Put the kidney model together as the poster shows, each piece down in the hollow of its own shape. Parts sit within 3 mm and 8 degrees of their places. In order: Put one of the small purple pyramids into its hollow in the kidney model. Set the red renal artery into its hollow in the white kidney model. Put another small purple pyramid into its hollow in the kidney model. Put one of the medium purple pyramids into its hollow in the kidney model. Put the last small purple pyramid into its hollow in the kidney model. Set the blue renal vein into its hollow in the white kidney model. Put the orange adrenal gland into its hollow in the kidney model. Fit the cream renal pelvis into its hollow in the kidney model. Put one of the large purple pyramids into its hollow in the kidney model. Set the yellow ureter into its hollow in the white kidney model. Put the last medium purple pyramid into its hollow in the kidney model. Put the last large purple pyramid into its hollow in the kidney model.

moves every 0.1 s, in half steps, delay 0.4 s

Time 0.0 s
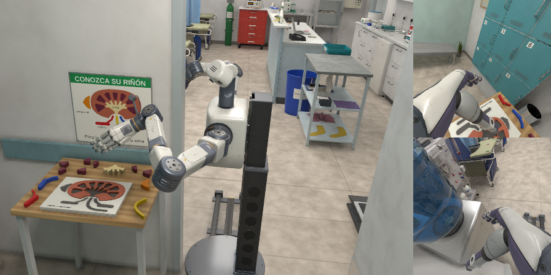C525 R457661752426565484504529596096t515488623i521606624m504606625r487607622l472604602e548643790 L404663593426557535543501590096t515512623i521394624m504394625r487393622l472396602e476663525

hold
Lm500502500
Li498500500m500519499r500511501l500502501
Li496500500m500544485r500542494l502524507
Li495500500m502554462r502563467l506554496
Lm502539457r503549448l507560468
Li498500500m502516471l505536455
Ll501510466
Lm500501494l500499485
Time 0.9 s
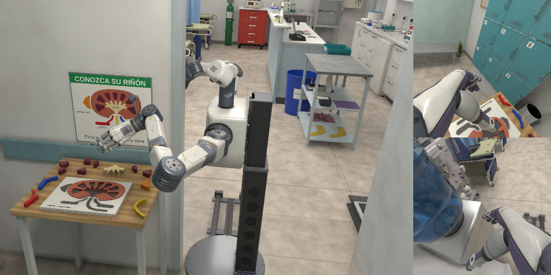C525 R457661752426565484504529596096t515488623i521606624m504606625r487607622l472604602e548643790 L404663593426557535543501590085t515512623i518394624m504430616r487425619l473413608e476663525

Lm500500495r500500498l500499496
R499484502493500508500 L500490500r500499496l500499497
R495456504482500517500 L500474500
R498430508470500527500 L500458484r500500498
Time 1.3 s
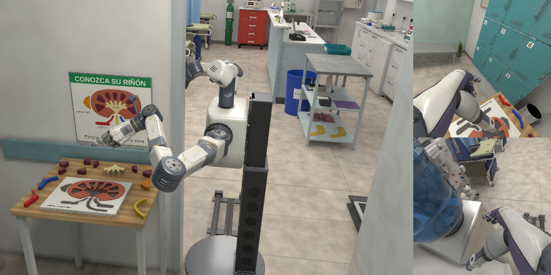C525 R457661752426565484504529596096t515488623i521606624m504606625r487607622l472604602e548643790 L404663593426557535543501590072t515512623i515395624m506457579r490461571l479462564e476663525

R501416512461498534500 L495450459r500500499
R505418512461494534500 L491460420
R506426510465494531500 L488476387
R506450506475496521500 L487494377
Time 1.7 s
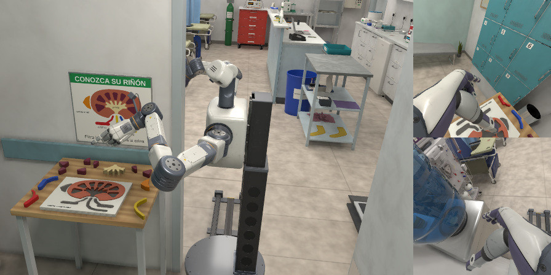C525 R456655752421558479502536593096t515488623i521606624m504606625r487607622l472604602e548647791 L404660592426557535543501590072t515512623i515394624m506456574r490460567l478461560e475663526

R504476502488498509500 L490498388
L493500424
L498498465
hold
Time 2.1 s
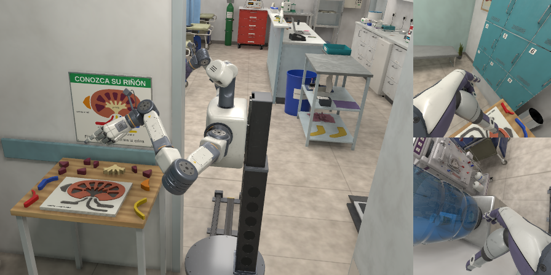C525 R456638754412533464489557581096t515488623i521606624m504606625r487607622l472604602e537665795 L402654576426558535543501590072t515512623i515394624m506456574r490460566l478461559e485663520

hold
hold
R501498498 L500500500
R501490498e504490500 L500492500e500490500
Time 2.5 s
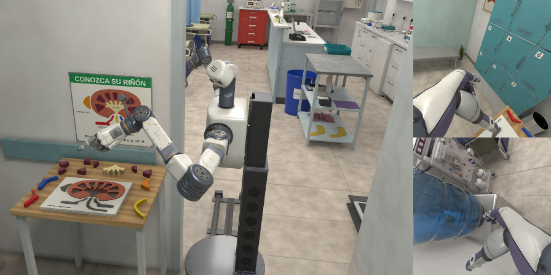C525 R457637754412530463487559579096t515488623i521606624m504606625r487607622l472604602e534669795 L401653562426558535543501590072t515512623i515394624m506456574r490460566l478461559e498665516

R500480500e503478499 L500480500e502476501
R500466500e500466500 L500466500e503462499
R500454500e503454499 L500454500e500456500
R500442500e516436500 L500444500e495452502
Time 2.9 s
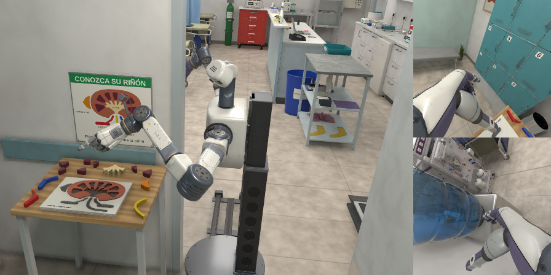C525 R457636754412530463487559579096t515488623i521606624m504606625r487607622l472604602e534668795 L400653563426558535543501590072t515512623i515394624m506456574r490460566l478461559e498665516

R500440500e522430498 L500440500e495450502
R500448500e512442499 L500448500e497452501
R500454500e500454500 L500452500e500452500
R500456500e497458501 L500456500e500454500
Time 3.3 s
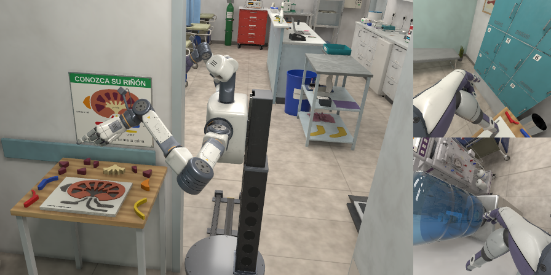C525 R457630754412530463487559579096t515488623i521606624m504606625r487607622l472604602e535661795 L400647563426557535543501590072t515512623i515394624m506456574r490460566l478461559e498659516

R500456500e498458499 L500456500e500456500
R500456500e498458499 L500456500e500456500
R500456500e496460500 L500458500e503456499
R500458500e496460500 L500458500e503456499
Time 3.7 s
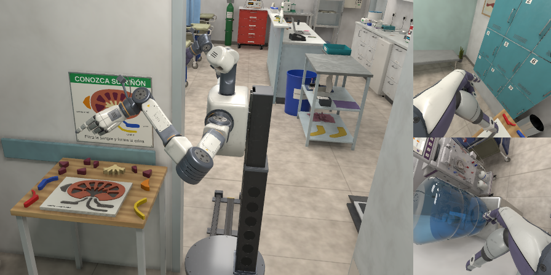C525 R457618754412530463487559579096t515488623i521606624m504606625r487607622l472604602e538649795 L400635563426558535543501590072t515512623i515394624m506456574r490460566l478461559e497649516

R500458500e497460501 L500458500e503456499
R500458500e500456500 L500456500e500456500
R500460500e496462500 L500460500e500458500
R500466500e481476501 L500466500e505460498
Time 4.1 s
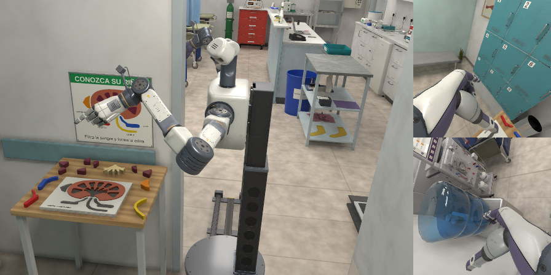C525 R457609754412530463487559579096t515488623i521606624m504606625r487607622l472604602e538641795 L400626563426558535543501590072t515512623i515394624m506456574r490460566l478461559e497640516

R498480499e477492501 L500480500e505472498
R498494499e486500501
hold
hold
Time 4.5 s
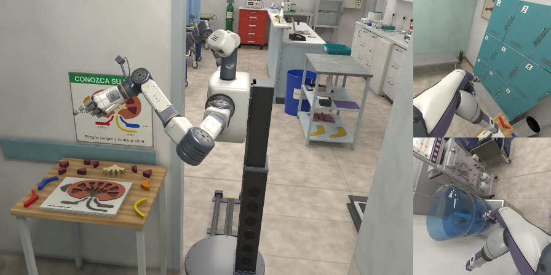C525 R457601754412530463487559579096t515488623i521606624m504606625r487607622l472604602e537632795 L400618563426558535543501590072t515512623i515394624m506456574r490460566l478461559e498631516

L500498500
hold
hold
B500501495
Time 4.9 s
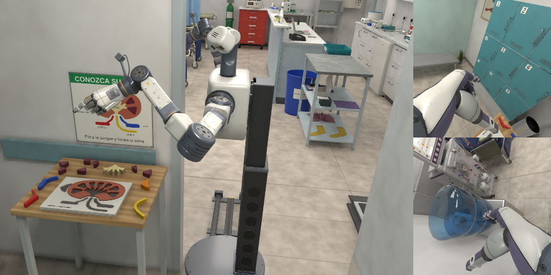C525 R457600754412530463487559579096t515488623i521606624m504606625r487607622l472604602e534632795 L400617563426558535543501590072t515512623i515394624m506456574r490460566l478461559e498628516

B500504486
B500507476
B500509467
B500512458
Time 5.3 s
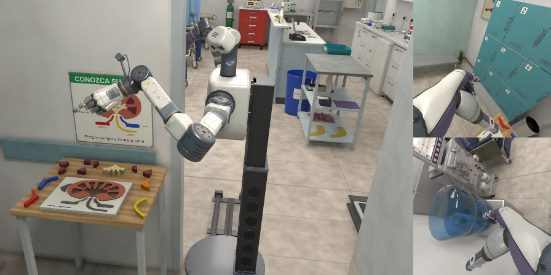C525 R457600754412530463487559579096t515488623i521606624m504606625r487607622l472604602e534631795 L400617563426558535543501590072t515512623i515394624m506456574r490460566l478461559e498628516

B499515450
B498517442
B498519435
B496521430
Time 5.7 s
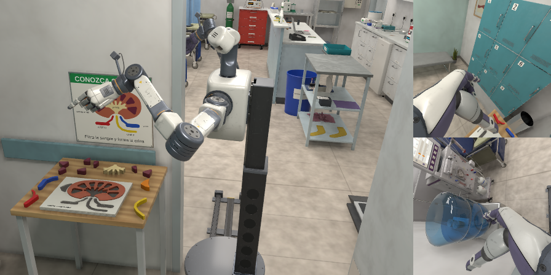C525 R463600757410530469492559580096t515488623i521606624m504606625r487607622l472604602e543631793 L394617570428558539549501587072t515512623i515394624m506456574r490460566l478461559e489628517

B494522426
B494523422
B492524419
B490524418
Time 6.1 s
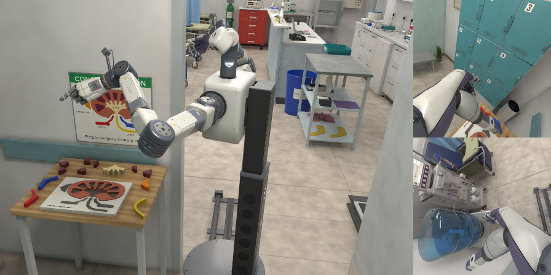C525 R485600762405530487508559580096t515488623i521606624m504606625r487607622l472604602e567631784 L381616592437558553565501576072t515512623i515394624m506456574r490460566l478461559e466628521

B489523418
B488521421
B487519424
B487517429
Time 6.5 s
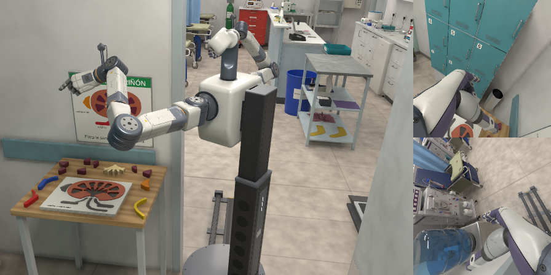C525 R513600762405530510526559576096t515488623i521606624m504606625r487607622l472604602e597632764 L372617621452558566581501559072t515512623i515394624m506456574r490460566l478461559e439628531

B487516433
B487514439
B488511446
B490508454
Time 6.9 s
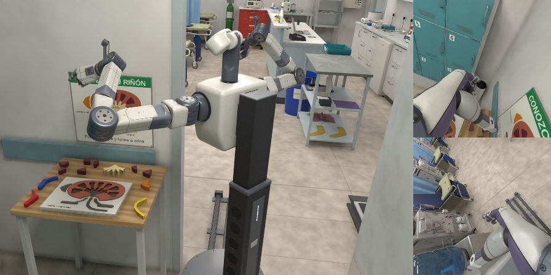C525 R544600754410530532543559568096t515488623i521606624m504606625r487607622l472604602e626632736 L374617650469558575593501538072t515512623i515394624m506456574r490460566l478461559e416628548

B492506463
B494505472
B496503481
B498501490
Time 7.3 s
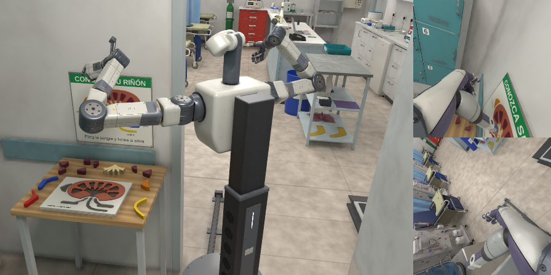C525 R566600743417530547555559559096t515488623i521606624m504606625r487607622l472604602e645631710 L380617671482558580598501521072t515512623i515394624m506456574r490460566l478461559e404628564

hold
hold
hold
hold
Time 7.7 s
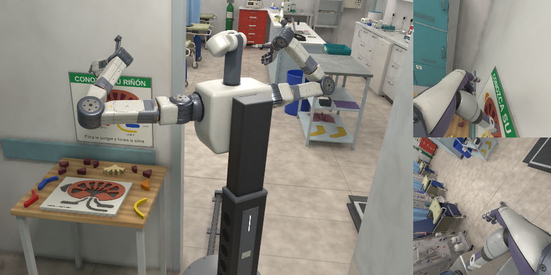C525 R576600738421530554559559554096t515488623i521606624m504606625r487607622l472604602e653631696 L385617680489558581599501513072t515512623i515394624m506456574r490460566l478461559e399628573

hold
L501502498t500492502i500507502
L501504498498502499500t500488502i500511502
L503510499496504500500t500488501i500513501
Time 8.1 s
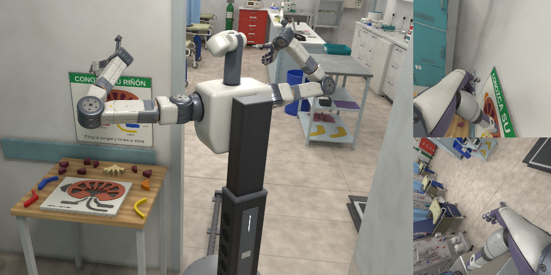C525 R576600738421530554559559554096t515488623i521606624m504606625r487607622l472604602e653631695 L385617681489558581599501513072t515512623i515394624m506456574r490460566l478461559e399628573

L504518500491506500500t500490500i500511500
L512546499482516499500t500491499i500510499
L522576498471526498500t500490500i500509500
L534614496456540501500t500496500i500505500
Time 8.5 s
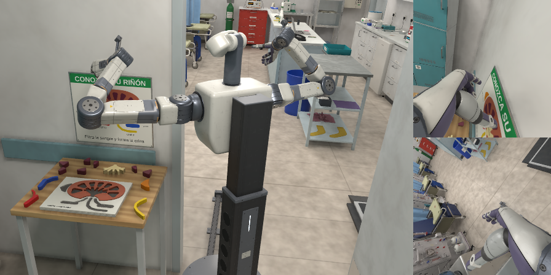C525 R576600738421530554559559554096t515488623i521606624m504606625r487607622l472604602e653631695 L385617680489558581599501512057t515503625i515404626m506456574r490460566l478461559e399628573

L543644496445550505500t500496500i500503500
L549662497440556511500t500499500i500502500
L555668500439558517500t500494500i500507500m500500498r500500498l501500499
L556670501439558524500t500499500i500502500m501500500r500499500l501500500
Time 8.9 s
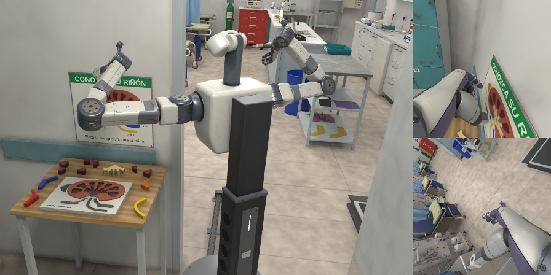C525 R576600738421530554559559554096t515488623i521606624m504606625r487607622l472604602e653631695 L389628680499569572600501500039t515491625i515417625m506456574r490460566l478461559e400629570

L559672500444558529500i500498500m500500501
L557664499449554532500t500501500r500500501l500500501e480524558
L556656496454552534500e482526567
L548632496463544535500e486532568
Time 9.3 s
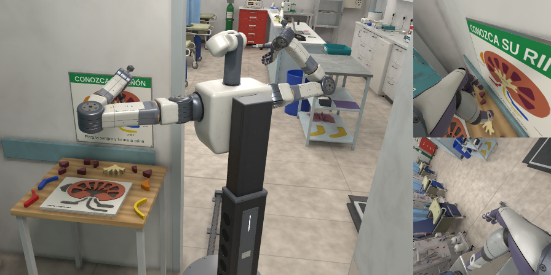C525 R576600738421530554559559554096t515488623i521606624m504606625r487607622l472604602e653631695 L399661678512593535592502461032t515487625i515422625m506456573r490460565l479461559e401631569

L539604496473536529500e491534554
L527572496482524520500
L517546498491516513500
L507522499
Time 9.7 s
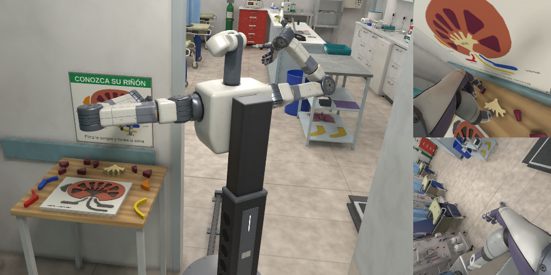C525 R576600738421530554559559554096t515488623i521606624m504606625r487607622l472604602e653631695 L410694676497600499571502430035t515488625i515419625m506456574r490460566l479461560e397635580

L502506501499502502500
hold
L500498500
hold
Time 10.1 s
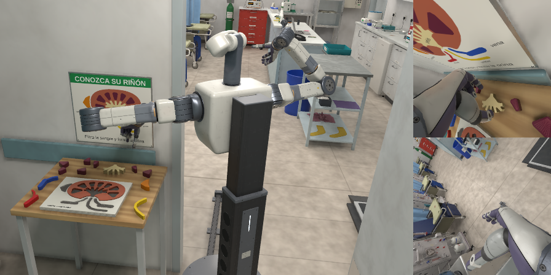C525 R576600738421530554559559554096t515488623i521606624m504606625r487607622l472604602e653631695 L414707675483598490559502419035t515488625i515419625m506456575r490460566l479461560e396641589

L500500500
Le504520493
Le506530489
Le508538489
Le508536489
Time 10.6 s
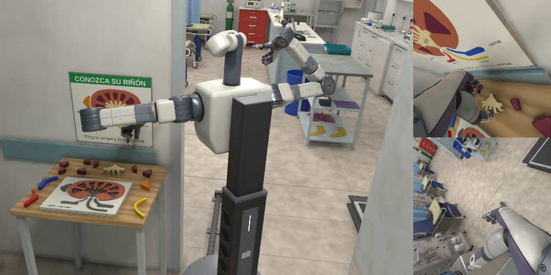C525 R576600738421530554559559554096t515488623i521606624m504606625r487607622l472604602e653631695 L414707675482598490559502419035t515488625i515419625m506456575r490460566l479461560e396641590

Le510538490
Le511538492
Le512540491
Le514542491
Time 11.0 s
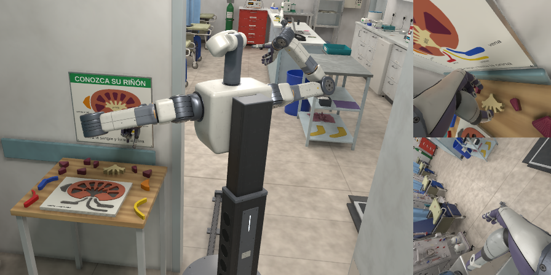C525 R576600738421530554559559554096t515488623i521606624m504606625r487607622l472604602e653631695 L414707675482598490559502419035t515488625i515419625m506456575r490460566l479461560e397646588

Le517548489
L502500501e520552493
Le523556492
Le526560494
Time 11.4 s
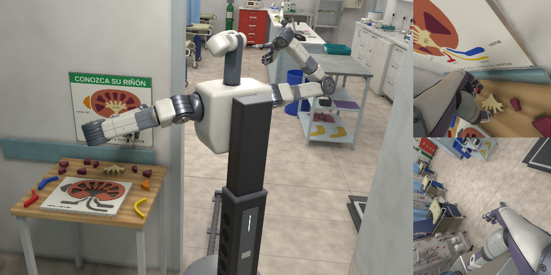C525 R576600738421530554559559554096t515488623i521606624m504606625r487607622l472604602e653631695 L414707675482598490559502419035t515488625i515419625m506456575r490460566l479461560e399654586

Le532566495
Le540572497
Le546576500
Le553578503
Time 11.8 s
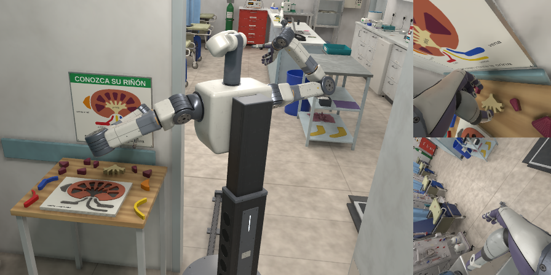C525 R576600738421530554559559554096t515488623i521606624m504606625r487607622l472604602e653631695 L414707675482598490559502419035t515488625i515419625m506456575r490460566l479461560e403664584

Le559580509
L502500501e568580514
Le571578520
Le577576526
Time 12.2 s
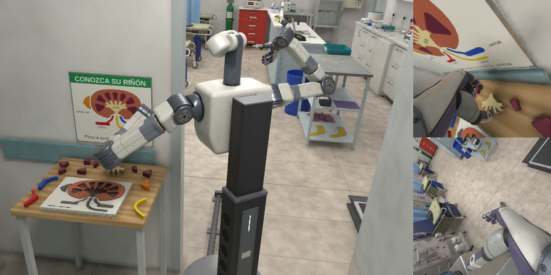C525 R576600738421530554559559554096t515488623i521606624m504606625r487607622l472604602e653631695 L414707675483598490559502419035t515488625i515419625m506456575r490460566l479461560e410677583

Le581570530
Le585564537
Le589558541
Le591552547
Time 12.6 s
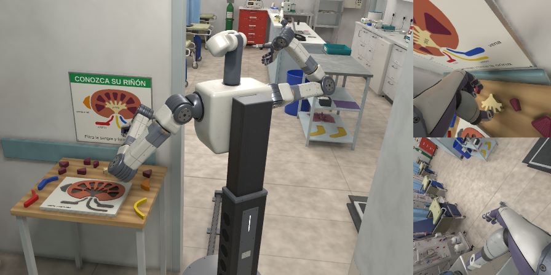C525 R576600738421530554559559554096t515488623i521606624m504606625r487607622l472604602e653631695 L414707675483598490559502419035t515488625i515419625m506456575r490460566l479461560e423693586

Le579538543
hold
hold
hold
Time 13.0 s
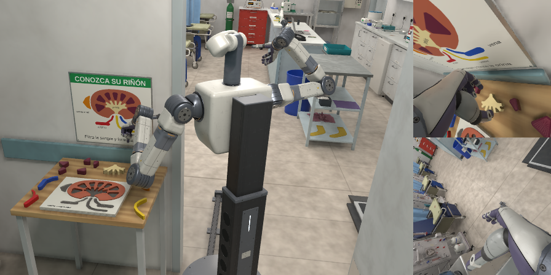C525 R576600738421530554559559554096t515488623i521606624m504606625r487607622l472604602e653631695 L414707675483598490559502419035t515488625i515419625m506456575r490460566l479461560e440706592

L501516503502508492500
L503534506504514484500
L506552506510520473500
L508560502515522465500e530508469
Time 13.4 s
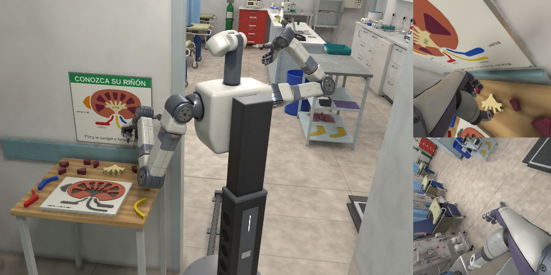C525 R576600738421530554559559554096t515488623i521606624m504606625r487607622l472604602e653631695 L414707675482598489559502419035t515488625i515419625m506456575r490460566l479461560e450711597

L509558496520520459500
L507550492524514456500
L502544488528506456500
L498544487528500456500
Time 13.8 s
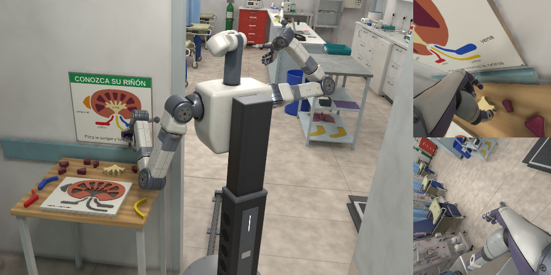C525 R576600738421530554559559554096t515488623i521606624m504606625r487607622l472604602e653631695 L416715676494600495551498414035t515488625i515419625m506456575r490460566l479461560e451712595

L493548487524496463500
L491552488520494472500
L495548493512496486500
L498536499505498496500
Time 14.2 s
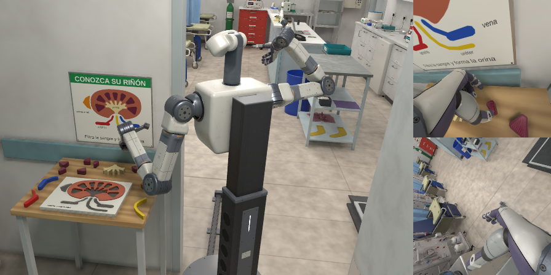C525 R576600738421530554559559554096t515488623i521606624m504606625r487607622l472604602e653632696 L418725675524597510543499410035t515488625i515419625m506456575r490460566l479461560e458713589

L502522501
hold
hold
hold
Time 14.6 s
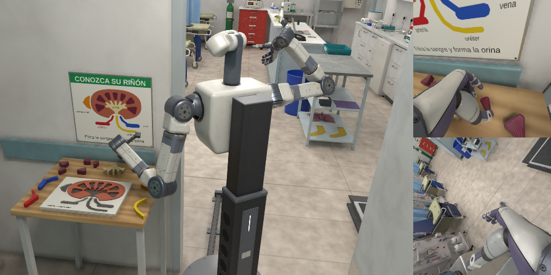C525 R576600738421530554559559554096t515488623i521606624m504606625r487607622l472604602e653632696 L417734674539589522545503411035t515488625i515419625m506456575r490460566l479461560e463714586

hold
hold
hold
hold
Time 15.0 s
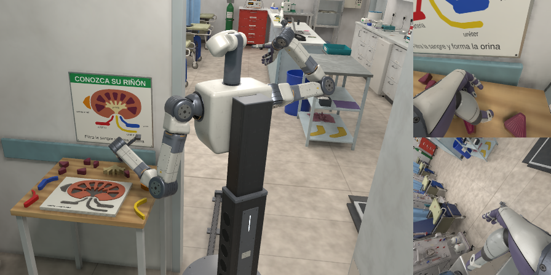C525 R576600738421530554559559554096t515488623i521606624m504606625r487607622l472604602e653632696 L417736674539590522545502411035t515488625i515419625m506456575r490460566l479461560e464714586

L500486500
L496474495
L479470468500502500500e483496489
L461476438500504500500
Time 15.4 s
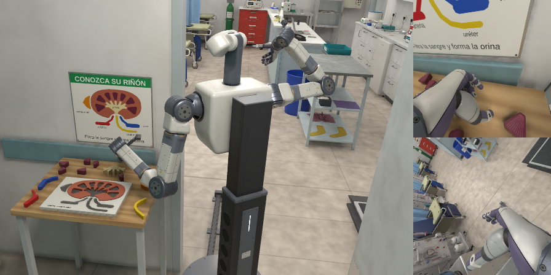C525 R576600738421530554559559554096t515488623i521606624m504606625r487607622l472604602e653632696 L417736674539590522545502411035t515488625i515419625m506456575r490460566l479461560e464714586

L445486412501504498500
L440496404501504498500
L452512424
L472524455
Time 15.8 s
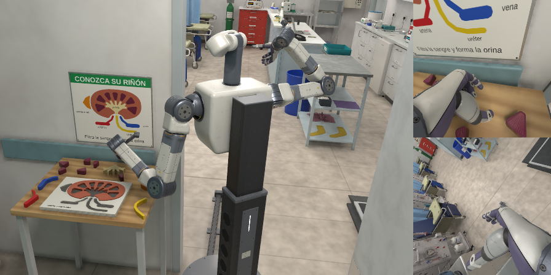C525 R576600738421530554559559554096t515488623i521606624m504606625r487607622l472604602e653631695 L415731670539590522545502411035t515488625i515419625m506456575r490460566l479461560e463714585

L489528483500502500500
L496524495
L500514500
hold
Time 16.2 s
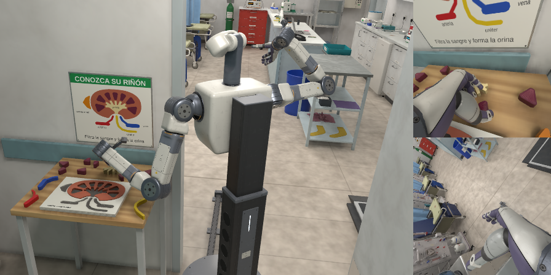C525 R576600737421530554559559554096t515488623i521606624m504606625r487607622l472604602e653631695 L405731655540589521543503410035t515488625i515419625m506456575r490460566l479461560e458710576

hold
hold
hold
L500512500
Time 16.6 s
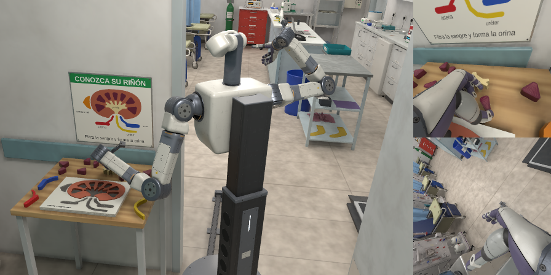C525 R576600738421530554559559554096t515488623i521606624m504606625r487607622l472604602e653631695 L404736653540589521542503409035t515488625i515419625m506456575r490460566l479461560e458710575

L499524497498500499500
L499530497
L501528498
L500518500
hold
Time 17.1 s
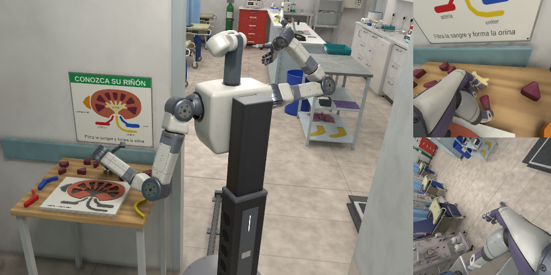C525 R576600738421530554559559554096t515488623i521606624m504606625r487607622l472604602e653631695 L404737653540589521542502409035t515488625i515419625m506456575r490460566l479461560e459710575

hold
hold
L500502500t500488500i500512500
hold
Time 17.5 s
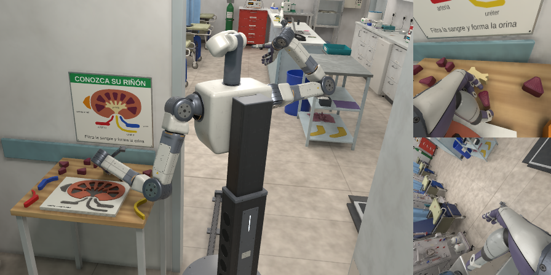C525 R576600738421530554559559554096t515488623i521606624m504606625r487607622l472604602e653631695 L404741652540589520542502409035t515488625i515419625m506456575r490460566l479461560e459710575

Lt500488500i500511500
Lt500497499i500503499m500500499r500500499
Lt500492498i501509498m500500497r500500497l500500498
Lt501487496i502514496
Lm500500497r500500497l501500497
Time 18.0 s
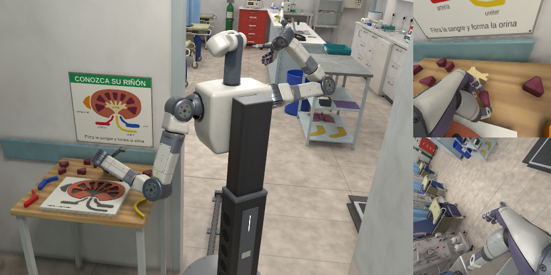C525 R576600738421530554559559554096t515488623i521606624m504606625r487607622l472604602e653631695 L404742652540589520542502409022t515479625i515427626m506456574r490460566l479461560e459710575

Lt501485497i501515497m500500497r500500497
Li501514497m500500497r500500497l501499497
L500492500m500500497r500500497
L500478500e501500503
L496460498m500500497r500500497l500500498
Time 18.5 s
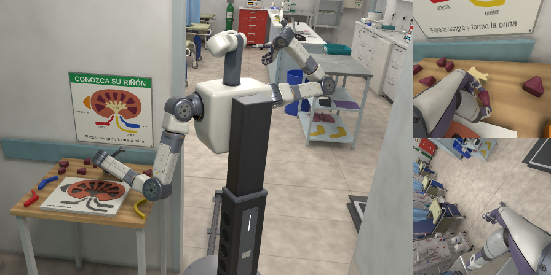C525 R576600738421530554559559554096t515488623i521606624m504606625r487607622l472604602e653631695 L404742652540589520542502409021t515479624i516429625m506456571r490460563l479461557e459710575

L491444495
L470440479500504500500m500500497r499499498l500500498
L439448458500508500500
L410468440500512500500
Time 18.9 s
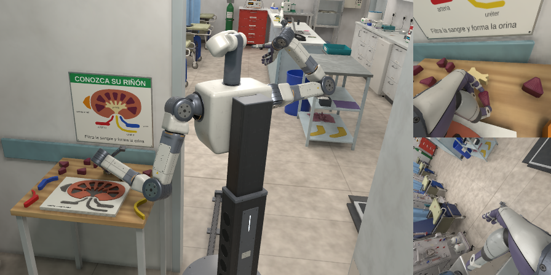C525 R576600738421530554559559554096t515488623i521606624m504606625r487607622l472604602e653631695 L404741652540589520542502409021t515478624i515429625m506456568r491460560l479460555e459710575

L394484431500512500500m500499499r500499499l500499499
L396498432500512500500
L406506438500510500500
L430516453500508500500m500499499r500498499l500499499
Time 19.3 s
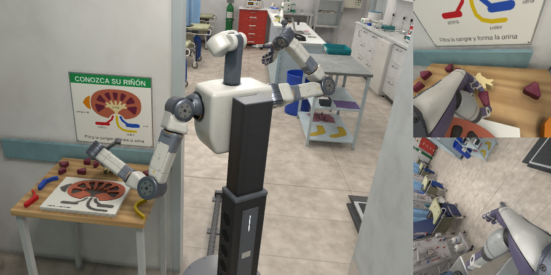C525 R576600738421530554559559554096t515488623i521606624m504606625r487607622l472604602e653632696 L398729648540589519540502408021t515478624i515429625m506456564r490459557l479460552e452708574

L461528475
L487534491499502502500
L498530499
L500520500
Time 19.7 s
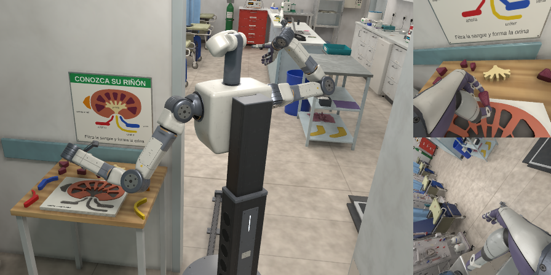C525 R576600738421530554559559554096t515488623i521606624m504606625r487607622l472604602e653632696 L378728635542589516532502405021t515478624i515429625m506455563r490459557l478459551e436699572

L502510501
hold
hold
L500500500
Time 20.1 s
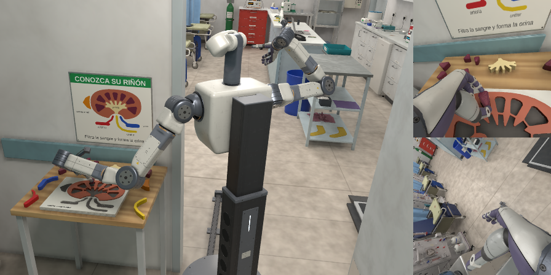C525 R576600738421530554559559554096t515488623i521606624m504606625r487607622l472604602e653631696 L373734632542589515530502405022t515478624i515429625m506455562r490457556l478458551e433697573

hold
L497502501500502500500
L496504500500504500500
L497506501
L500510500
L500512500
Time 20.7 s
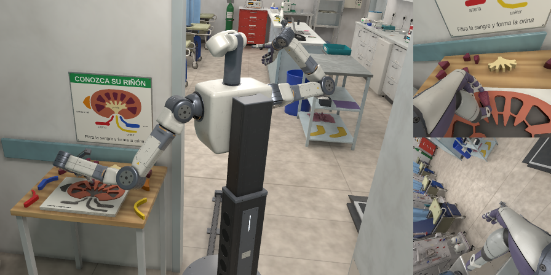C525 R576600738421530554559559554096t515488623i521606624m504606625r487607622l472604602e653631695 L373735632542589515530502405022t515478624i515429625m506455562r490457556l478458551e433698573

L500514500
L500514500
L500516500
hold
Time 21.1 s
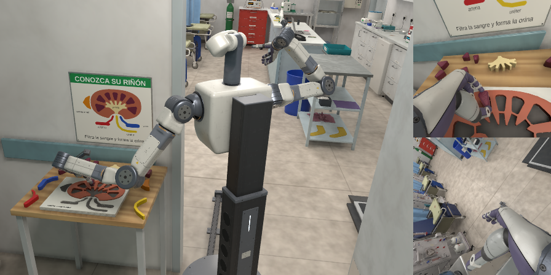C525 R576600738421530554559559554096t515488623i521606624m504606625r487607622l472604602e653631695 L373736632542589514529502404022t515478624i515429625m506455562r490457556l478458551e432697574

hold
Lt500487498i501512498
L499500502t500495499i500505499
L499496502t500501500i500499500
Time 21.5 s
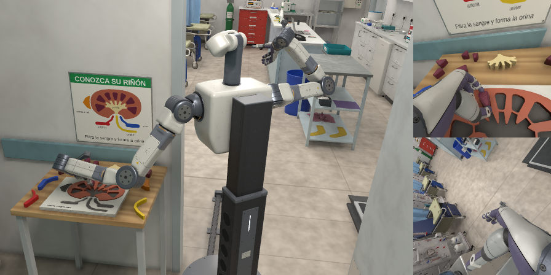C525 R576600738421530554559559554096t515488623i521606624m504606625r487607622l472604602e653632696 L373739632542589514529502404022t515479624i515429625m506455562r490457556l478458551e433698575

L500492500t500503500i500497500
L500482500t500504500i500495500
L498472499
L490460493498494504500m500501503r500501502l500501501
L475452484497488510500i500499500m500502507r500503503l501503503e501496489
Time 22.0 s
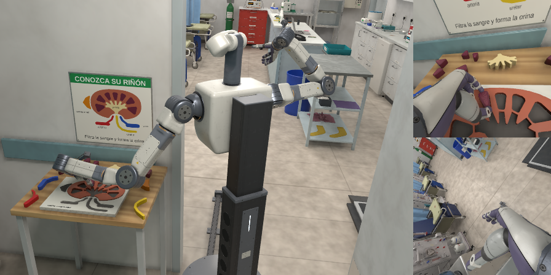C525 R576600738421530554559559554096t515488623i521606624m504606625r487607622l472604602e653632696 L373739632542589514529502404024t515480624i515428625m506455562r490457556l478458551e433698575

L447464467492472523500i500499500m500502507r500501505l500501504
L421482453486460534500m500501507r500501504l500501503
L400496441478448540500m500500505l501501505
L390498438472444544500r500500502
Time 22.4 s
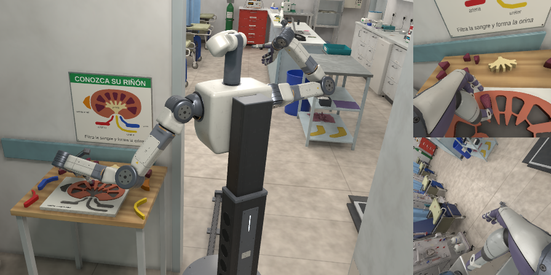C525 R576600738421530554559559554096t515488623i521606624m504606625r487607622l472604602e653631695 L372734631541590514530502405030t515484624i515424625m506455563r490457556l478458551e432697573

L386500438466442543500r500500502l501500504
L385500440462442541500m500500501r500500502l500500502
L382502441459442537500r500500502e472492526
L381502443457442534500r500500502
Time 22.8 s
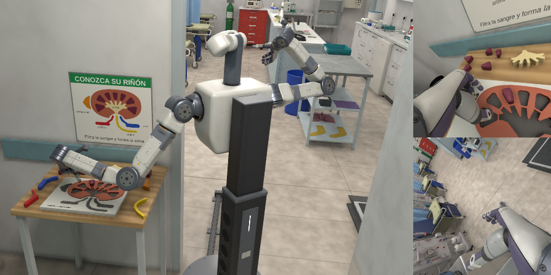C525 R576600738421530554559559554096t515488623i521606624m504606625r487607622l472604602e653631695 L357729623519597514552502415029t515484624i515423625m506457572r490459561l478461556e434696570

L397506451461450527500
L419510461466460520500r500501501
L452524476478476511500
L478534490488490505500
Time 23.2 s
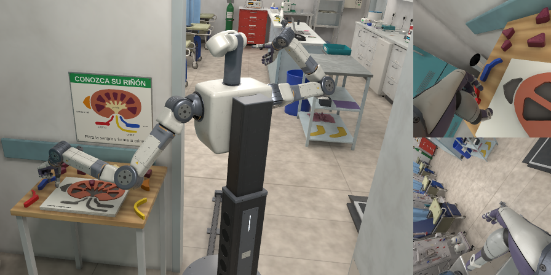C525 R576600738421530554559559554096t515488623i521606624m504606625r487607622l472604602e653631695 L333729610491599491580502441029t515484624i515423625m506457574r490459564l479461559e431695570

L495540497
L500534500499500502500
L500522500
hold
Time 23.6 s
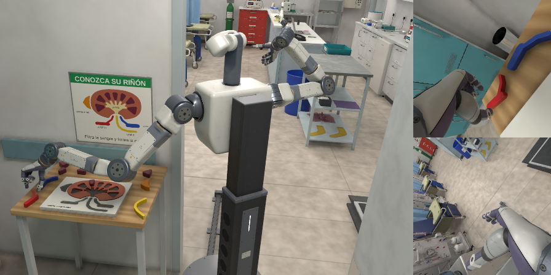C525 R576600738421530554559559554096t515488623i521606624m504606625r487607622l472604602e653631695 L317730602484593468593504463029t515484624i515423625m506457574r490460566l479461560e423692579

hold
hold
L500510500500498500500t500495500i500505500
L501520498
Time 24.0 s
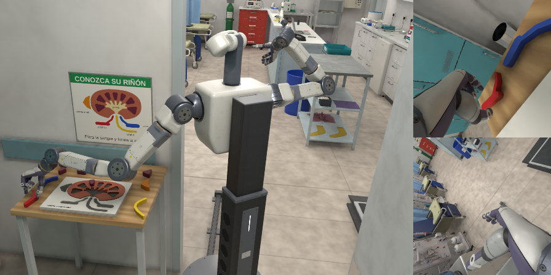C525 R576600738421530554559559554096t515488623i521606624m504606625r487607622l472604602e653631695 L316737601483592465594504465029t515484624i515423625m506457574r490460566l479461559e424692581

L501528498t500495500i500505500
L500526500t500499500i500501500
L500518500t500494499i501506499m500500499r500499499l500500499
Lt500498500i501502500m500499500r500499500l501500500
Lt500493499i501507499m500500499r500500499l500500499
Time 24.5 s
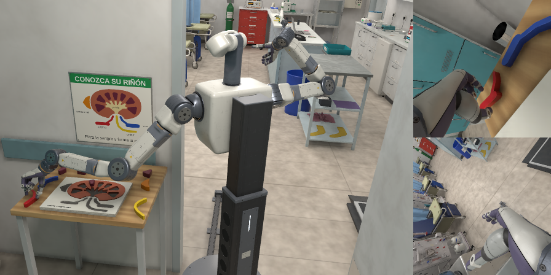C525 R576600738421530554559559554096t515488623i521606624m504606625r487607622l472604602e653631695 L316739601484592465594504466024t515481624i515426625m506457574r490460566l479461559e424693582

Lt500499500i500501500m500500501r500500501l500500501
Lt500502500i499498500
Lt500498501i499502501
L499500502i499502501
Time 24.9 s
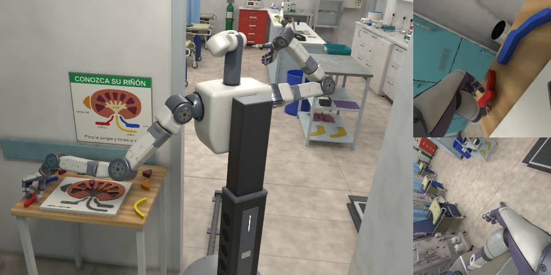C525 R576600738421530554559559554096t515488623i521606624m504606625r487607622l472604602e653631695 L316743600484592465594504466018t515476624i516430625m506457573r490459565l479461559e424693582

L497502501t500496500i500504500
Lt499494500i500506500
L500500500497500501500i500506500
Lt500496500i501506500
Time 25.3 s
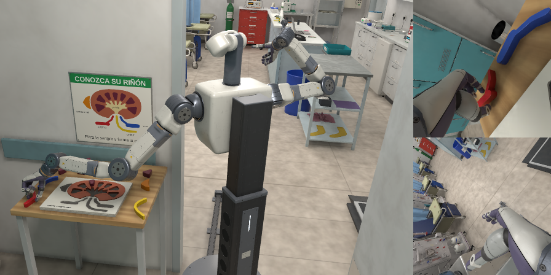C525 R576600738421530554559559554096t515488623i521606624m504606625r487607622l472604602e653631695 L316743600484592465594504466016t515475624i515431625m506457574r490460566l479461560e424693582

Lt500495500i501506500
Lt500496499i500504499l500500499
Lt501491497i501509497m500500498r500500498l500499498
Lt501486495i502514495m500500497r500500497l501500497
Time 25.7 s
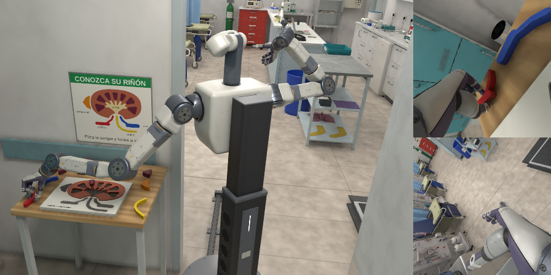C525 R576600738421530554559559554096t515488623i521606624m504606625r487607622l472604602e653631695 L316743601483592464594504466007t515469625i515437626m506457574r490460566l479461560e424693583

Lt502485495i503514495m500500497l501499497
L500498500t502484495i503515495m500500497r500500497
L500484500m500500497r500500497l501500498
L500466500t501485495m500500497l500500498
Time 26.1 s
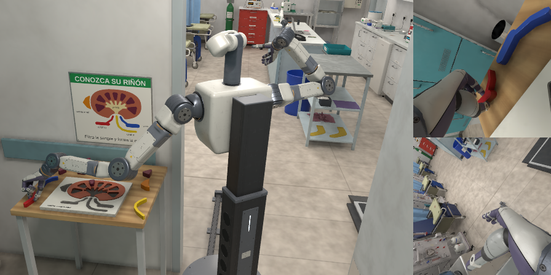C525 R576600738421530554559559554096t515488623i521606624m504606625r487607622l472604602e653631695 L316743601483592464594504466004t515468625i515440626m506457574r490460566l478461559e424693583

L503446499500502500500m500500497r499500497l500500498
L510436499500508500500
L528444495501522498500m500500497r500499497l500499498
L548458492500538500500
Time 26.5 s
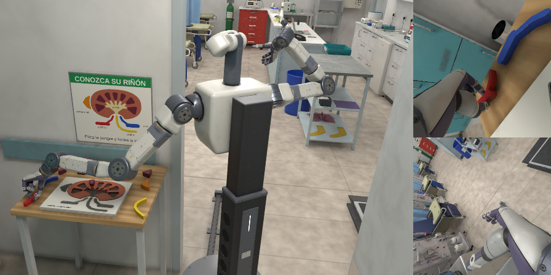C525 R576600738421530554559559554096t515488623i521606624m504606625r487607622l472604602e653631695 L316741601483592464594504466003t515467624i517440626m506456569r491460561l479460555e424693582

L571480486500556500500t502485495m500500497r500499498l500499498
L584494484502568501500
L592500481501574498500
L595500481501576498500m500499499r500499499l500499499
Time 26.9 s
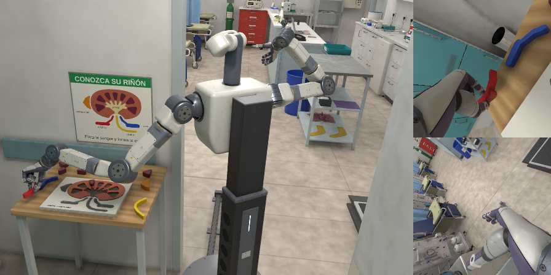C525 R576600738421530554559559554096t515488623i521606624m504606625r487607622l472604602e653631695 L319730600480592466590504457003t515466624i517440626m506456566r490459558l479459553e425692577

L592500481501574498500e557470419
L591500483502574501500e552476437
L589500482502574501500
L585500482503572499500t503485495r499499500
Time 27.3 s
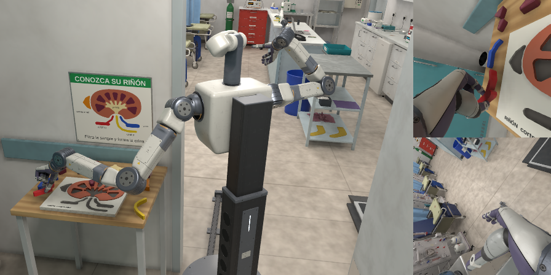C525 R576600738421530554559559554096t515488623i521606624m504606625r487607622l472604602e653631695 L335728598467592478562503421003t515466624i517440626m506456564r490459557l478459551e437691557

L568506484503558499500
L549514490503542499500
L526528494501524498500
L511540497
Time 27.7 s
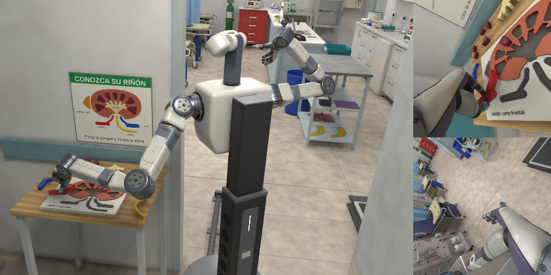C525 R576600738421530554559559554096t515488623i521606624m504606625r487607622l472604602e653631695 L353728595459591496516503401004t515466624i517440626m506455563r490458556l478458551e447686543

L502540501
L502534501
L500518500
hold
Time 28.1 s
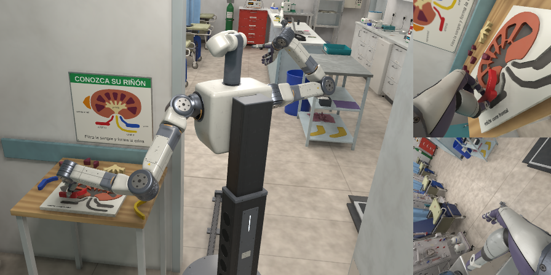C525 R576600738421530554559559554096t515488623i521606624m504606625r487607622l472604602e653631695 L361732594460591508490504401004t516466624i517440626m506455563r490457556l478458551e451685540

L500500500
hold
hold
L500500500502500501500
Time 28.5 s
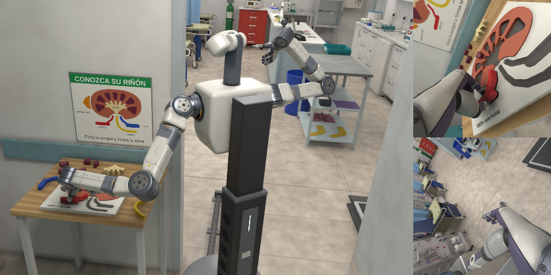C525 R576600738421530554559559554096t515488623i521606624m504606625r487607622l472604602e653631695 L361737594461592508490504401004t516466624i517440626m506455563r490457556l478458551e451687542

L498502499506496501500
L498504499t503486495
L498508499
L498508499
L501506498
hold
L503504499
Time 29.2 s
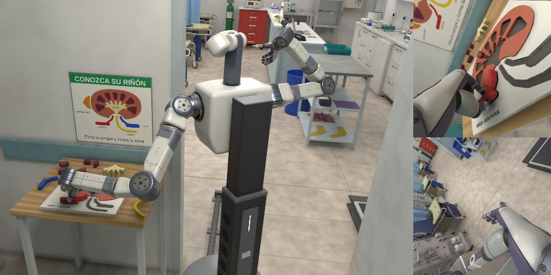C525 R576600738421530554559559554096t515488623i521606624m504606625r487607622l472604602e653631695 L361738594460591509492507401004t516466624i517440626m506455563r490457556l478458551e452688542

L502504501
L501504503
L499506502
L500508500
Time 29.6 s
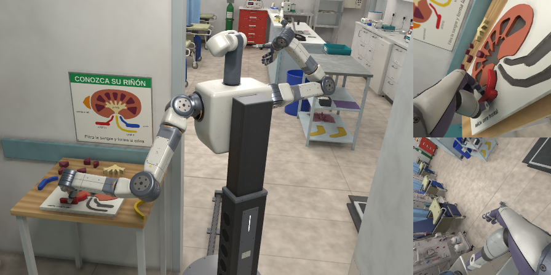C525 R576600738421530554559559554096t515488623i521606624m504606625r487607622l472604602e653631695 L361739593460591510492507401004t517467624i517440626m506455563r490457556l478458551e452688543

L500510500
hold
L499502502
hold
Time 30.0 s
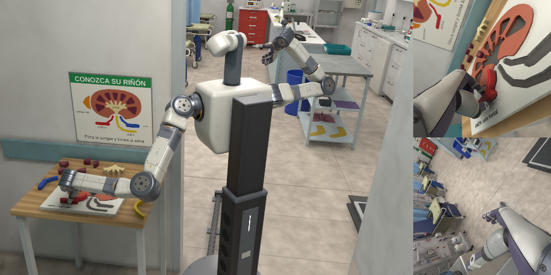C525 R576600738421530554559559554096t515488623i521606624m504606625r487607622l472604602e653631695 L361739594460591510492507401004t516467624i517440626m506455563r490457556l478458551e453688543

L499502502500500500500
hold
hold
hold
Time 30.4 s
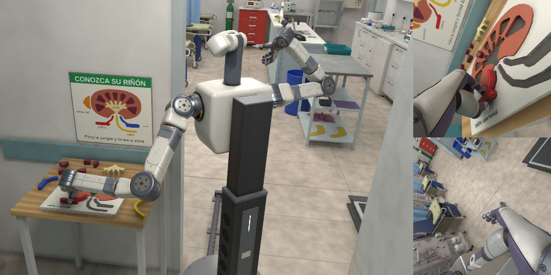C525 R576600738421530554559559554096t515488623i521606624m504606625r487607622l472604602e653631695 L361739594460591510492507401004t516467624i517441626m506455563r490457556l478458551e453688543

L500494500
L500488500
L500488500
hold
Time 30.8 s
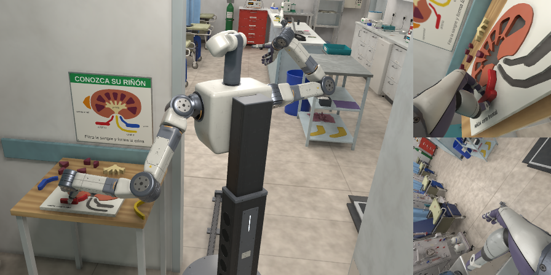C525 R576600738421530554559559554096t515488623i521606624m504606625r487607622l472604602e653631695 L361739594460591510492507401004t516467624i517441626m506455563r490457556l478458551e453689543

hold
hold
L500500500500502500500
L500500500496508500500
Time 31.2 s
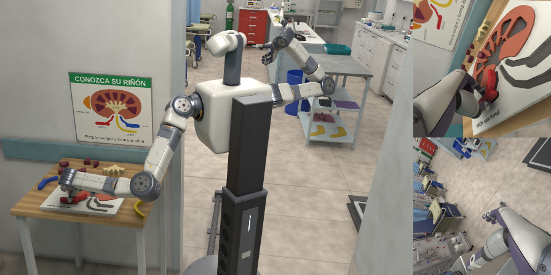C525 R576600738421530554559559554096t515488623i521606624m504606625r487607622l472604602e653631695 L361738594460591510492507401004t517467624i517441626m506455563r490457556l478458551e453688542

L497504501496510500500
L497508501
L498508499
L501504498
L503502499
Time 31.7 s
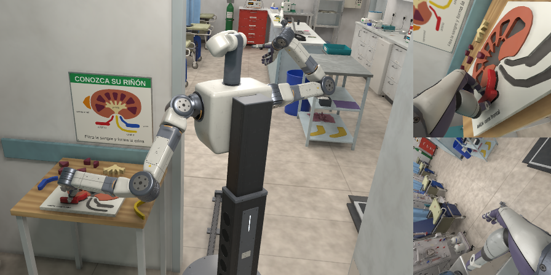C525 R576600738421530554559559554096t515488623i521606624m504606625r487607622l472604602e653631695 L361737594460591509489505401004t517467624i517441626m506455563r490457556l478458551e452688542

L504502500
L504502502
L501502503
L499504502
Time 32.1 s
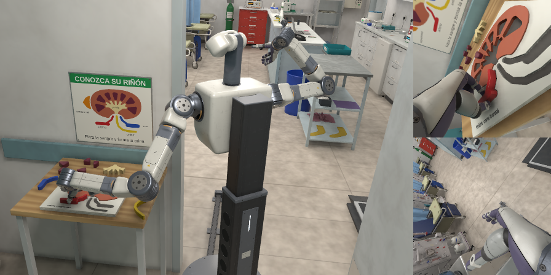C525 R576600738421530554559559554096t515488623i521606624m504606625r487607622l472604602e653631695 L361739594460591510487505401004t517467624i517441626m506455563r490457556l478458551e451687543

L498504499
L498504499
hold
hold
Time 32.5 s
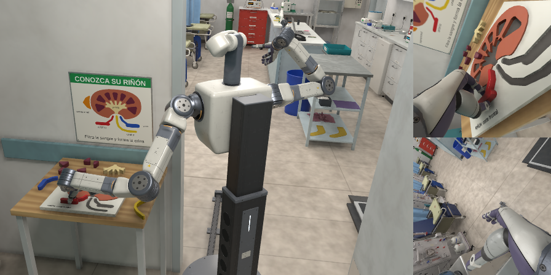C525 R576600738421530554559559554096t515488623i521606624m504606625r487607622l472604602e653631695 L362739594460591510487505401004t517467624i517441626m506455563r490457556l478458551e451688543

Lt501486496i501515494
hold
Lt501489497i501512496
Lt501496499i501503499
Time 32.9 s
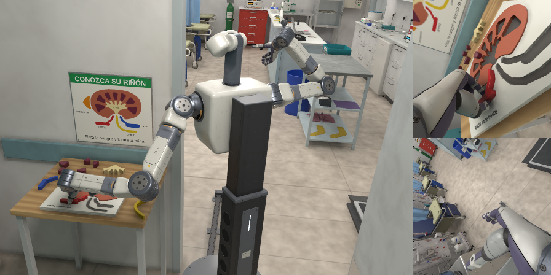C525 R576600738421530554559559554096t515488623i521606624m504606625r487607622l472604602e653631695 L361740594460591510487505401004t517467624i517441626m506455563r490457556l478458551e451688543

L500498500t501500500i501498501
L500494500t501503500i501497500
L500490500t500505500i500495500
L500480500t499505499i499494499m500499503r500502503l500502503
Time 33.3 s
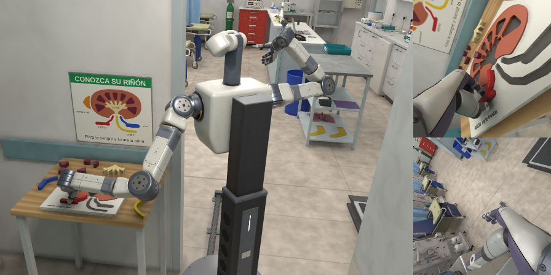C525 R576600738421530554559559554096t515488623i521606624m504606625r487607622l472604602e653631695 L361740594460591510487505401005t516468624i516441625m506455563r490457556l478458551e451688543

L500468500t499502500i499496500m500501504r501503504l501503505
L500462500t499500500i499499500m500500506r500500505l500501503
L500464500m500501504r500500504l501501505
L500476500r500500502
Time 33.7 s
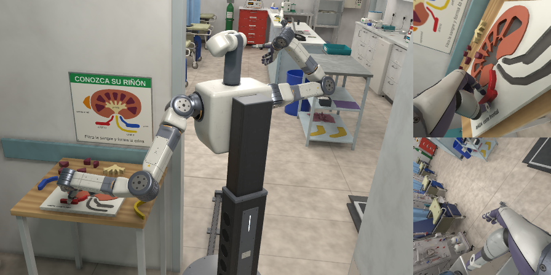C525 R576600738421530554559559554096t515488623i521606624m504606625r487607622l472604602e653631695 L361739594460591510487505401009t517471624i517437626m506455563r490457556l478458551e451688543

Lm500500502r500500502l501501504
Lm500500502r500500502
Lm500500502r500500502
Lm500500502r500500502
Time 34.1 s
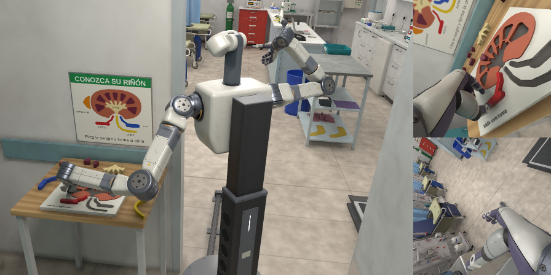C525 R576600738421530554559559554096t515488623i521606624m504606625r487607622l472604602e653631695 L361732594460591510487505401013t515473624i515433626m507456569r490459562l478461557e451685541

L500494500t500512500i500488500m500500502
L502484501t500515500i500485500m500500502r500501501
L501480512498500499500m500500502
L500484530497500496500
L499490556499500493500
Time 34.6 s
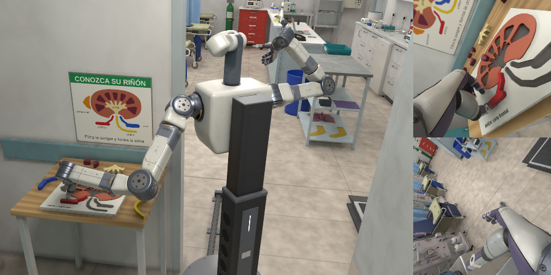C525 R576600738421530554559559554096t515488623i521606624m504606625r487607622l472604602e653631695 L361731594460591510487505401013t515473624i515433626m507456572r490459565l479461560e451685541

L500494589499498488500
L500498614497496485500
L500498632495496484500
L500498639498496483500
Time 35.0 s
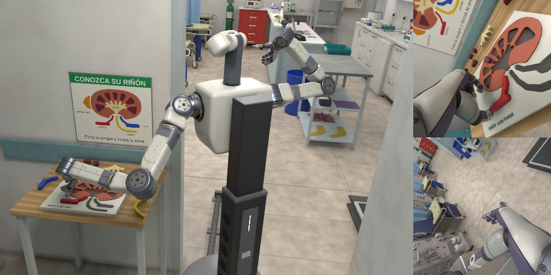C525 R576600738421530554559559554096t515488623i521606624m504606625r487607622l472604602e653631695 L361728597462592509487504401035t515487624i515419626m507456574r490460566l479461560e449684540

L502498644499498481500
L503500642499498481500
L502498644498496483500
L500498643498496483500
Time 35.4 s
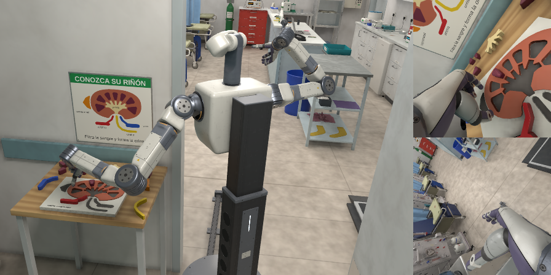C525 R576600738421530554559559554096t515488623i521606624m504606625r487607622l472604602e653631695 L362727620471596506490503401035t515488624i515419626m507456574r490460566l479461560e439683546

L500498643499496481500
L500498639499496481500
L502500631498496483500
L501500612500498487500
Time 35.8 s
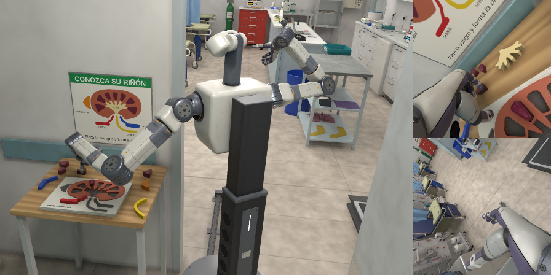C525 R576600738421530554559559554096t515488623i521606624m504606625r487607622l472604602e653631695 L363728648483599504493503400035t515488624i515419626m507456574r490460566l479461560e423682561

L502504585500498491500
L501514553501500494500
L500532525
L501540507
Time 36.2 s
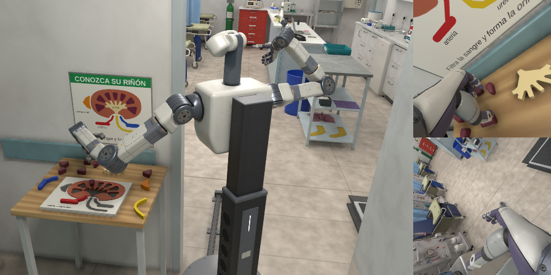C525 R576600738421530554559559554096t515488623i521606624m504606625r487607622l472604602e653631695 L363728675496600502496501400035t515488624i515419626m507456574r490460566l479461560e414683585

L500538500
L500526500
hold
hold
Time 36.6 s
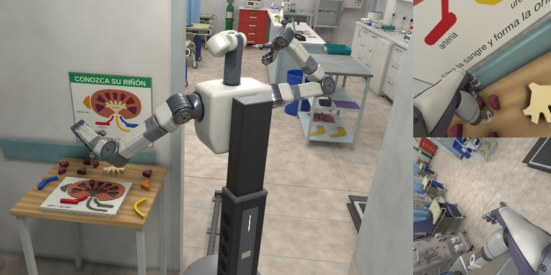C525 R576600738421530554559559554096t515488623i521606624m504606625r487607622l472604602e653631695 L364732685500600502496502400035t515488624i515419626m507456574r490460566l479461560e413684599

hold
L501510498
L500522500
L502530501
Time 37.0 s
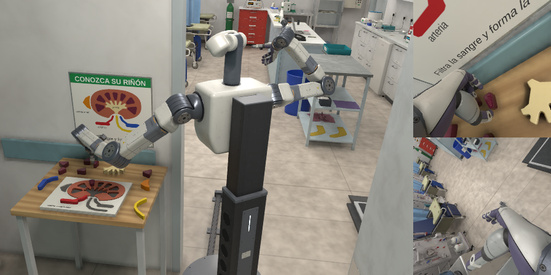C525 R576600738421530554559559554096t515488623i521606624m504606625r487607622l472604602e653631695 L364736685500600502496502400035t515488624i515419626m507456574r490460566l479461560e414686600

L502526501
L500516500
hold
L500500500
hold
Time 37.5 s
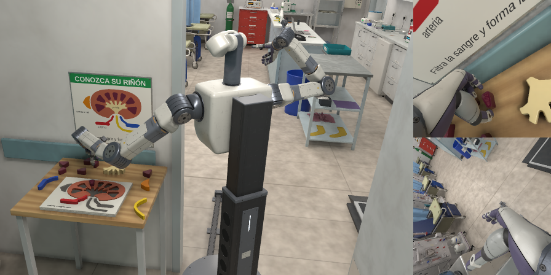C525 R576600738421530554559559554096t515488623i521606624m504606625r487607622l472604602e653631695 L364740685500600502496502400035t515488624i515419626m507456574r490460566l479461560e415687601

hold
L500502500t500487500i500512500
L500504500
Lt500488500i500512500
Lt500498499i500504499
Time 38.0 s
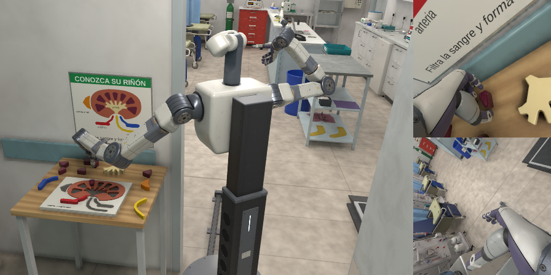C525 R576600738421530554559559554096t515488623i521606624m504606625r487607622l472604602e653631695 L364742685500600502496502400035t515488624i515419626m507456574r490460566l479461560e415687601

Lt500493498i501509497m500500497r500499498l500499498
L500502500498498499500t501487497i502514496r500500497l501500497
Lt501486497m500500497r500500497l501500497
L500500500500500500500t501485497m500500497r500500497l501500497
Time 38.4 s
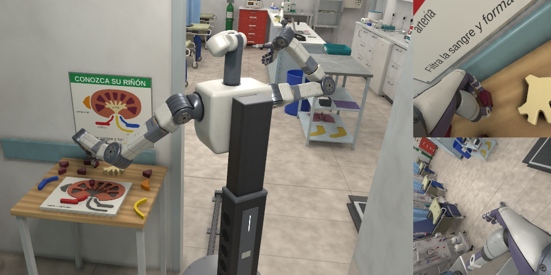C525 R576600738421530554559559554096t515488623i521606624m504606625r487607622l472604602e653631695 L364742685500600502496502400022t515479625i515428626m507456574r490460566l479461560e416687601

Lm500500497r500500497
Li501513497m500500497r500500497l500500498
Lm500500497r500500497l500500498
L500490500
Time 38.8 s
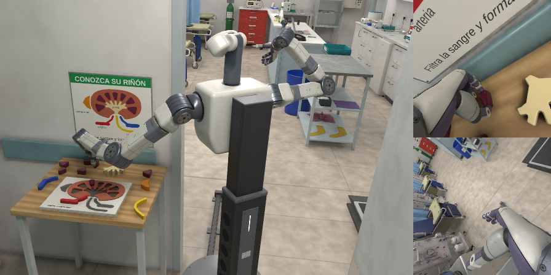C525 R576600738421530554559559554096t515488623i521606624m504606625r487607622l472604602e653631695 L364742685500600501497501400021t515479624i515429625m507456571r490460563l479461557e416687601

L500472500m500500497r500499498l500499498
L500450496
L505434487
L515436460500502500500m500499498r499499499l500499499
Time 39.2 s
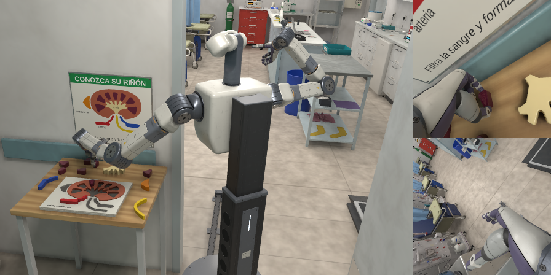C525 R576600738421530554559559554096t515488623i521606624m504606625r487607622l472604602e653631695 L364742685500600502496502400021t515479624i515429625m507456567r490460559l479461554e416687601

L528450422500504500500
L541472386
L549488367501506498500r500499499l500499499
L551496359501506498500
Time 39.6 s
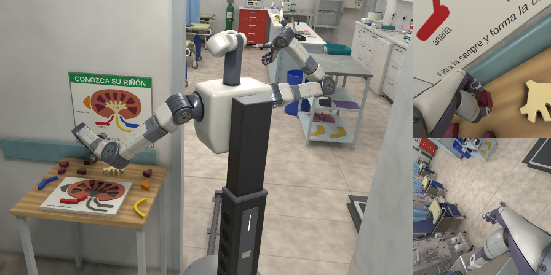C525 R576600738421530554559559554096t515488623i521606624m504606625r487607622l472604602e653631695 L364732683500600502496502400021t515479624i515429625m507456564r490459558l479460552e414685598

L552500358499508497500e558488375
L549502367
L544506381499506497500
L531516412
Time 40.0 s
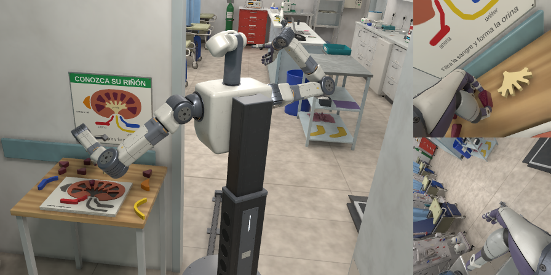C525 R576600738421530553559559554096t515488623i521606624m504606625r487607622l472604602e653632695 L372727661500600502493502400022t515479624i515429625m507455563r490458556l478458551e416682575

L516534449
L506544480
L500542496
L500528500
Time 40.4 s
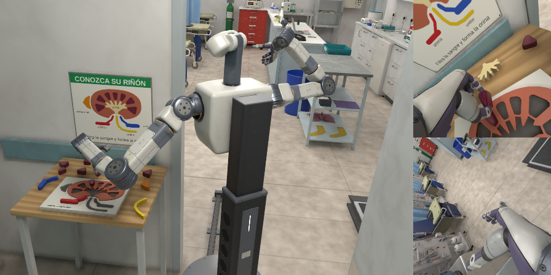C525 R576600738421530554559559554096t515488623i521606624m504606625r487607622l472604602e653631695 L382727636500600502489502401022t515479624i515429625m507455563r490458556l478458551e429681553

L498514499
hold
hold
hold
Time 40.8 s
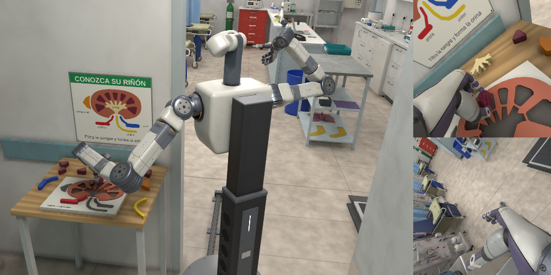C525 R576600738421530554559559554096t515488623i521606624m504606625r487607622l472604602e653631695 L383734632501600502489502401022t515479624i515429625m507455563r490458556l478458551e434683550

hold
L502504501
L502508501499502502500
L500512500
L500512500
L500514500
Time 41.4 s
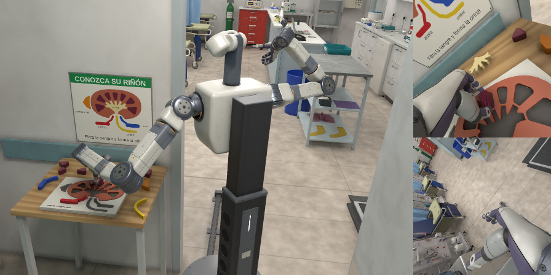C525 R576600738421530554559559554096t515488623i521606624m504606625r487607622l472604602e653631695 L383736632501600502489502401022t515479624i515429625m507455563r490458556l478458551e434683550

L500512500
L500508500
hold
hold
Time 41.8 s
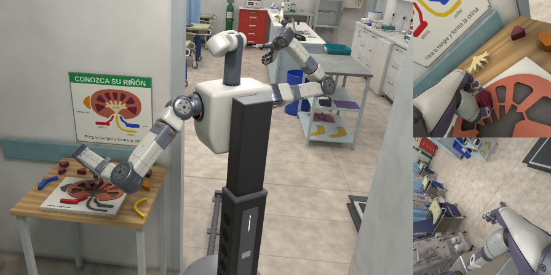C525 R576600738421530554559559554096t515488623i521606624m504606625r487607622l472604602e653631695 L383738632500600501488501401022t515479624i515429625m507455563r490458556l478458551e434684551

L500498500t500489498i501510498r500499500
Lt500496500i500503500r500499500
L500494500t500501500i500499500r500501500
L500490500t500503500i500497500r500501500
L500482500t500505500i500495500
L499476502t500505500i500494500m500501505r500501504l500502504
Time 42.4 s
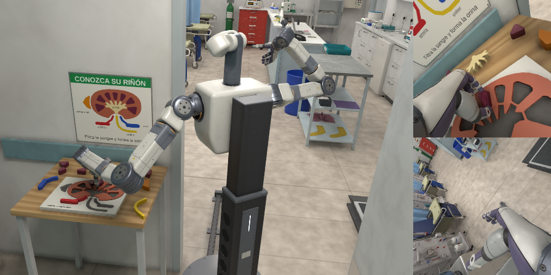C525 R576600738421530554559559554096t515488623i521606624m504606625r487607622l472604602e653631695 L383739632500600501488501401022t515479624i514429625m507455563r490457556l478458551e435685551

L486464513501492494500m500501506l500501503
L468456530500482487500m500500506r500501507l501502505
L439466558500464475500m499500506l501500503
L417486582503448465500m499500505r500500504l500500503
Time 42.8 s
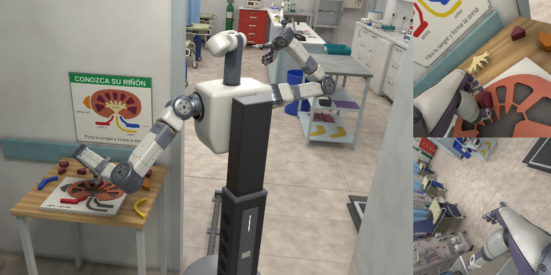C525 R576600738421530554559559554096t515488623i521606624m504606625r487607622l472604602e653631695 L383737632500600501488501401027t515482624i514425625m507455563r490458556l478458551e434684551

L403498595506440460500r500500502l500500502
L402502597510440460500r500500502
L408502591515442463500m500500501l500500501
L420506582517446468500l500500501
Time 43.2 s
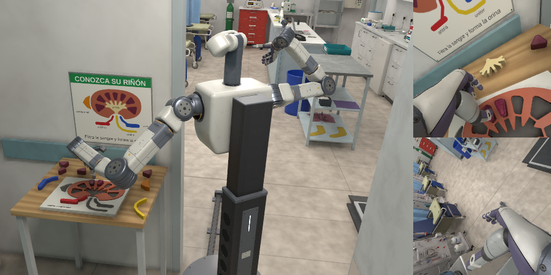C525 R576600737421530554559559554096t515488623i521606624m504606625r487607622l472604602e653631695 L376730640512599503505502400032t515486624i514421625m506456572r490460564l479460556e428682556

L445518556511462479500
L472530530506480489500
L490534510
L499530502l501501501
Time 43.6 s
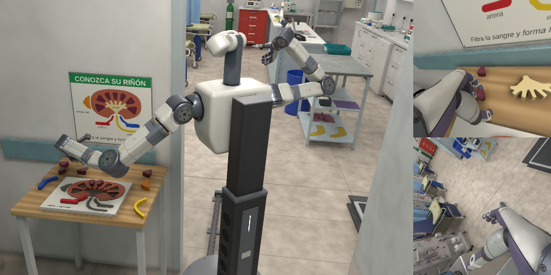C525 R576600738421530554559559554096t515488623i521606624m504606625r487607622l472604602e653631695 L358730659534592520545502411032t515486624i514421625m506456574r490460566l478460558e417683577

L500516500
L500508500
hold
hold
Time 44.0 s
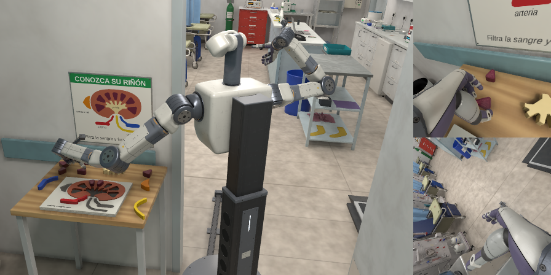C525 R576600738421530554559559554096t515488623i521606624m504606625r487607622l472604602e653631695 L352735665538588528556502417032t515486624i514421625m506456574r490460566l478460559e415685588

hold
L501510498
L501522498
L501530498502498501500
L500528500
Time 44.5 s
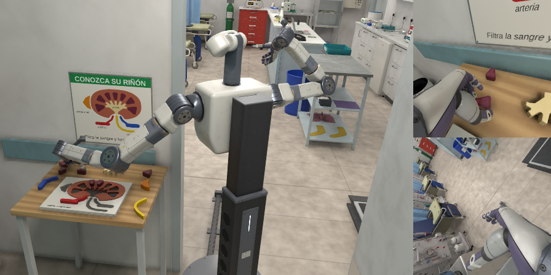C525 R576600738421530554559559554096t515488623i521606624m504606625r487607622l472604602e653631695 L352736665538588528556502417032t515486624i514421625m506456574r490460566l479461560e415686589

L500518500
hold
hold
hold
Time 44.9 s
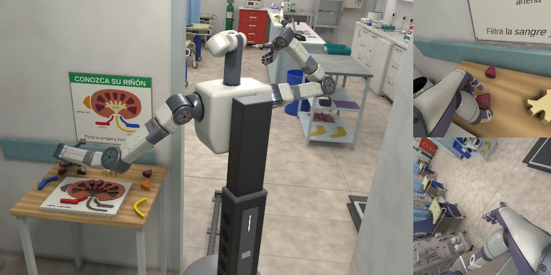C525 R576600738421530554559559554096t515488623i521606624m504606625r487607622l472604602e653631695 L352740665537588529557503418032t515486624i514421625m506456574r490460566l479461560e416687590

L500500500t500488500i500512500
L498502499498502499500
Lt500489500i500512500
Lt501499500i501503500
Lt501494498i502507498m500500498r500500498l500499498
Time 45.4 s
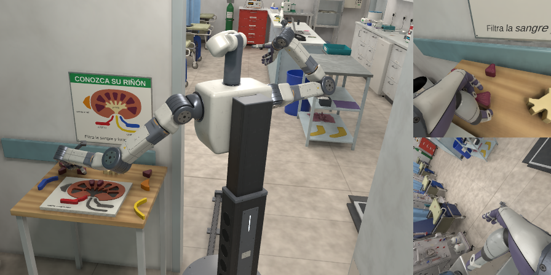C525 R576600738421530554559559554096t515488623i521606624m504606625r487607622l472604602e653631695 L352742665537588529557503418032t515485624i514421625m506456574r490460566l479461560e416687591

Lt501488497i502512497m500500497r500500497l501500497
Lt501487497i502513497m500500497r500500497l501500497
Lt500486497i501514497m500500497r500500497l501500497
Lt501486497m500500497r500500497
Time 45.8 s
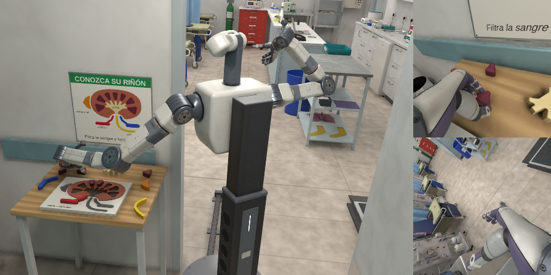C525 R576600738421530554559559554096t515488623i521606624m504606625r487607622l472604602e653631695 L352742665538588528556502417019t515477625i515430626m506456574r490460566l479461560e416687592

L502490501t501485497m500500497r500500497l500500498
L502474501m500500497r500500497l500500498
L501452498500498500500
L499436497500496500500m500500497r500499497l500499498
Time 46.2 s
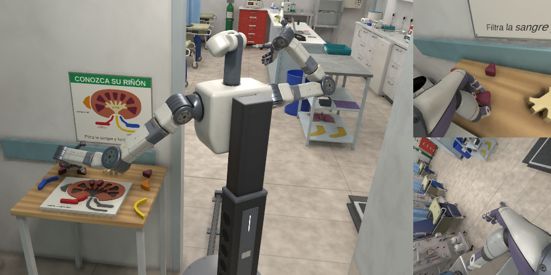C525 R576600738421530554559559554096t515488623i521606624m504606625r487607622l472604602e653631695 L352742664538588528556502417018t515477624i515431625m506456570r490460562l479461556e416687592

L502438492500490500500
L505456487500480500500m500500497
L507476479500464500500m500499498r499499499l500499499
L511492472500450500500
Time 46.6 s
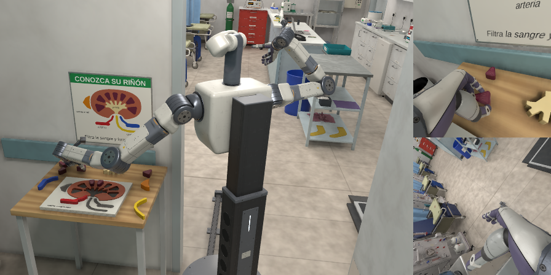C525 R576600738421530554559559554096t515488623i521606624m504606625r487607622l472604602e653631695 L352738665538588528556502417017t515476624i515431625m506456567r491460559l479461553e416686589

L515498463501438498500
L518502458501430498500r500499499l500499499
L518500458501424498500
L518500458500420500500e583560486
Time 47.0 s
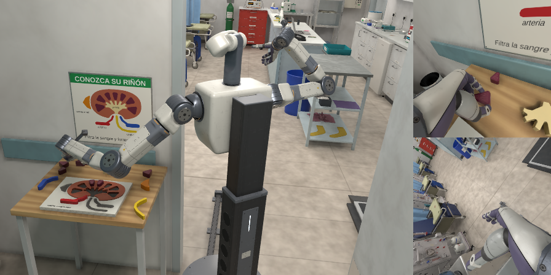C525 R576600738421530554559559554096t515488623i521606624m504606625r487607622l472604602e653631695 L353728662532589534570502429018t515476624i515431625m506456563r490459557l479459552e417685579

L517500459500420500500
L517500459500420500500
L517500459500420500500
L517500459500418500500
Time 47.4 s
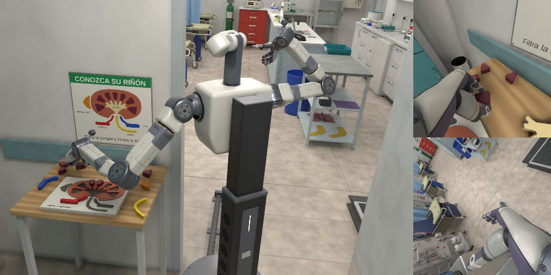C525 R576600737421530554559559554096t515488623i521606624m504606625r487607622l472604602e653631695 L355728655516588544593502463018t515476624i515431625m506455563r490458556l478458551e428690565

L518502462498420499500
L519502465499420497500
L518504467499420497500e533528586
L518504467499420497500e520520586
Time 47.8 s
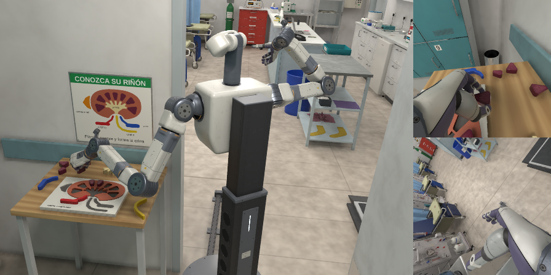C525 R576600738421530554559559554096t515488623i521606624m504606625r487607622l472604602e653631695 L358727645486588546597503523018t515476624i515431625m506455563r490458556l478458551e446704570

L516502470498426499500e509512580
L514502474498434499500e503506574
L510504481499446497500e496500562
L508506486499458497500
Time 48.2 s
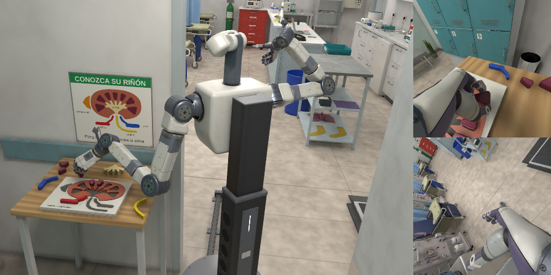C525 R576600738421530554559559554096t515488623i521606624m504606625r487607622l472604602e653631695 L360727638467588535576502565018t515476624i515431625m506455563r490458556l478458551e456712586

L505514491499472497500
L503526495
L501536498500494500500
L502536501500498500500
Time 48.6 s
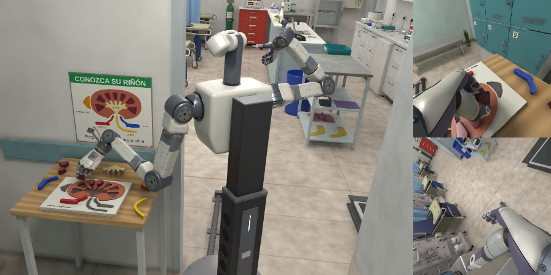C525 R576600738421530554559559554096t515488623i521606624m504606625r487607622l472604602e653631696 L363728630455588515536502593018t515476624i515431625m506455563r490458556l478458551e458714599

L502526501
L500512500
L500504500
hold
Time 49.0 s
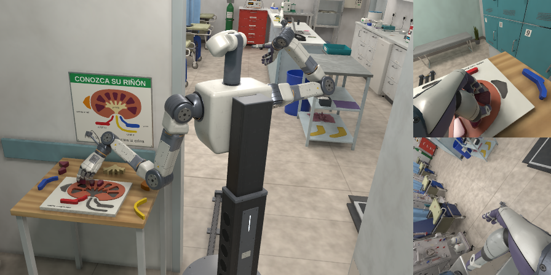C525 R576600738421530554559559554096t515488623i521606624m504606625r487607622l472604602e653632696 L363733629454588511526502596018t515476624i515431625m506455563r490458556l478458551e458714603

hold
L500502500
L500506500e495500488
L501510498500502500500e492500482
L499512497e493498480
L500514500e494498486
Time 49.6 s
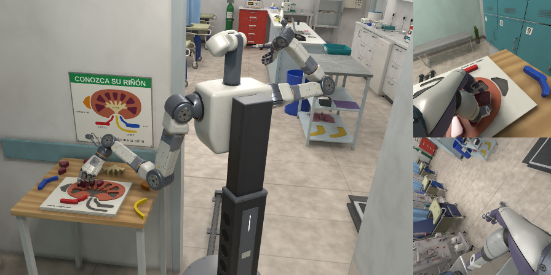C525 R576600738421530554559559554096t515488623i521606624m504606625r487607622l472604602e653632696 L363735629454588511527502596018t515476624i515431625m506455563r490458556l478458551e459714603

L500512500e493498487
L500508500
hold
hold
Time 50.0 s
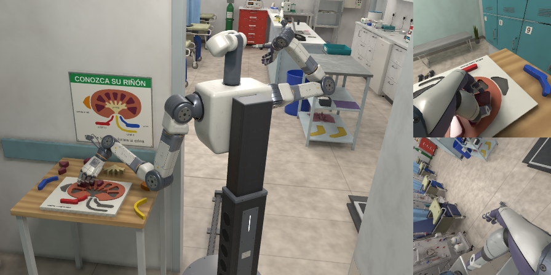C525 R576600738421530554559559554096t515488623i521606624m504606625r487607622l472604602e653631695 L363737629454588511527502596018t515476624i515431625m506455563r490458556l478458551e458714601

hold
L500498500t500492498i501508498
L500496500t500499500i500501500
L500494500t500502500i500498500
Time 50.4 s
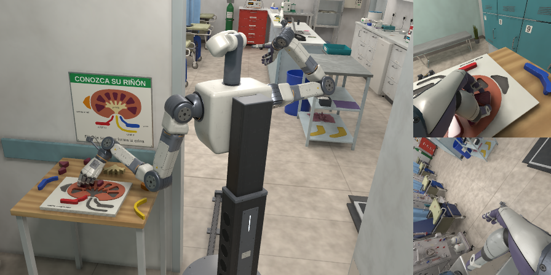C525 R576600738421530554559559554096t515488623i521606624m504606625r487607622l472604602e653631695 L363739629454588511528502596018t515476624i515431625m506455563r490458556l478458551e457714599

L500490500t500504500i500496500
L500482500t500509500i500491500m500501502r500501502l500501501
L496472503t500510500i500489500m500501506r500501504l500502504
L483462516500502500500t500507500i500493500m500502507l501503504
L463458535500506500500m500501507r500501506l501501505
L435470562500510500500m500500505
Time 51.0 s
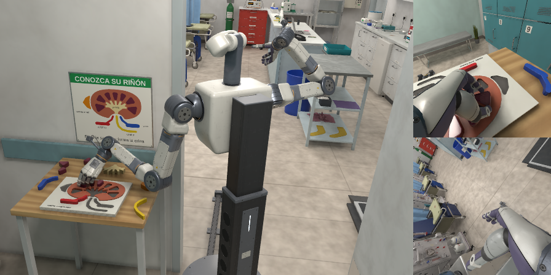C525 R576600738421530554559559554096t515488623i521606624m504606625r487607622l472604602e653631695 L363738629454588511528502596022t515479624i514428626m506455563r490458556l478458551e457714599

L408486587499512502500i501500500r500501505l500500503e420462564
L394498600499514502500m500499502r500500502e413450573
L391500600500516500500r500500502l500500502e415440577
L399500595502516501500t500499500
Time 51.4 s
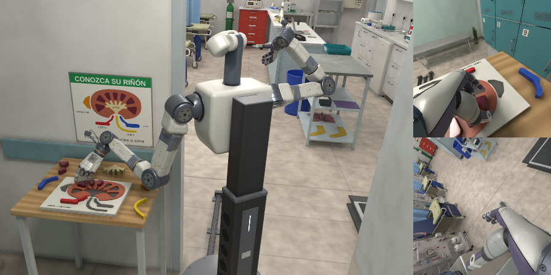C525 R576600738421530554559559554096t515488623i521606624m504606625r487607622l472604602e653631695 L360731632454588512529502596035t515488624i514419626m506457570r490459561l479461555e453712602

L408502587502514501500
L436514561502510501500
L466526534
L489534512
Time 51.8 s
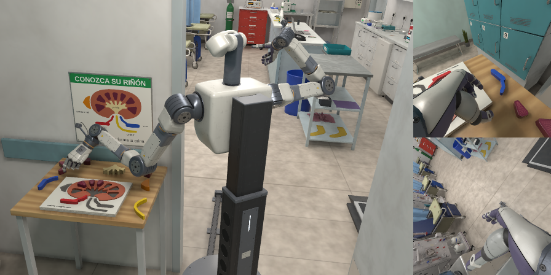C525 R576600738421530554559559554096t515488623i521606624m504606625r487607622l472604602e653631695 L340730651455588515538503593036t515488624i515419626m506456574r490460565l478461558e437703617

L496530503
L500520500
hold
hold
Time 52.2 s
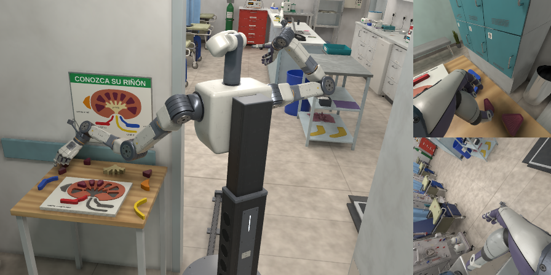C525 R576600738421530554559559554096t515488623i521606624m504606625r487607622l472604602e653631695 L327732663457588519544502590035t515488624i515419626m506456574r490460566l478460559e427692628

hold
hold
L500512500
L502522501499498502500
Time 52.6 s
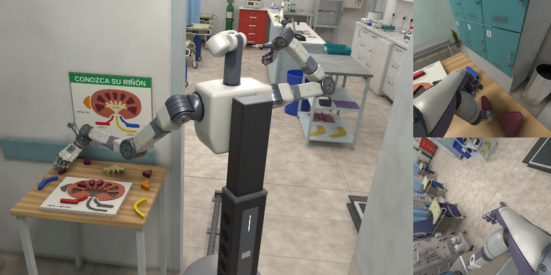C525 R576600738421530554559559554096t515488623i521606624m504606625r487607622l472604602e653631695 L326736664456588519544502590035t515488624i515419626m506456574r490460566l478460559e427691629

L502528501
L502526501
L501518498
hold
hold
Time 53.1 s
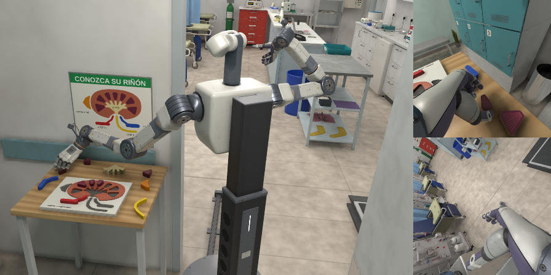C525 R576600738421530554559559554096t515488623i521606624m504606625r487607622l472604602e653631695 L327738664456588519544502590035t515488624i515419626m506456574r490460566l478460559e427691629

hold
L499502502t501494500i500506500
L497502501503500499500t501488500i500512500
Lt500489500i500512500
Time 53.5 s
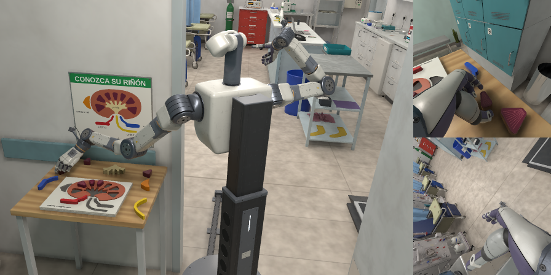C525 R576600738421530554559559554096t515488623i521606624m504606625r487607622l472604602e653631695 L327742664455588519543503590035t515488624i515419626m506456574r490460566l478460559e427691630

Lt499500500i500502500
Lt500497499i500505499m500500499r500500499
Lt501490498i501511497m500500497r500500497l501500498
Lt501486497i501513497
Lm500500497r500500497l501500497
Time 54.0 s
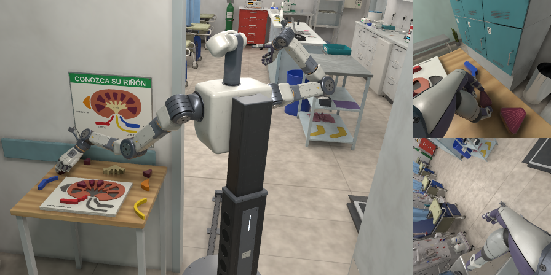C525 R576600738421530554559559554096t515488623i521606624m504606625r487607622l472604602e653631695 L327742664456588520543502590022t515479625i515427626m506456574r490460566l478460559e427691630

Lt501485497i501514497m500500497r500500497
L500492500i502514497m500500497r500500497l500500498
L500474500m500500497r500500497l500500498
L503454499m500500497r500500497l500499498
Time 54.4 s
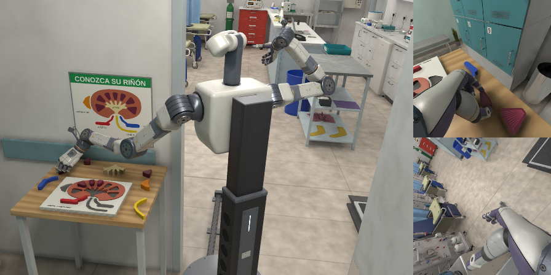C525 R576600738421530554559559554096t515488623i521606624m504606625r487607622l472604602e653631695 L327742664456587520543502590022t515480624i515429625m506456572r490460564l479460558e427691630

L508434498
L525432486m500500497r500499498l500499498
L551444473500502500500
L580468457498504499500
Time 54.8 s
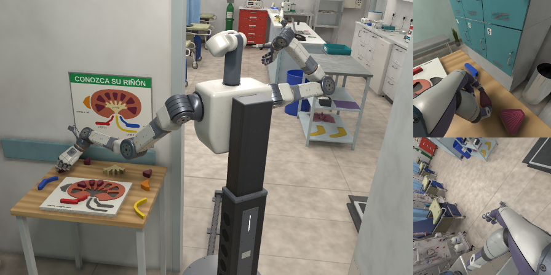C525 R576600738421530554559559554096t515488623i521606624m504606625r487607622l472604602e653631695 L326739664456587520543502590021t515479624i515429625m506456567r490460560l479460554e427691630

L607486444500504500500m500499498r499499499l500499498e572570421
L624498435500504500500e585568410
L630502431500504500500e593560407
L630502431500504500500r500499499
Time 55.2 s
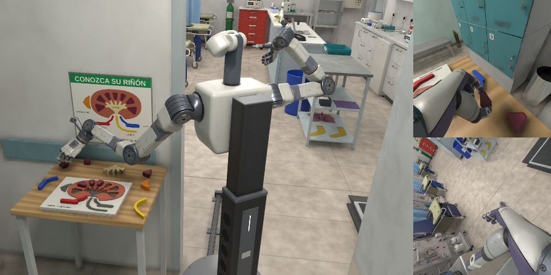C525 R576600738421530554559559554096t515488623i521606624m504606625r487607622l472604602e653631695 L333727660456587520544502590021t515479624i515429625m506456564r490459558l478459552e430696625

L631504430498506499500
L631504430
L626502431500504500500e602514412
L612504440501504498500e594504419
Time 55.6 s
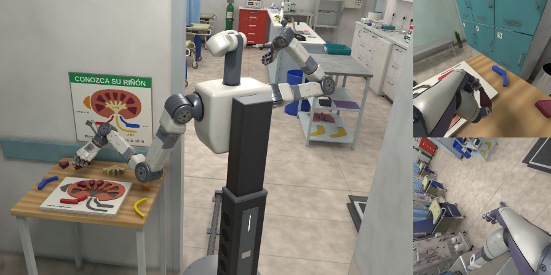C525 R576600738421530554559559554096t515488623i521606624m504606625r487607622l472604602e653631696 L354726649456587521546502589022t515479624i515429625m506455562r490458557l478458551e446709609

L589508453e571496427
L559522470e539490437
L530538487e507488445
L507544495e486488454
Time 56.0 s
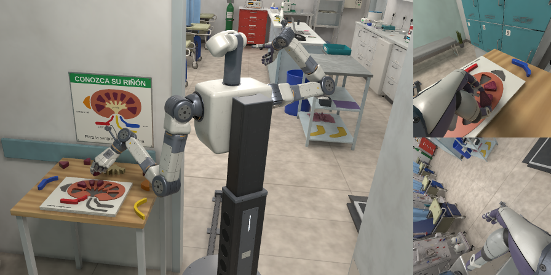C525 R576600738421530554559559554096t515488623i521606624m504606625r487607622l472604602e653631695 L382726634457587523550502587022t515479624i515429625m506455562r490458556l478458551e467715591

L501542498e475488462
L500530500e478490472
hold
hold
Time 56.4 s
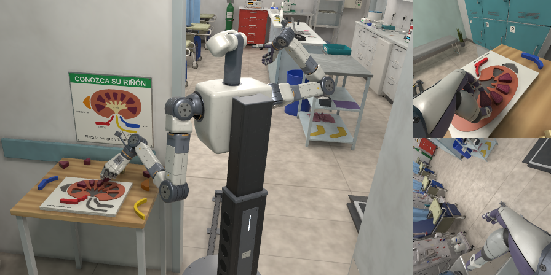C525 R576600738421530554559559554096t515488623i521606624m504606625r487607622l472604602e653632696 L393731629457587523551502586022t515479624i515429625m506455562r490458556l478458551e476714578

hold
hold
L500500500
L500504500500502500500
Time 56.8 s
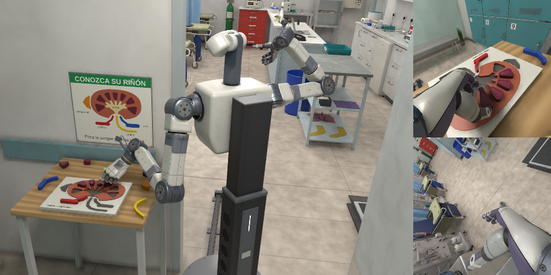C525 R576600738421530554559559554096t515488623i521606624m504606625r487607622l472604602e653632696 L393736629458588523551502586022t515479624i515429625m506455562r490458556l478458551e472712573

L500510500
L500512500
L500512500499500502500t502485497r500499500
L500512500
L500512500
hold
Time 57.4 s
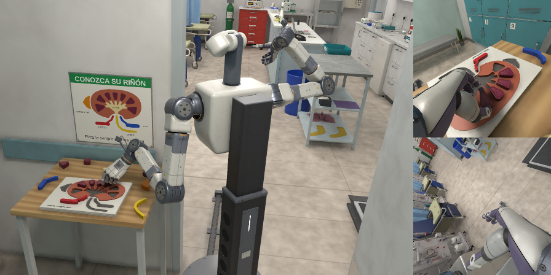C525 R576600738421530554559559554096t515488623i521606624m504606625r487607622l472604602e653632696 L393736629458588524551502586022t515479624i515429625m506455562r490458556l478458551e472712572

hold
hold
L500498500t501492499i501508499
L500496500t500499500i500501500
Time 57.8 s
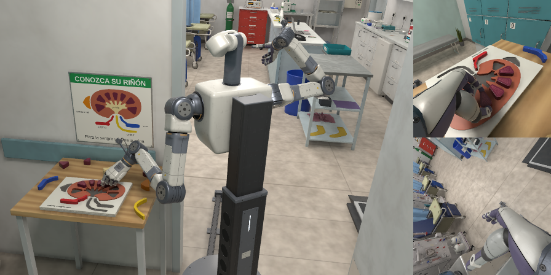C525 R576600738421530554559559554096t515488623i521606624m504606625r487607622l472604602e653632696 L393739629457587523551502586022t516479624i515429625m506455562r490457556l478458551e473712572

L500494500t500502500i500498500
L500490500t500504500i500496500
L500482500t500504500i500496500
L498472499500502500500m500500501r500500501l500500501
L488458501500506500500i500498500m500501506r500503503l500502504e475496496
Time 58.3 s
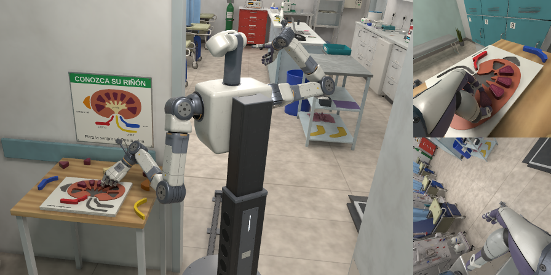C525 R576600738421530554559559554096t515488623i521606624m504606625r487607622l472604602e653632696 L393739629457587523551502586023t516479624i515428626m506455562r490457556l478458551e473712572

L472450501498510499500m500500507r500503504l501503504e461494493
L439462504498522499500i500499500m500500506r500500505l500501503e444486486
L407482504498536499500m500500506r500500504l500500502e433476473
L376496506498548499500e416464462
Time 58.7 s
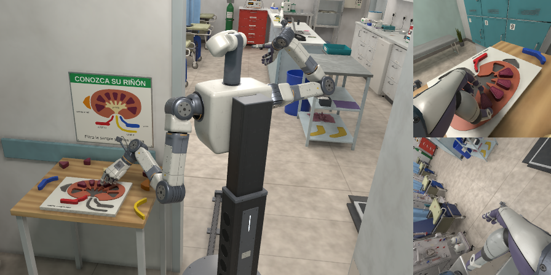C525 R576600738421530554559559554096t515488623i521606624m504606625r487607622l472604602e653632696 L393735629457587523552502586029t515484624i515424626m506455562r490457556l478458551e473712572

L359500508498554499500r500500502l501500502e405452460
L350500508498556499500m500500501r500500502e399442464
L350500508500558500500r500500502l500500502e395434471
L348500509500558500500r500500502l500500502e391426480
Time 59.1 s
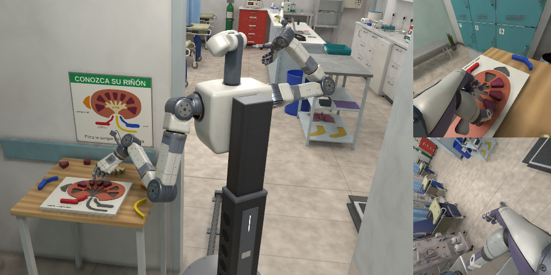C525 R576600738421530554559559554096t515488623i521606624m504606625r487607622l472604602e653632696 L385728629460588527560503580030t515484624i515423626m506456570r490459561l478460555e463709570

L348500509500558500500m500500501e386416493
L354498510500556500500
L361498509499554502500l500501501
L384500505499542502500
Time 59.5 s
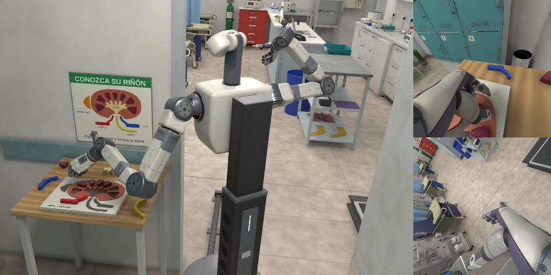C525 R576600738421530554559559554096t515488623i521606624m504606625r487607622l472604602e653632696 L355728632476589539587503548030t515484624i515423626m506456574r490459565l479460557e443699563

L409506501501532503500
L444522499501518503500l501500500
L473538499501508503500
L494544499
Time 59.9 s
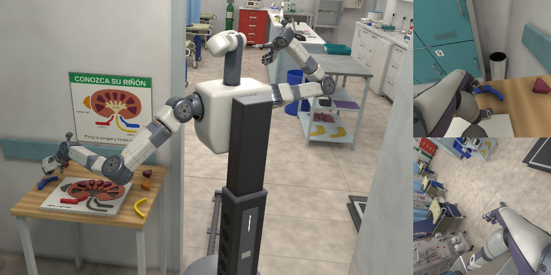C525 R576600738421530554559559554096t515488623i521606624m504606625r487607622l472604602e653631695 L327728635493589545599502511030t515484624i515423626m506456574r490459566l478461559e420681565

L500538500
L500524500
hold
hold
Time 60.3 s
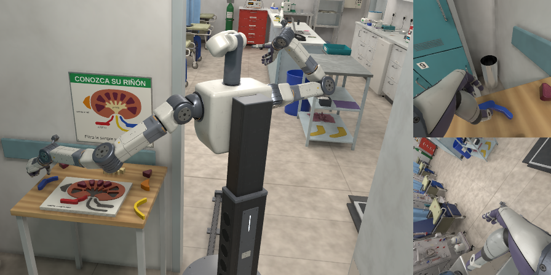C525 R576600738421530554559559554096t515488623i521606624m504606625r487607622l472604602e653631695 L314732635499589545600503496030t515484624i515423626m506456574r490459566l479461559e412676576

hold
L501510498t500498500i500502500
L502522501498500499500t500493499i500507499m500500499r500500499l500500499
L502530501t500498500i500502500m500501500r500501500l500500501
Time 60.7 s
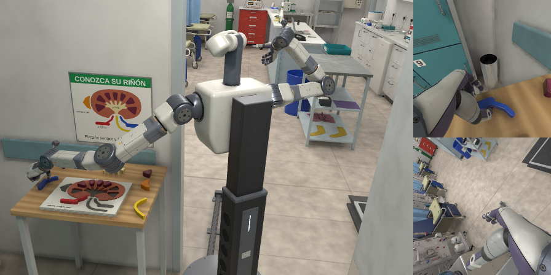C525 R576600738421530554559559554096t515488623i521606624m504606625r487607622l472604602e653631695 L314737635499589546600504496030t515484624i515423626m506456574r490459566l479461559e412678578

L499528502t500493499i501507499m500500498r500500499l500500499
L500518500t500499500i500502500m500500501r500500501l500500501
Lt500494499i500507499m500500499r500500499l500500499
Lt499502501i499497501m500500501r500500501l500500501
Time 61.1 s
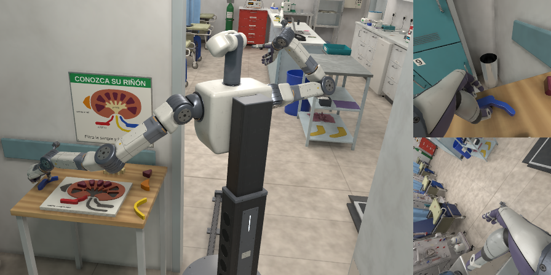C525 R576600738421530554559559554096t515488623i521606624m504606625r487607622l472604602e653631695 L314740635499589545600503496024t515480624i515427625m506456574r490459565l479461559e412679579

hold
hold
Lt500501500i500499500
Lt500493500i500508500
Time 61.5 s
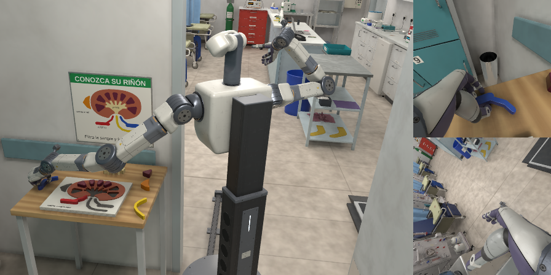C525 R576600738421530554559559554096t515488623i521606624m504606625r487607622l472604602e653631695 L314743635499589545600503496017t516476624i516431625m506457573r490460565l479461559e413680582

L500502500500502500500t500487500i500514500
L497502501t500487500i501514500
Lt500495500
Lt501498498i501505498
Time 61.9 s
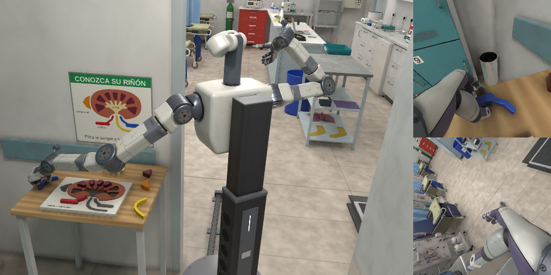C525 R576600738421530554559559554096t515488623i521606624m504606625r487607622l472604602e653631695 L314743635499589545600503496022t515479625i515427626m506456574r490460566l479461560e413680582

Lt501492497i502510496m500500498r500500498l500500498
Lt501485495i502514495m500500497r500500497l501500497
Lt501484495i502514495m500500497r500500497
Lm500500497r500500497l501499497
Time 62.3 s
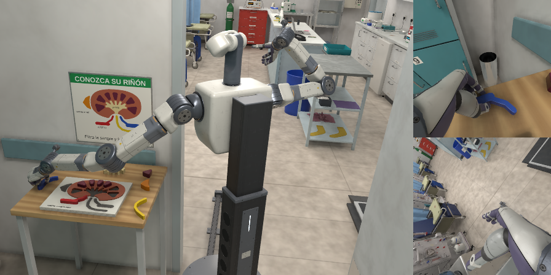C525 R576600738421530554559559554096t515488623i521606624m504606625r487607622l472604602e653631695 L314743635499589545600503495008t515471625i515438627m506456574r490460566l479461560e412680583

Lt502485496m500500497r500500497
Lt502486496m500500497r500500497l500500498
Lm500500497r500500497l500500498
L500490500
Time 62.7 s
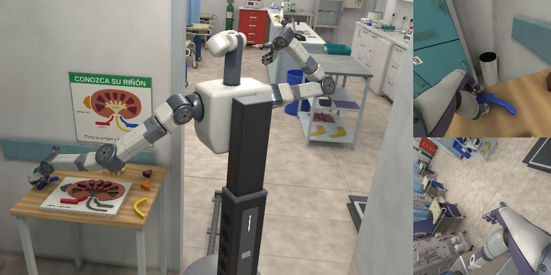C525 R576600738421530554559559554096t515488623i521606624m504606625r487607622l472604602e653631695 L314743635499589545600503495007t515470624i515439626m506456571r490460563l479461557e412680583

L500474500t502485496m500500497r500499497l500499498
L501452498
L506432497501498503500m500500497l500499498
L520430488500490500500r499499499
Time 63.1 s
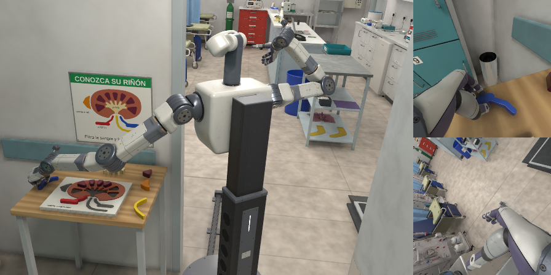C525 R576600738421530554559559554096t515488623i521606624m504606625r487607622l472604602e653631695 L314743635499589545600503495007t515470624i516440625m507456567r490460560l479460554e412680583

L541440479500480500500
L570464467501468498500m500499499r499499499l500499499
L597484455501454498500
L615496442501440498500
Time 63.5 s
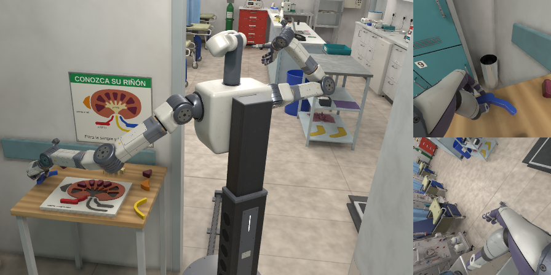C525 R576600738421530554559559554096t515488623i521606624m504606625r487607622l472604602e653631695 L314733635498589545600504496007t515470624i516440625m507456564r490459557l479459552e412678577

L625498433500432500500
L633498431500430500500
L633500431500432500500
L634502433500432500500
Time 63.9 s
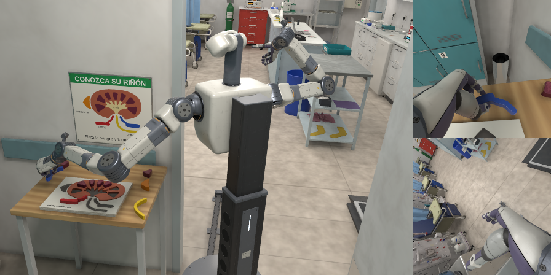C525 R576600738421530554559559554096t515488623i521606624m504606625r487607622l472604602e653631695 L329726628488589543598503521008t515470624i516440625m507455563r490458556l478458551e420677560

L634504433501430498500
L633504435501430498500e597546514
L633506438501432498500e591536517
L627506441499434497500e585532519
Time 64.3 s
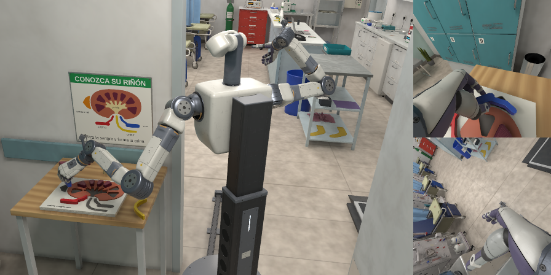C525 R576600738421530554559559554096t515488623i521606624m504606625r487607622l472604602e653631695 L354725613468589533578505563008t515470624i516440625m507455563r490458556l478458551e443692553

L615506446499440497500e578528524
L593510457499452497500e564520521
L568520471500464496500e550514518
L543534484500478496500
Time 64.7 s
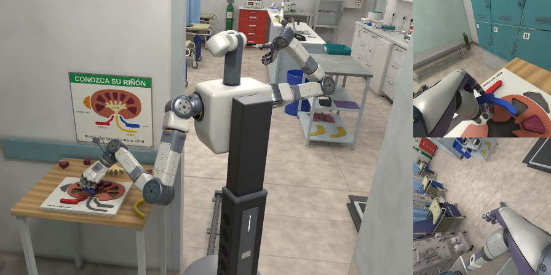C525 R576600738421530554559559554096t515488623i521606624m504606625r487607622l472604602e653631695 L379725599456588516541504591008t515470624i516440625m507455563r490458556l478458551e463702554

L519548494
L506552501
L501546503
L501530503
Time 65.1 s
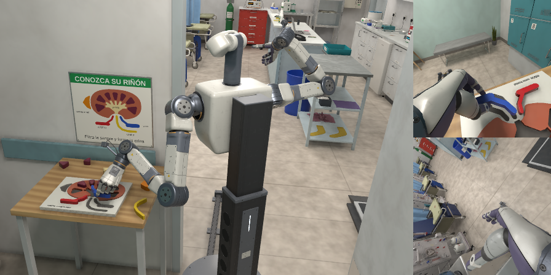C525 R576600738421530554559559554096t515488623i521606624m504606625r487607622l472604602e653631695 L395726590454588503513504599008t515470624i516440625m507455563r490458556l478458551e477705557

hold
L500504500
hold
hold
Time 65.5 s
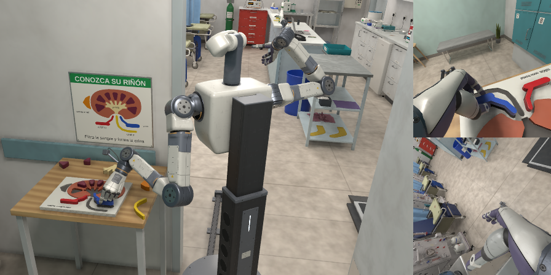C525 R576600738421530554559559554096t515488623i521606624m504606625r487607622l472604602e653632696 L397736590455589500509504599008t515470624i516440625m507455563r490458556l478458551e481706559

hold
L500504500499500502500
L499508502498500504500e498498495
L500508500
L499504497
L501502498
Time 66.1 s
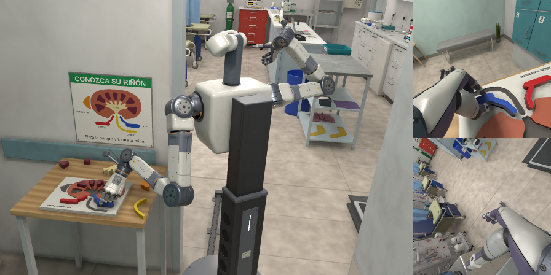C525 R576600738421530554559559554096t515488623i521606624m504606625r487607622l472604602e653632696 L397737590455589501509504599008t515470624i516440625m507455563r490458556l478458551e482706560

L504502500
L504502502
L501502503
L499504502
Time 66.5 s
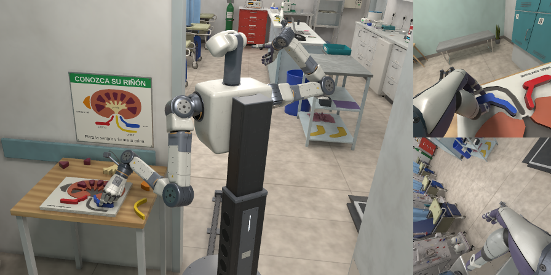C525 R576600738421530554559559554096t515488623i521606624m504606625r487607622l472604602e653631696 L397739590453588500509505599008t515470624i516440625m507455563r490458556l478458551e482706559

L498506499
hold
hold
hold
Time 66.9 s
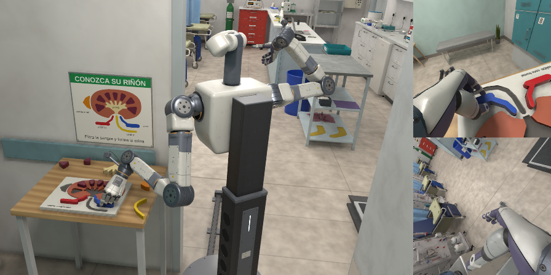C525 R576600738421530554559559554096t515488623i521606624m504606625r487607622l472604602e653631696 L397739590453588500509505599008t515470624i516440625m507455563r490458556l478458551e482706559

Lt501492498i501508498
L500498500t500499500i500501500
L500494500t500502500i500498500
L500490500t500504500i500497500
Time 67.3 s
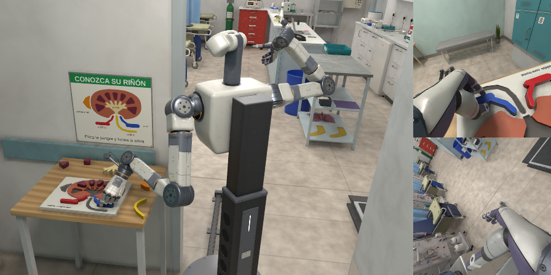C525 R576600738421530554559559554096t515488623i521606624m504606625r487607622l472604602e653631696 L397740590453588500509505599008t515470624i516439625m507455563r490458556l478458551e482706559

L500478500t500505500i500493500m500500502r500501502l500501501
L500468500m500502504r500500504l500502504
L500462500t500501500m500503505r500501503l501503504
L500464500t500499500i500499500m500501507r500501506l501501505e487498495
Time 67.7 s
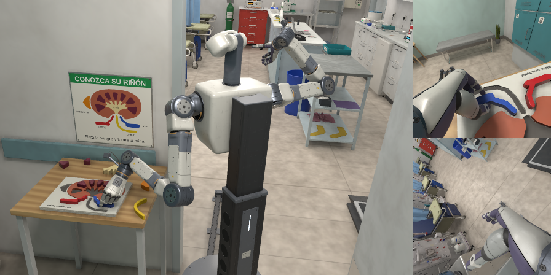C525 R576600738421530554559559554096t515488623i521606624m504606625r487607622l472604602e653631696 L397739590453588500509505599011t515472624i515437626m507455563r490458556l478458551e482706559

L499476502m499500506
Lm499498504r500501505l501500503
Li500501499m500500502r500500502l500500502
L500500500m500500502r500500502l500500502
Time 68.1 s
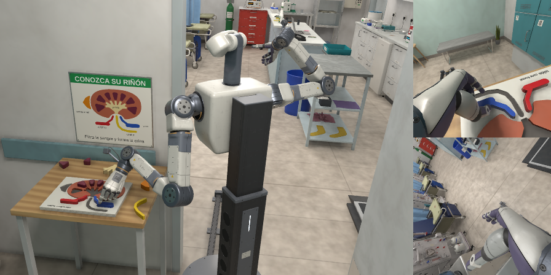C525 R576600738421530554559559554096t515488623i521606624m504606625r487607622l472604602e653631696 L397733590453588500509505599017t515476624i515431626m507457568r490459560l478461555e481706559

hold
L500496500t500509500i499491500
L502490501500502500500
L513488514499510497500
L532490533500522496500i500498500
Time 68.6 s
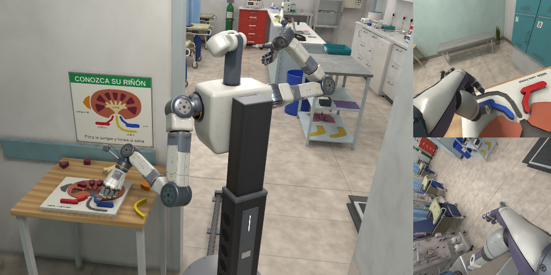C525 R576600738421530554559559554096t515488623i521606624m504606625r487607622l472604602e653631695 L397731590453588500509505599015t515475624i516432625m506457574r490460566l478461559e480706559

L555494559499538490500e516484475
L574496583498554487500e513480468
L584498597497564485500e504480468
L588500602495566484500e494486478
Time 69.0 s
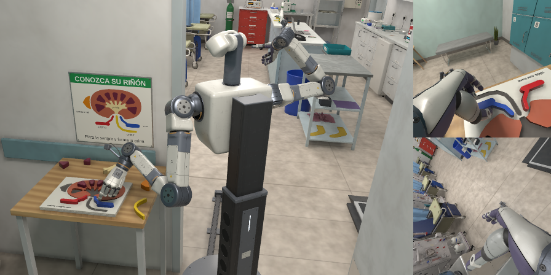C525 R576600738421530554559559554096t515488623i521606624m504606625r487607622l472604602e653631695 L399729592454589502514505599028t515483624i515423625m506457574r490460566l478461559e480706558

L590500603492568485500e504498497
L591500606491568486500e509510514
L583500599492564489500
L570502585491554491500
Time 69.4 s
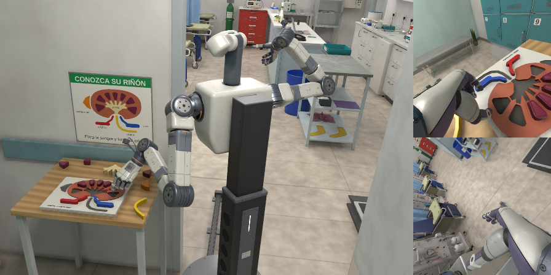C525 R576600738421530554559559554096t515488623i521606624m504606625r487607622l472604602e653632696 L414729608465593515548504587029t515484624i515423625m506457574r490460566l478461559e482703553

L551512562493540492500
L528526533497522496500
L511536513e498496492
L504534502
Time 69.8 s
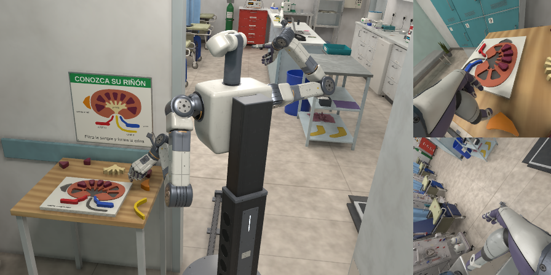C525 R576600738421530554559559554096t515488623i521606624m504606625r487607622l472604602e653631695 L429729626479596520578504562029t515484624i515423625m506457574r490460566l478461559e482704555

L500524500
hold
L500504500
hold
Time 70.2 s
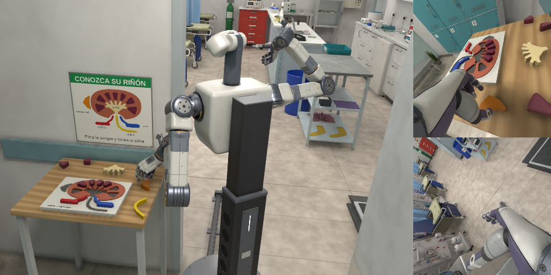C525 R576600738421530554559559554096t515488623i521606624m504606625r487607622l472604602e653631696 L437734635486597520589503546029t515484624i515423625m506457574r490460566l478461559e481705556

hold
L500510500
L500520500
L500528500
L500526500
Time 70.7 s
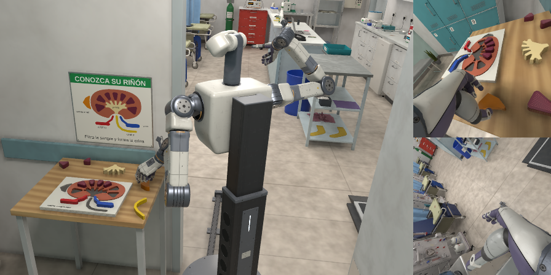C525 R576600738421530554559559554096t515488623i521606624m504606625r487607622l472604602e653631695 L437736635486597520589503546029t515484624i515423625m506457574r490460566l478461559e481704555

L500516500
hold
hold
hold
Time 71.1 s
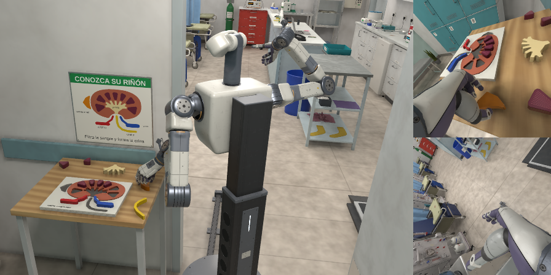C525 R576600738421530554559559554096t515488623i521606624m504606625r487607622l472604602e653631695 L437740634486597520589503546029t515484624i515423625m506457574r490460566l478461559e482704555

L500502500498500499500t500487500i500512500
L499504502
Lt500488500i500512500
Lt501498499i501503499r500500499
Lt501494498i502507498m500500497r500500497l501500498
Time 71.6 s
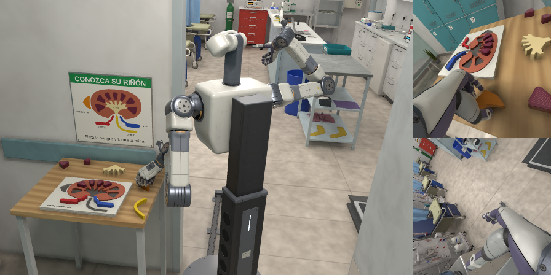C525 R576600738421530554559559554096t515488623i521606624m504606625r487607622l472604602e653631695 L437742634486597521589503546029t515484624i515423625m506457574r490460566l478461559e482704555

Lt501488496i502512496
Lt501487496m500500497r500500497l501500497
Lt501485496i501514496m500500497r500500497
Lm500500497r500500497l501500498
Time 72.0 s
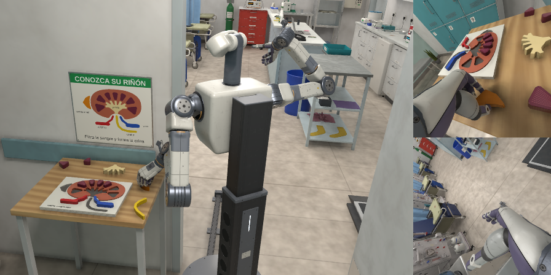C525 R576600738421530554559559554096t515488623i521606624m504606625r487607622l472604602e653631695 L437742635486597520589503546016t515475625i515431626m506457574r490460566l478461559e482704555

L500490500t501486497m500500497r500500497l500500498
L500474500m500500497l500500498e493500501
L498452499m500500497r500499497l500499498e488502505
L494434499e485506510
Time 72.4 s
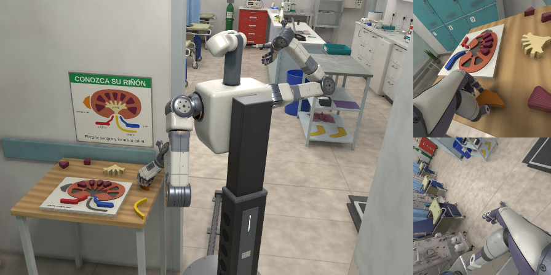C525 R576600738421530554559559554096t515488623i521606624m504606625r487607622l472604602e653631695 L437742635487597520589503546014t515474624i515432625m506457570r490460562l479461556e482704555

L481428497m500500497r500499498l500499498e493510517
L457438495500502500500e500512521
L428458491500506500500e483506511
L397480485500510500500m500498499r500499499l500499499e452498497
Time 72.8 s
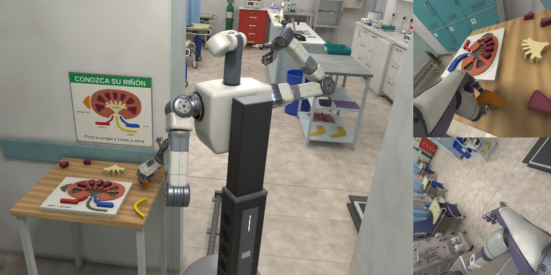C525 R576600738421530554559559554096t515488623i521606624m504606625r487607622l472604602e653632696 L437738635487597520589503546014t515474624i515432625m506457566r490460559l479460554e481704556

L373494482500512500500e431488485
L358500480500512500500e424482484
L356500481500512500500r500499499e423478488
L356500481499512502500e423476491
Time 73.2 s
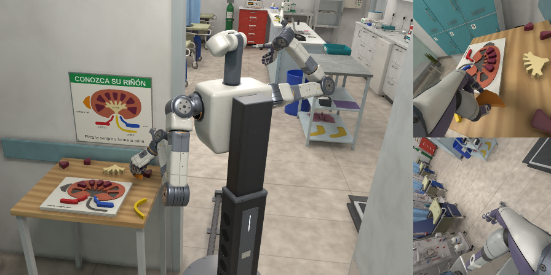C525 R576600738421530554559559554096t515488623i521606624m504606625r487607622l472604602e653632696 L429726634487597520589502545014t515474624i515432625m506457563r490459557l478459552e479706559

L354498480501512503500e424474493
L355500479501512503500e424472498
L355500479500512500500e424470502
L357500480500512500500e423468508
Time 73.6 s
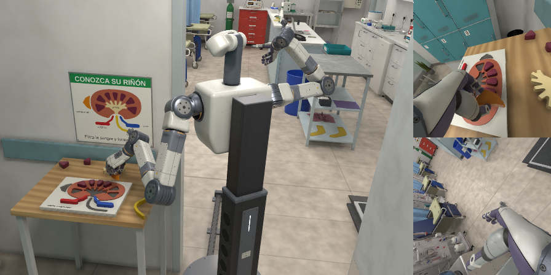C525 R576600738421530554559559554096t515488623i521606624m504606625r487607622l472604602e653632696 L399725630490597521593502536015t515474624i515432625m506455563r490458556l478458551e464703557

L363500481499512502500e425468512
L373502482501510503500e433468514
L395506484501508503500
L426516490499506502500
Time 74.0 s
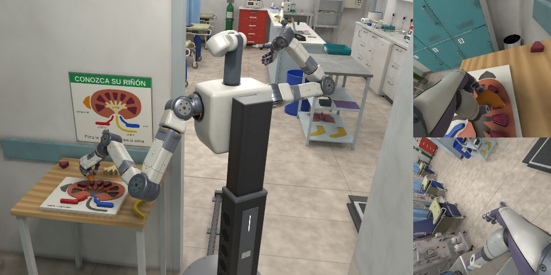C525 R576600738421530554559559554096t515488623i521606624m504606625r487607622l472604602e653632696 L370725626492597522596502528015t515474624i515432625m506455563r490457556l478458551e449698556

L458530493
L481546497
L496552498
L500546500
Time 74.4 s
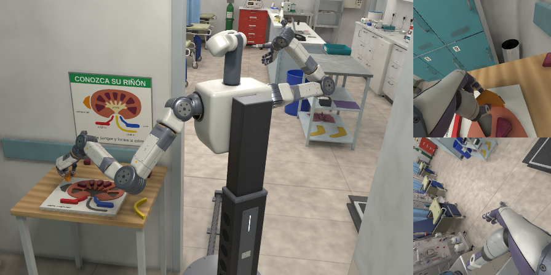C525 R576600738421530554559559554096t515488623i521606624m504606625r487607622l472604602e653632696 L347725623493597523598502521015t515474624i515432625m506455563r490457556l478458551e435691559

L502530501
L502514501
hold
hold
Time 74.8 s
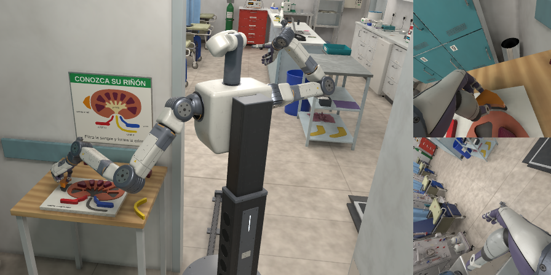C525 R576600738421530554559559554096t515488623i521606624m504606625r487607622l472604602e653632696 L343732622493597522598503520015t515474624i515432625m506455563r490457556l478458551e434692561

L500500500
L498506499t500486497
L497510501500502500500
L498510499
L501506498
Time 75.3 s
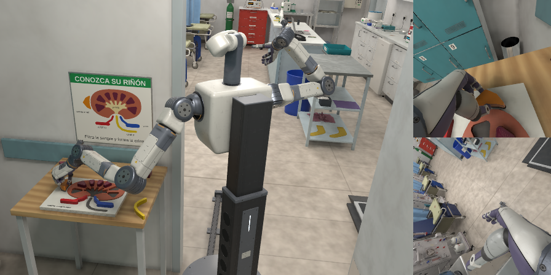C525 R576600738421530554559559554096t515488623i521606624m504606625r487607622l472604602e653632696 L343736622492597522598503520015t515474624i515432625m506455563r490457556l478458551e435693562

hold
L504500500
L504502502
L501502503
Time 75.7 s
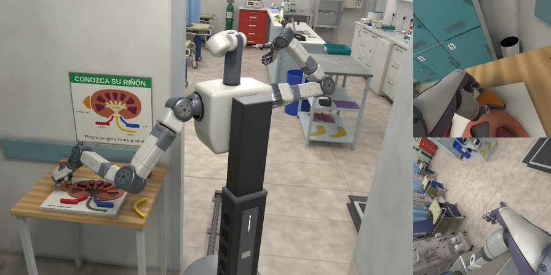C525 R576600738421530554559559554096t515488623i521606624m504606625r487607622l472604602e653632696 L343738622493597522598503519015t514474624i515432625m506455563r490457556l478458551e435693563

L499504502
L500504500
L500504500
hold
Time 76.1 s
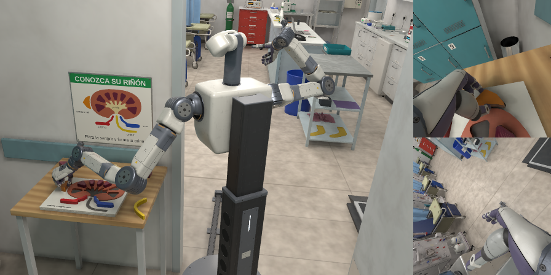C525 R576600738421530554559559554096t515488623i521606624m504606625r487607622l472604602e653632696 L343738622492597522598503519015t515474624i515432625m506455563r490457556l478458551e435694562

hold
hold
Lt500493499i501507499
L498498499t500501500i500501500
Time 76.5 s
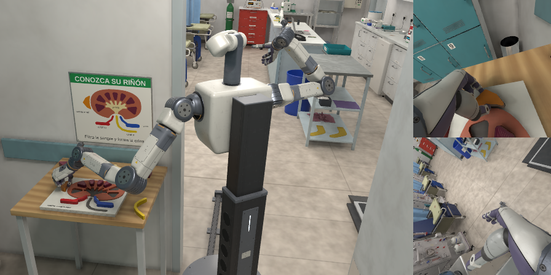C525 R576600738421530554559559554096t515488623i521606624m504606625r487607622l472604602e653632696 L343739623493597522598503519015t514474624i515432625m506455563r490457556l478458551e435694563

L500496500t500502500i500498500
L500490500t500504500i500496500
L500478500t500504500i500496500
L500468500t500504500i500498500m500501502r500501502l500501501e491486488
L500462500i500499500m500501506r500501504l501502503
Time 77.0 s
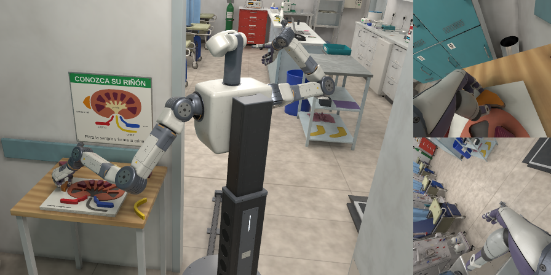C525 R576600738421530554559559554096t515488623i521606624m504606625r487607622l472604602e653632696 L343739623493597522598503519017t514475625i515431625m506455563r490457556l478458551e435694563

L498462499t501501500m500502507l501503504
L500474500m500501507r500501506l501501505
Lm500500505
Lm500500502r500501505l500500503
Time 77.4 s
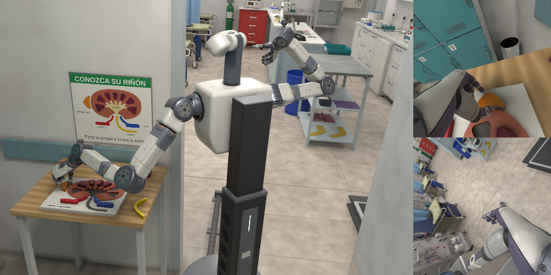C525 R576600738421530554559559554096t515488623i521606624m504606625r487607622l472604602e653632696 L343734623493597522598503519023t514480625i514428625m506455564r490458557l478459552e435693562

Lm500500502r500500502
Lr500500502l500500502
L500498500t500511500i500488500
L502492501500502500500t500523500i500476500
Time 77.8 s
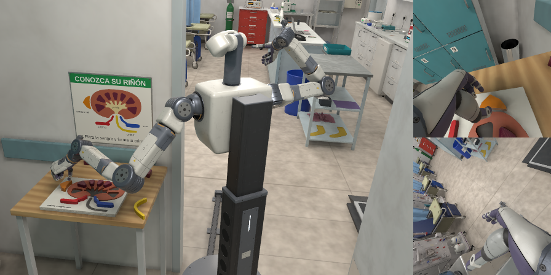C525 R576600738421530554559559554096t515488623i521606624m504606625r487607622l472604602e653632696 L343730623493597522598503519023t515480625i515427625m506457572r490460564l479461557e433691561

L508490507500508500500t500522500i500478500
L516492517501518498500
L530498532501532498500
L544498549503548499500
L558500561502562501500
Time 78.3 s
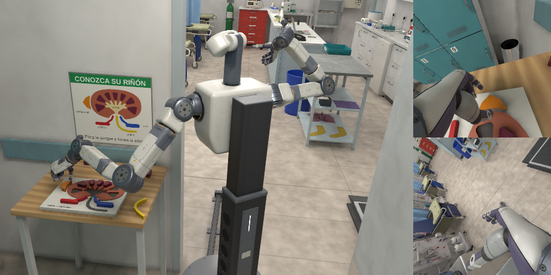C525 R576600738421530554559559554096t515488623i521606624m504606625r487607622l472604602e653632696 L343729623493597522598503519041t515491625i514414626m506457574r490460566l479461559e433691560

L565500569502570501500
L568500575501574498500e470454479
L570500576501576498500
L569500578501576498500
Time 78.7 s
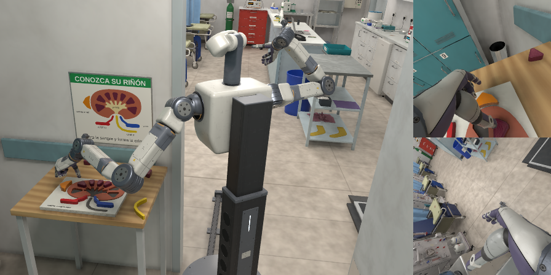C525 R576600738421530554559559554096t515488623i521606624m504606625r487607622l472604602e653632696 L349729629498597524600502499060t515505625i514402625m506457574r490460566l479461559e433689557

L572500577501576498500
L571498579501576498500
L571498579501576498500
L569498578502574496500
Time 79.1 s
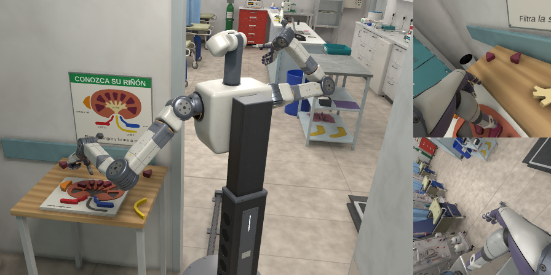C525 R576600738421530554559559554096t515488623i521606624m504606625r487607622l472604602e653632696 L361728641508597522590502457060t515505625i514402625m506457574r490460566l479461559e429681553

L565498574501570498500
L557500563501562498500
L542502548501546498500
L529514531501530498500
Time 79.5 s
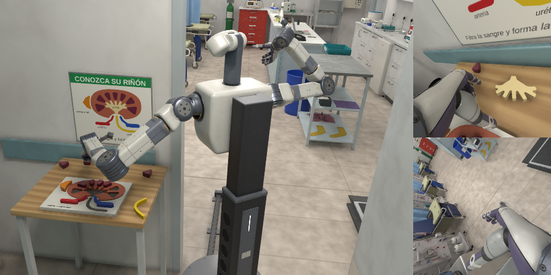C525 R576600738421530554559559554096t515488623i521606624m504606625r487607622l472604602e653632696 L376729656519597515557501418060t515505625i514402625m506457574r490460566l479461559e419674559

L514528517
L506536506500506500500
L500534500
L500526500
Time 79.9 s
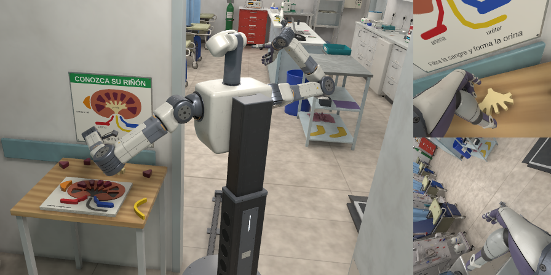C525 R576600738421530554559559554096t515488623i521606624m504606625r487607622l472604602e653632696 L389729670525597504512501401060t515505625i514402625m506457574r490460566l479461559e414676571

hold
hold
hold
L498510499
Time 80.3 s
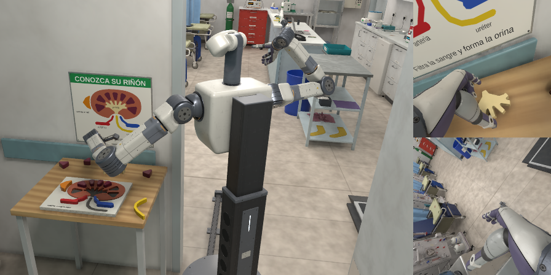C525 R576600738421530554559559554096t515488623i521606624m504606625r487607622l472604602e653632696 L391734672525597502505501400060t515505625i514402625m506457574r490460566l479461559e415680575

L498522499
L500530500500498500500
L500526500
L500518500
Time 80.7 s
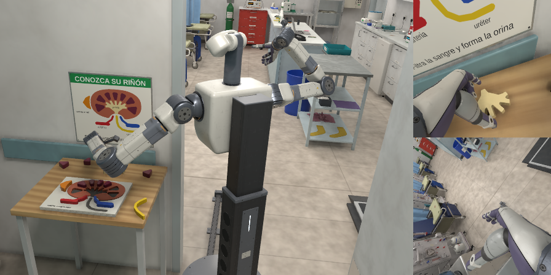C525 R576600738421530554559559554096t515488623i521606624m504606625r487607622l472604602e653632696 L391736672525597502505501400060t515505625i514402625m506457574r490460566l479461559e415681575

hold
hold
hold
Lt500489500i500512500
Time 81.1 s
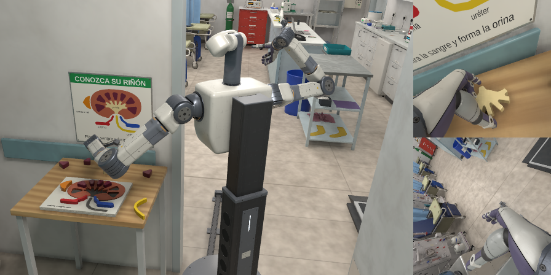C525 R576600738421530554559559554096t515488623i521606624m504606625r487607622l472604602e653632696 L391742672525597503506501400060t515505625i514402625m506457574r490460566l479461559e417683576

L502502501
Lt500491499i500510499
Lt500502500i501499500
Lt501497501i501505501m500500499r500500499l500500499
Lt501490501i501511501m500500497r500500497l500500497
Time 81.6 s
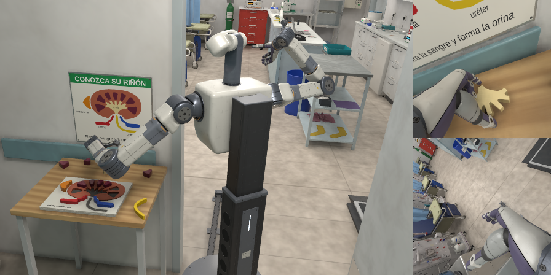C525 R576600738421530554559559554096t515488623i521606624m504606625r487607622l472604602e653632696 L391742672525597503506501400056t515502625i514405626m506457574r490460566l479461559e417683576

Lt501487500i501514500l501500497
Lt500487500m500500497r500500497
Lt500486500i501513500m500500497r500500497l501499498
Lm500500497l500500498
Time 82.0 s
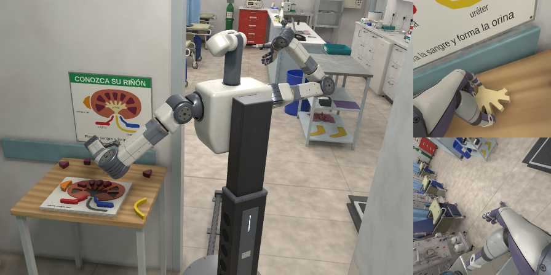C525 R576600738421530554559559554096t515488623i521606624m504606625r487607622l472604602e653632696 L391742672525597503506501400048t515497625i515412626m506457573r490460566l478461559e417683577

Lm500500497r499500497l500500498
L500490500m500500497l500500498
L500476500m500500497r500499497l500499498
L498456499
L498440499500496500500i500514499m500499498r500499498l500499498
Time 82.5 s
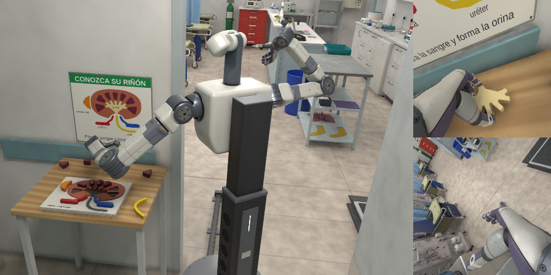C525 R576600738421530554559559554096t515488623i521606624m504606625r487607622l472604602e653632696 L391742672525597503506501400047t515497625i515413626m506457568r491460561l479460555e417684576

L496438498500488500500
L494456494500478500500
L490476493501464498500i501513500m500499499r500499499l500499499
L485490490501448498500
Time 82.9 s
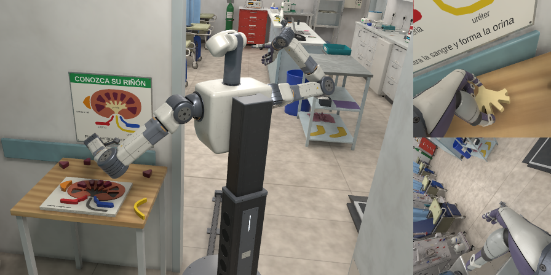C525 R576600738421530554559559554096t515488623i521606624m504606625r487607622l472604602e653632696 L391738672525597503506501400047t515496625i515413626m506457565r490459558l479460553e416682575

L483498489500438500500
L484500487498430499500e527518471
L484500487498426499500e541542483
L483500489500424500500
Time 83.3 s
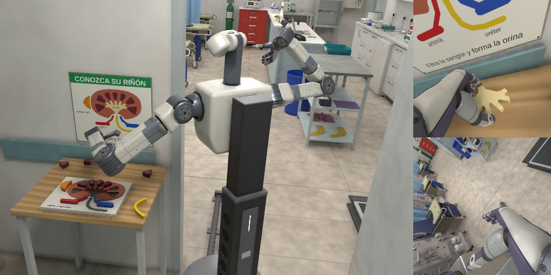C525 R576600738421530554559559554096t515488623i521606624m504606625r487607622l472604602e653632696 L390729671524597506521501402047t515497625i515413625m506456563r490459557l478459551e414677570

L482498488500424500500
L482500488500422500500
L482500488500424500500
L482500491500424500500
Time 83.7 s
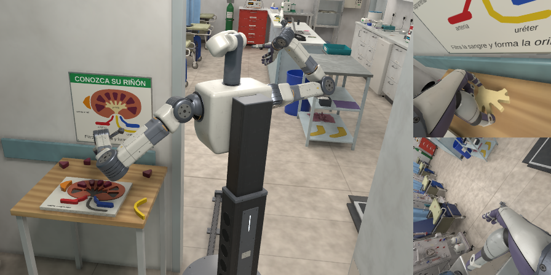C525 R576600738421530554559559554096t515488623i521606624m504606625r487607622l472604602e653631695 L386729669520597516562501421048t515496625i515413626m506455563r490458556l478458551e419680564

L484500491498426499500
L486500492497426501500
L486500492497430501500
L488502493498436499500
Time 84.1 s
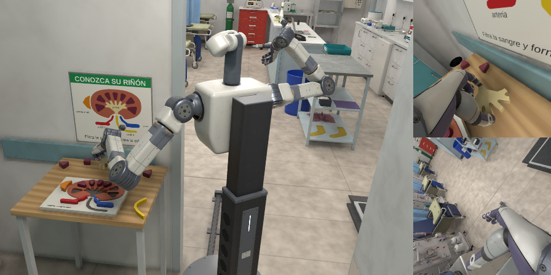C525 R576600738421530554559559554096t515488623i521606624m504606625r487607622l472604602e653632696 L382729667509597525593501463048t515496625i515413626m506455563r490458556l478458551e430693568

L489504494498448499500
L493510496500462500500
L496520498500478500500e505506521
L500534500
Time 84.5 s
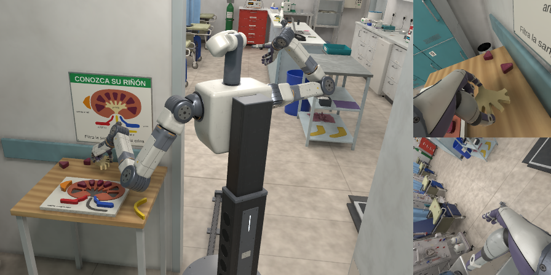C525 R576600738421530554559559554096t515488623i521606624m504606625r487607622l472604602e653631696 L378728665495597526599502512048t515496625i515413626m506455563r490458556l478458551e437703581

L500540500
L500538500
L500526500
hold
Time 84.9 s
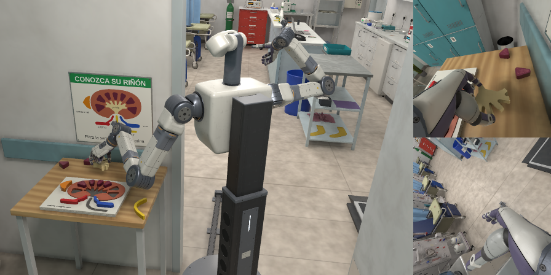C525 R576600738421530554559559554096t515488623i521606624m504606625r487607622l472604602e653632696 L376731664489596524592501539048t515496625i515413626m506455563r490458556l478458551e440706589

L503504499
hold
L500500500
hold
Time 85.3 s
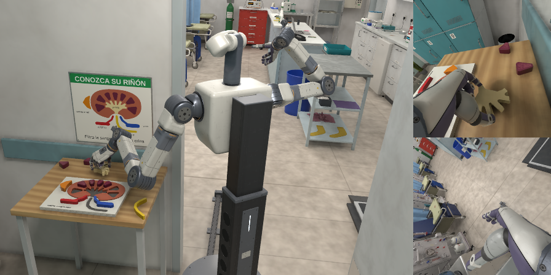C525 R576600738421530554559559554096t515488623i521606624m504606625r487607622l472604602e653632696 L376738664489597523592501540048t515496625i515413626m506455563r490458556l478458551e442707589

L499502502
L499506502498498499500
L500510500
L500512500
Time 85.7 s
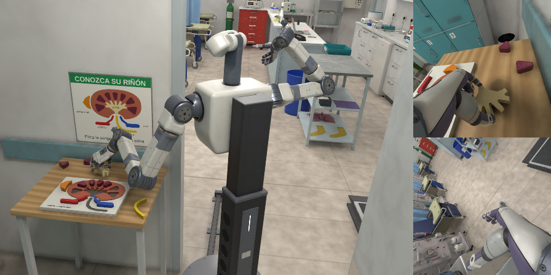C525 R576600738421530554559559554096t515488623i521606624m504606625r487607622l472604602e653632696 L376738664489597523592501540048t515496625i515413626m506455563r490458556l478458551e442707589

L501512498
L500512500
L500510500
L500506500
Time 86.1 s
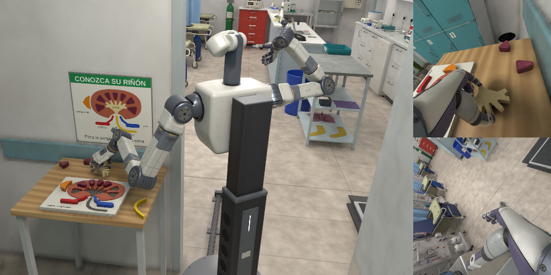C525 R576600738421530554559559554096t515488623i521606624m504606625r487607622l472604602e653632696 L376739664489597523591501541048t515496625i515413626m506455563r490458556l478458551e442707590

L500502500
hold
hold
Lt501492500i501508500r500499500
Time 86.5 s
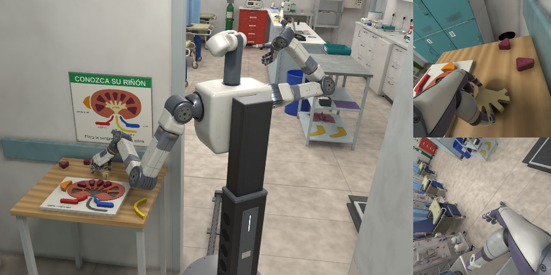C525 R576600738421530554559559554096t515488623i521606624m504606625r487607622l472604602e653632696 L376742664489597523591501541048t515496625i515413626m506455563r490458556l478458551e443707590

L500498500t500499500i500501500r500499500
L500494500t500502500i500498500r500501500
L500490500t500503500i500497500r500501500
L500480500
L500472500i500497500m500500501
L500458500499504502500i500497500m500501505r500502503l500501501
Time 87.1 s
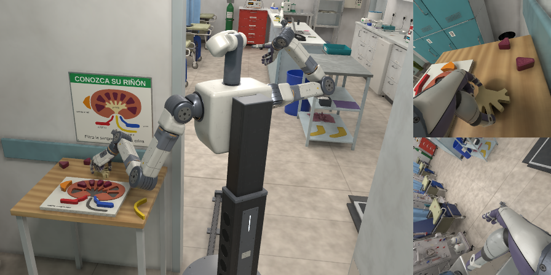C525 R576600738421530554559559554096t515488623i521606624m504606625r487607622l472604602e653632696 L376742664489597523591501541049t515498625i515412625m506455563r490457556l478458551e443707590

L500452500499510502500i500497500m500502507r500501506l501502505e479488489
L500464500498520499500m500501507l500502504
L499484502496532498500m500500506r500500503l501501506
L496496503495546497500r500500502
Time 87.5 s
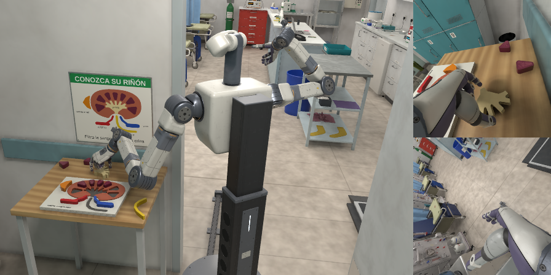C525 R576600738421530554559559554096t515488623i521606624m504606625r487607622l472604602e653632696 L376739664489597523591501541053t515500625i515409626m506455563r490458556l478458551e442707590

L496498503494558499500t500501500r500500502l501501504
L496500503494570499500m500500501r500500502l500500502
L498500504493576501500r499500502l500500501e455444435
L495500504493578501500r499500502
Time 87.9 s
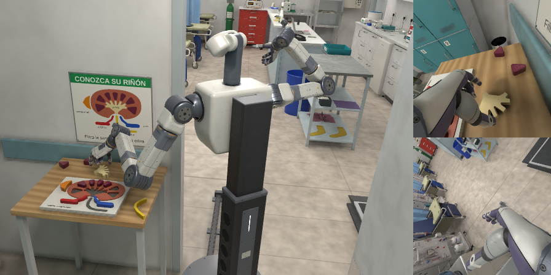C525 R576600738421530554559559554096t515488623i521606624m504606625r487607622l472604602e653631695 L376732664492597522597502525054t515500625i515406626m506457573r491460562l479461557e438705586

L497500505494578503500
L497500505494580503500r500500501
L500500504494580503500
L500500504495580504500
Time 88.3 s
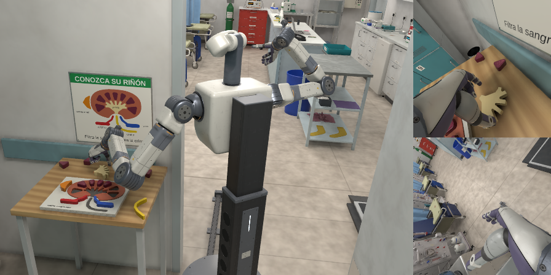C525 R576600738421530554559559554096t515488623i521606624m504606625r487607622l472604602e653632696 L376732665502598518597502477055t515501625i515406626m506456574r490460565l479461560e431697575

L500500504495580504500
L497500505496580507500
L497498505498580508500
L497500505500578509500
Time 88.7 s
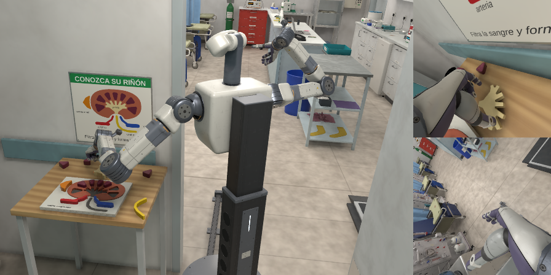C525 R576600738421530554559559554096t515488623i521606624m504606625r487607622l472604602e653632696 L376732666508599510572501430055t515501625i515406626m506456574r490460566l479461560e421683567

L499498506501576507500
L502500505501574507500
L503500504502566505500
L501500503502552505500
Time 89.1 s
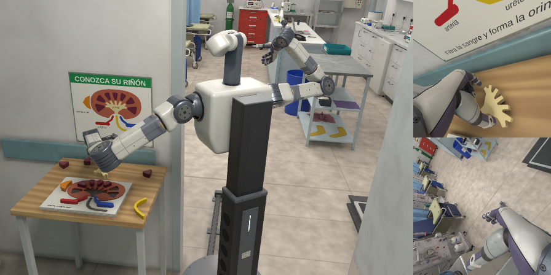C525 R576600738421530554559559554096t515488623i521606624m504606625r487607622l472604602e653632696 L376732667506600503525501403055t515501625i515406626m506456574r490460566l479461560e412671568

L501500503502540505500
L500508500501526503500
L500516500499514502500
L500522500500506500500
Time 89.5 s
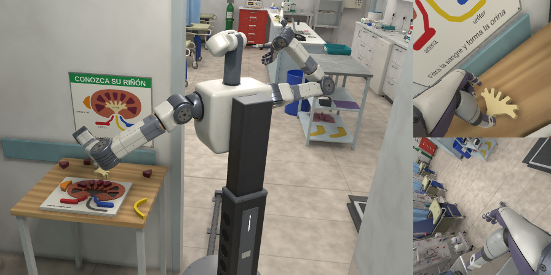C525 R576600738421530554559559554096t515488623i521606624m504606625r487607622l472604602e653632696 L376732667502600501478502402055t515501625i515406626m506456574r490460566l479461560e410672575

L500522500
L500516500500500500500
hold
hold
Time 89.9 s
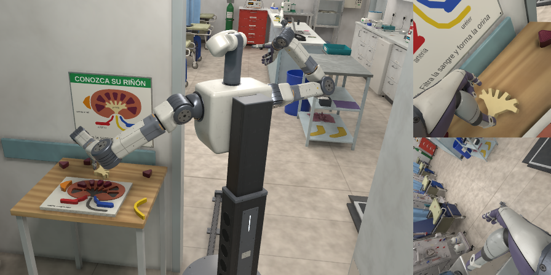C525 R576600738421530554559559554096t515488623i521606624m504606625r487607622l472604602e653632696 L376733668501600501463502407055t515501625i515406626m506456574r490460566l479461560e409674580

hold
L500510500
L500522500
L500530500500498500500
L500528500
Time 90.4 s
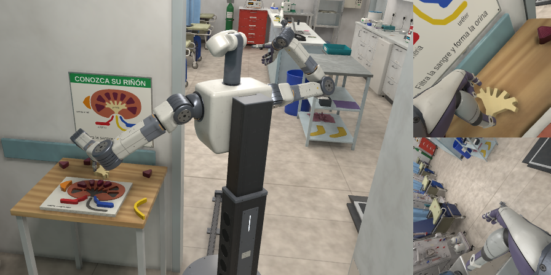C525 R576600738421530554559559554096t515488623i521606624m504606625r487607622l472604602e653632696 L375736668501600501462501407055t515501625i515406626m506456574r490460566l479461560e410676581

L501518498
hold
L500500500
hold
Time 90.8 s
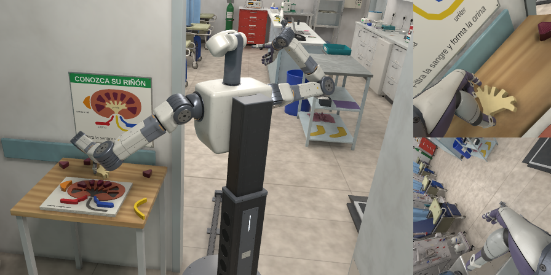C525 R576600738421530554559559554096t515488623i521606624m504606625r487607622l472604602e653632696 L375740668501600501463502407055t515501625i515406626m506456574r490460566l479461560e411677582

hold
Lt500489500i500511500
L499502502
Lt500490500i500510500
Lt500500499i500505500
Lt500497500r500500499l500500499
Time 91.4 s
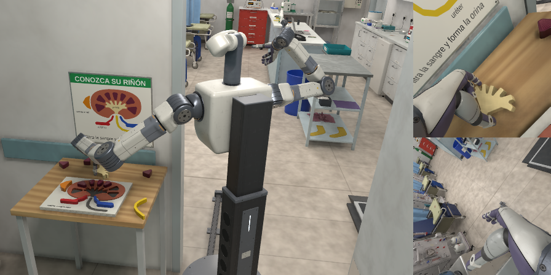C525 R576600738421530554559559554096t515488623i521606624m504606625r487607622l472604602e653632696 L376742667500600501463501407055t515501625i515406626m506456574r490460566l479461560e411678582

Lt501491500i501509500m500500497r500500497l500500497
Lt501487500i501512499
Lm500500497r500500497l501499497
Lt501484499i501514498m500500497r500500497
Li501514498m500500497l501499498
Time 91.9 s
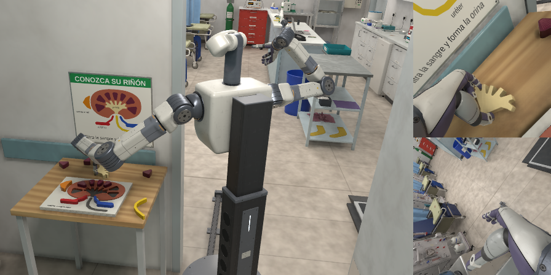C525 R576600738421530554559559554096t515488623i521606624m504606625r487607622l472604602e653632696 L375742668500600501463501407041t515493624i515417626m506456574r490460566l479461560e411679583

Li501514498m500500497r500500497l500500498
L500490500m500500497l500500498
L500474500m500500497r500499497l500500498
L500452496500498500500
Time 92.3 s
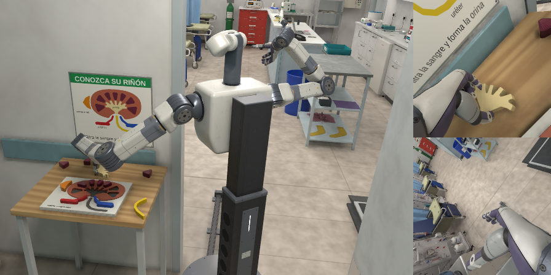C525 R576600738421530554559559554096t515488623i521606624m504606625r487607622l472604602e653632696 L375742668500600501463501407037t515490625i515420625m506456569r490460561l479460555e411679583

L500434487500494500500m500500497r500499498l500499498
L500436470500484500500e485446444
L503456452500472500500
L505476437500464500500m500499499r500499499
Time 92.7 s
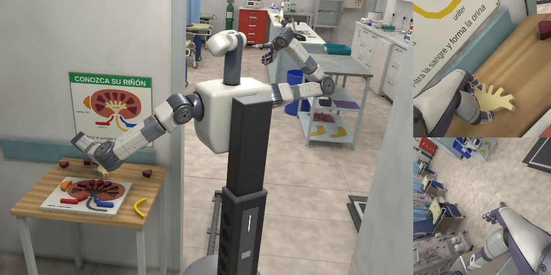C525 R576600738421530554559559554096t515488623i521606624m504606625r487607622l472604602e653632696 L375740668500600501463501407037t515490625i515420625m506456566r490460559l479460553e411678582

L507484433500462500500e516446415
L507490431501460498500e534478420
L508498430501458498500e555516423
L507502424500456500500e570538429
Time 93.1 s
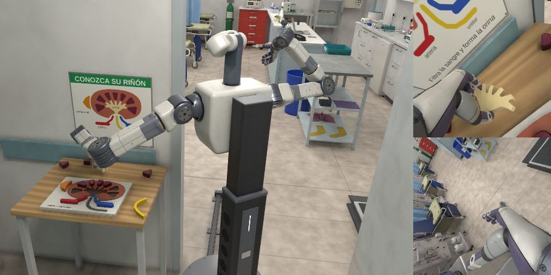C525 R576600738421530554559559554096t515488623i521606624m504606625r487607622l472604602e653632696 L376729661500600501476501403037t515490625i515420625m506456563r490459557l478459551e409668572

L505500410498448499500e584536425
L506500387498436499500
L506502378500430500500
L506502383499434502500
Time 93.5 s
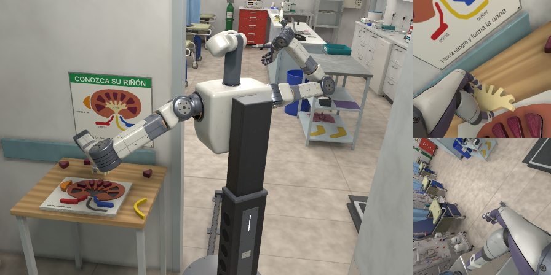C525 R576600738421530554559559554096t515488623i521606624m504606625r487607622l472604602e653631695 L377727647500600502504502400037t515490625i515420625m506455562r490458556l478459551e415663555

L505512414499450502500
L502528454498472499500
L501540485498488499500
L499538497
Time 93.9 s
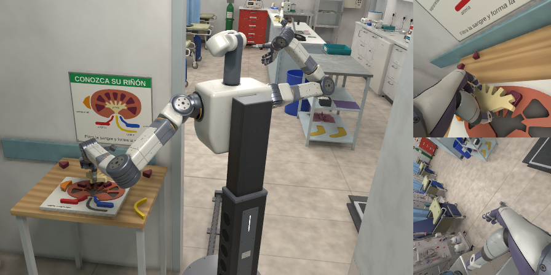C525 R576600738421530554559559554096t515488623i521606624m504606625r487607622l472604602e653632696 L378727625499600502546502411037t515490625i515420625m506455562r490458556l478459551e434670539

L500526500500500500500
L502512501
hold
hold
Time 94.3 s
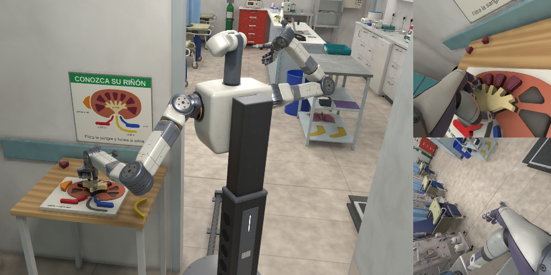C525 R576600738421530554559559554096t515488623i521606624m504606625r487607622l472604602e653632696 L379733616499600501561502421037t515490625i515420625m506455562r490458556l478459551e446674534

hold
hold
L498502499502500496500
L497504501506500494500
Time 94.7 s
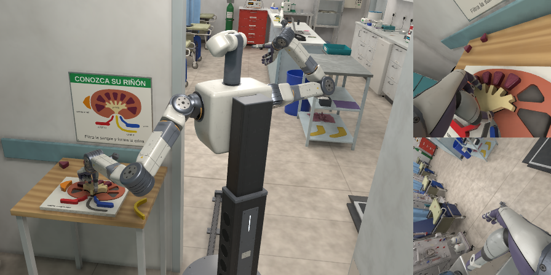C525 R576600738421530554559559554096t515488623i521606624m504606625r487607622l472604602e653632696 L379735616499600501561502421037t515490625i515420625m506455562r490458556l478459551e447675535

L496506500506500494500
L497508501
L498506499
L501502498
L503504499
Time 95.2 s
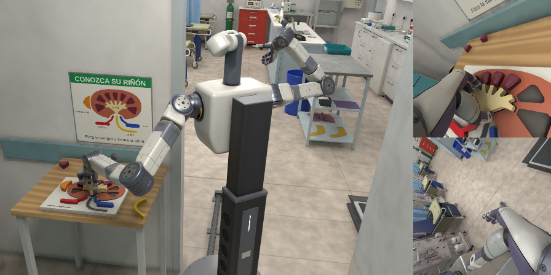C525 R576600738421530554559559554096t515488623i521606624m504606625r487607622l472604602e653632696 L379736617501600503561502421037t515490625i515420625m506455562r490458556l478459551e446675535

hold
L501502503
L499500502
L499504502
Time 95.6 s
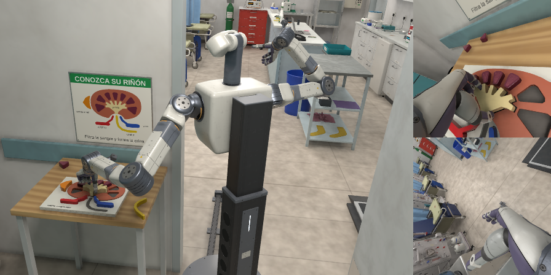C525 R576600738421530554559559554096t515488623i521606624m504606625r487607622l472604602e653632696 L378737616502600504561502421037t515490625i515421625m506455562r490458556l478459551e446675535

L500508500
L500510500
hold
hold
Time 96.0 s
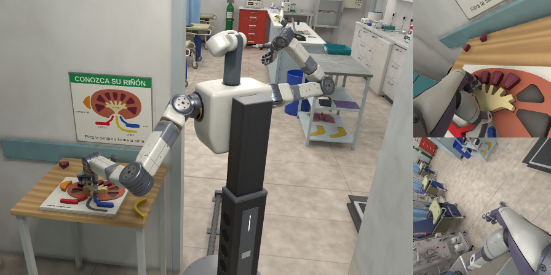C525 R576600738421530554559559554096t515488623i521606624m504606625r487607622l472604602e653632696 L379738617502600504561502421037t515490625i515421625m506455562r490458556l478459551e446676536

hold
L500488500
L500476500
L500478500
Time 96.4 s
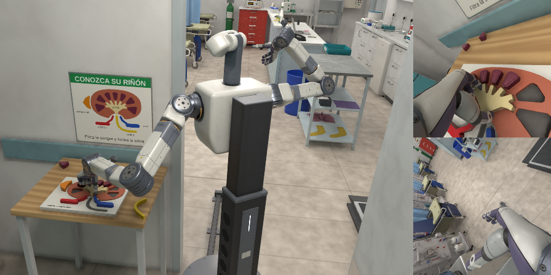C525 R576600738421530554559559554096t515488623i521606624m504606625r487607622l472604602e653632696 L379739617502600504561502421037t515490625i515421625m506455562r490458556l478459551e446676536

L500488500
hold
hold
hold
L500502500
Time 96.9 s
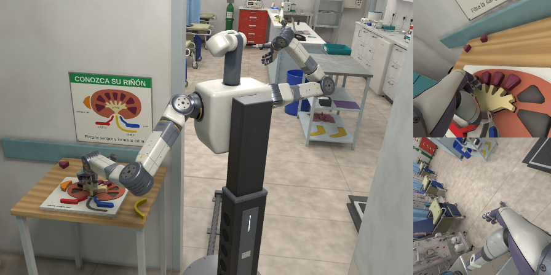C525 R576600738421530554559559554096t515488623i521606624m504606625r487607622l472604602e653632696 L379736617502600504561502421037t515490625i515421625m506455562r490458556l478459551e446675535

L498506499501500498500
L498508499
L499506497
L503504499
L503504499498500499500
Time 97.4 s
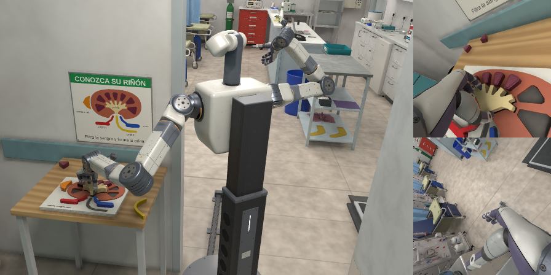C525 R576600738421530554559559554096t515488623i521606624m504606625r487607622l472604602e653632696 L379736617502600504561502421037t515490625i515421625m506455562r490458556l478459551e446675535

L504504502
L498500504
L498502504
L499506502
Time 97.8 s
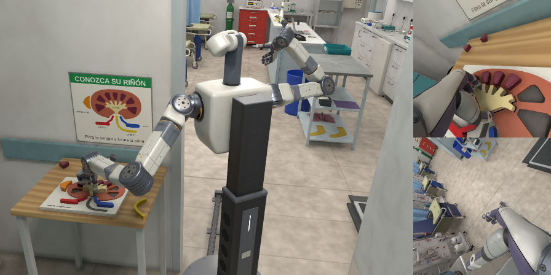C525 R576600738421530554559559554096t515488623i521606624m504606625r487607622l472604602e653632696 L378737616503600504561502421037t516490625i515421625m506455562r490458556l478459551e446675535

L500510500
L499508497
hold
L500502500
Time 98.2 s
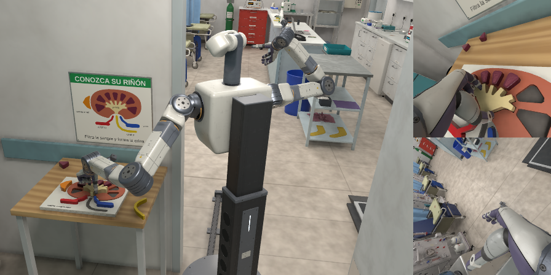C525 R576600738421530554559559554096t515488623i521606624m504606625r487607622l472604602e653632696 L379738617503600504561501421037t515490625i515421625m506455562r490458556l478459551e446676536

hold
hold
L500500500r499499500
L500498500t500491499i501507499m500500503r500500502l500500501
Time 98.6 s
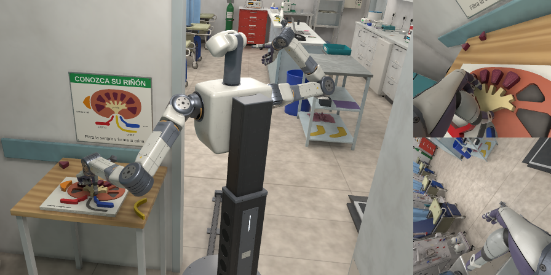C525 R576600738421530554559559554096t515488623i521606624m504606625r487607622l472604602e653632696 L378739616503600504561501421037t515490625i515421625m506455562r490458556l478459551e446676536

L500496500t499500500i500496501m500501508r500501504l501502506
L500490500t500506500i500490500m500500508r500502508l501502507
L500482500t500507500i500490500m500500506r500501504
L502474501i500491499m500500505r500500502l500500503
L506460506501498498500r500500502
L517452514501494498500t500500499i499500500
L539460533504484497500r500500502
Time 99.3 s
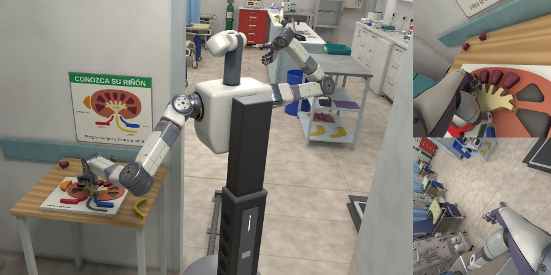C525 R576600738421530554559559554096t515488623i521606624m504606625r487607622l472604602e653632696 L379738616503600504561501421040t515492625i515417626m506456569r490459561l479461556e446676536

L565480553505474496500i500502500
L584494572506466494500
L598498584506460494500
L604500590508458493500
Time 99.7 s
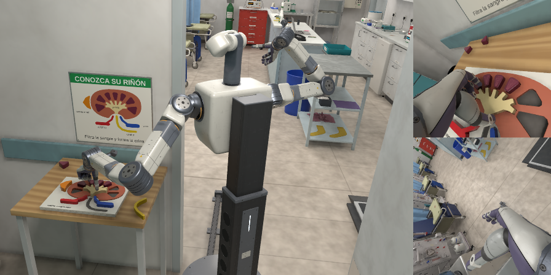C525 R576600738421530554559559554096t515488623i521606624m504606625r487607622l472604602e653632696 L380731618504600504562501422049t515497624i515408625m506456574r490460565l479461559e446674535

L606500591510456494500
L605500588509456496500
L605498588511458497500
L603498587510460499500e585570603
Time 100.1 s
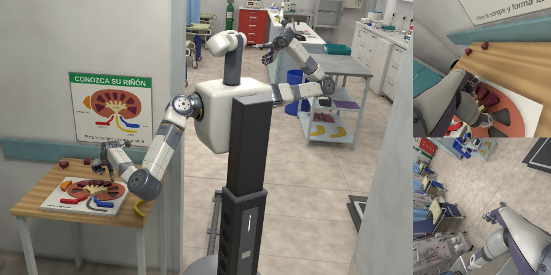C525 R576600738421530554559559554096t515488623i521606624m504606625r487607622l472604602e653632696 L395729630506599509578501437048t515496624i515411625m506456574r490459565l479461559e454686540

L599500583508460498500e548546585
L579502568507468499500e505526557
L558510549505476498500e483514536
L531524526503486499500e488506514
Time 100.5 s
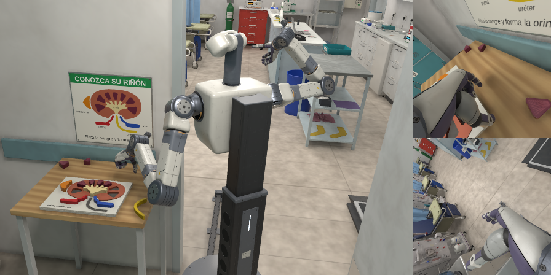C525 R576600738421530554559559554096t515488623i521606624m504606625r487607622l472604602e653631696 L417729648505598517593502463048t515496624i515410625m506456574r490459565l479461559e470704557

L513536509
L504538502
L502532501
L500518500
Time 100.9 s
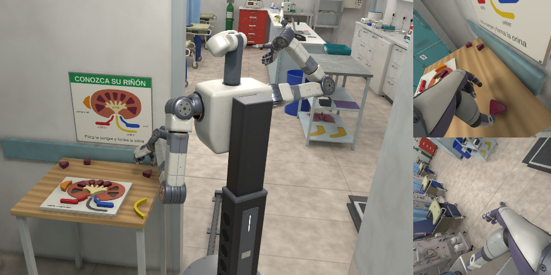C525 R576600738421530554559559554096t515488623i521606624m504606625r487607622l472604602e653632696 L433729663501597524599503485048t515496624i515410625m506456574r490459565l479461559e475711570

L500508500
hold
hold
hold
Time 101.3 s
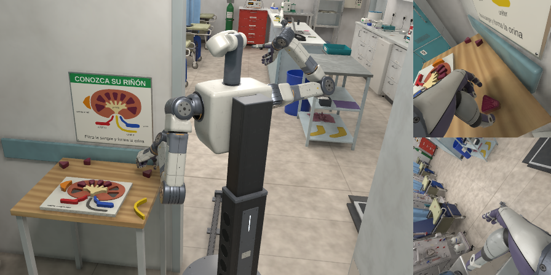C525 R576600738421530554559559554096t515488623i521606624m504606625r487607622l472604602e653632696 L435735664500597524599503488048t515496624i515410625m506456574r490459565l479461559e475711570

L501510498t500495501i500504501
L499520497t500491501i500508501m500500498r500500499l500500499
L499526497t500497500i500503500m500501500r500500501l500501500
L499524497t500494500i500506500m500500499r500500499l500500499
L500516500t500499500i500500499m500500501r500500501l500500501
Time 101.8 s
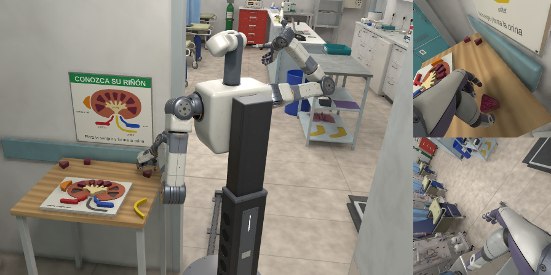C525 R576600738421530554559559554096t515488623i521606624m504606625r487607622l472604602e653632696 L435737664501597524599502488048t515496624i515410625m506456574r490459565l479461559e476711570

L500508500t500492500i500506500m500500499r500500499l501500499
Lt500502500i500498500m500500501r500500501l501500501
hold
Ll500500501
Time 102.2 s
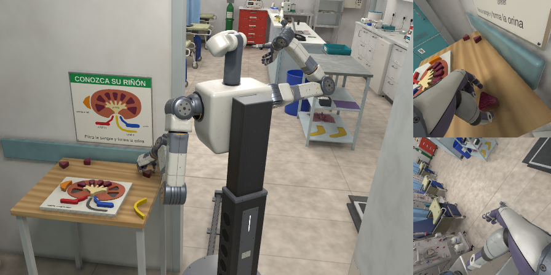C525 R576600738421530554559559554096t515488623i521606624m504606625r487607622l472604602e653632696 L435741664501597524599502487038t515490624i515417626m506457574r490460565l478461559e476711568

L500500500500498500500t500489500i500511500
hold
Lt500488500i500512500
Lt500501500i500502500
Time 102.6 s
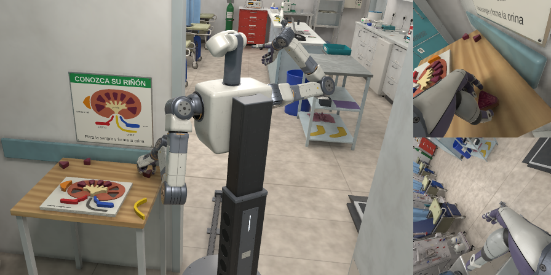C525 R576600738421530554559559554096t515488623i521606624m504606625r487607622l472604602e653632696 L435742664501597524599502487036t515488624i515418626m506456574r490460566l479461559e477710568

Lt500497499i501507499m500500499r500500499l500500499
Lt501491498i502512497m500500497r500500497l500500497
Lt501485497i502515496l501500497
Li501513497m500500497r500500497
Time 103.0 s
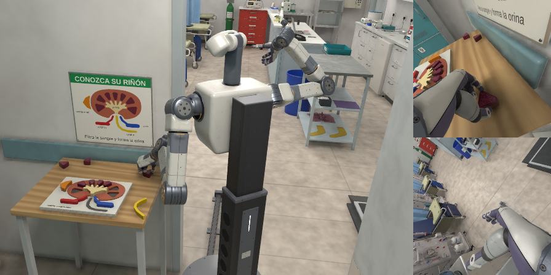C525 R576600738421530554559559554096t515488623i521606624m504606625r487607622l472604602e653632696 L435742664500597524599502488024t515480625i515426626m506456574r490459566l479461560e477711568

Lt501484497i501514497m500500497r500500497l501499497
L500498500m500500497r500500497
L500484500m500500497r500500497l500500498
L500466500m500500497r500500497l500500498e489500503
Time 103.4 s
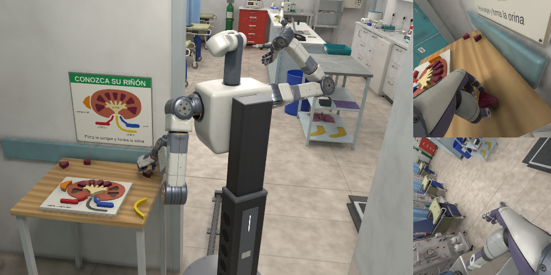C525 R576600738421530554559559554096t515488623i521606624m504606625r487607622l472604602e653632696 L435742664500597524599502488024t515481624i516428625m506456572r490460564l479461558e477711568

L497446501e485504508
L493432496500502500500m500500497r500499498l500499498e478504511
L475434487501508498500
L455446474500514500500
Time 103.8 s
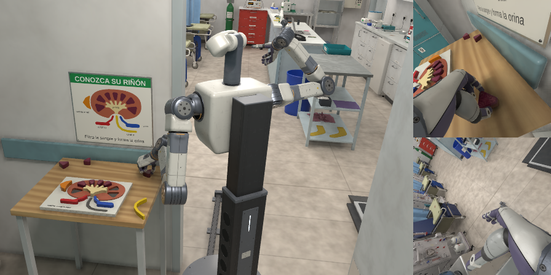C525 R576600738421530554559559554096t515488623i521606624m504606625r487607622l472604602e653632696 L435741664500597524599502488023t515481624i515428625m507456568r490460560l479460554e477711568

L428468457500522500500m500499498r499499499l500499499
L406488443500530500500
L388500433500536500500
L381500429500538500500r500499499e416404398
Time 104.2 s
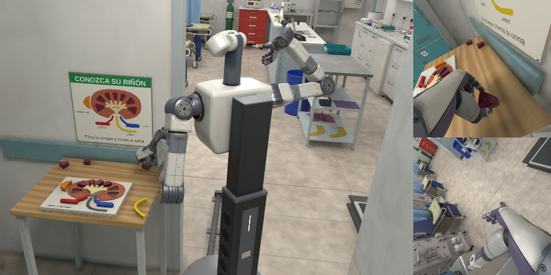C525 R576600738421530554559559554096t515488623i521606624m504606625r487607622l472604602e653632696 L433729663501597524599502486023t515481624i515428625m507456565r491459558l479459552e473711570

L380500428501538498500e420394409
L381498429501538498500e427390424
L380498428503538499500e431390442
L380498428502538501500
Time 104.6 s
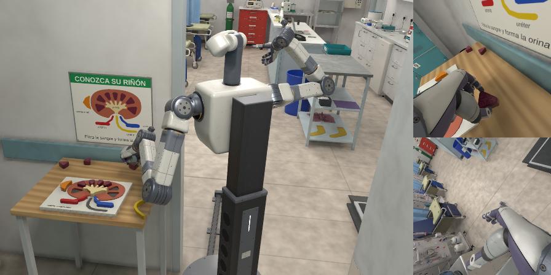C525 R576600738421530553559559554096t515488623i521606624m504606625r487607622l472604602e653632696 L416726652506597523595502468024t515481624i515428625m507455563r490458557l478458551e459701555

L380500428502536501500
L380498431500536500500e440434502
L390498438500534500500e449466518
L402498445502532501500e457490529
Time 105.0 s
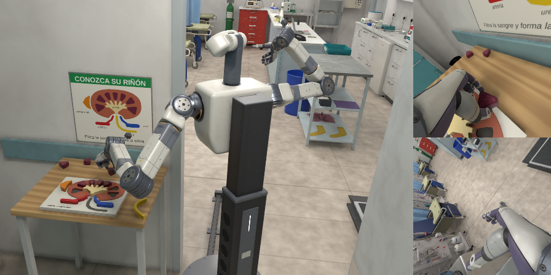C525 R576600738421530553559559554096t515488623i521606624m504606625r487607622l472604602e653632696 L392725638513597521583501444024t515481624i515428625m507455563r490457556l478458551e443679540

L430506458502524501500
L453516470502516501500
L476532485499508502500
L491542495499504502500
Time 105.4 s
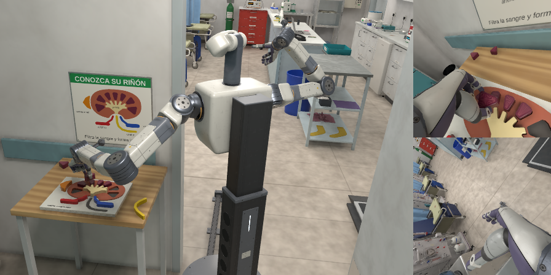C525 R576600738421530554559559554096t515488623i521606624m504606625r487607622l472604602e653632696 L371725626517597517568501427024t515481624i515428625m507455563r490457556l478458551e431665539

L500542500
L502534501
L500520500
hold
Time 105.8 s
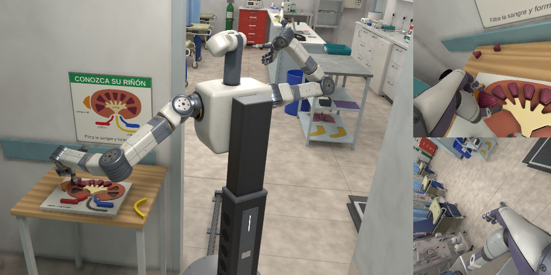C525 R576600738421530554559559554096t515488623i521606624m504606625r487607622l472604602e653632696 L358728618519597516557502418024t515481624i515428625m507455563r490457556l478458551e426667544

hold
hold
L501500498
L501502498500502500500
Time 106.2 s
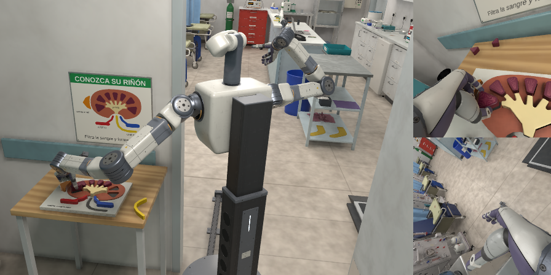C525 R576600738421530554559559554096t515488623i521606624m504606625r487607622l472604602e653632696 L357735618519597515556502417024t515481624i515428625m507455563r490457556l478458551e426670546

L501506498
L501508498500502500500
L500510500
L500512500
L500512500
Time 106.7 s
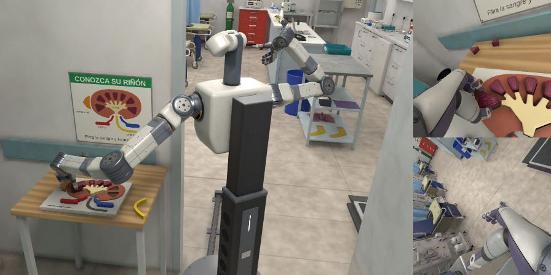C525 R576600738421530554559559554096t515488623i521606624m504606625r487607622l472604602e653632696 L357735618519597515556502417024t515481624i515428625m507455563r490457556l478458551e426670546

L500512500
L500508500
hold
hold
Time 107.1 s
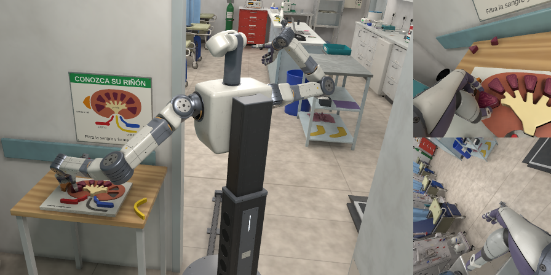C525 R576600738421530554559559554096t515488623i521606624m504606625r487607622l472604602e653632696 L358737618519597515555502416024t515481624i515428625m507455563r490457556l478458551e426671547

hold
L500498500t500491499i501508499
L500496500t500499500i500501500
L500494500t500502500i500498500
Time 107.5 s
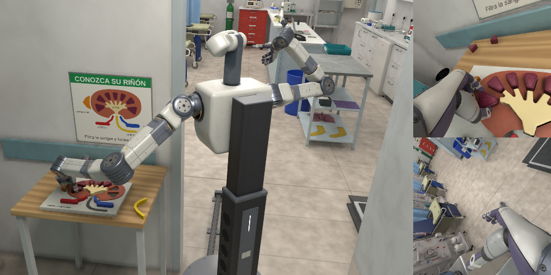C525 R576600738421530554559559554096t515488623i521606624m504606625r487607622l472604602e653632696 L358739618519597515555502416024t515480624i515428625m507455563r490457556l478458551e427672548

L500490500t500504500i500496500
L500480500t500505500i500494500m500501502r500501502l500501501e495484493
L500466500t500503500m500501506r500501504l500501503
L500440500m500502507l500501503
L500418500m500501507r500501506l501501505
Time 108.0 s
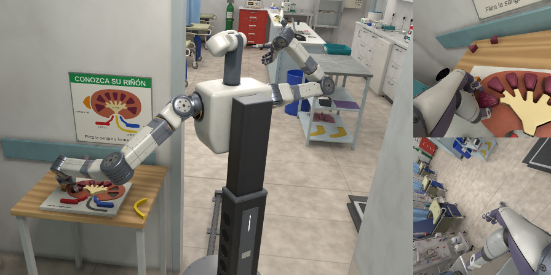C525 R576600738421530554559559554096t515488623i521606624m504606625r487607622l472604602e653632696 L358739618519597515555502416026t515482625i515427626m507455563r490457556l478458551e427672547

L500418500m500500505
L502440501m500499504r500501505l500500503
L500468500r500500502l500500502
Lr500500502
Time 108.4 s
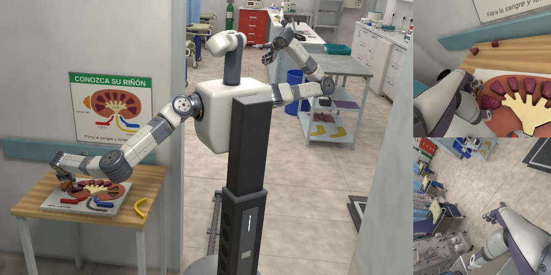C525 R576600738421530554559559554096t515488623i521606624m504606625r487607622l472604602e653632696 L358732618519597515555502417032t515486625i515421626m507457568r490459559l478460554e426668545

hold
Ll500500501
hold
B502499502
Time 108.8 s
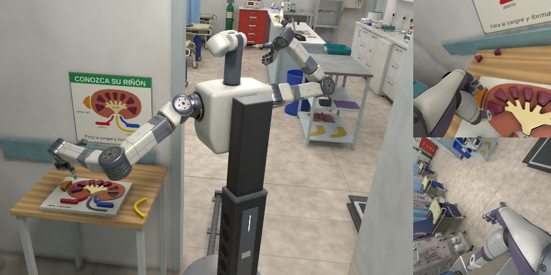C525 R576600738421530554559559554096t515488623i521606624m504606625r487607622l472604602e653632696 L358719618518597515555503416032t515486624i515421626m507457574r490460565l478460558e426664543

B508495509
Ll501501500 B516489519
B525483529
B533477537
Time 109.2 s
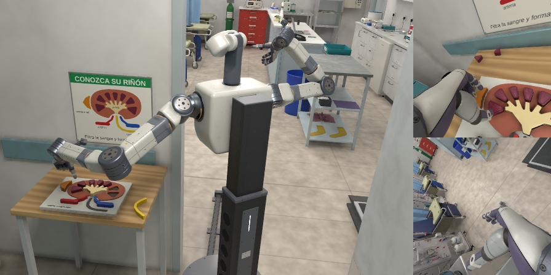C525 R576600738421530554559559554096t515488623i521606624m504606625r487607622l472604602e653632696 L358719618519597515555502416032t515486624i515421626m507456574r490460566l478460559e426664543

B538472545
B543466552
B546461557
B548456560
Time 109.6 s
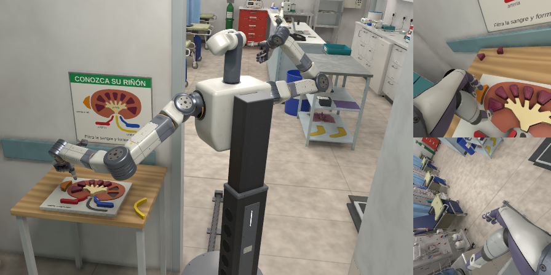C525 R570599746418530550557559558096t515488623i521606624m504606625r487607622l472604602e649632709 L358719615518597516559503419032t515486624i515421626m507456574r490460566l479461559e431664544

L501500503 B547452562
B545450563
B542450561
B537450558
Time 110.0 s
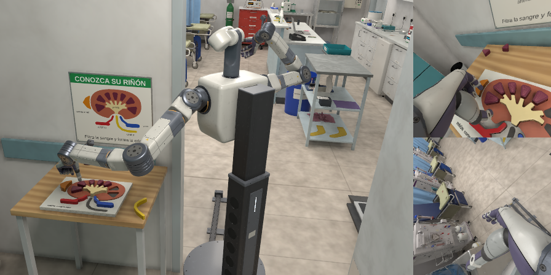C525 R551600776411530535546559566096t515488623i521606624m504606625r487607622l472604602e637632747 L364719611515597519572503431032t515486624i515421626m507456574r490460566l479461559e446664552

B532452554
B527457548
B521462542
B515470533
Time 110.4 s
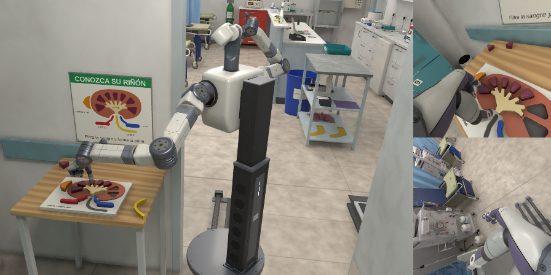C525 R529600805406530517533559574096t515488623i521606624m504606625r487607622l472604602e618632792 L377719607511597521584502446032t515486624i515421626m507456574r490460566l479461559e467664564

B511478524
B506487514
hold
hold
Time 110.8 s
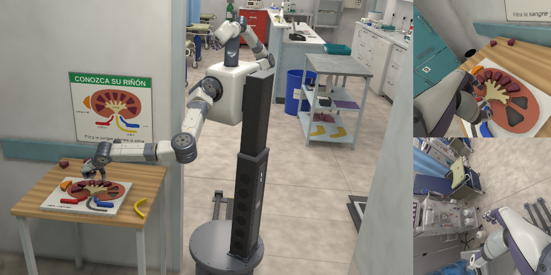C525 R513600823405530504522560577096t515488623i521606624m504606625r487607622l472604602e602632824 L390719606508597522591502458032t515486624i515421626m507456574r490460566l479461559e487664576

L528502486504492500500t500497500i500503500 B500500500
L560504473508482498500t500488500i500512500
L599504460513470498500t500498500i500502500e619550519
L623502453517462498500t500493499i501507499m500500499r500500499e643572543
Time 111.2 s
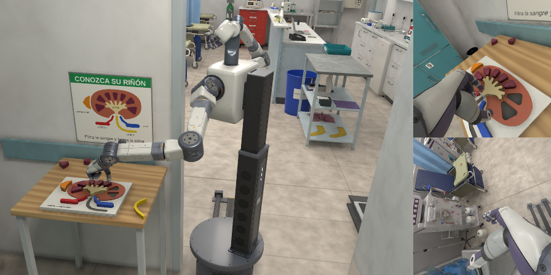C525 R509600827405530501519560578096t515488623i521606624m504606625r487607622l472604602e596632834 L394719605507597523592502461032t515486624i515421626m507456574r490460566l479461559e493664581

L639510445519458499500t500496500i500505500m499500500r500500499e654578565
L631518446519460499500t500496500i500505500r499500500e635568575
L598536462513470500500t500497500m500500501r500500501e593548564
L560552478509482500500t500496499i500505499m501500500r500500499e552532546
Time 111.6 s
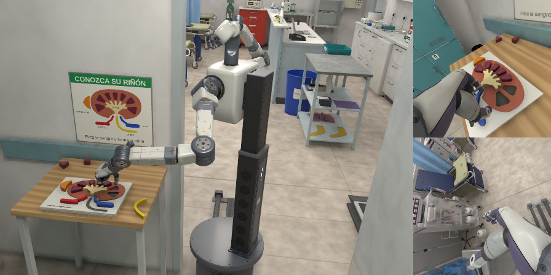C525 R509600826405530501519559578096t515488623i521606624m504606625r487607622l472604602e596632834 L407719600504595530597504475023t515480625i515427626m507456574r490460566l479461559e505668581

L525562491t500498500i500501500r501500500
L506566497t500496499i500505499r500500499
L500556500t500500501i500499500m499500500r500500501
L500542500
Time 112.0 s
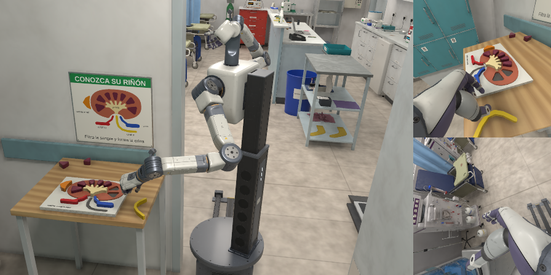C525 R510600826405530501519559578096t515488623i521606624m504606625r487607622l472604602e596632834 L430724591495592540600505500015t515475624i515432625m506457574r490460566l479461559e532682595

L500522500
Lt500501500
hold
hold
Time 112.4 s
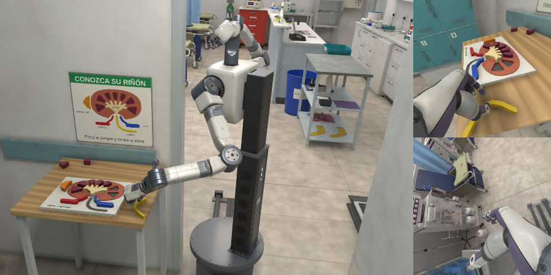C525 R509600826405530501519559578096t515488623i521606624m504606625r487607622l472604602e596632834 L432735590495591541600505501011t515472624i515435625m507457574r490460566l479461559e534686600

hold
L501510498
L501520498500498500500
L503528499
L502526501
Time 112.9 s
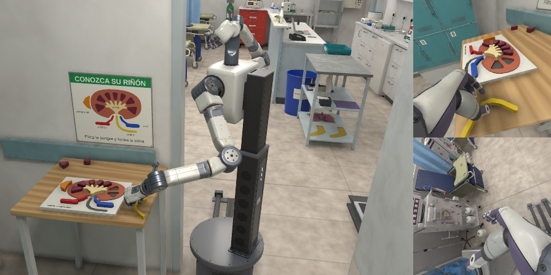C525 R509600826405530501519559578096t515488623i521606624m504606625r487607622l472604602e596632834 L432738590495591541600505501014t515474625i515434625m506457574r490460566l479461559e533687600

L500518500
hold
hold
hold
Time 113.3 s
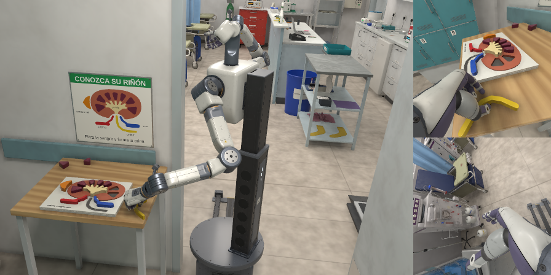C525 R509600826405530501519559578096t515488623i521606624m504606625r487607622l472604602e596632834 L432742590495591541600505502014t515474625i515434625m506457574r490460566l479461559e533688601

Lt500494500i500503501
hold
L500502500t500494500i500505500
Lt500495500i501507500
Lt500495500i501507500
Lt500495500i501507500
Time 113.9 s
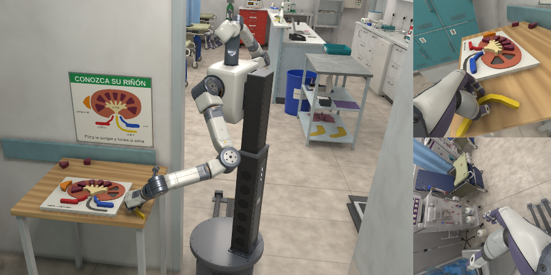C525 R509600826405530501519559578096t515488623i521606624m504606625r487607622l472604602e596632834 L432743590494591541600505502012t515472625i515434625m506457574r490460566l479461559e532689602

Lt500497499i500504499
Lt500492497i501509496m500500499r500500498l500499499
Lt501487495i502514494m500500497r500500497l500500498
Lt501485494i502515494r500500497l501500497
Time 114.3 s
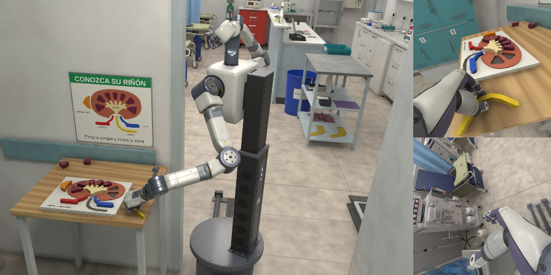C525 R509600826405530501519559578096t515488623i521606624m504606625r487607622l472604602e596632834 L432743590494591541600505502002t515466625i516441626m506457574r490460566l479461559e532689602

Li502514495m500500497r500500497l501500497
L500490500m500500497r500500497
L500476500t502486495m500500497r500500497l500500498
L497456501501498498500
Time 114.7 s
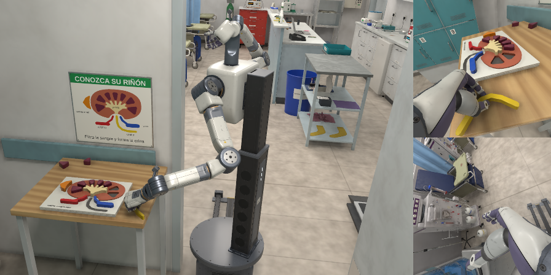C525 R509600826405530501519559578096t515488623i521606624m504606625r487607622l472604602e596632834 L432743590495591541600505502000t515465624i516443625m506457573r490460565l479461558e532689602

L491438500501496498500m500500497r500500497l500499498
L466436495500486500500
L430448494500470500500m500500497r500499497l500499498
L396466491500456500500
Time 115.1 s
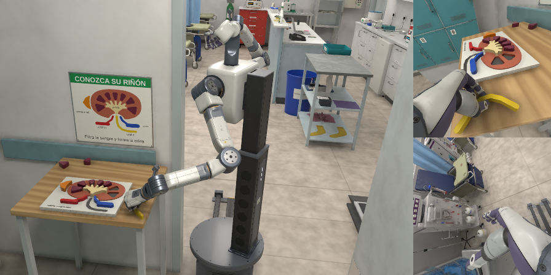C525 R509600826405530501519559578096t515488623i521606624m504606625r487607622l472604602e596632834 L432741590494591541600505502000t514464624i516443626m506456569r491460561l479461555e533689601

L376484490500448500500m500500497r499499499l500499499
L367498490500444500500
L364502490500442500500m500499498r499499499l500499499e392542519
L373502491499446502500
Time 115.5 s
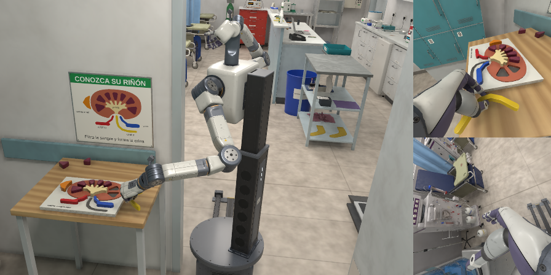C525 R509600826405530501519559578096t515488623i521606624m504606625r487607622l472604602e596632834 L426730589491591540599504512000t514464624i516443626m506456566r491460558l479460553e531686598

L392508494499454502500
L427520497497468501500r500498499
L462536498498482499500
L488542498
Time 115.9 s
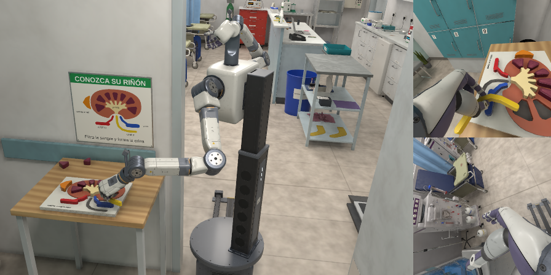C525 R509600826405530501519559578096t515488623i521606624m504606625r487607622l472604602e596632834 L403728587479591536590504542000t514464624i516443626m506456563r490459557l478459552e514690597

L501540498
L502526501
L502514501
hold
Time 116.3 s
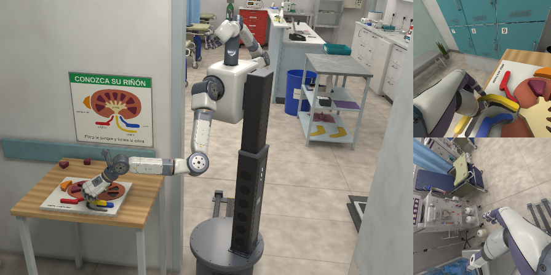C525 R509600826405530501519559578096t515488623i521606624m504606625r487607622l472604602e596632834 L383732586469591528575505566001t514464624i516443626m506455563r490457556l478458551e498696604

L500500500
hold
L500500500500498500500
L500500500499494502500
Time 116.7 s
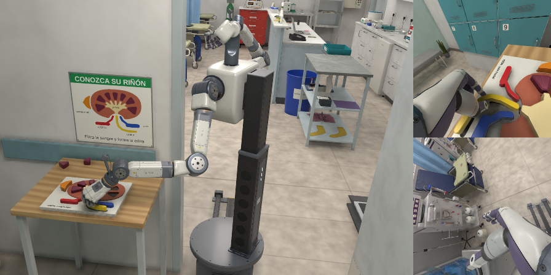C525 R509600826405530501519559578096t515488623i521606624m504606625r487607622l472604602e596632834 L383737586469591528574505567001t514464624i516443626m506455563r490457556l478458551e498698605

L500502500499490502500
L500506500499490502500
L497508501
L498508499t503486496
L501504498
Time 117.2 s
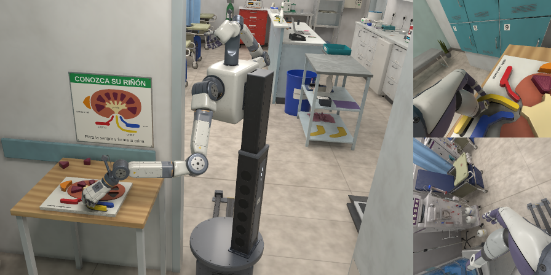C525 R509600826405530501519559578096t515488623i521606624m504606625r487607622l472604602e596632834 L383738586468591527573506568001t514464624i516443626m506455563r490457556l478458551e498698606

L504502497
L504502500
L501502503
L498502504
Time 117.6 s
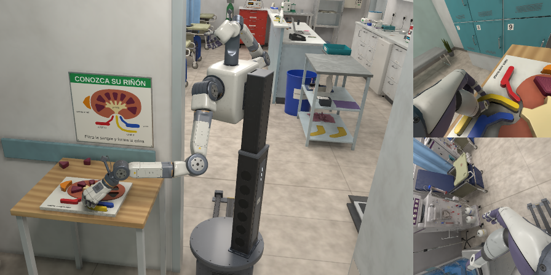C525 R509600826405530501519559578096t515488623i521606624m504606625r487607622l472604602e596632834 L383739586467591525570506571001t515465624i516443626m506455563r490457556l478458551e498700608

L499504502
L500506500
hold
hold
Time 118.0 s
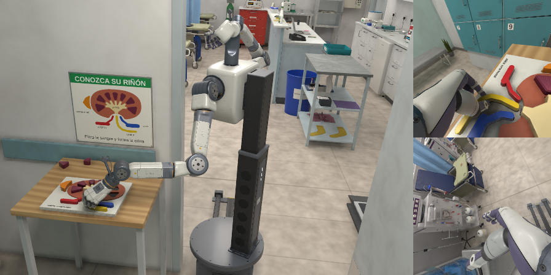C525 R509600826405530501519559578096t515488623i521606624m504606625r487607622l472604602e596632834 L383739586467591525570506571001t515465624i516443626m506455563r490457556l478458551e498700609

hold
Lt501493498i501507498
L498498499t500501500i500501500
L500496500t500502500i500498500
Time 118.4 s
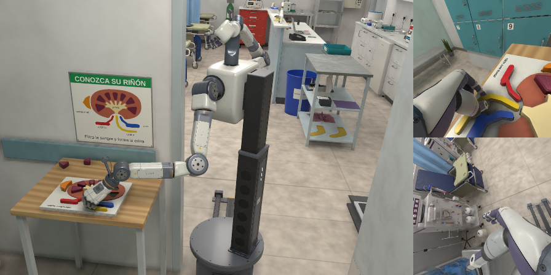C525 R509600826405530501519559578096t515488623i521606624m504606625r487607622l472604602e596632834 L383740586467591525570506571001t515465624i516443626m506455563r490457556l478458551e498700609

L500490500t500504500i499496500
L501478498t500504500i499494500m500500502r500501502l500501501
L500468500m500503504r500504503l501503503
L500462500m500500505r500501505l501502505
L500464500t501500500m500502505r500501504
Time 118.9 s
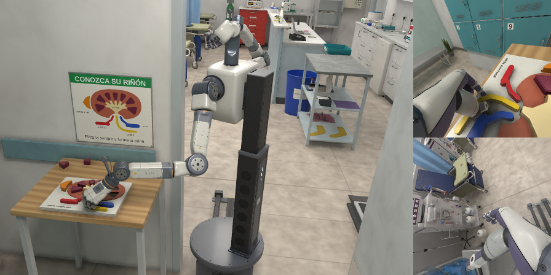C525 R509600826405530501519559578096t515488623i521606624m504606625r487607622l472604602e596632834 L383740586467591525570506571004t514467624i516441626m506455563r490457556l478458551e498700609

L498476499m500500507r500499505l500500502
L500490500i500501499l500500502
Lr500500502
Lm500499502r500500502l500500502
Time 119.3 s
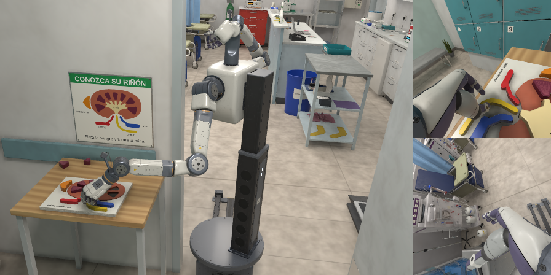C525 R509600826405530501519559578096t515488623i521606624m504606625r487607622l472604602e596632834 L383733586466591525570506571009t514470624i515436626m506456567r490459560l479461555e498699608

hold
L500494500t500512500i500488500r500500502l501500502
L500484500t500515500i500485500r500501501
L496476507500504500500
L493478521500508500500
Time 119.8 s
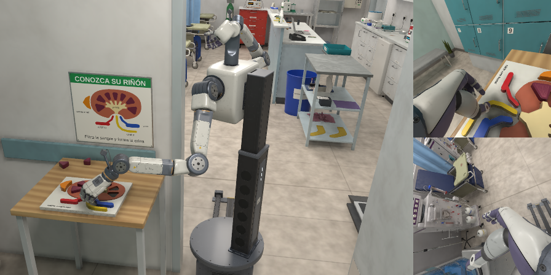C525 R509600826405530501519559578096t515488623i521606624m504606625r487607622l472604602e596632834 L383731586467591525570506571009t515470624i515436625m506457573r490459564l478461557e498699607

L487484541500516500500
L480494562502522501500t500501500
L470498586503532499500e478488490
L462500609503540499500
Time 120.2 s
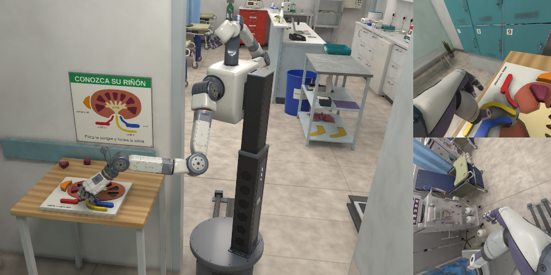C525 R509600826405530501519559578096t515488623i521606624m504606625r487607622l472604602e596632834 L383729586467591526571506570029t515483625i515423625m506456574r490460566l479461559e498698606

L459500623503546499500
L458500629504548500500
L457498631504548500500
L457500631504548500500
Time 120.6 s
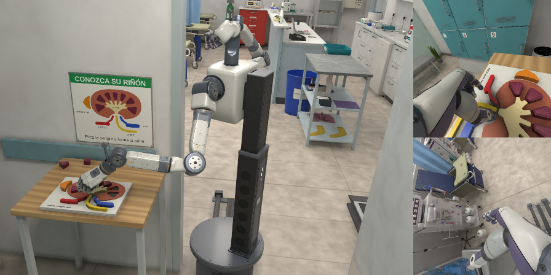C525 R509600826405530501519559578096t515488623i521606624m504606625r487607622l472604602e596632834 L379727600472591532582505557031t515485624i515421625m506456574r490460566l479461559e495697605

L456500633503548499500
L456500633502548501500
L455498635503550499500
L455498635503550499500
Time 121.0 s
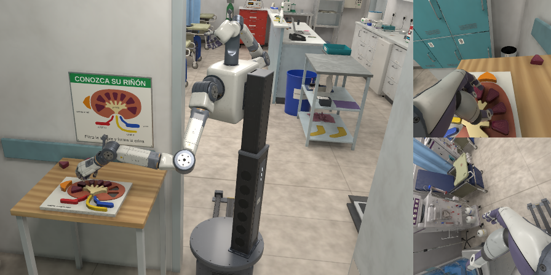C525 R509600826405530501519559578096t515488623i521606624m504606625r487607622l472604602e596632834 L371727627485590541596504527032t515485624i515421625m506456574r490460566l479461559e485694605

L454498632503548499500
L455500635503548499500
L459500623503544499500
L464498608503538499500
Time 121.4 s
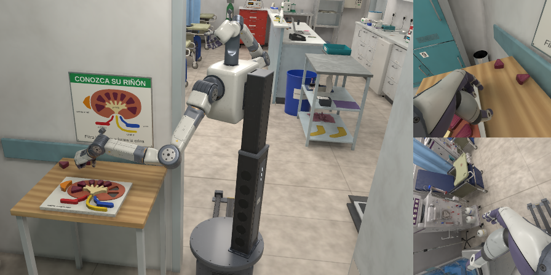C525 R509600826405530501519559578096t515488623i521606624m504606625r487607622l472604602e596632834 L364727650498589545600503498032t515485624i515421625m506456574r490460566l479461559e469692611

L472502585503530499500
L481508560500522500500
L488522535500512500500
L494536515
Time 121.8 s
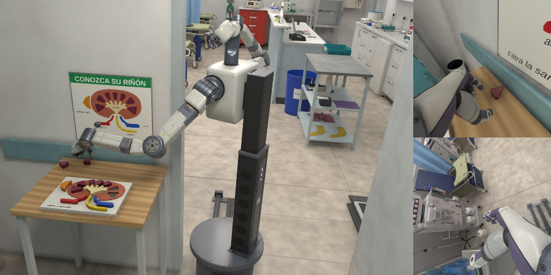C525 R509600826405530501519559578096t515488623i521606624m504606625r487607622l472604602e596632834 L355727678515589544593502463032t515485624i515421625m506456574r490460566l479461559e451689627

L498542504
L500540500
L500526500
L500514500
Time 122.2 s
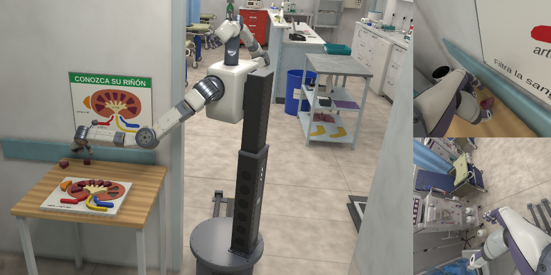C525 R509600826405530501519559578096t515488623i521606624m504606625r487607622l472604602e596632834 L351730689522588542587502451032t515485624i515421625m506456574r490460566l479461559e441684640

hold
hold
hold
L500510500
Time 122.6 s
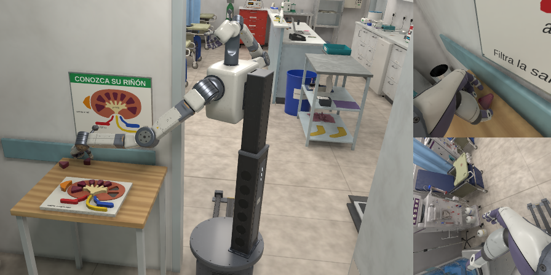C525 R509600826405530501519559578096t515488623i521606624m504606625r487607622l472604602e596632834 L352736690522588542587502451032t515485624i515421625m506456574r490460566l479461559e441684643

L501520498499502502500
L500526500
L498526499
L500518500
hold
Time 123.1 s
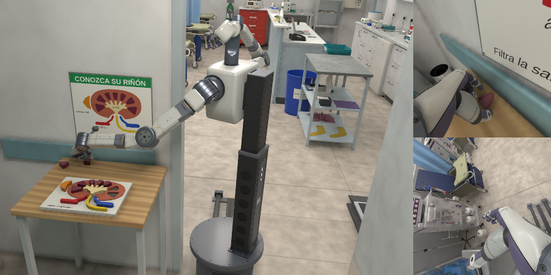C525 R509600826405530501519559578096t515488623i521606624m504606625r487607622l472604602e596632834 L351737689521588542587502451032t515485624i515421625m506456574r490460566l479461559e441684644

hold
hold
Lt500488500i500512500
L498502499
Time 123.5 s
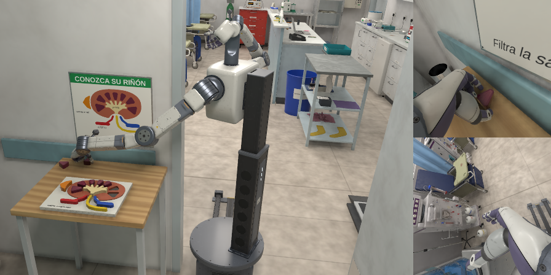C525 R509600826405530501519559578096t515488623i521606624m504606625r487607622l472604602e596632834 L351742689521588542587503450032t515485624i515421625m506456574r490460566l479461559e440684646

Lt500488500i500511500
Lt500497499i500503499
Lt500492498i501508498m500500497r500500498l500500498
Lt501487496i502513496r500500497
Lm500500497r500500497l501500497
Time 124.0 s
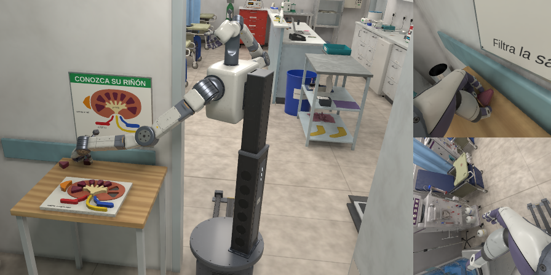C525 R509600826405530501519559578096t515488623i521606624m504606625r487607622l472604602e596632834 L351742689521588542587503450019t515477625i515429625m506456574r490460566l479461559e440684646

Lt501485497i502514497m500500497r500500497
Lm500500497r500500497l501499498
L500490500m500500497r500500497l500500498
L500476500
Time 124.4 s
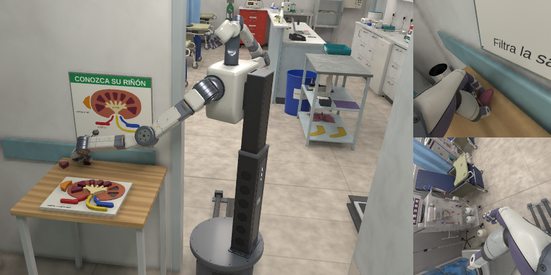C525 R509600826405530501519559578096t515488623i521606624m504606625r487607622l472604602e596632834 L351742689521588542587503450018t515476624i515431625m506456572r490460564l479461558e440684646

L501454498m500500497r500500497l500500498
L504436497501498498500
L507430490501492498500m500500497r500499498l500499498
L517440482501484498500
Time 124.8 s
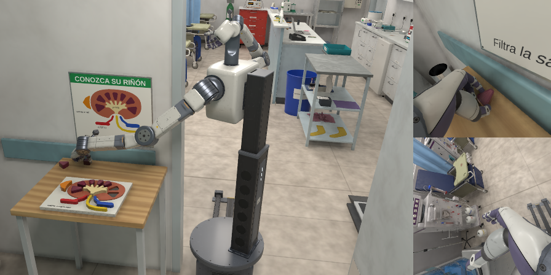C525 R509600826405530501519559578096t515488623i521606624m504606625r487607622l472604602e596632834 L351742689521588542587503450017t515475624i515430625m506456568r490460561l479460555e440684646

L528460465500470500500
L543482450500456500500m500499498r499499499l500499499
L554496438501444498500
L566500429501432498500
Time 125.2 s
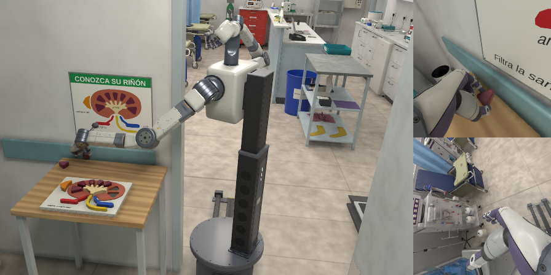C525 R509600826405530501519559578096t515488623i521606624m504606625r487607622l472604602e596632834 L352731689521588542588502452017t515475624i515430625m506456565r490460558l479460553e442685640

L570500424500426500500t502486496r500499499l500499499e615546446
L571498423502424501500e616552478
L571500423502424501500
L570500422501422498500
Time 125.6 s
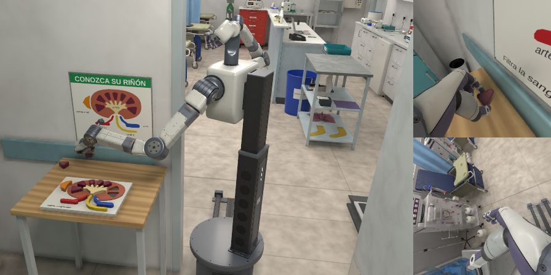C525 R509600826405530500519559578096t515488623i521606624m504606625r487607622l472604602e596632834 L359726680508588546598502478018t515475624i515430625m506455563r490459557l478459551e456692625

L570502422501422498500
L569502423501422498500
L570502424498424499500
L568502425499424497500
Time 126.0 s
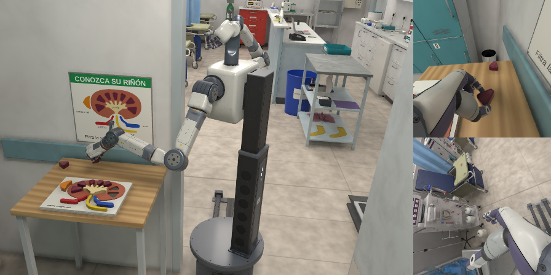C525 R509600826405530501519559578096t515488623i521606624m504606625r487607622l472604602e595632834 L372725664484588545596503528018t515475624i515430625m506455562r490458556l478458551e479702619

L567504427501424498500e541526563
L566506429501424498500e528516540
L560504435499430497500e515506519
L551502443499438497500e503502511
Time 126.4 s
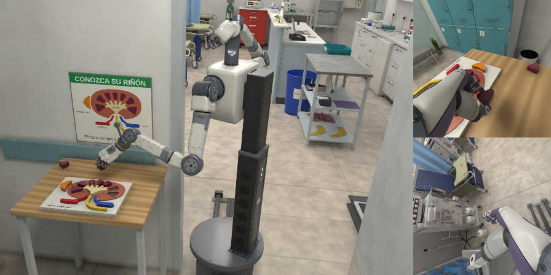C525 R509600826405530501519559578096t515488623i521606624m504606625r487607622l472604602e595632834 L385725647463588531568503573018t515475624i515430625m506455562r490458556l478458551e496710628

L539508457501452498500e498500499
L527514471501466498500e498498492
L516526483499480497500t502487497i501515496r500499500e502500496
L508540493499490497500e509500505
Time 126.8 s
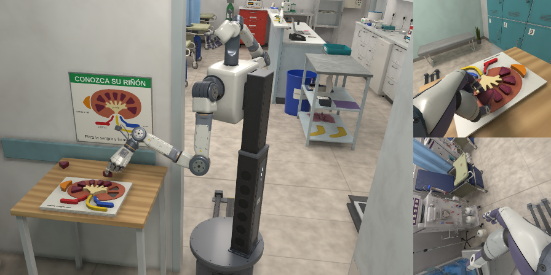C525 R509600826405530501519559578096t515488623i521606624m504606625r487607622l472604602e596632834 L398725632453588509524503597018t515475624i515430625m506455562r490458556l478458551e503714636

L503548499
L499542502
L499528502
hold
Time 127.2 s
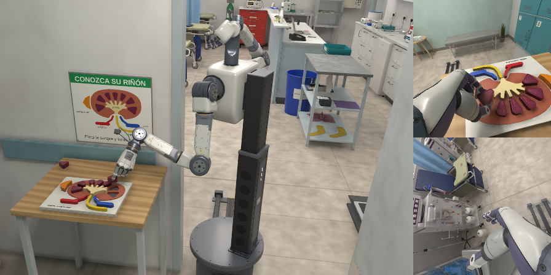C525 R509600826405530501519559578096t515488623i521606624m504606625r487607622l472604602e596632834 L404727624452588497499503600018t515475624i515430625m506455562r490458556l478458551e504713635

hold
hold
hold
L499502502
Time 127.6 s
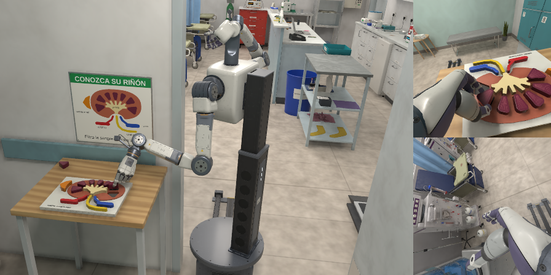C525 R509600826405530501519559578096t515488623i521606624m504606625r487607622l472604602e595632834 L404735624453588496497503600018t516475624i514431625m506455562r490457556l478458551e506714637

L499504502
L499506502
L499510502
L502512501
L502512501e500498491
L500512500e498496483
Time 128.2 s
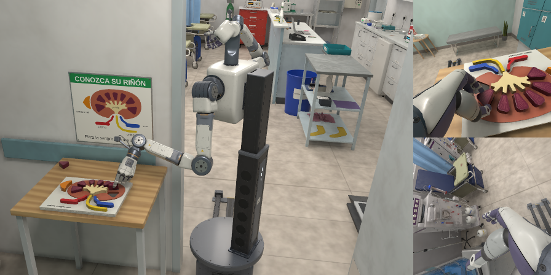C525 R509600826405530501519559578096t515488623i521606624m504606625r487607622l472604602e595632834 L404736624453588496497503600018t516475624i514431625m506455562r490457556l478458551e506714637

L500508500t500487497e497496485
L500504500
hold
hold
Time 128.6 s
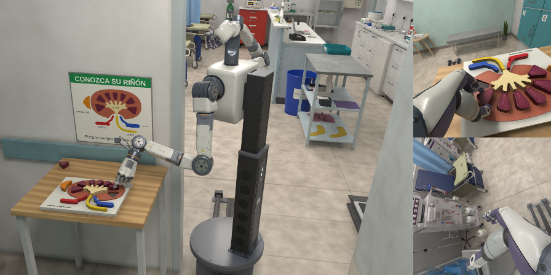C525 R509600826405530501519559578096t515488623i521606624m504606625r487607622l472604602e596632834 L404738625453588496497503600018t516475624i514430625m506455562r490457556l478458551e506714637

L500500500t500492498i501509498
L500498500t500499500i500502500
L500496500t500502500i500498500
L500492500t500503500i500496500
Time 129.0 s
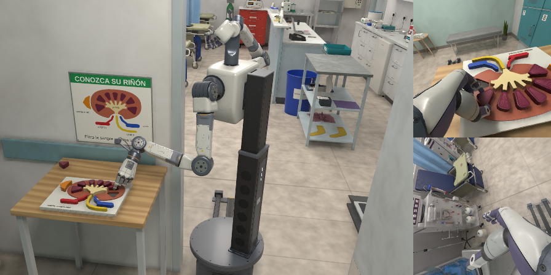C525 R509600826405530501519559578096t515488623i521606624m504606625r487607622l472604602e596632834 L404739625453588496497503600018t515476624i514431625m506455562r490457556l478458551e506713635

L500482500t500507500i500492500m500501502r500501501l500501501
L499470502t500511500i500489500m500501506r500502504
L493456505m500502507l501502505
L484446509498504499500i501496500m500501507r500501507l501501503
L465456522498510499500m500500506l501501506e457496495
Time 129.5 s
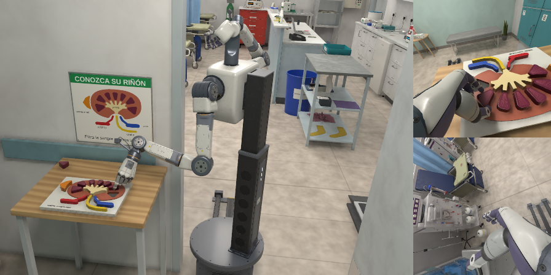C525 R509600826405530501519559578096t515488623i521606624m504606625r487607622l472604602e596632834 L404738625453588496497503600023t515479624i514427625m506455562r490457556l478458551e506713635

L443476538500518500500r500500504e447494497
L418492556500526500500r500500502l500501504e434494505
L397498569500532500500e421492512
L388500578502536501500r500500501e415488518
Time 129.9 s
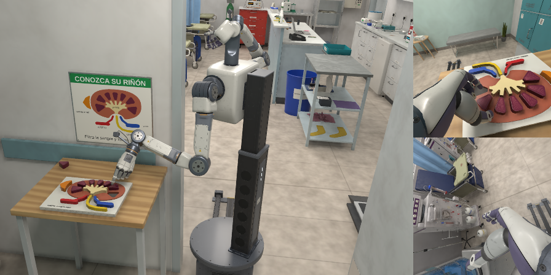C525 R509600826405530501519559578096t515488623i521606624m504606625r487607622l472604602e596632834 L403730626453588496498503600036t515489624i515418625m506457570r490459561l478460554e503713635

L385500579502538501500e414482520
L384498581502538501500e412476523
L382498580502538501500e411472527
L381500581501538503500e410466531
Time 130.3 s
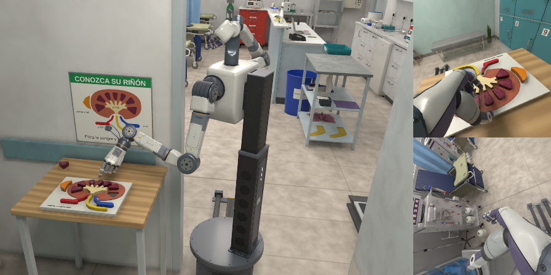C525 R509600826405530501519559578096t515488623i521606624m504606625r487607622l472604602e596632834 L385727638453588505517503598037t515489624i515418625m506457574r490460565l478461559e490712636

L381500581501538503500e410460536
L378500582502538501500e409452542
L382498580502538501500e409444546
L389498576502536501500e414438549
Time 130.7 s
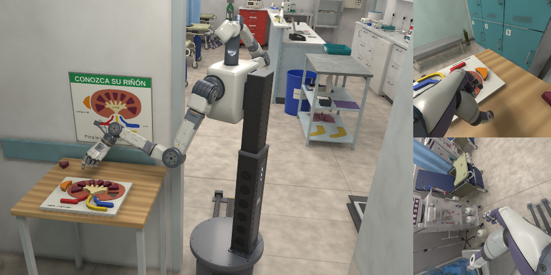C525 R509600826405530501519559578096t515488623i521606624m504606625r487607622l472604602e596632834 L362727654456588517541503591037t515489624i515418625m506457574r490460566l478461560e472708640

L402500568501530503500e422434549
L424504552501524503500e438442544
L448512538500518500500
L472526522500510500500
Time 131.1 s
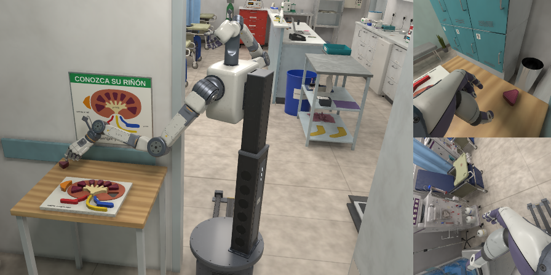C525 R509600826405530501519559578096t515488623i521606624m504606625r487607622l472604602e596632834 L339727671462588528563502577037t515489624i515418625m506457574r490460566l478461560e454698649

L488540509
L496542503
L499534502
L501520503
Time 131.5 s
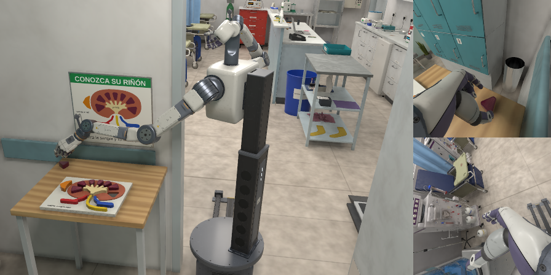C525 R509600826405530501519559578096t515488623i521606624m504606625r487607622l472604602e595632834 L325729680467588534575502567037t515489624i515418625m506457574r490460566l478461560e441686657

L502508501
hold
hold
hold
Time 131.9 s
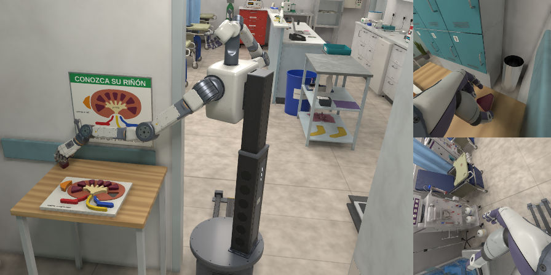C525 R509600826405530501519559578096t515488623i521606624m504606625r487607622l472604602e595632834 L324735681467588534575503566037t515489624i515418625m506457574r490460566l478461560e439684660

L500512500
L500522500
L502528501502500501500
L500526500
L500518500
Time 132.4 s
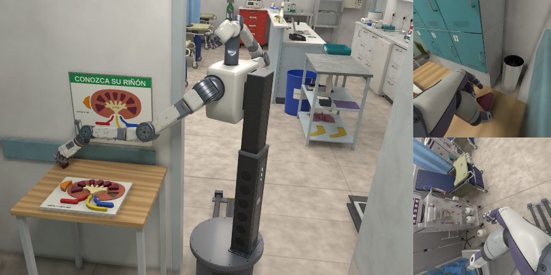C525 R509600826405530501519559578096t515488623i521606624m504606625r487607622l472604602e595632834 L324736681467588534575503566037t515489624i515418625m506457574r490460566l478461560e439684661

L500506500
hold
hold
hold
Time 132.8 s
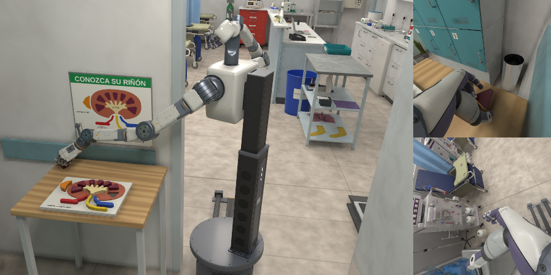C525 R509600826405530501519559578096t515488623i521606624m504606625r487607622l472604602e595632834 L324741681466588535575502566037t515489624i515418625m506457574r490460566l478461560e439684662

L498502499t500488500i500512500
hold
Lt500489500i500511500
Lt500501500i500502500
L500502500t501497499i501507498m500500499r500500499l501500499
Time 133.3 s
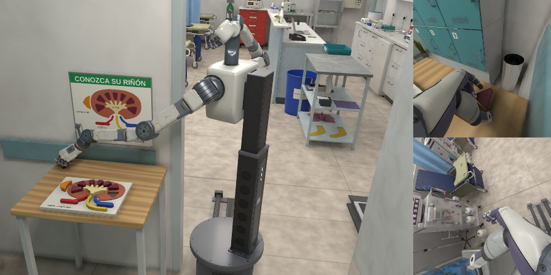C525 R509600826405530501519559578096t515488623i521606624m504606625r487607622l472604602e595632834 L324742681466587535575502566037t515489624i515418625m506457574r490460566l478461560e438683662

L500502500t501490498i501512497m500500497r500500497l501500497
Lt501486497i501513497
Lm500500497r500500497l501500497
Lt501485497i502514497m500500497r500500497l501499497
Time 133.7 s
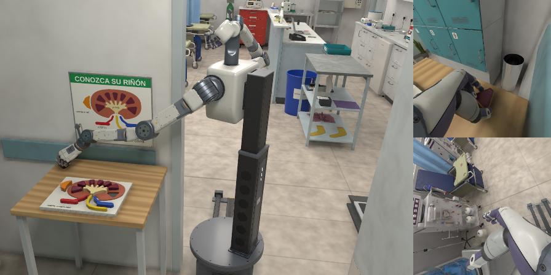C525 R509600826405530501519559578096t515488623i521606624m504606625r487607622l472604602e595632834 L324742681466587535575502566025t515482625i515427626m506457574r490460566l478461560e438683662

L500490500m500500497r500500497
L500474500m500500497r500500497l500500498
L501450498m500500497r500500497l500500498
L504432497
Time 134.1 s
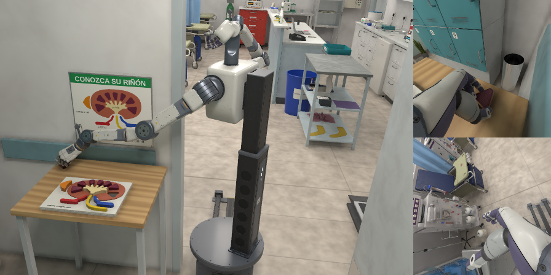C525 R509600826405530501519559578096t515488623i521606624m504606625r487607622l472604602e595632834 L324742681466588535575502566023t515481624i515428625m507457570r490460562l479461556e438683662

L513426489m500500497r500499498l500499498
L528436477
L551456457
L572480439m500499499r499499499l500499499e558550422
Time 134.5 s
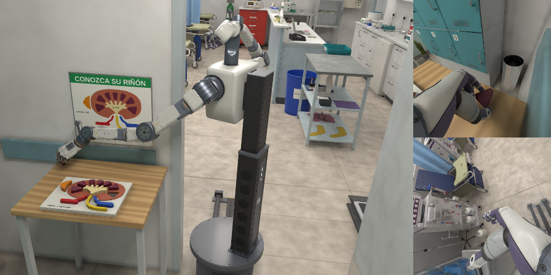C525 R509600826405530501519559578096t515488623i521606624m504606625r487607622l472604602e595632834 L324738681466588535575503566023t515481624i515428625m507457566r490460559l479461553e439684661

L590496421e575554407
L603500410501498498500e589548398
L611502403r500498499l500499500
L611500403
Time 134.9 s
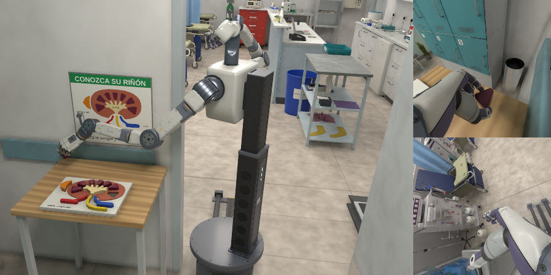C525 R509600826405530500519559578096t515488623i521606624m504606625r487607622l472604602e595632834 L331725675466588534575503566023t515481624i515428625m507456564r490459557l479460551e444690653

L614502402
L611502403
L611502403e616496415
L612502401e620486421
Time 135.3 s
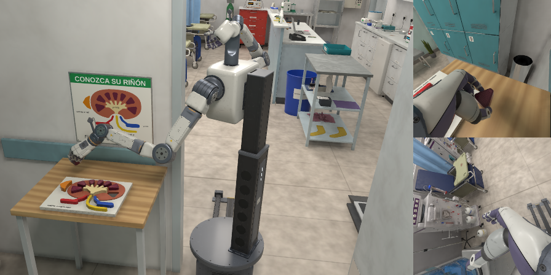C525 R509600826405530501519559578096t515488623i521606624m504606625r487607622l472604602e596632834 L349724660466588534574502567024t515481624i515428625m507456563r490458556l478458551e461700634

L611500403e623480432
L611500403e627474446
L603500410500498500500e619470457
L591502420e607468467
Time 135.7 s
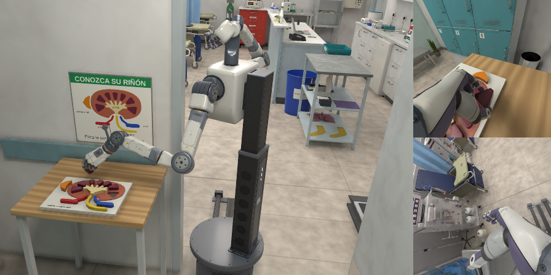C525 R509600826405530500519559578096t515488623i521606624m504606625r487607622l472604602e596632834 L374724638466588534574502567024t515481624i515428625m507456563r490457556l478458551e484702616

L571506436
L552512453
L530526473
L513544489
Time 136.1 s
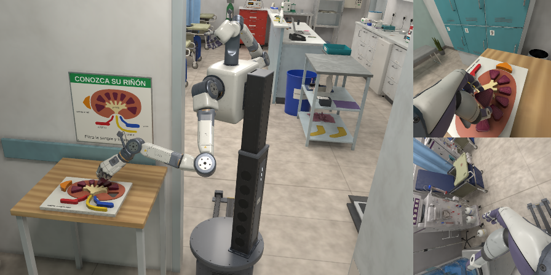C525 R509600826405530500519559578096t515488623i521606624m504606625r487607622l472604602e595632834 L395724620466588534574502568024t515481624i515428625m507456563r490457556l478458551e508697604

L504552497
L500544500
L500530500
hold
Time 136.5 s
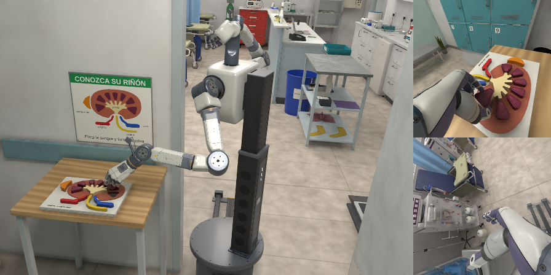C525 R509600826405530501519559578096t515488623i521606624m504606625r487607622l472604602e596632834 L404726612466588534574502568024t515481624i515428625m507456563r490457556l478458551e521693602

hold
hold
L500500500
L500504500
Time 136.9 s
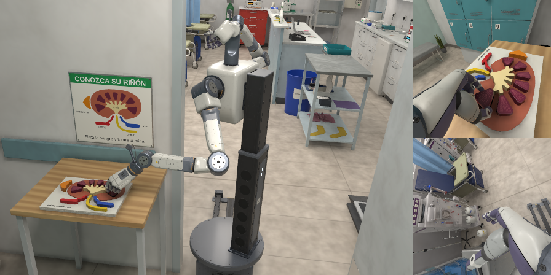C525 R509600826405530501519559578096t515488623i521606624m504606625r487607622l472604602e596632834 L405736611466588534574502568024t515481624i515428625m507456563r490457556l478458551e523696605

L500510500
L501512503499498502500
L501512503
L502512501
L500512500
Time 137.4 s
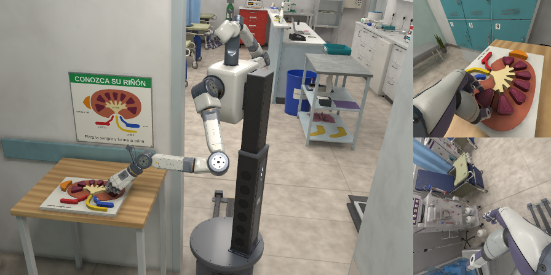C525 R509600826405530501519559578096t515488623i521606624m504606625r487607622l472604602e596632834 L405736611466588534574502568024t515481624i515428625m507456563r490457556l478458551e523696605

hold
hold
hold
L500500500t500492499i501508499
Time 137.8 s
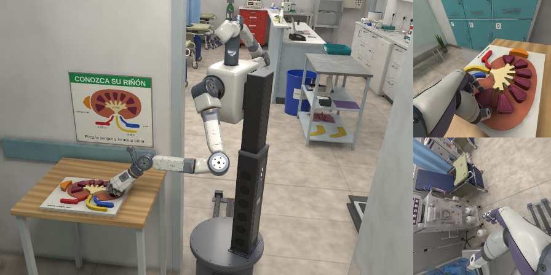C525 R509600826405530501519559578096t515488623i521606624m504606625r487607622l472604602e596632834 L405739611465588533573503568024t515481624i515428625m507456563r490457556l478458551e523697607

L500498500t500499500i500501500
L500494500t500502500i500498500
L500490500t500504500i500496500
L500482500t500509500i500491500m500501502r500501502l500501501
L501474498t500520500i500479500m500501506r500502503l500502504
L511450492t500519500i500479500r500502507l501502506e509476475
L523428483m500500506r500500504l500501504
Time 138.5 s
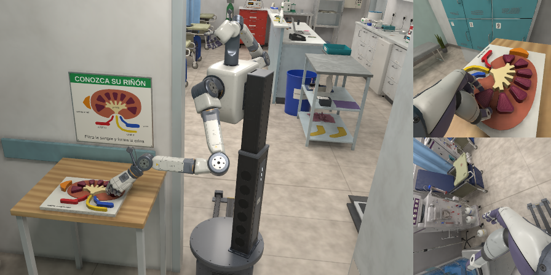C525 R509600826405530501519559578096t515488623i521606624m504606625r487607622l472604602e596632834 L405739611465588533573503568026t515482624i515427625m507456563r490457556l478458551e523697607

L548416467m500500505r500500502l500500503
L567418452m500500504r500500502
L569434451m500500503l501500502
L556452460r500500502e555460491
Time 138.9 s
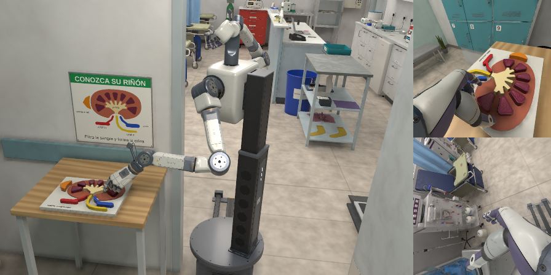C525 R509600826405530501519559578096t515488623i521606624m504606625r487607622l472604602e596632834 L406731610465588533573503568057t515502624i515404626m507457569r490459561l478460556e524695605

L531474476r500500502e531482501
L512490491l500501501e512496504
Lr500501501
Lr500501501
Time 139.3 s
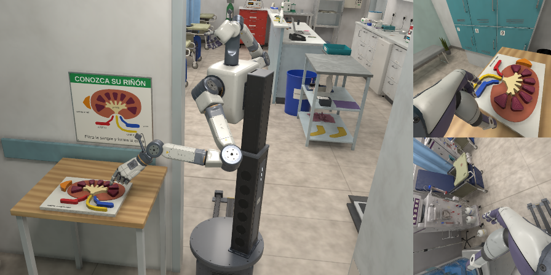C525 R509600826405530501519559578096t515488623i521606624m504606625r487607622l472604602e596632834 L418716602465588533573503568060t515505624i515402625m507457574r490459564l478460558e535685598

hold
hold
hold
hold
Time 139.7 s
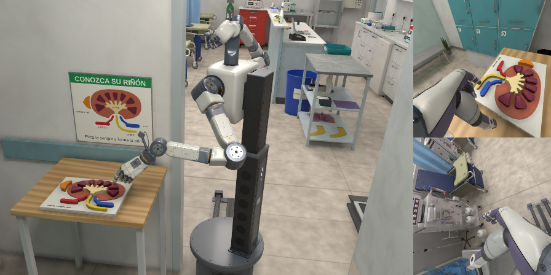C525 R509600826405530501519559578096t515488623i521606624m504606625r487607622l472604602e596632834 L421714600465588533573503568061t515505624i515402625m507457574r490460566l478461559e539682599

hold
hold
hold
hold
hold
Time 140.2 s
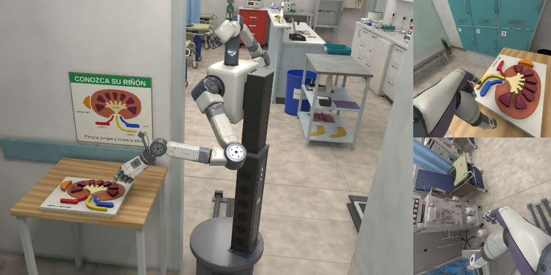C525 R509600826405530501519559578096t515488623i521606624m504606625r487607622l472604602e596632834 L421714600465588533573503568061t515505624i515402625m507457574r490460566l478461559e539683599

hold
hold
hold
hold
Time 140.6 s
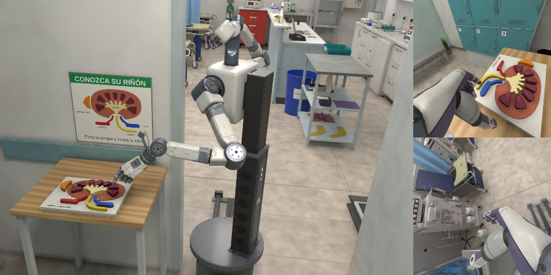C525 R509600826405530501519559578096t515488623i521606624m504606625r487607622l472604602e596632834 L421714600465588533573503568061t515505624i515402625m507457574r490460566l478461559e539683599

done
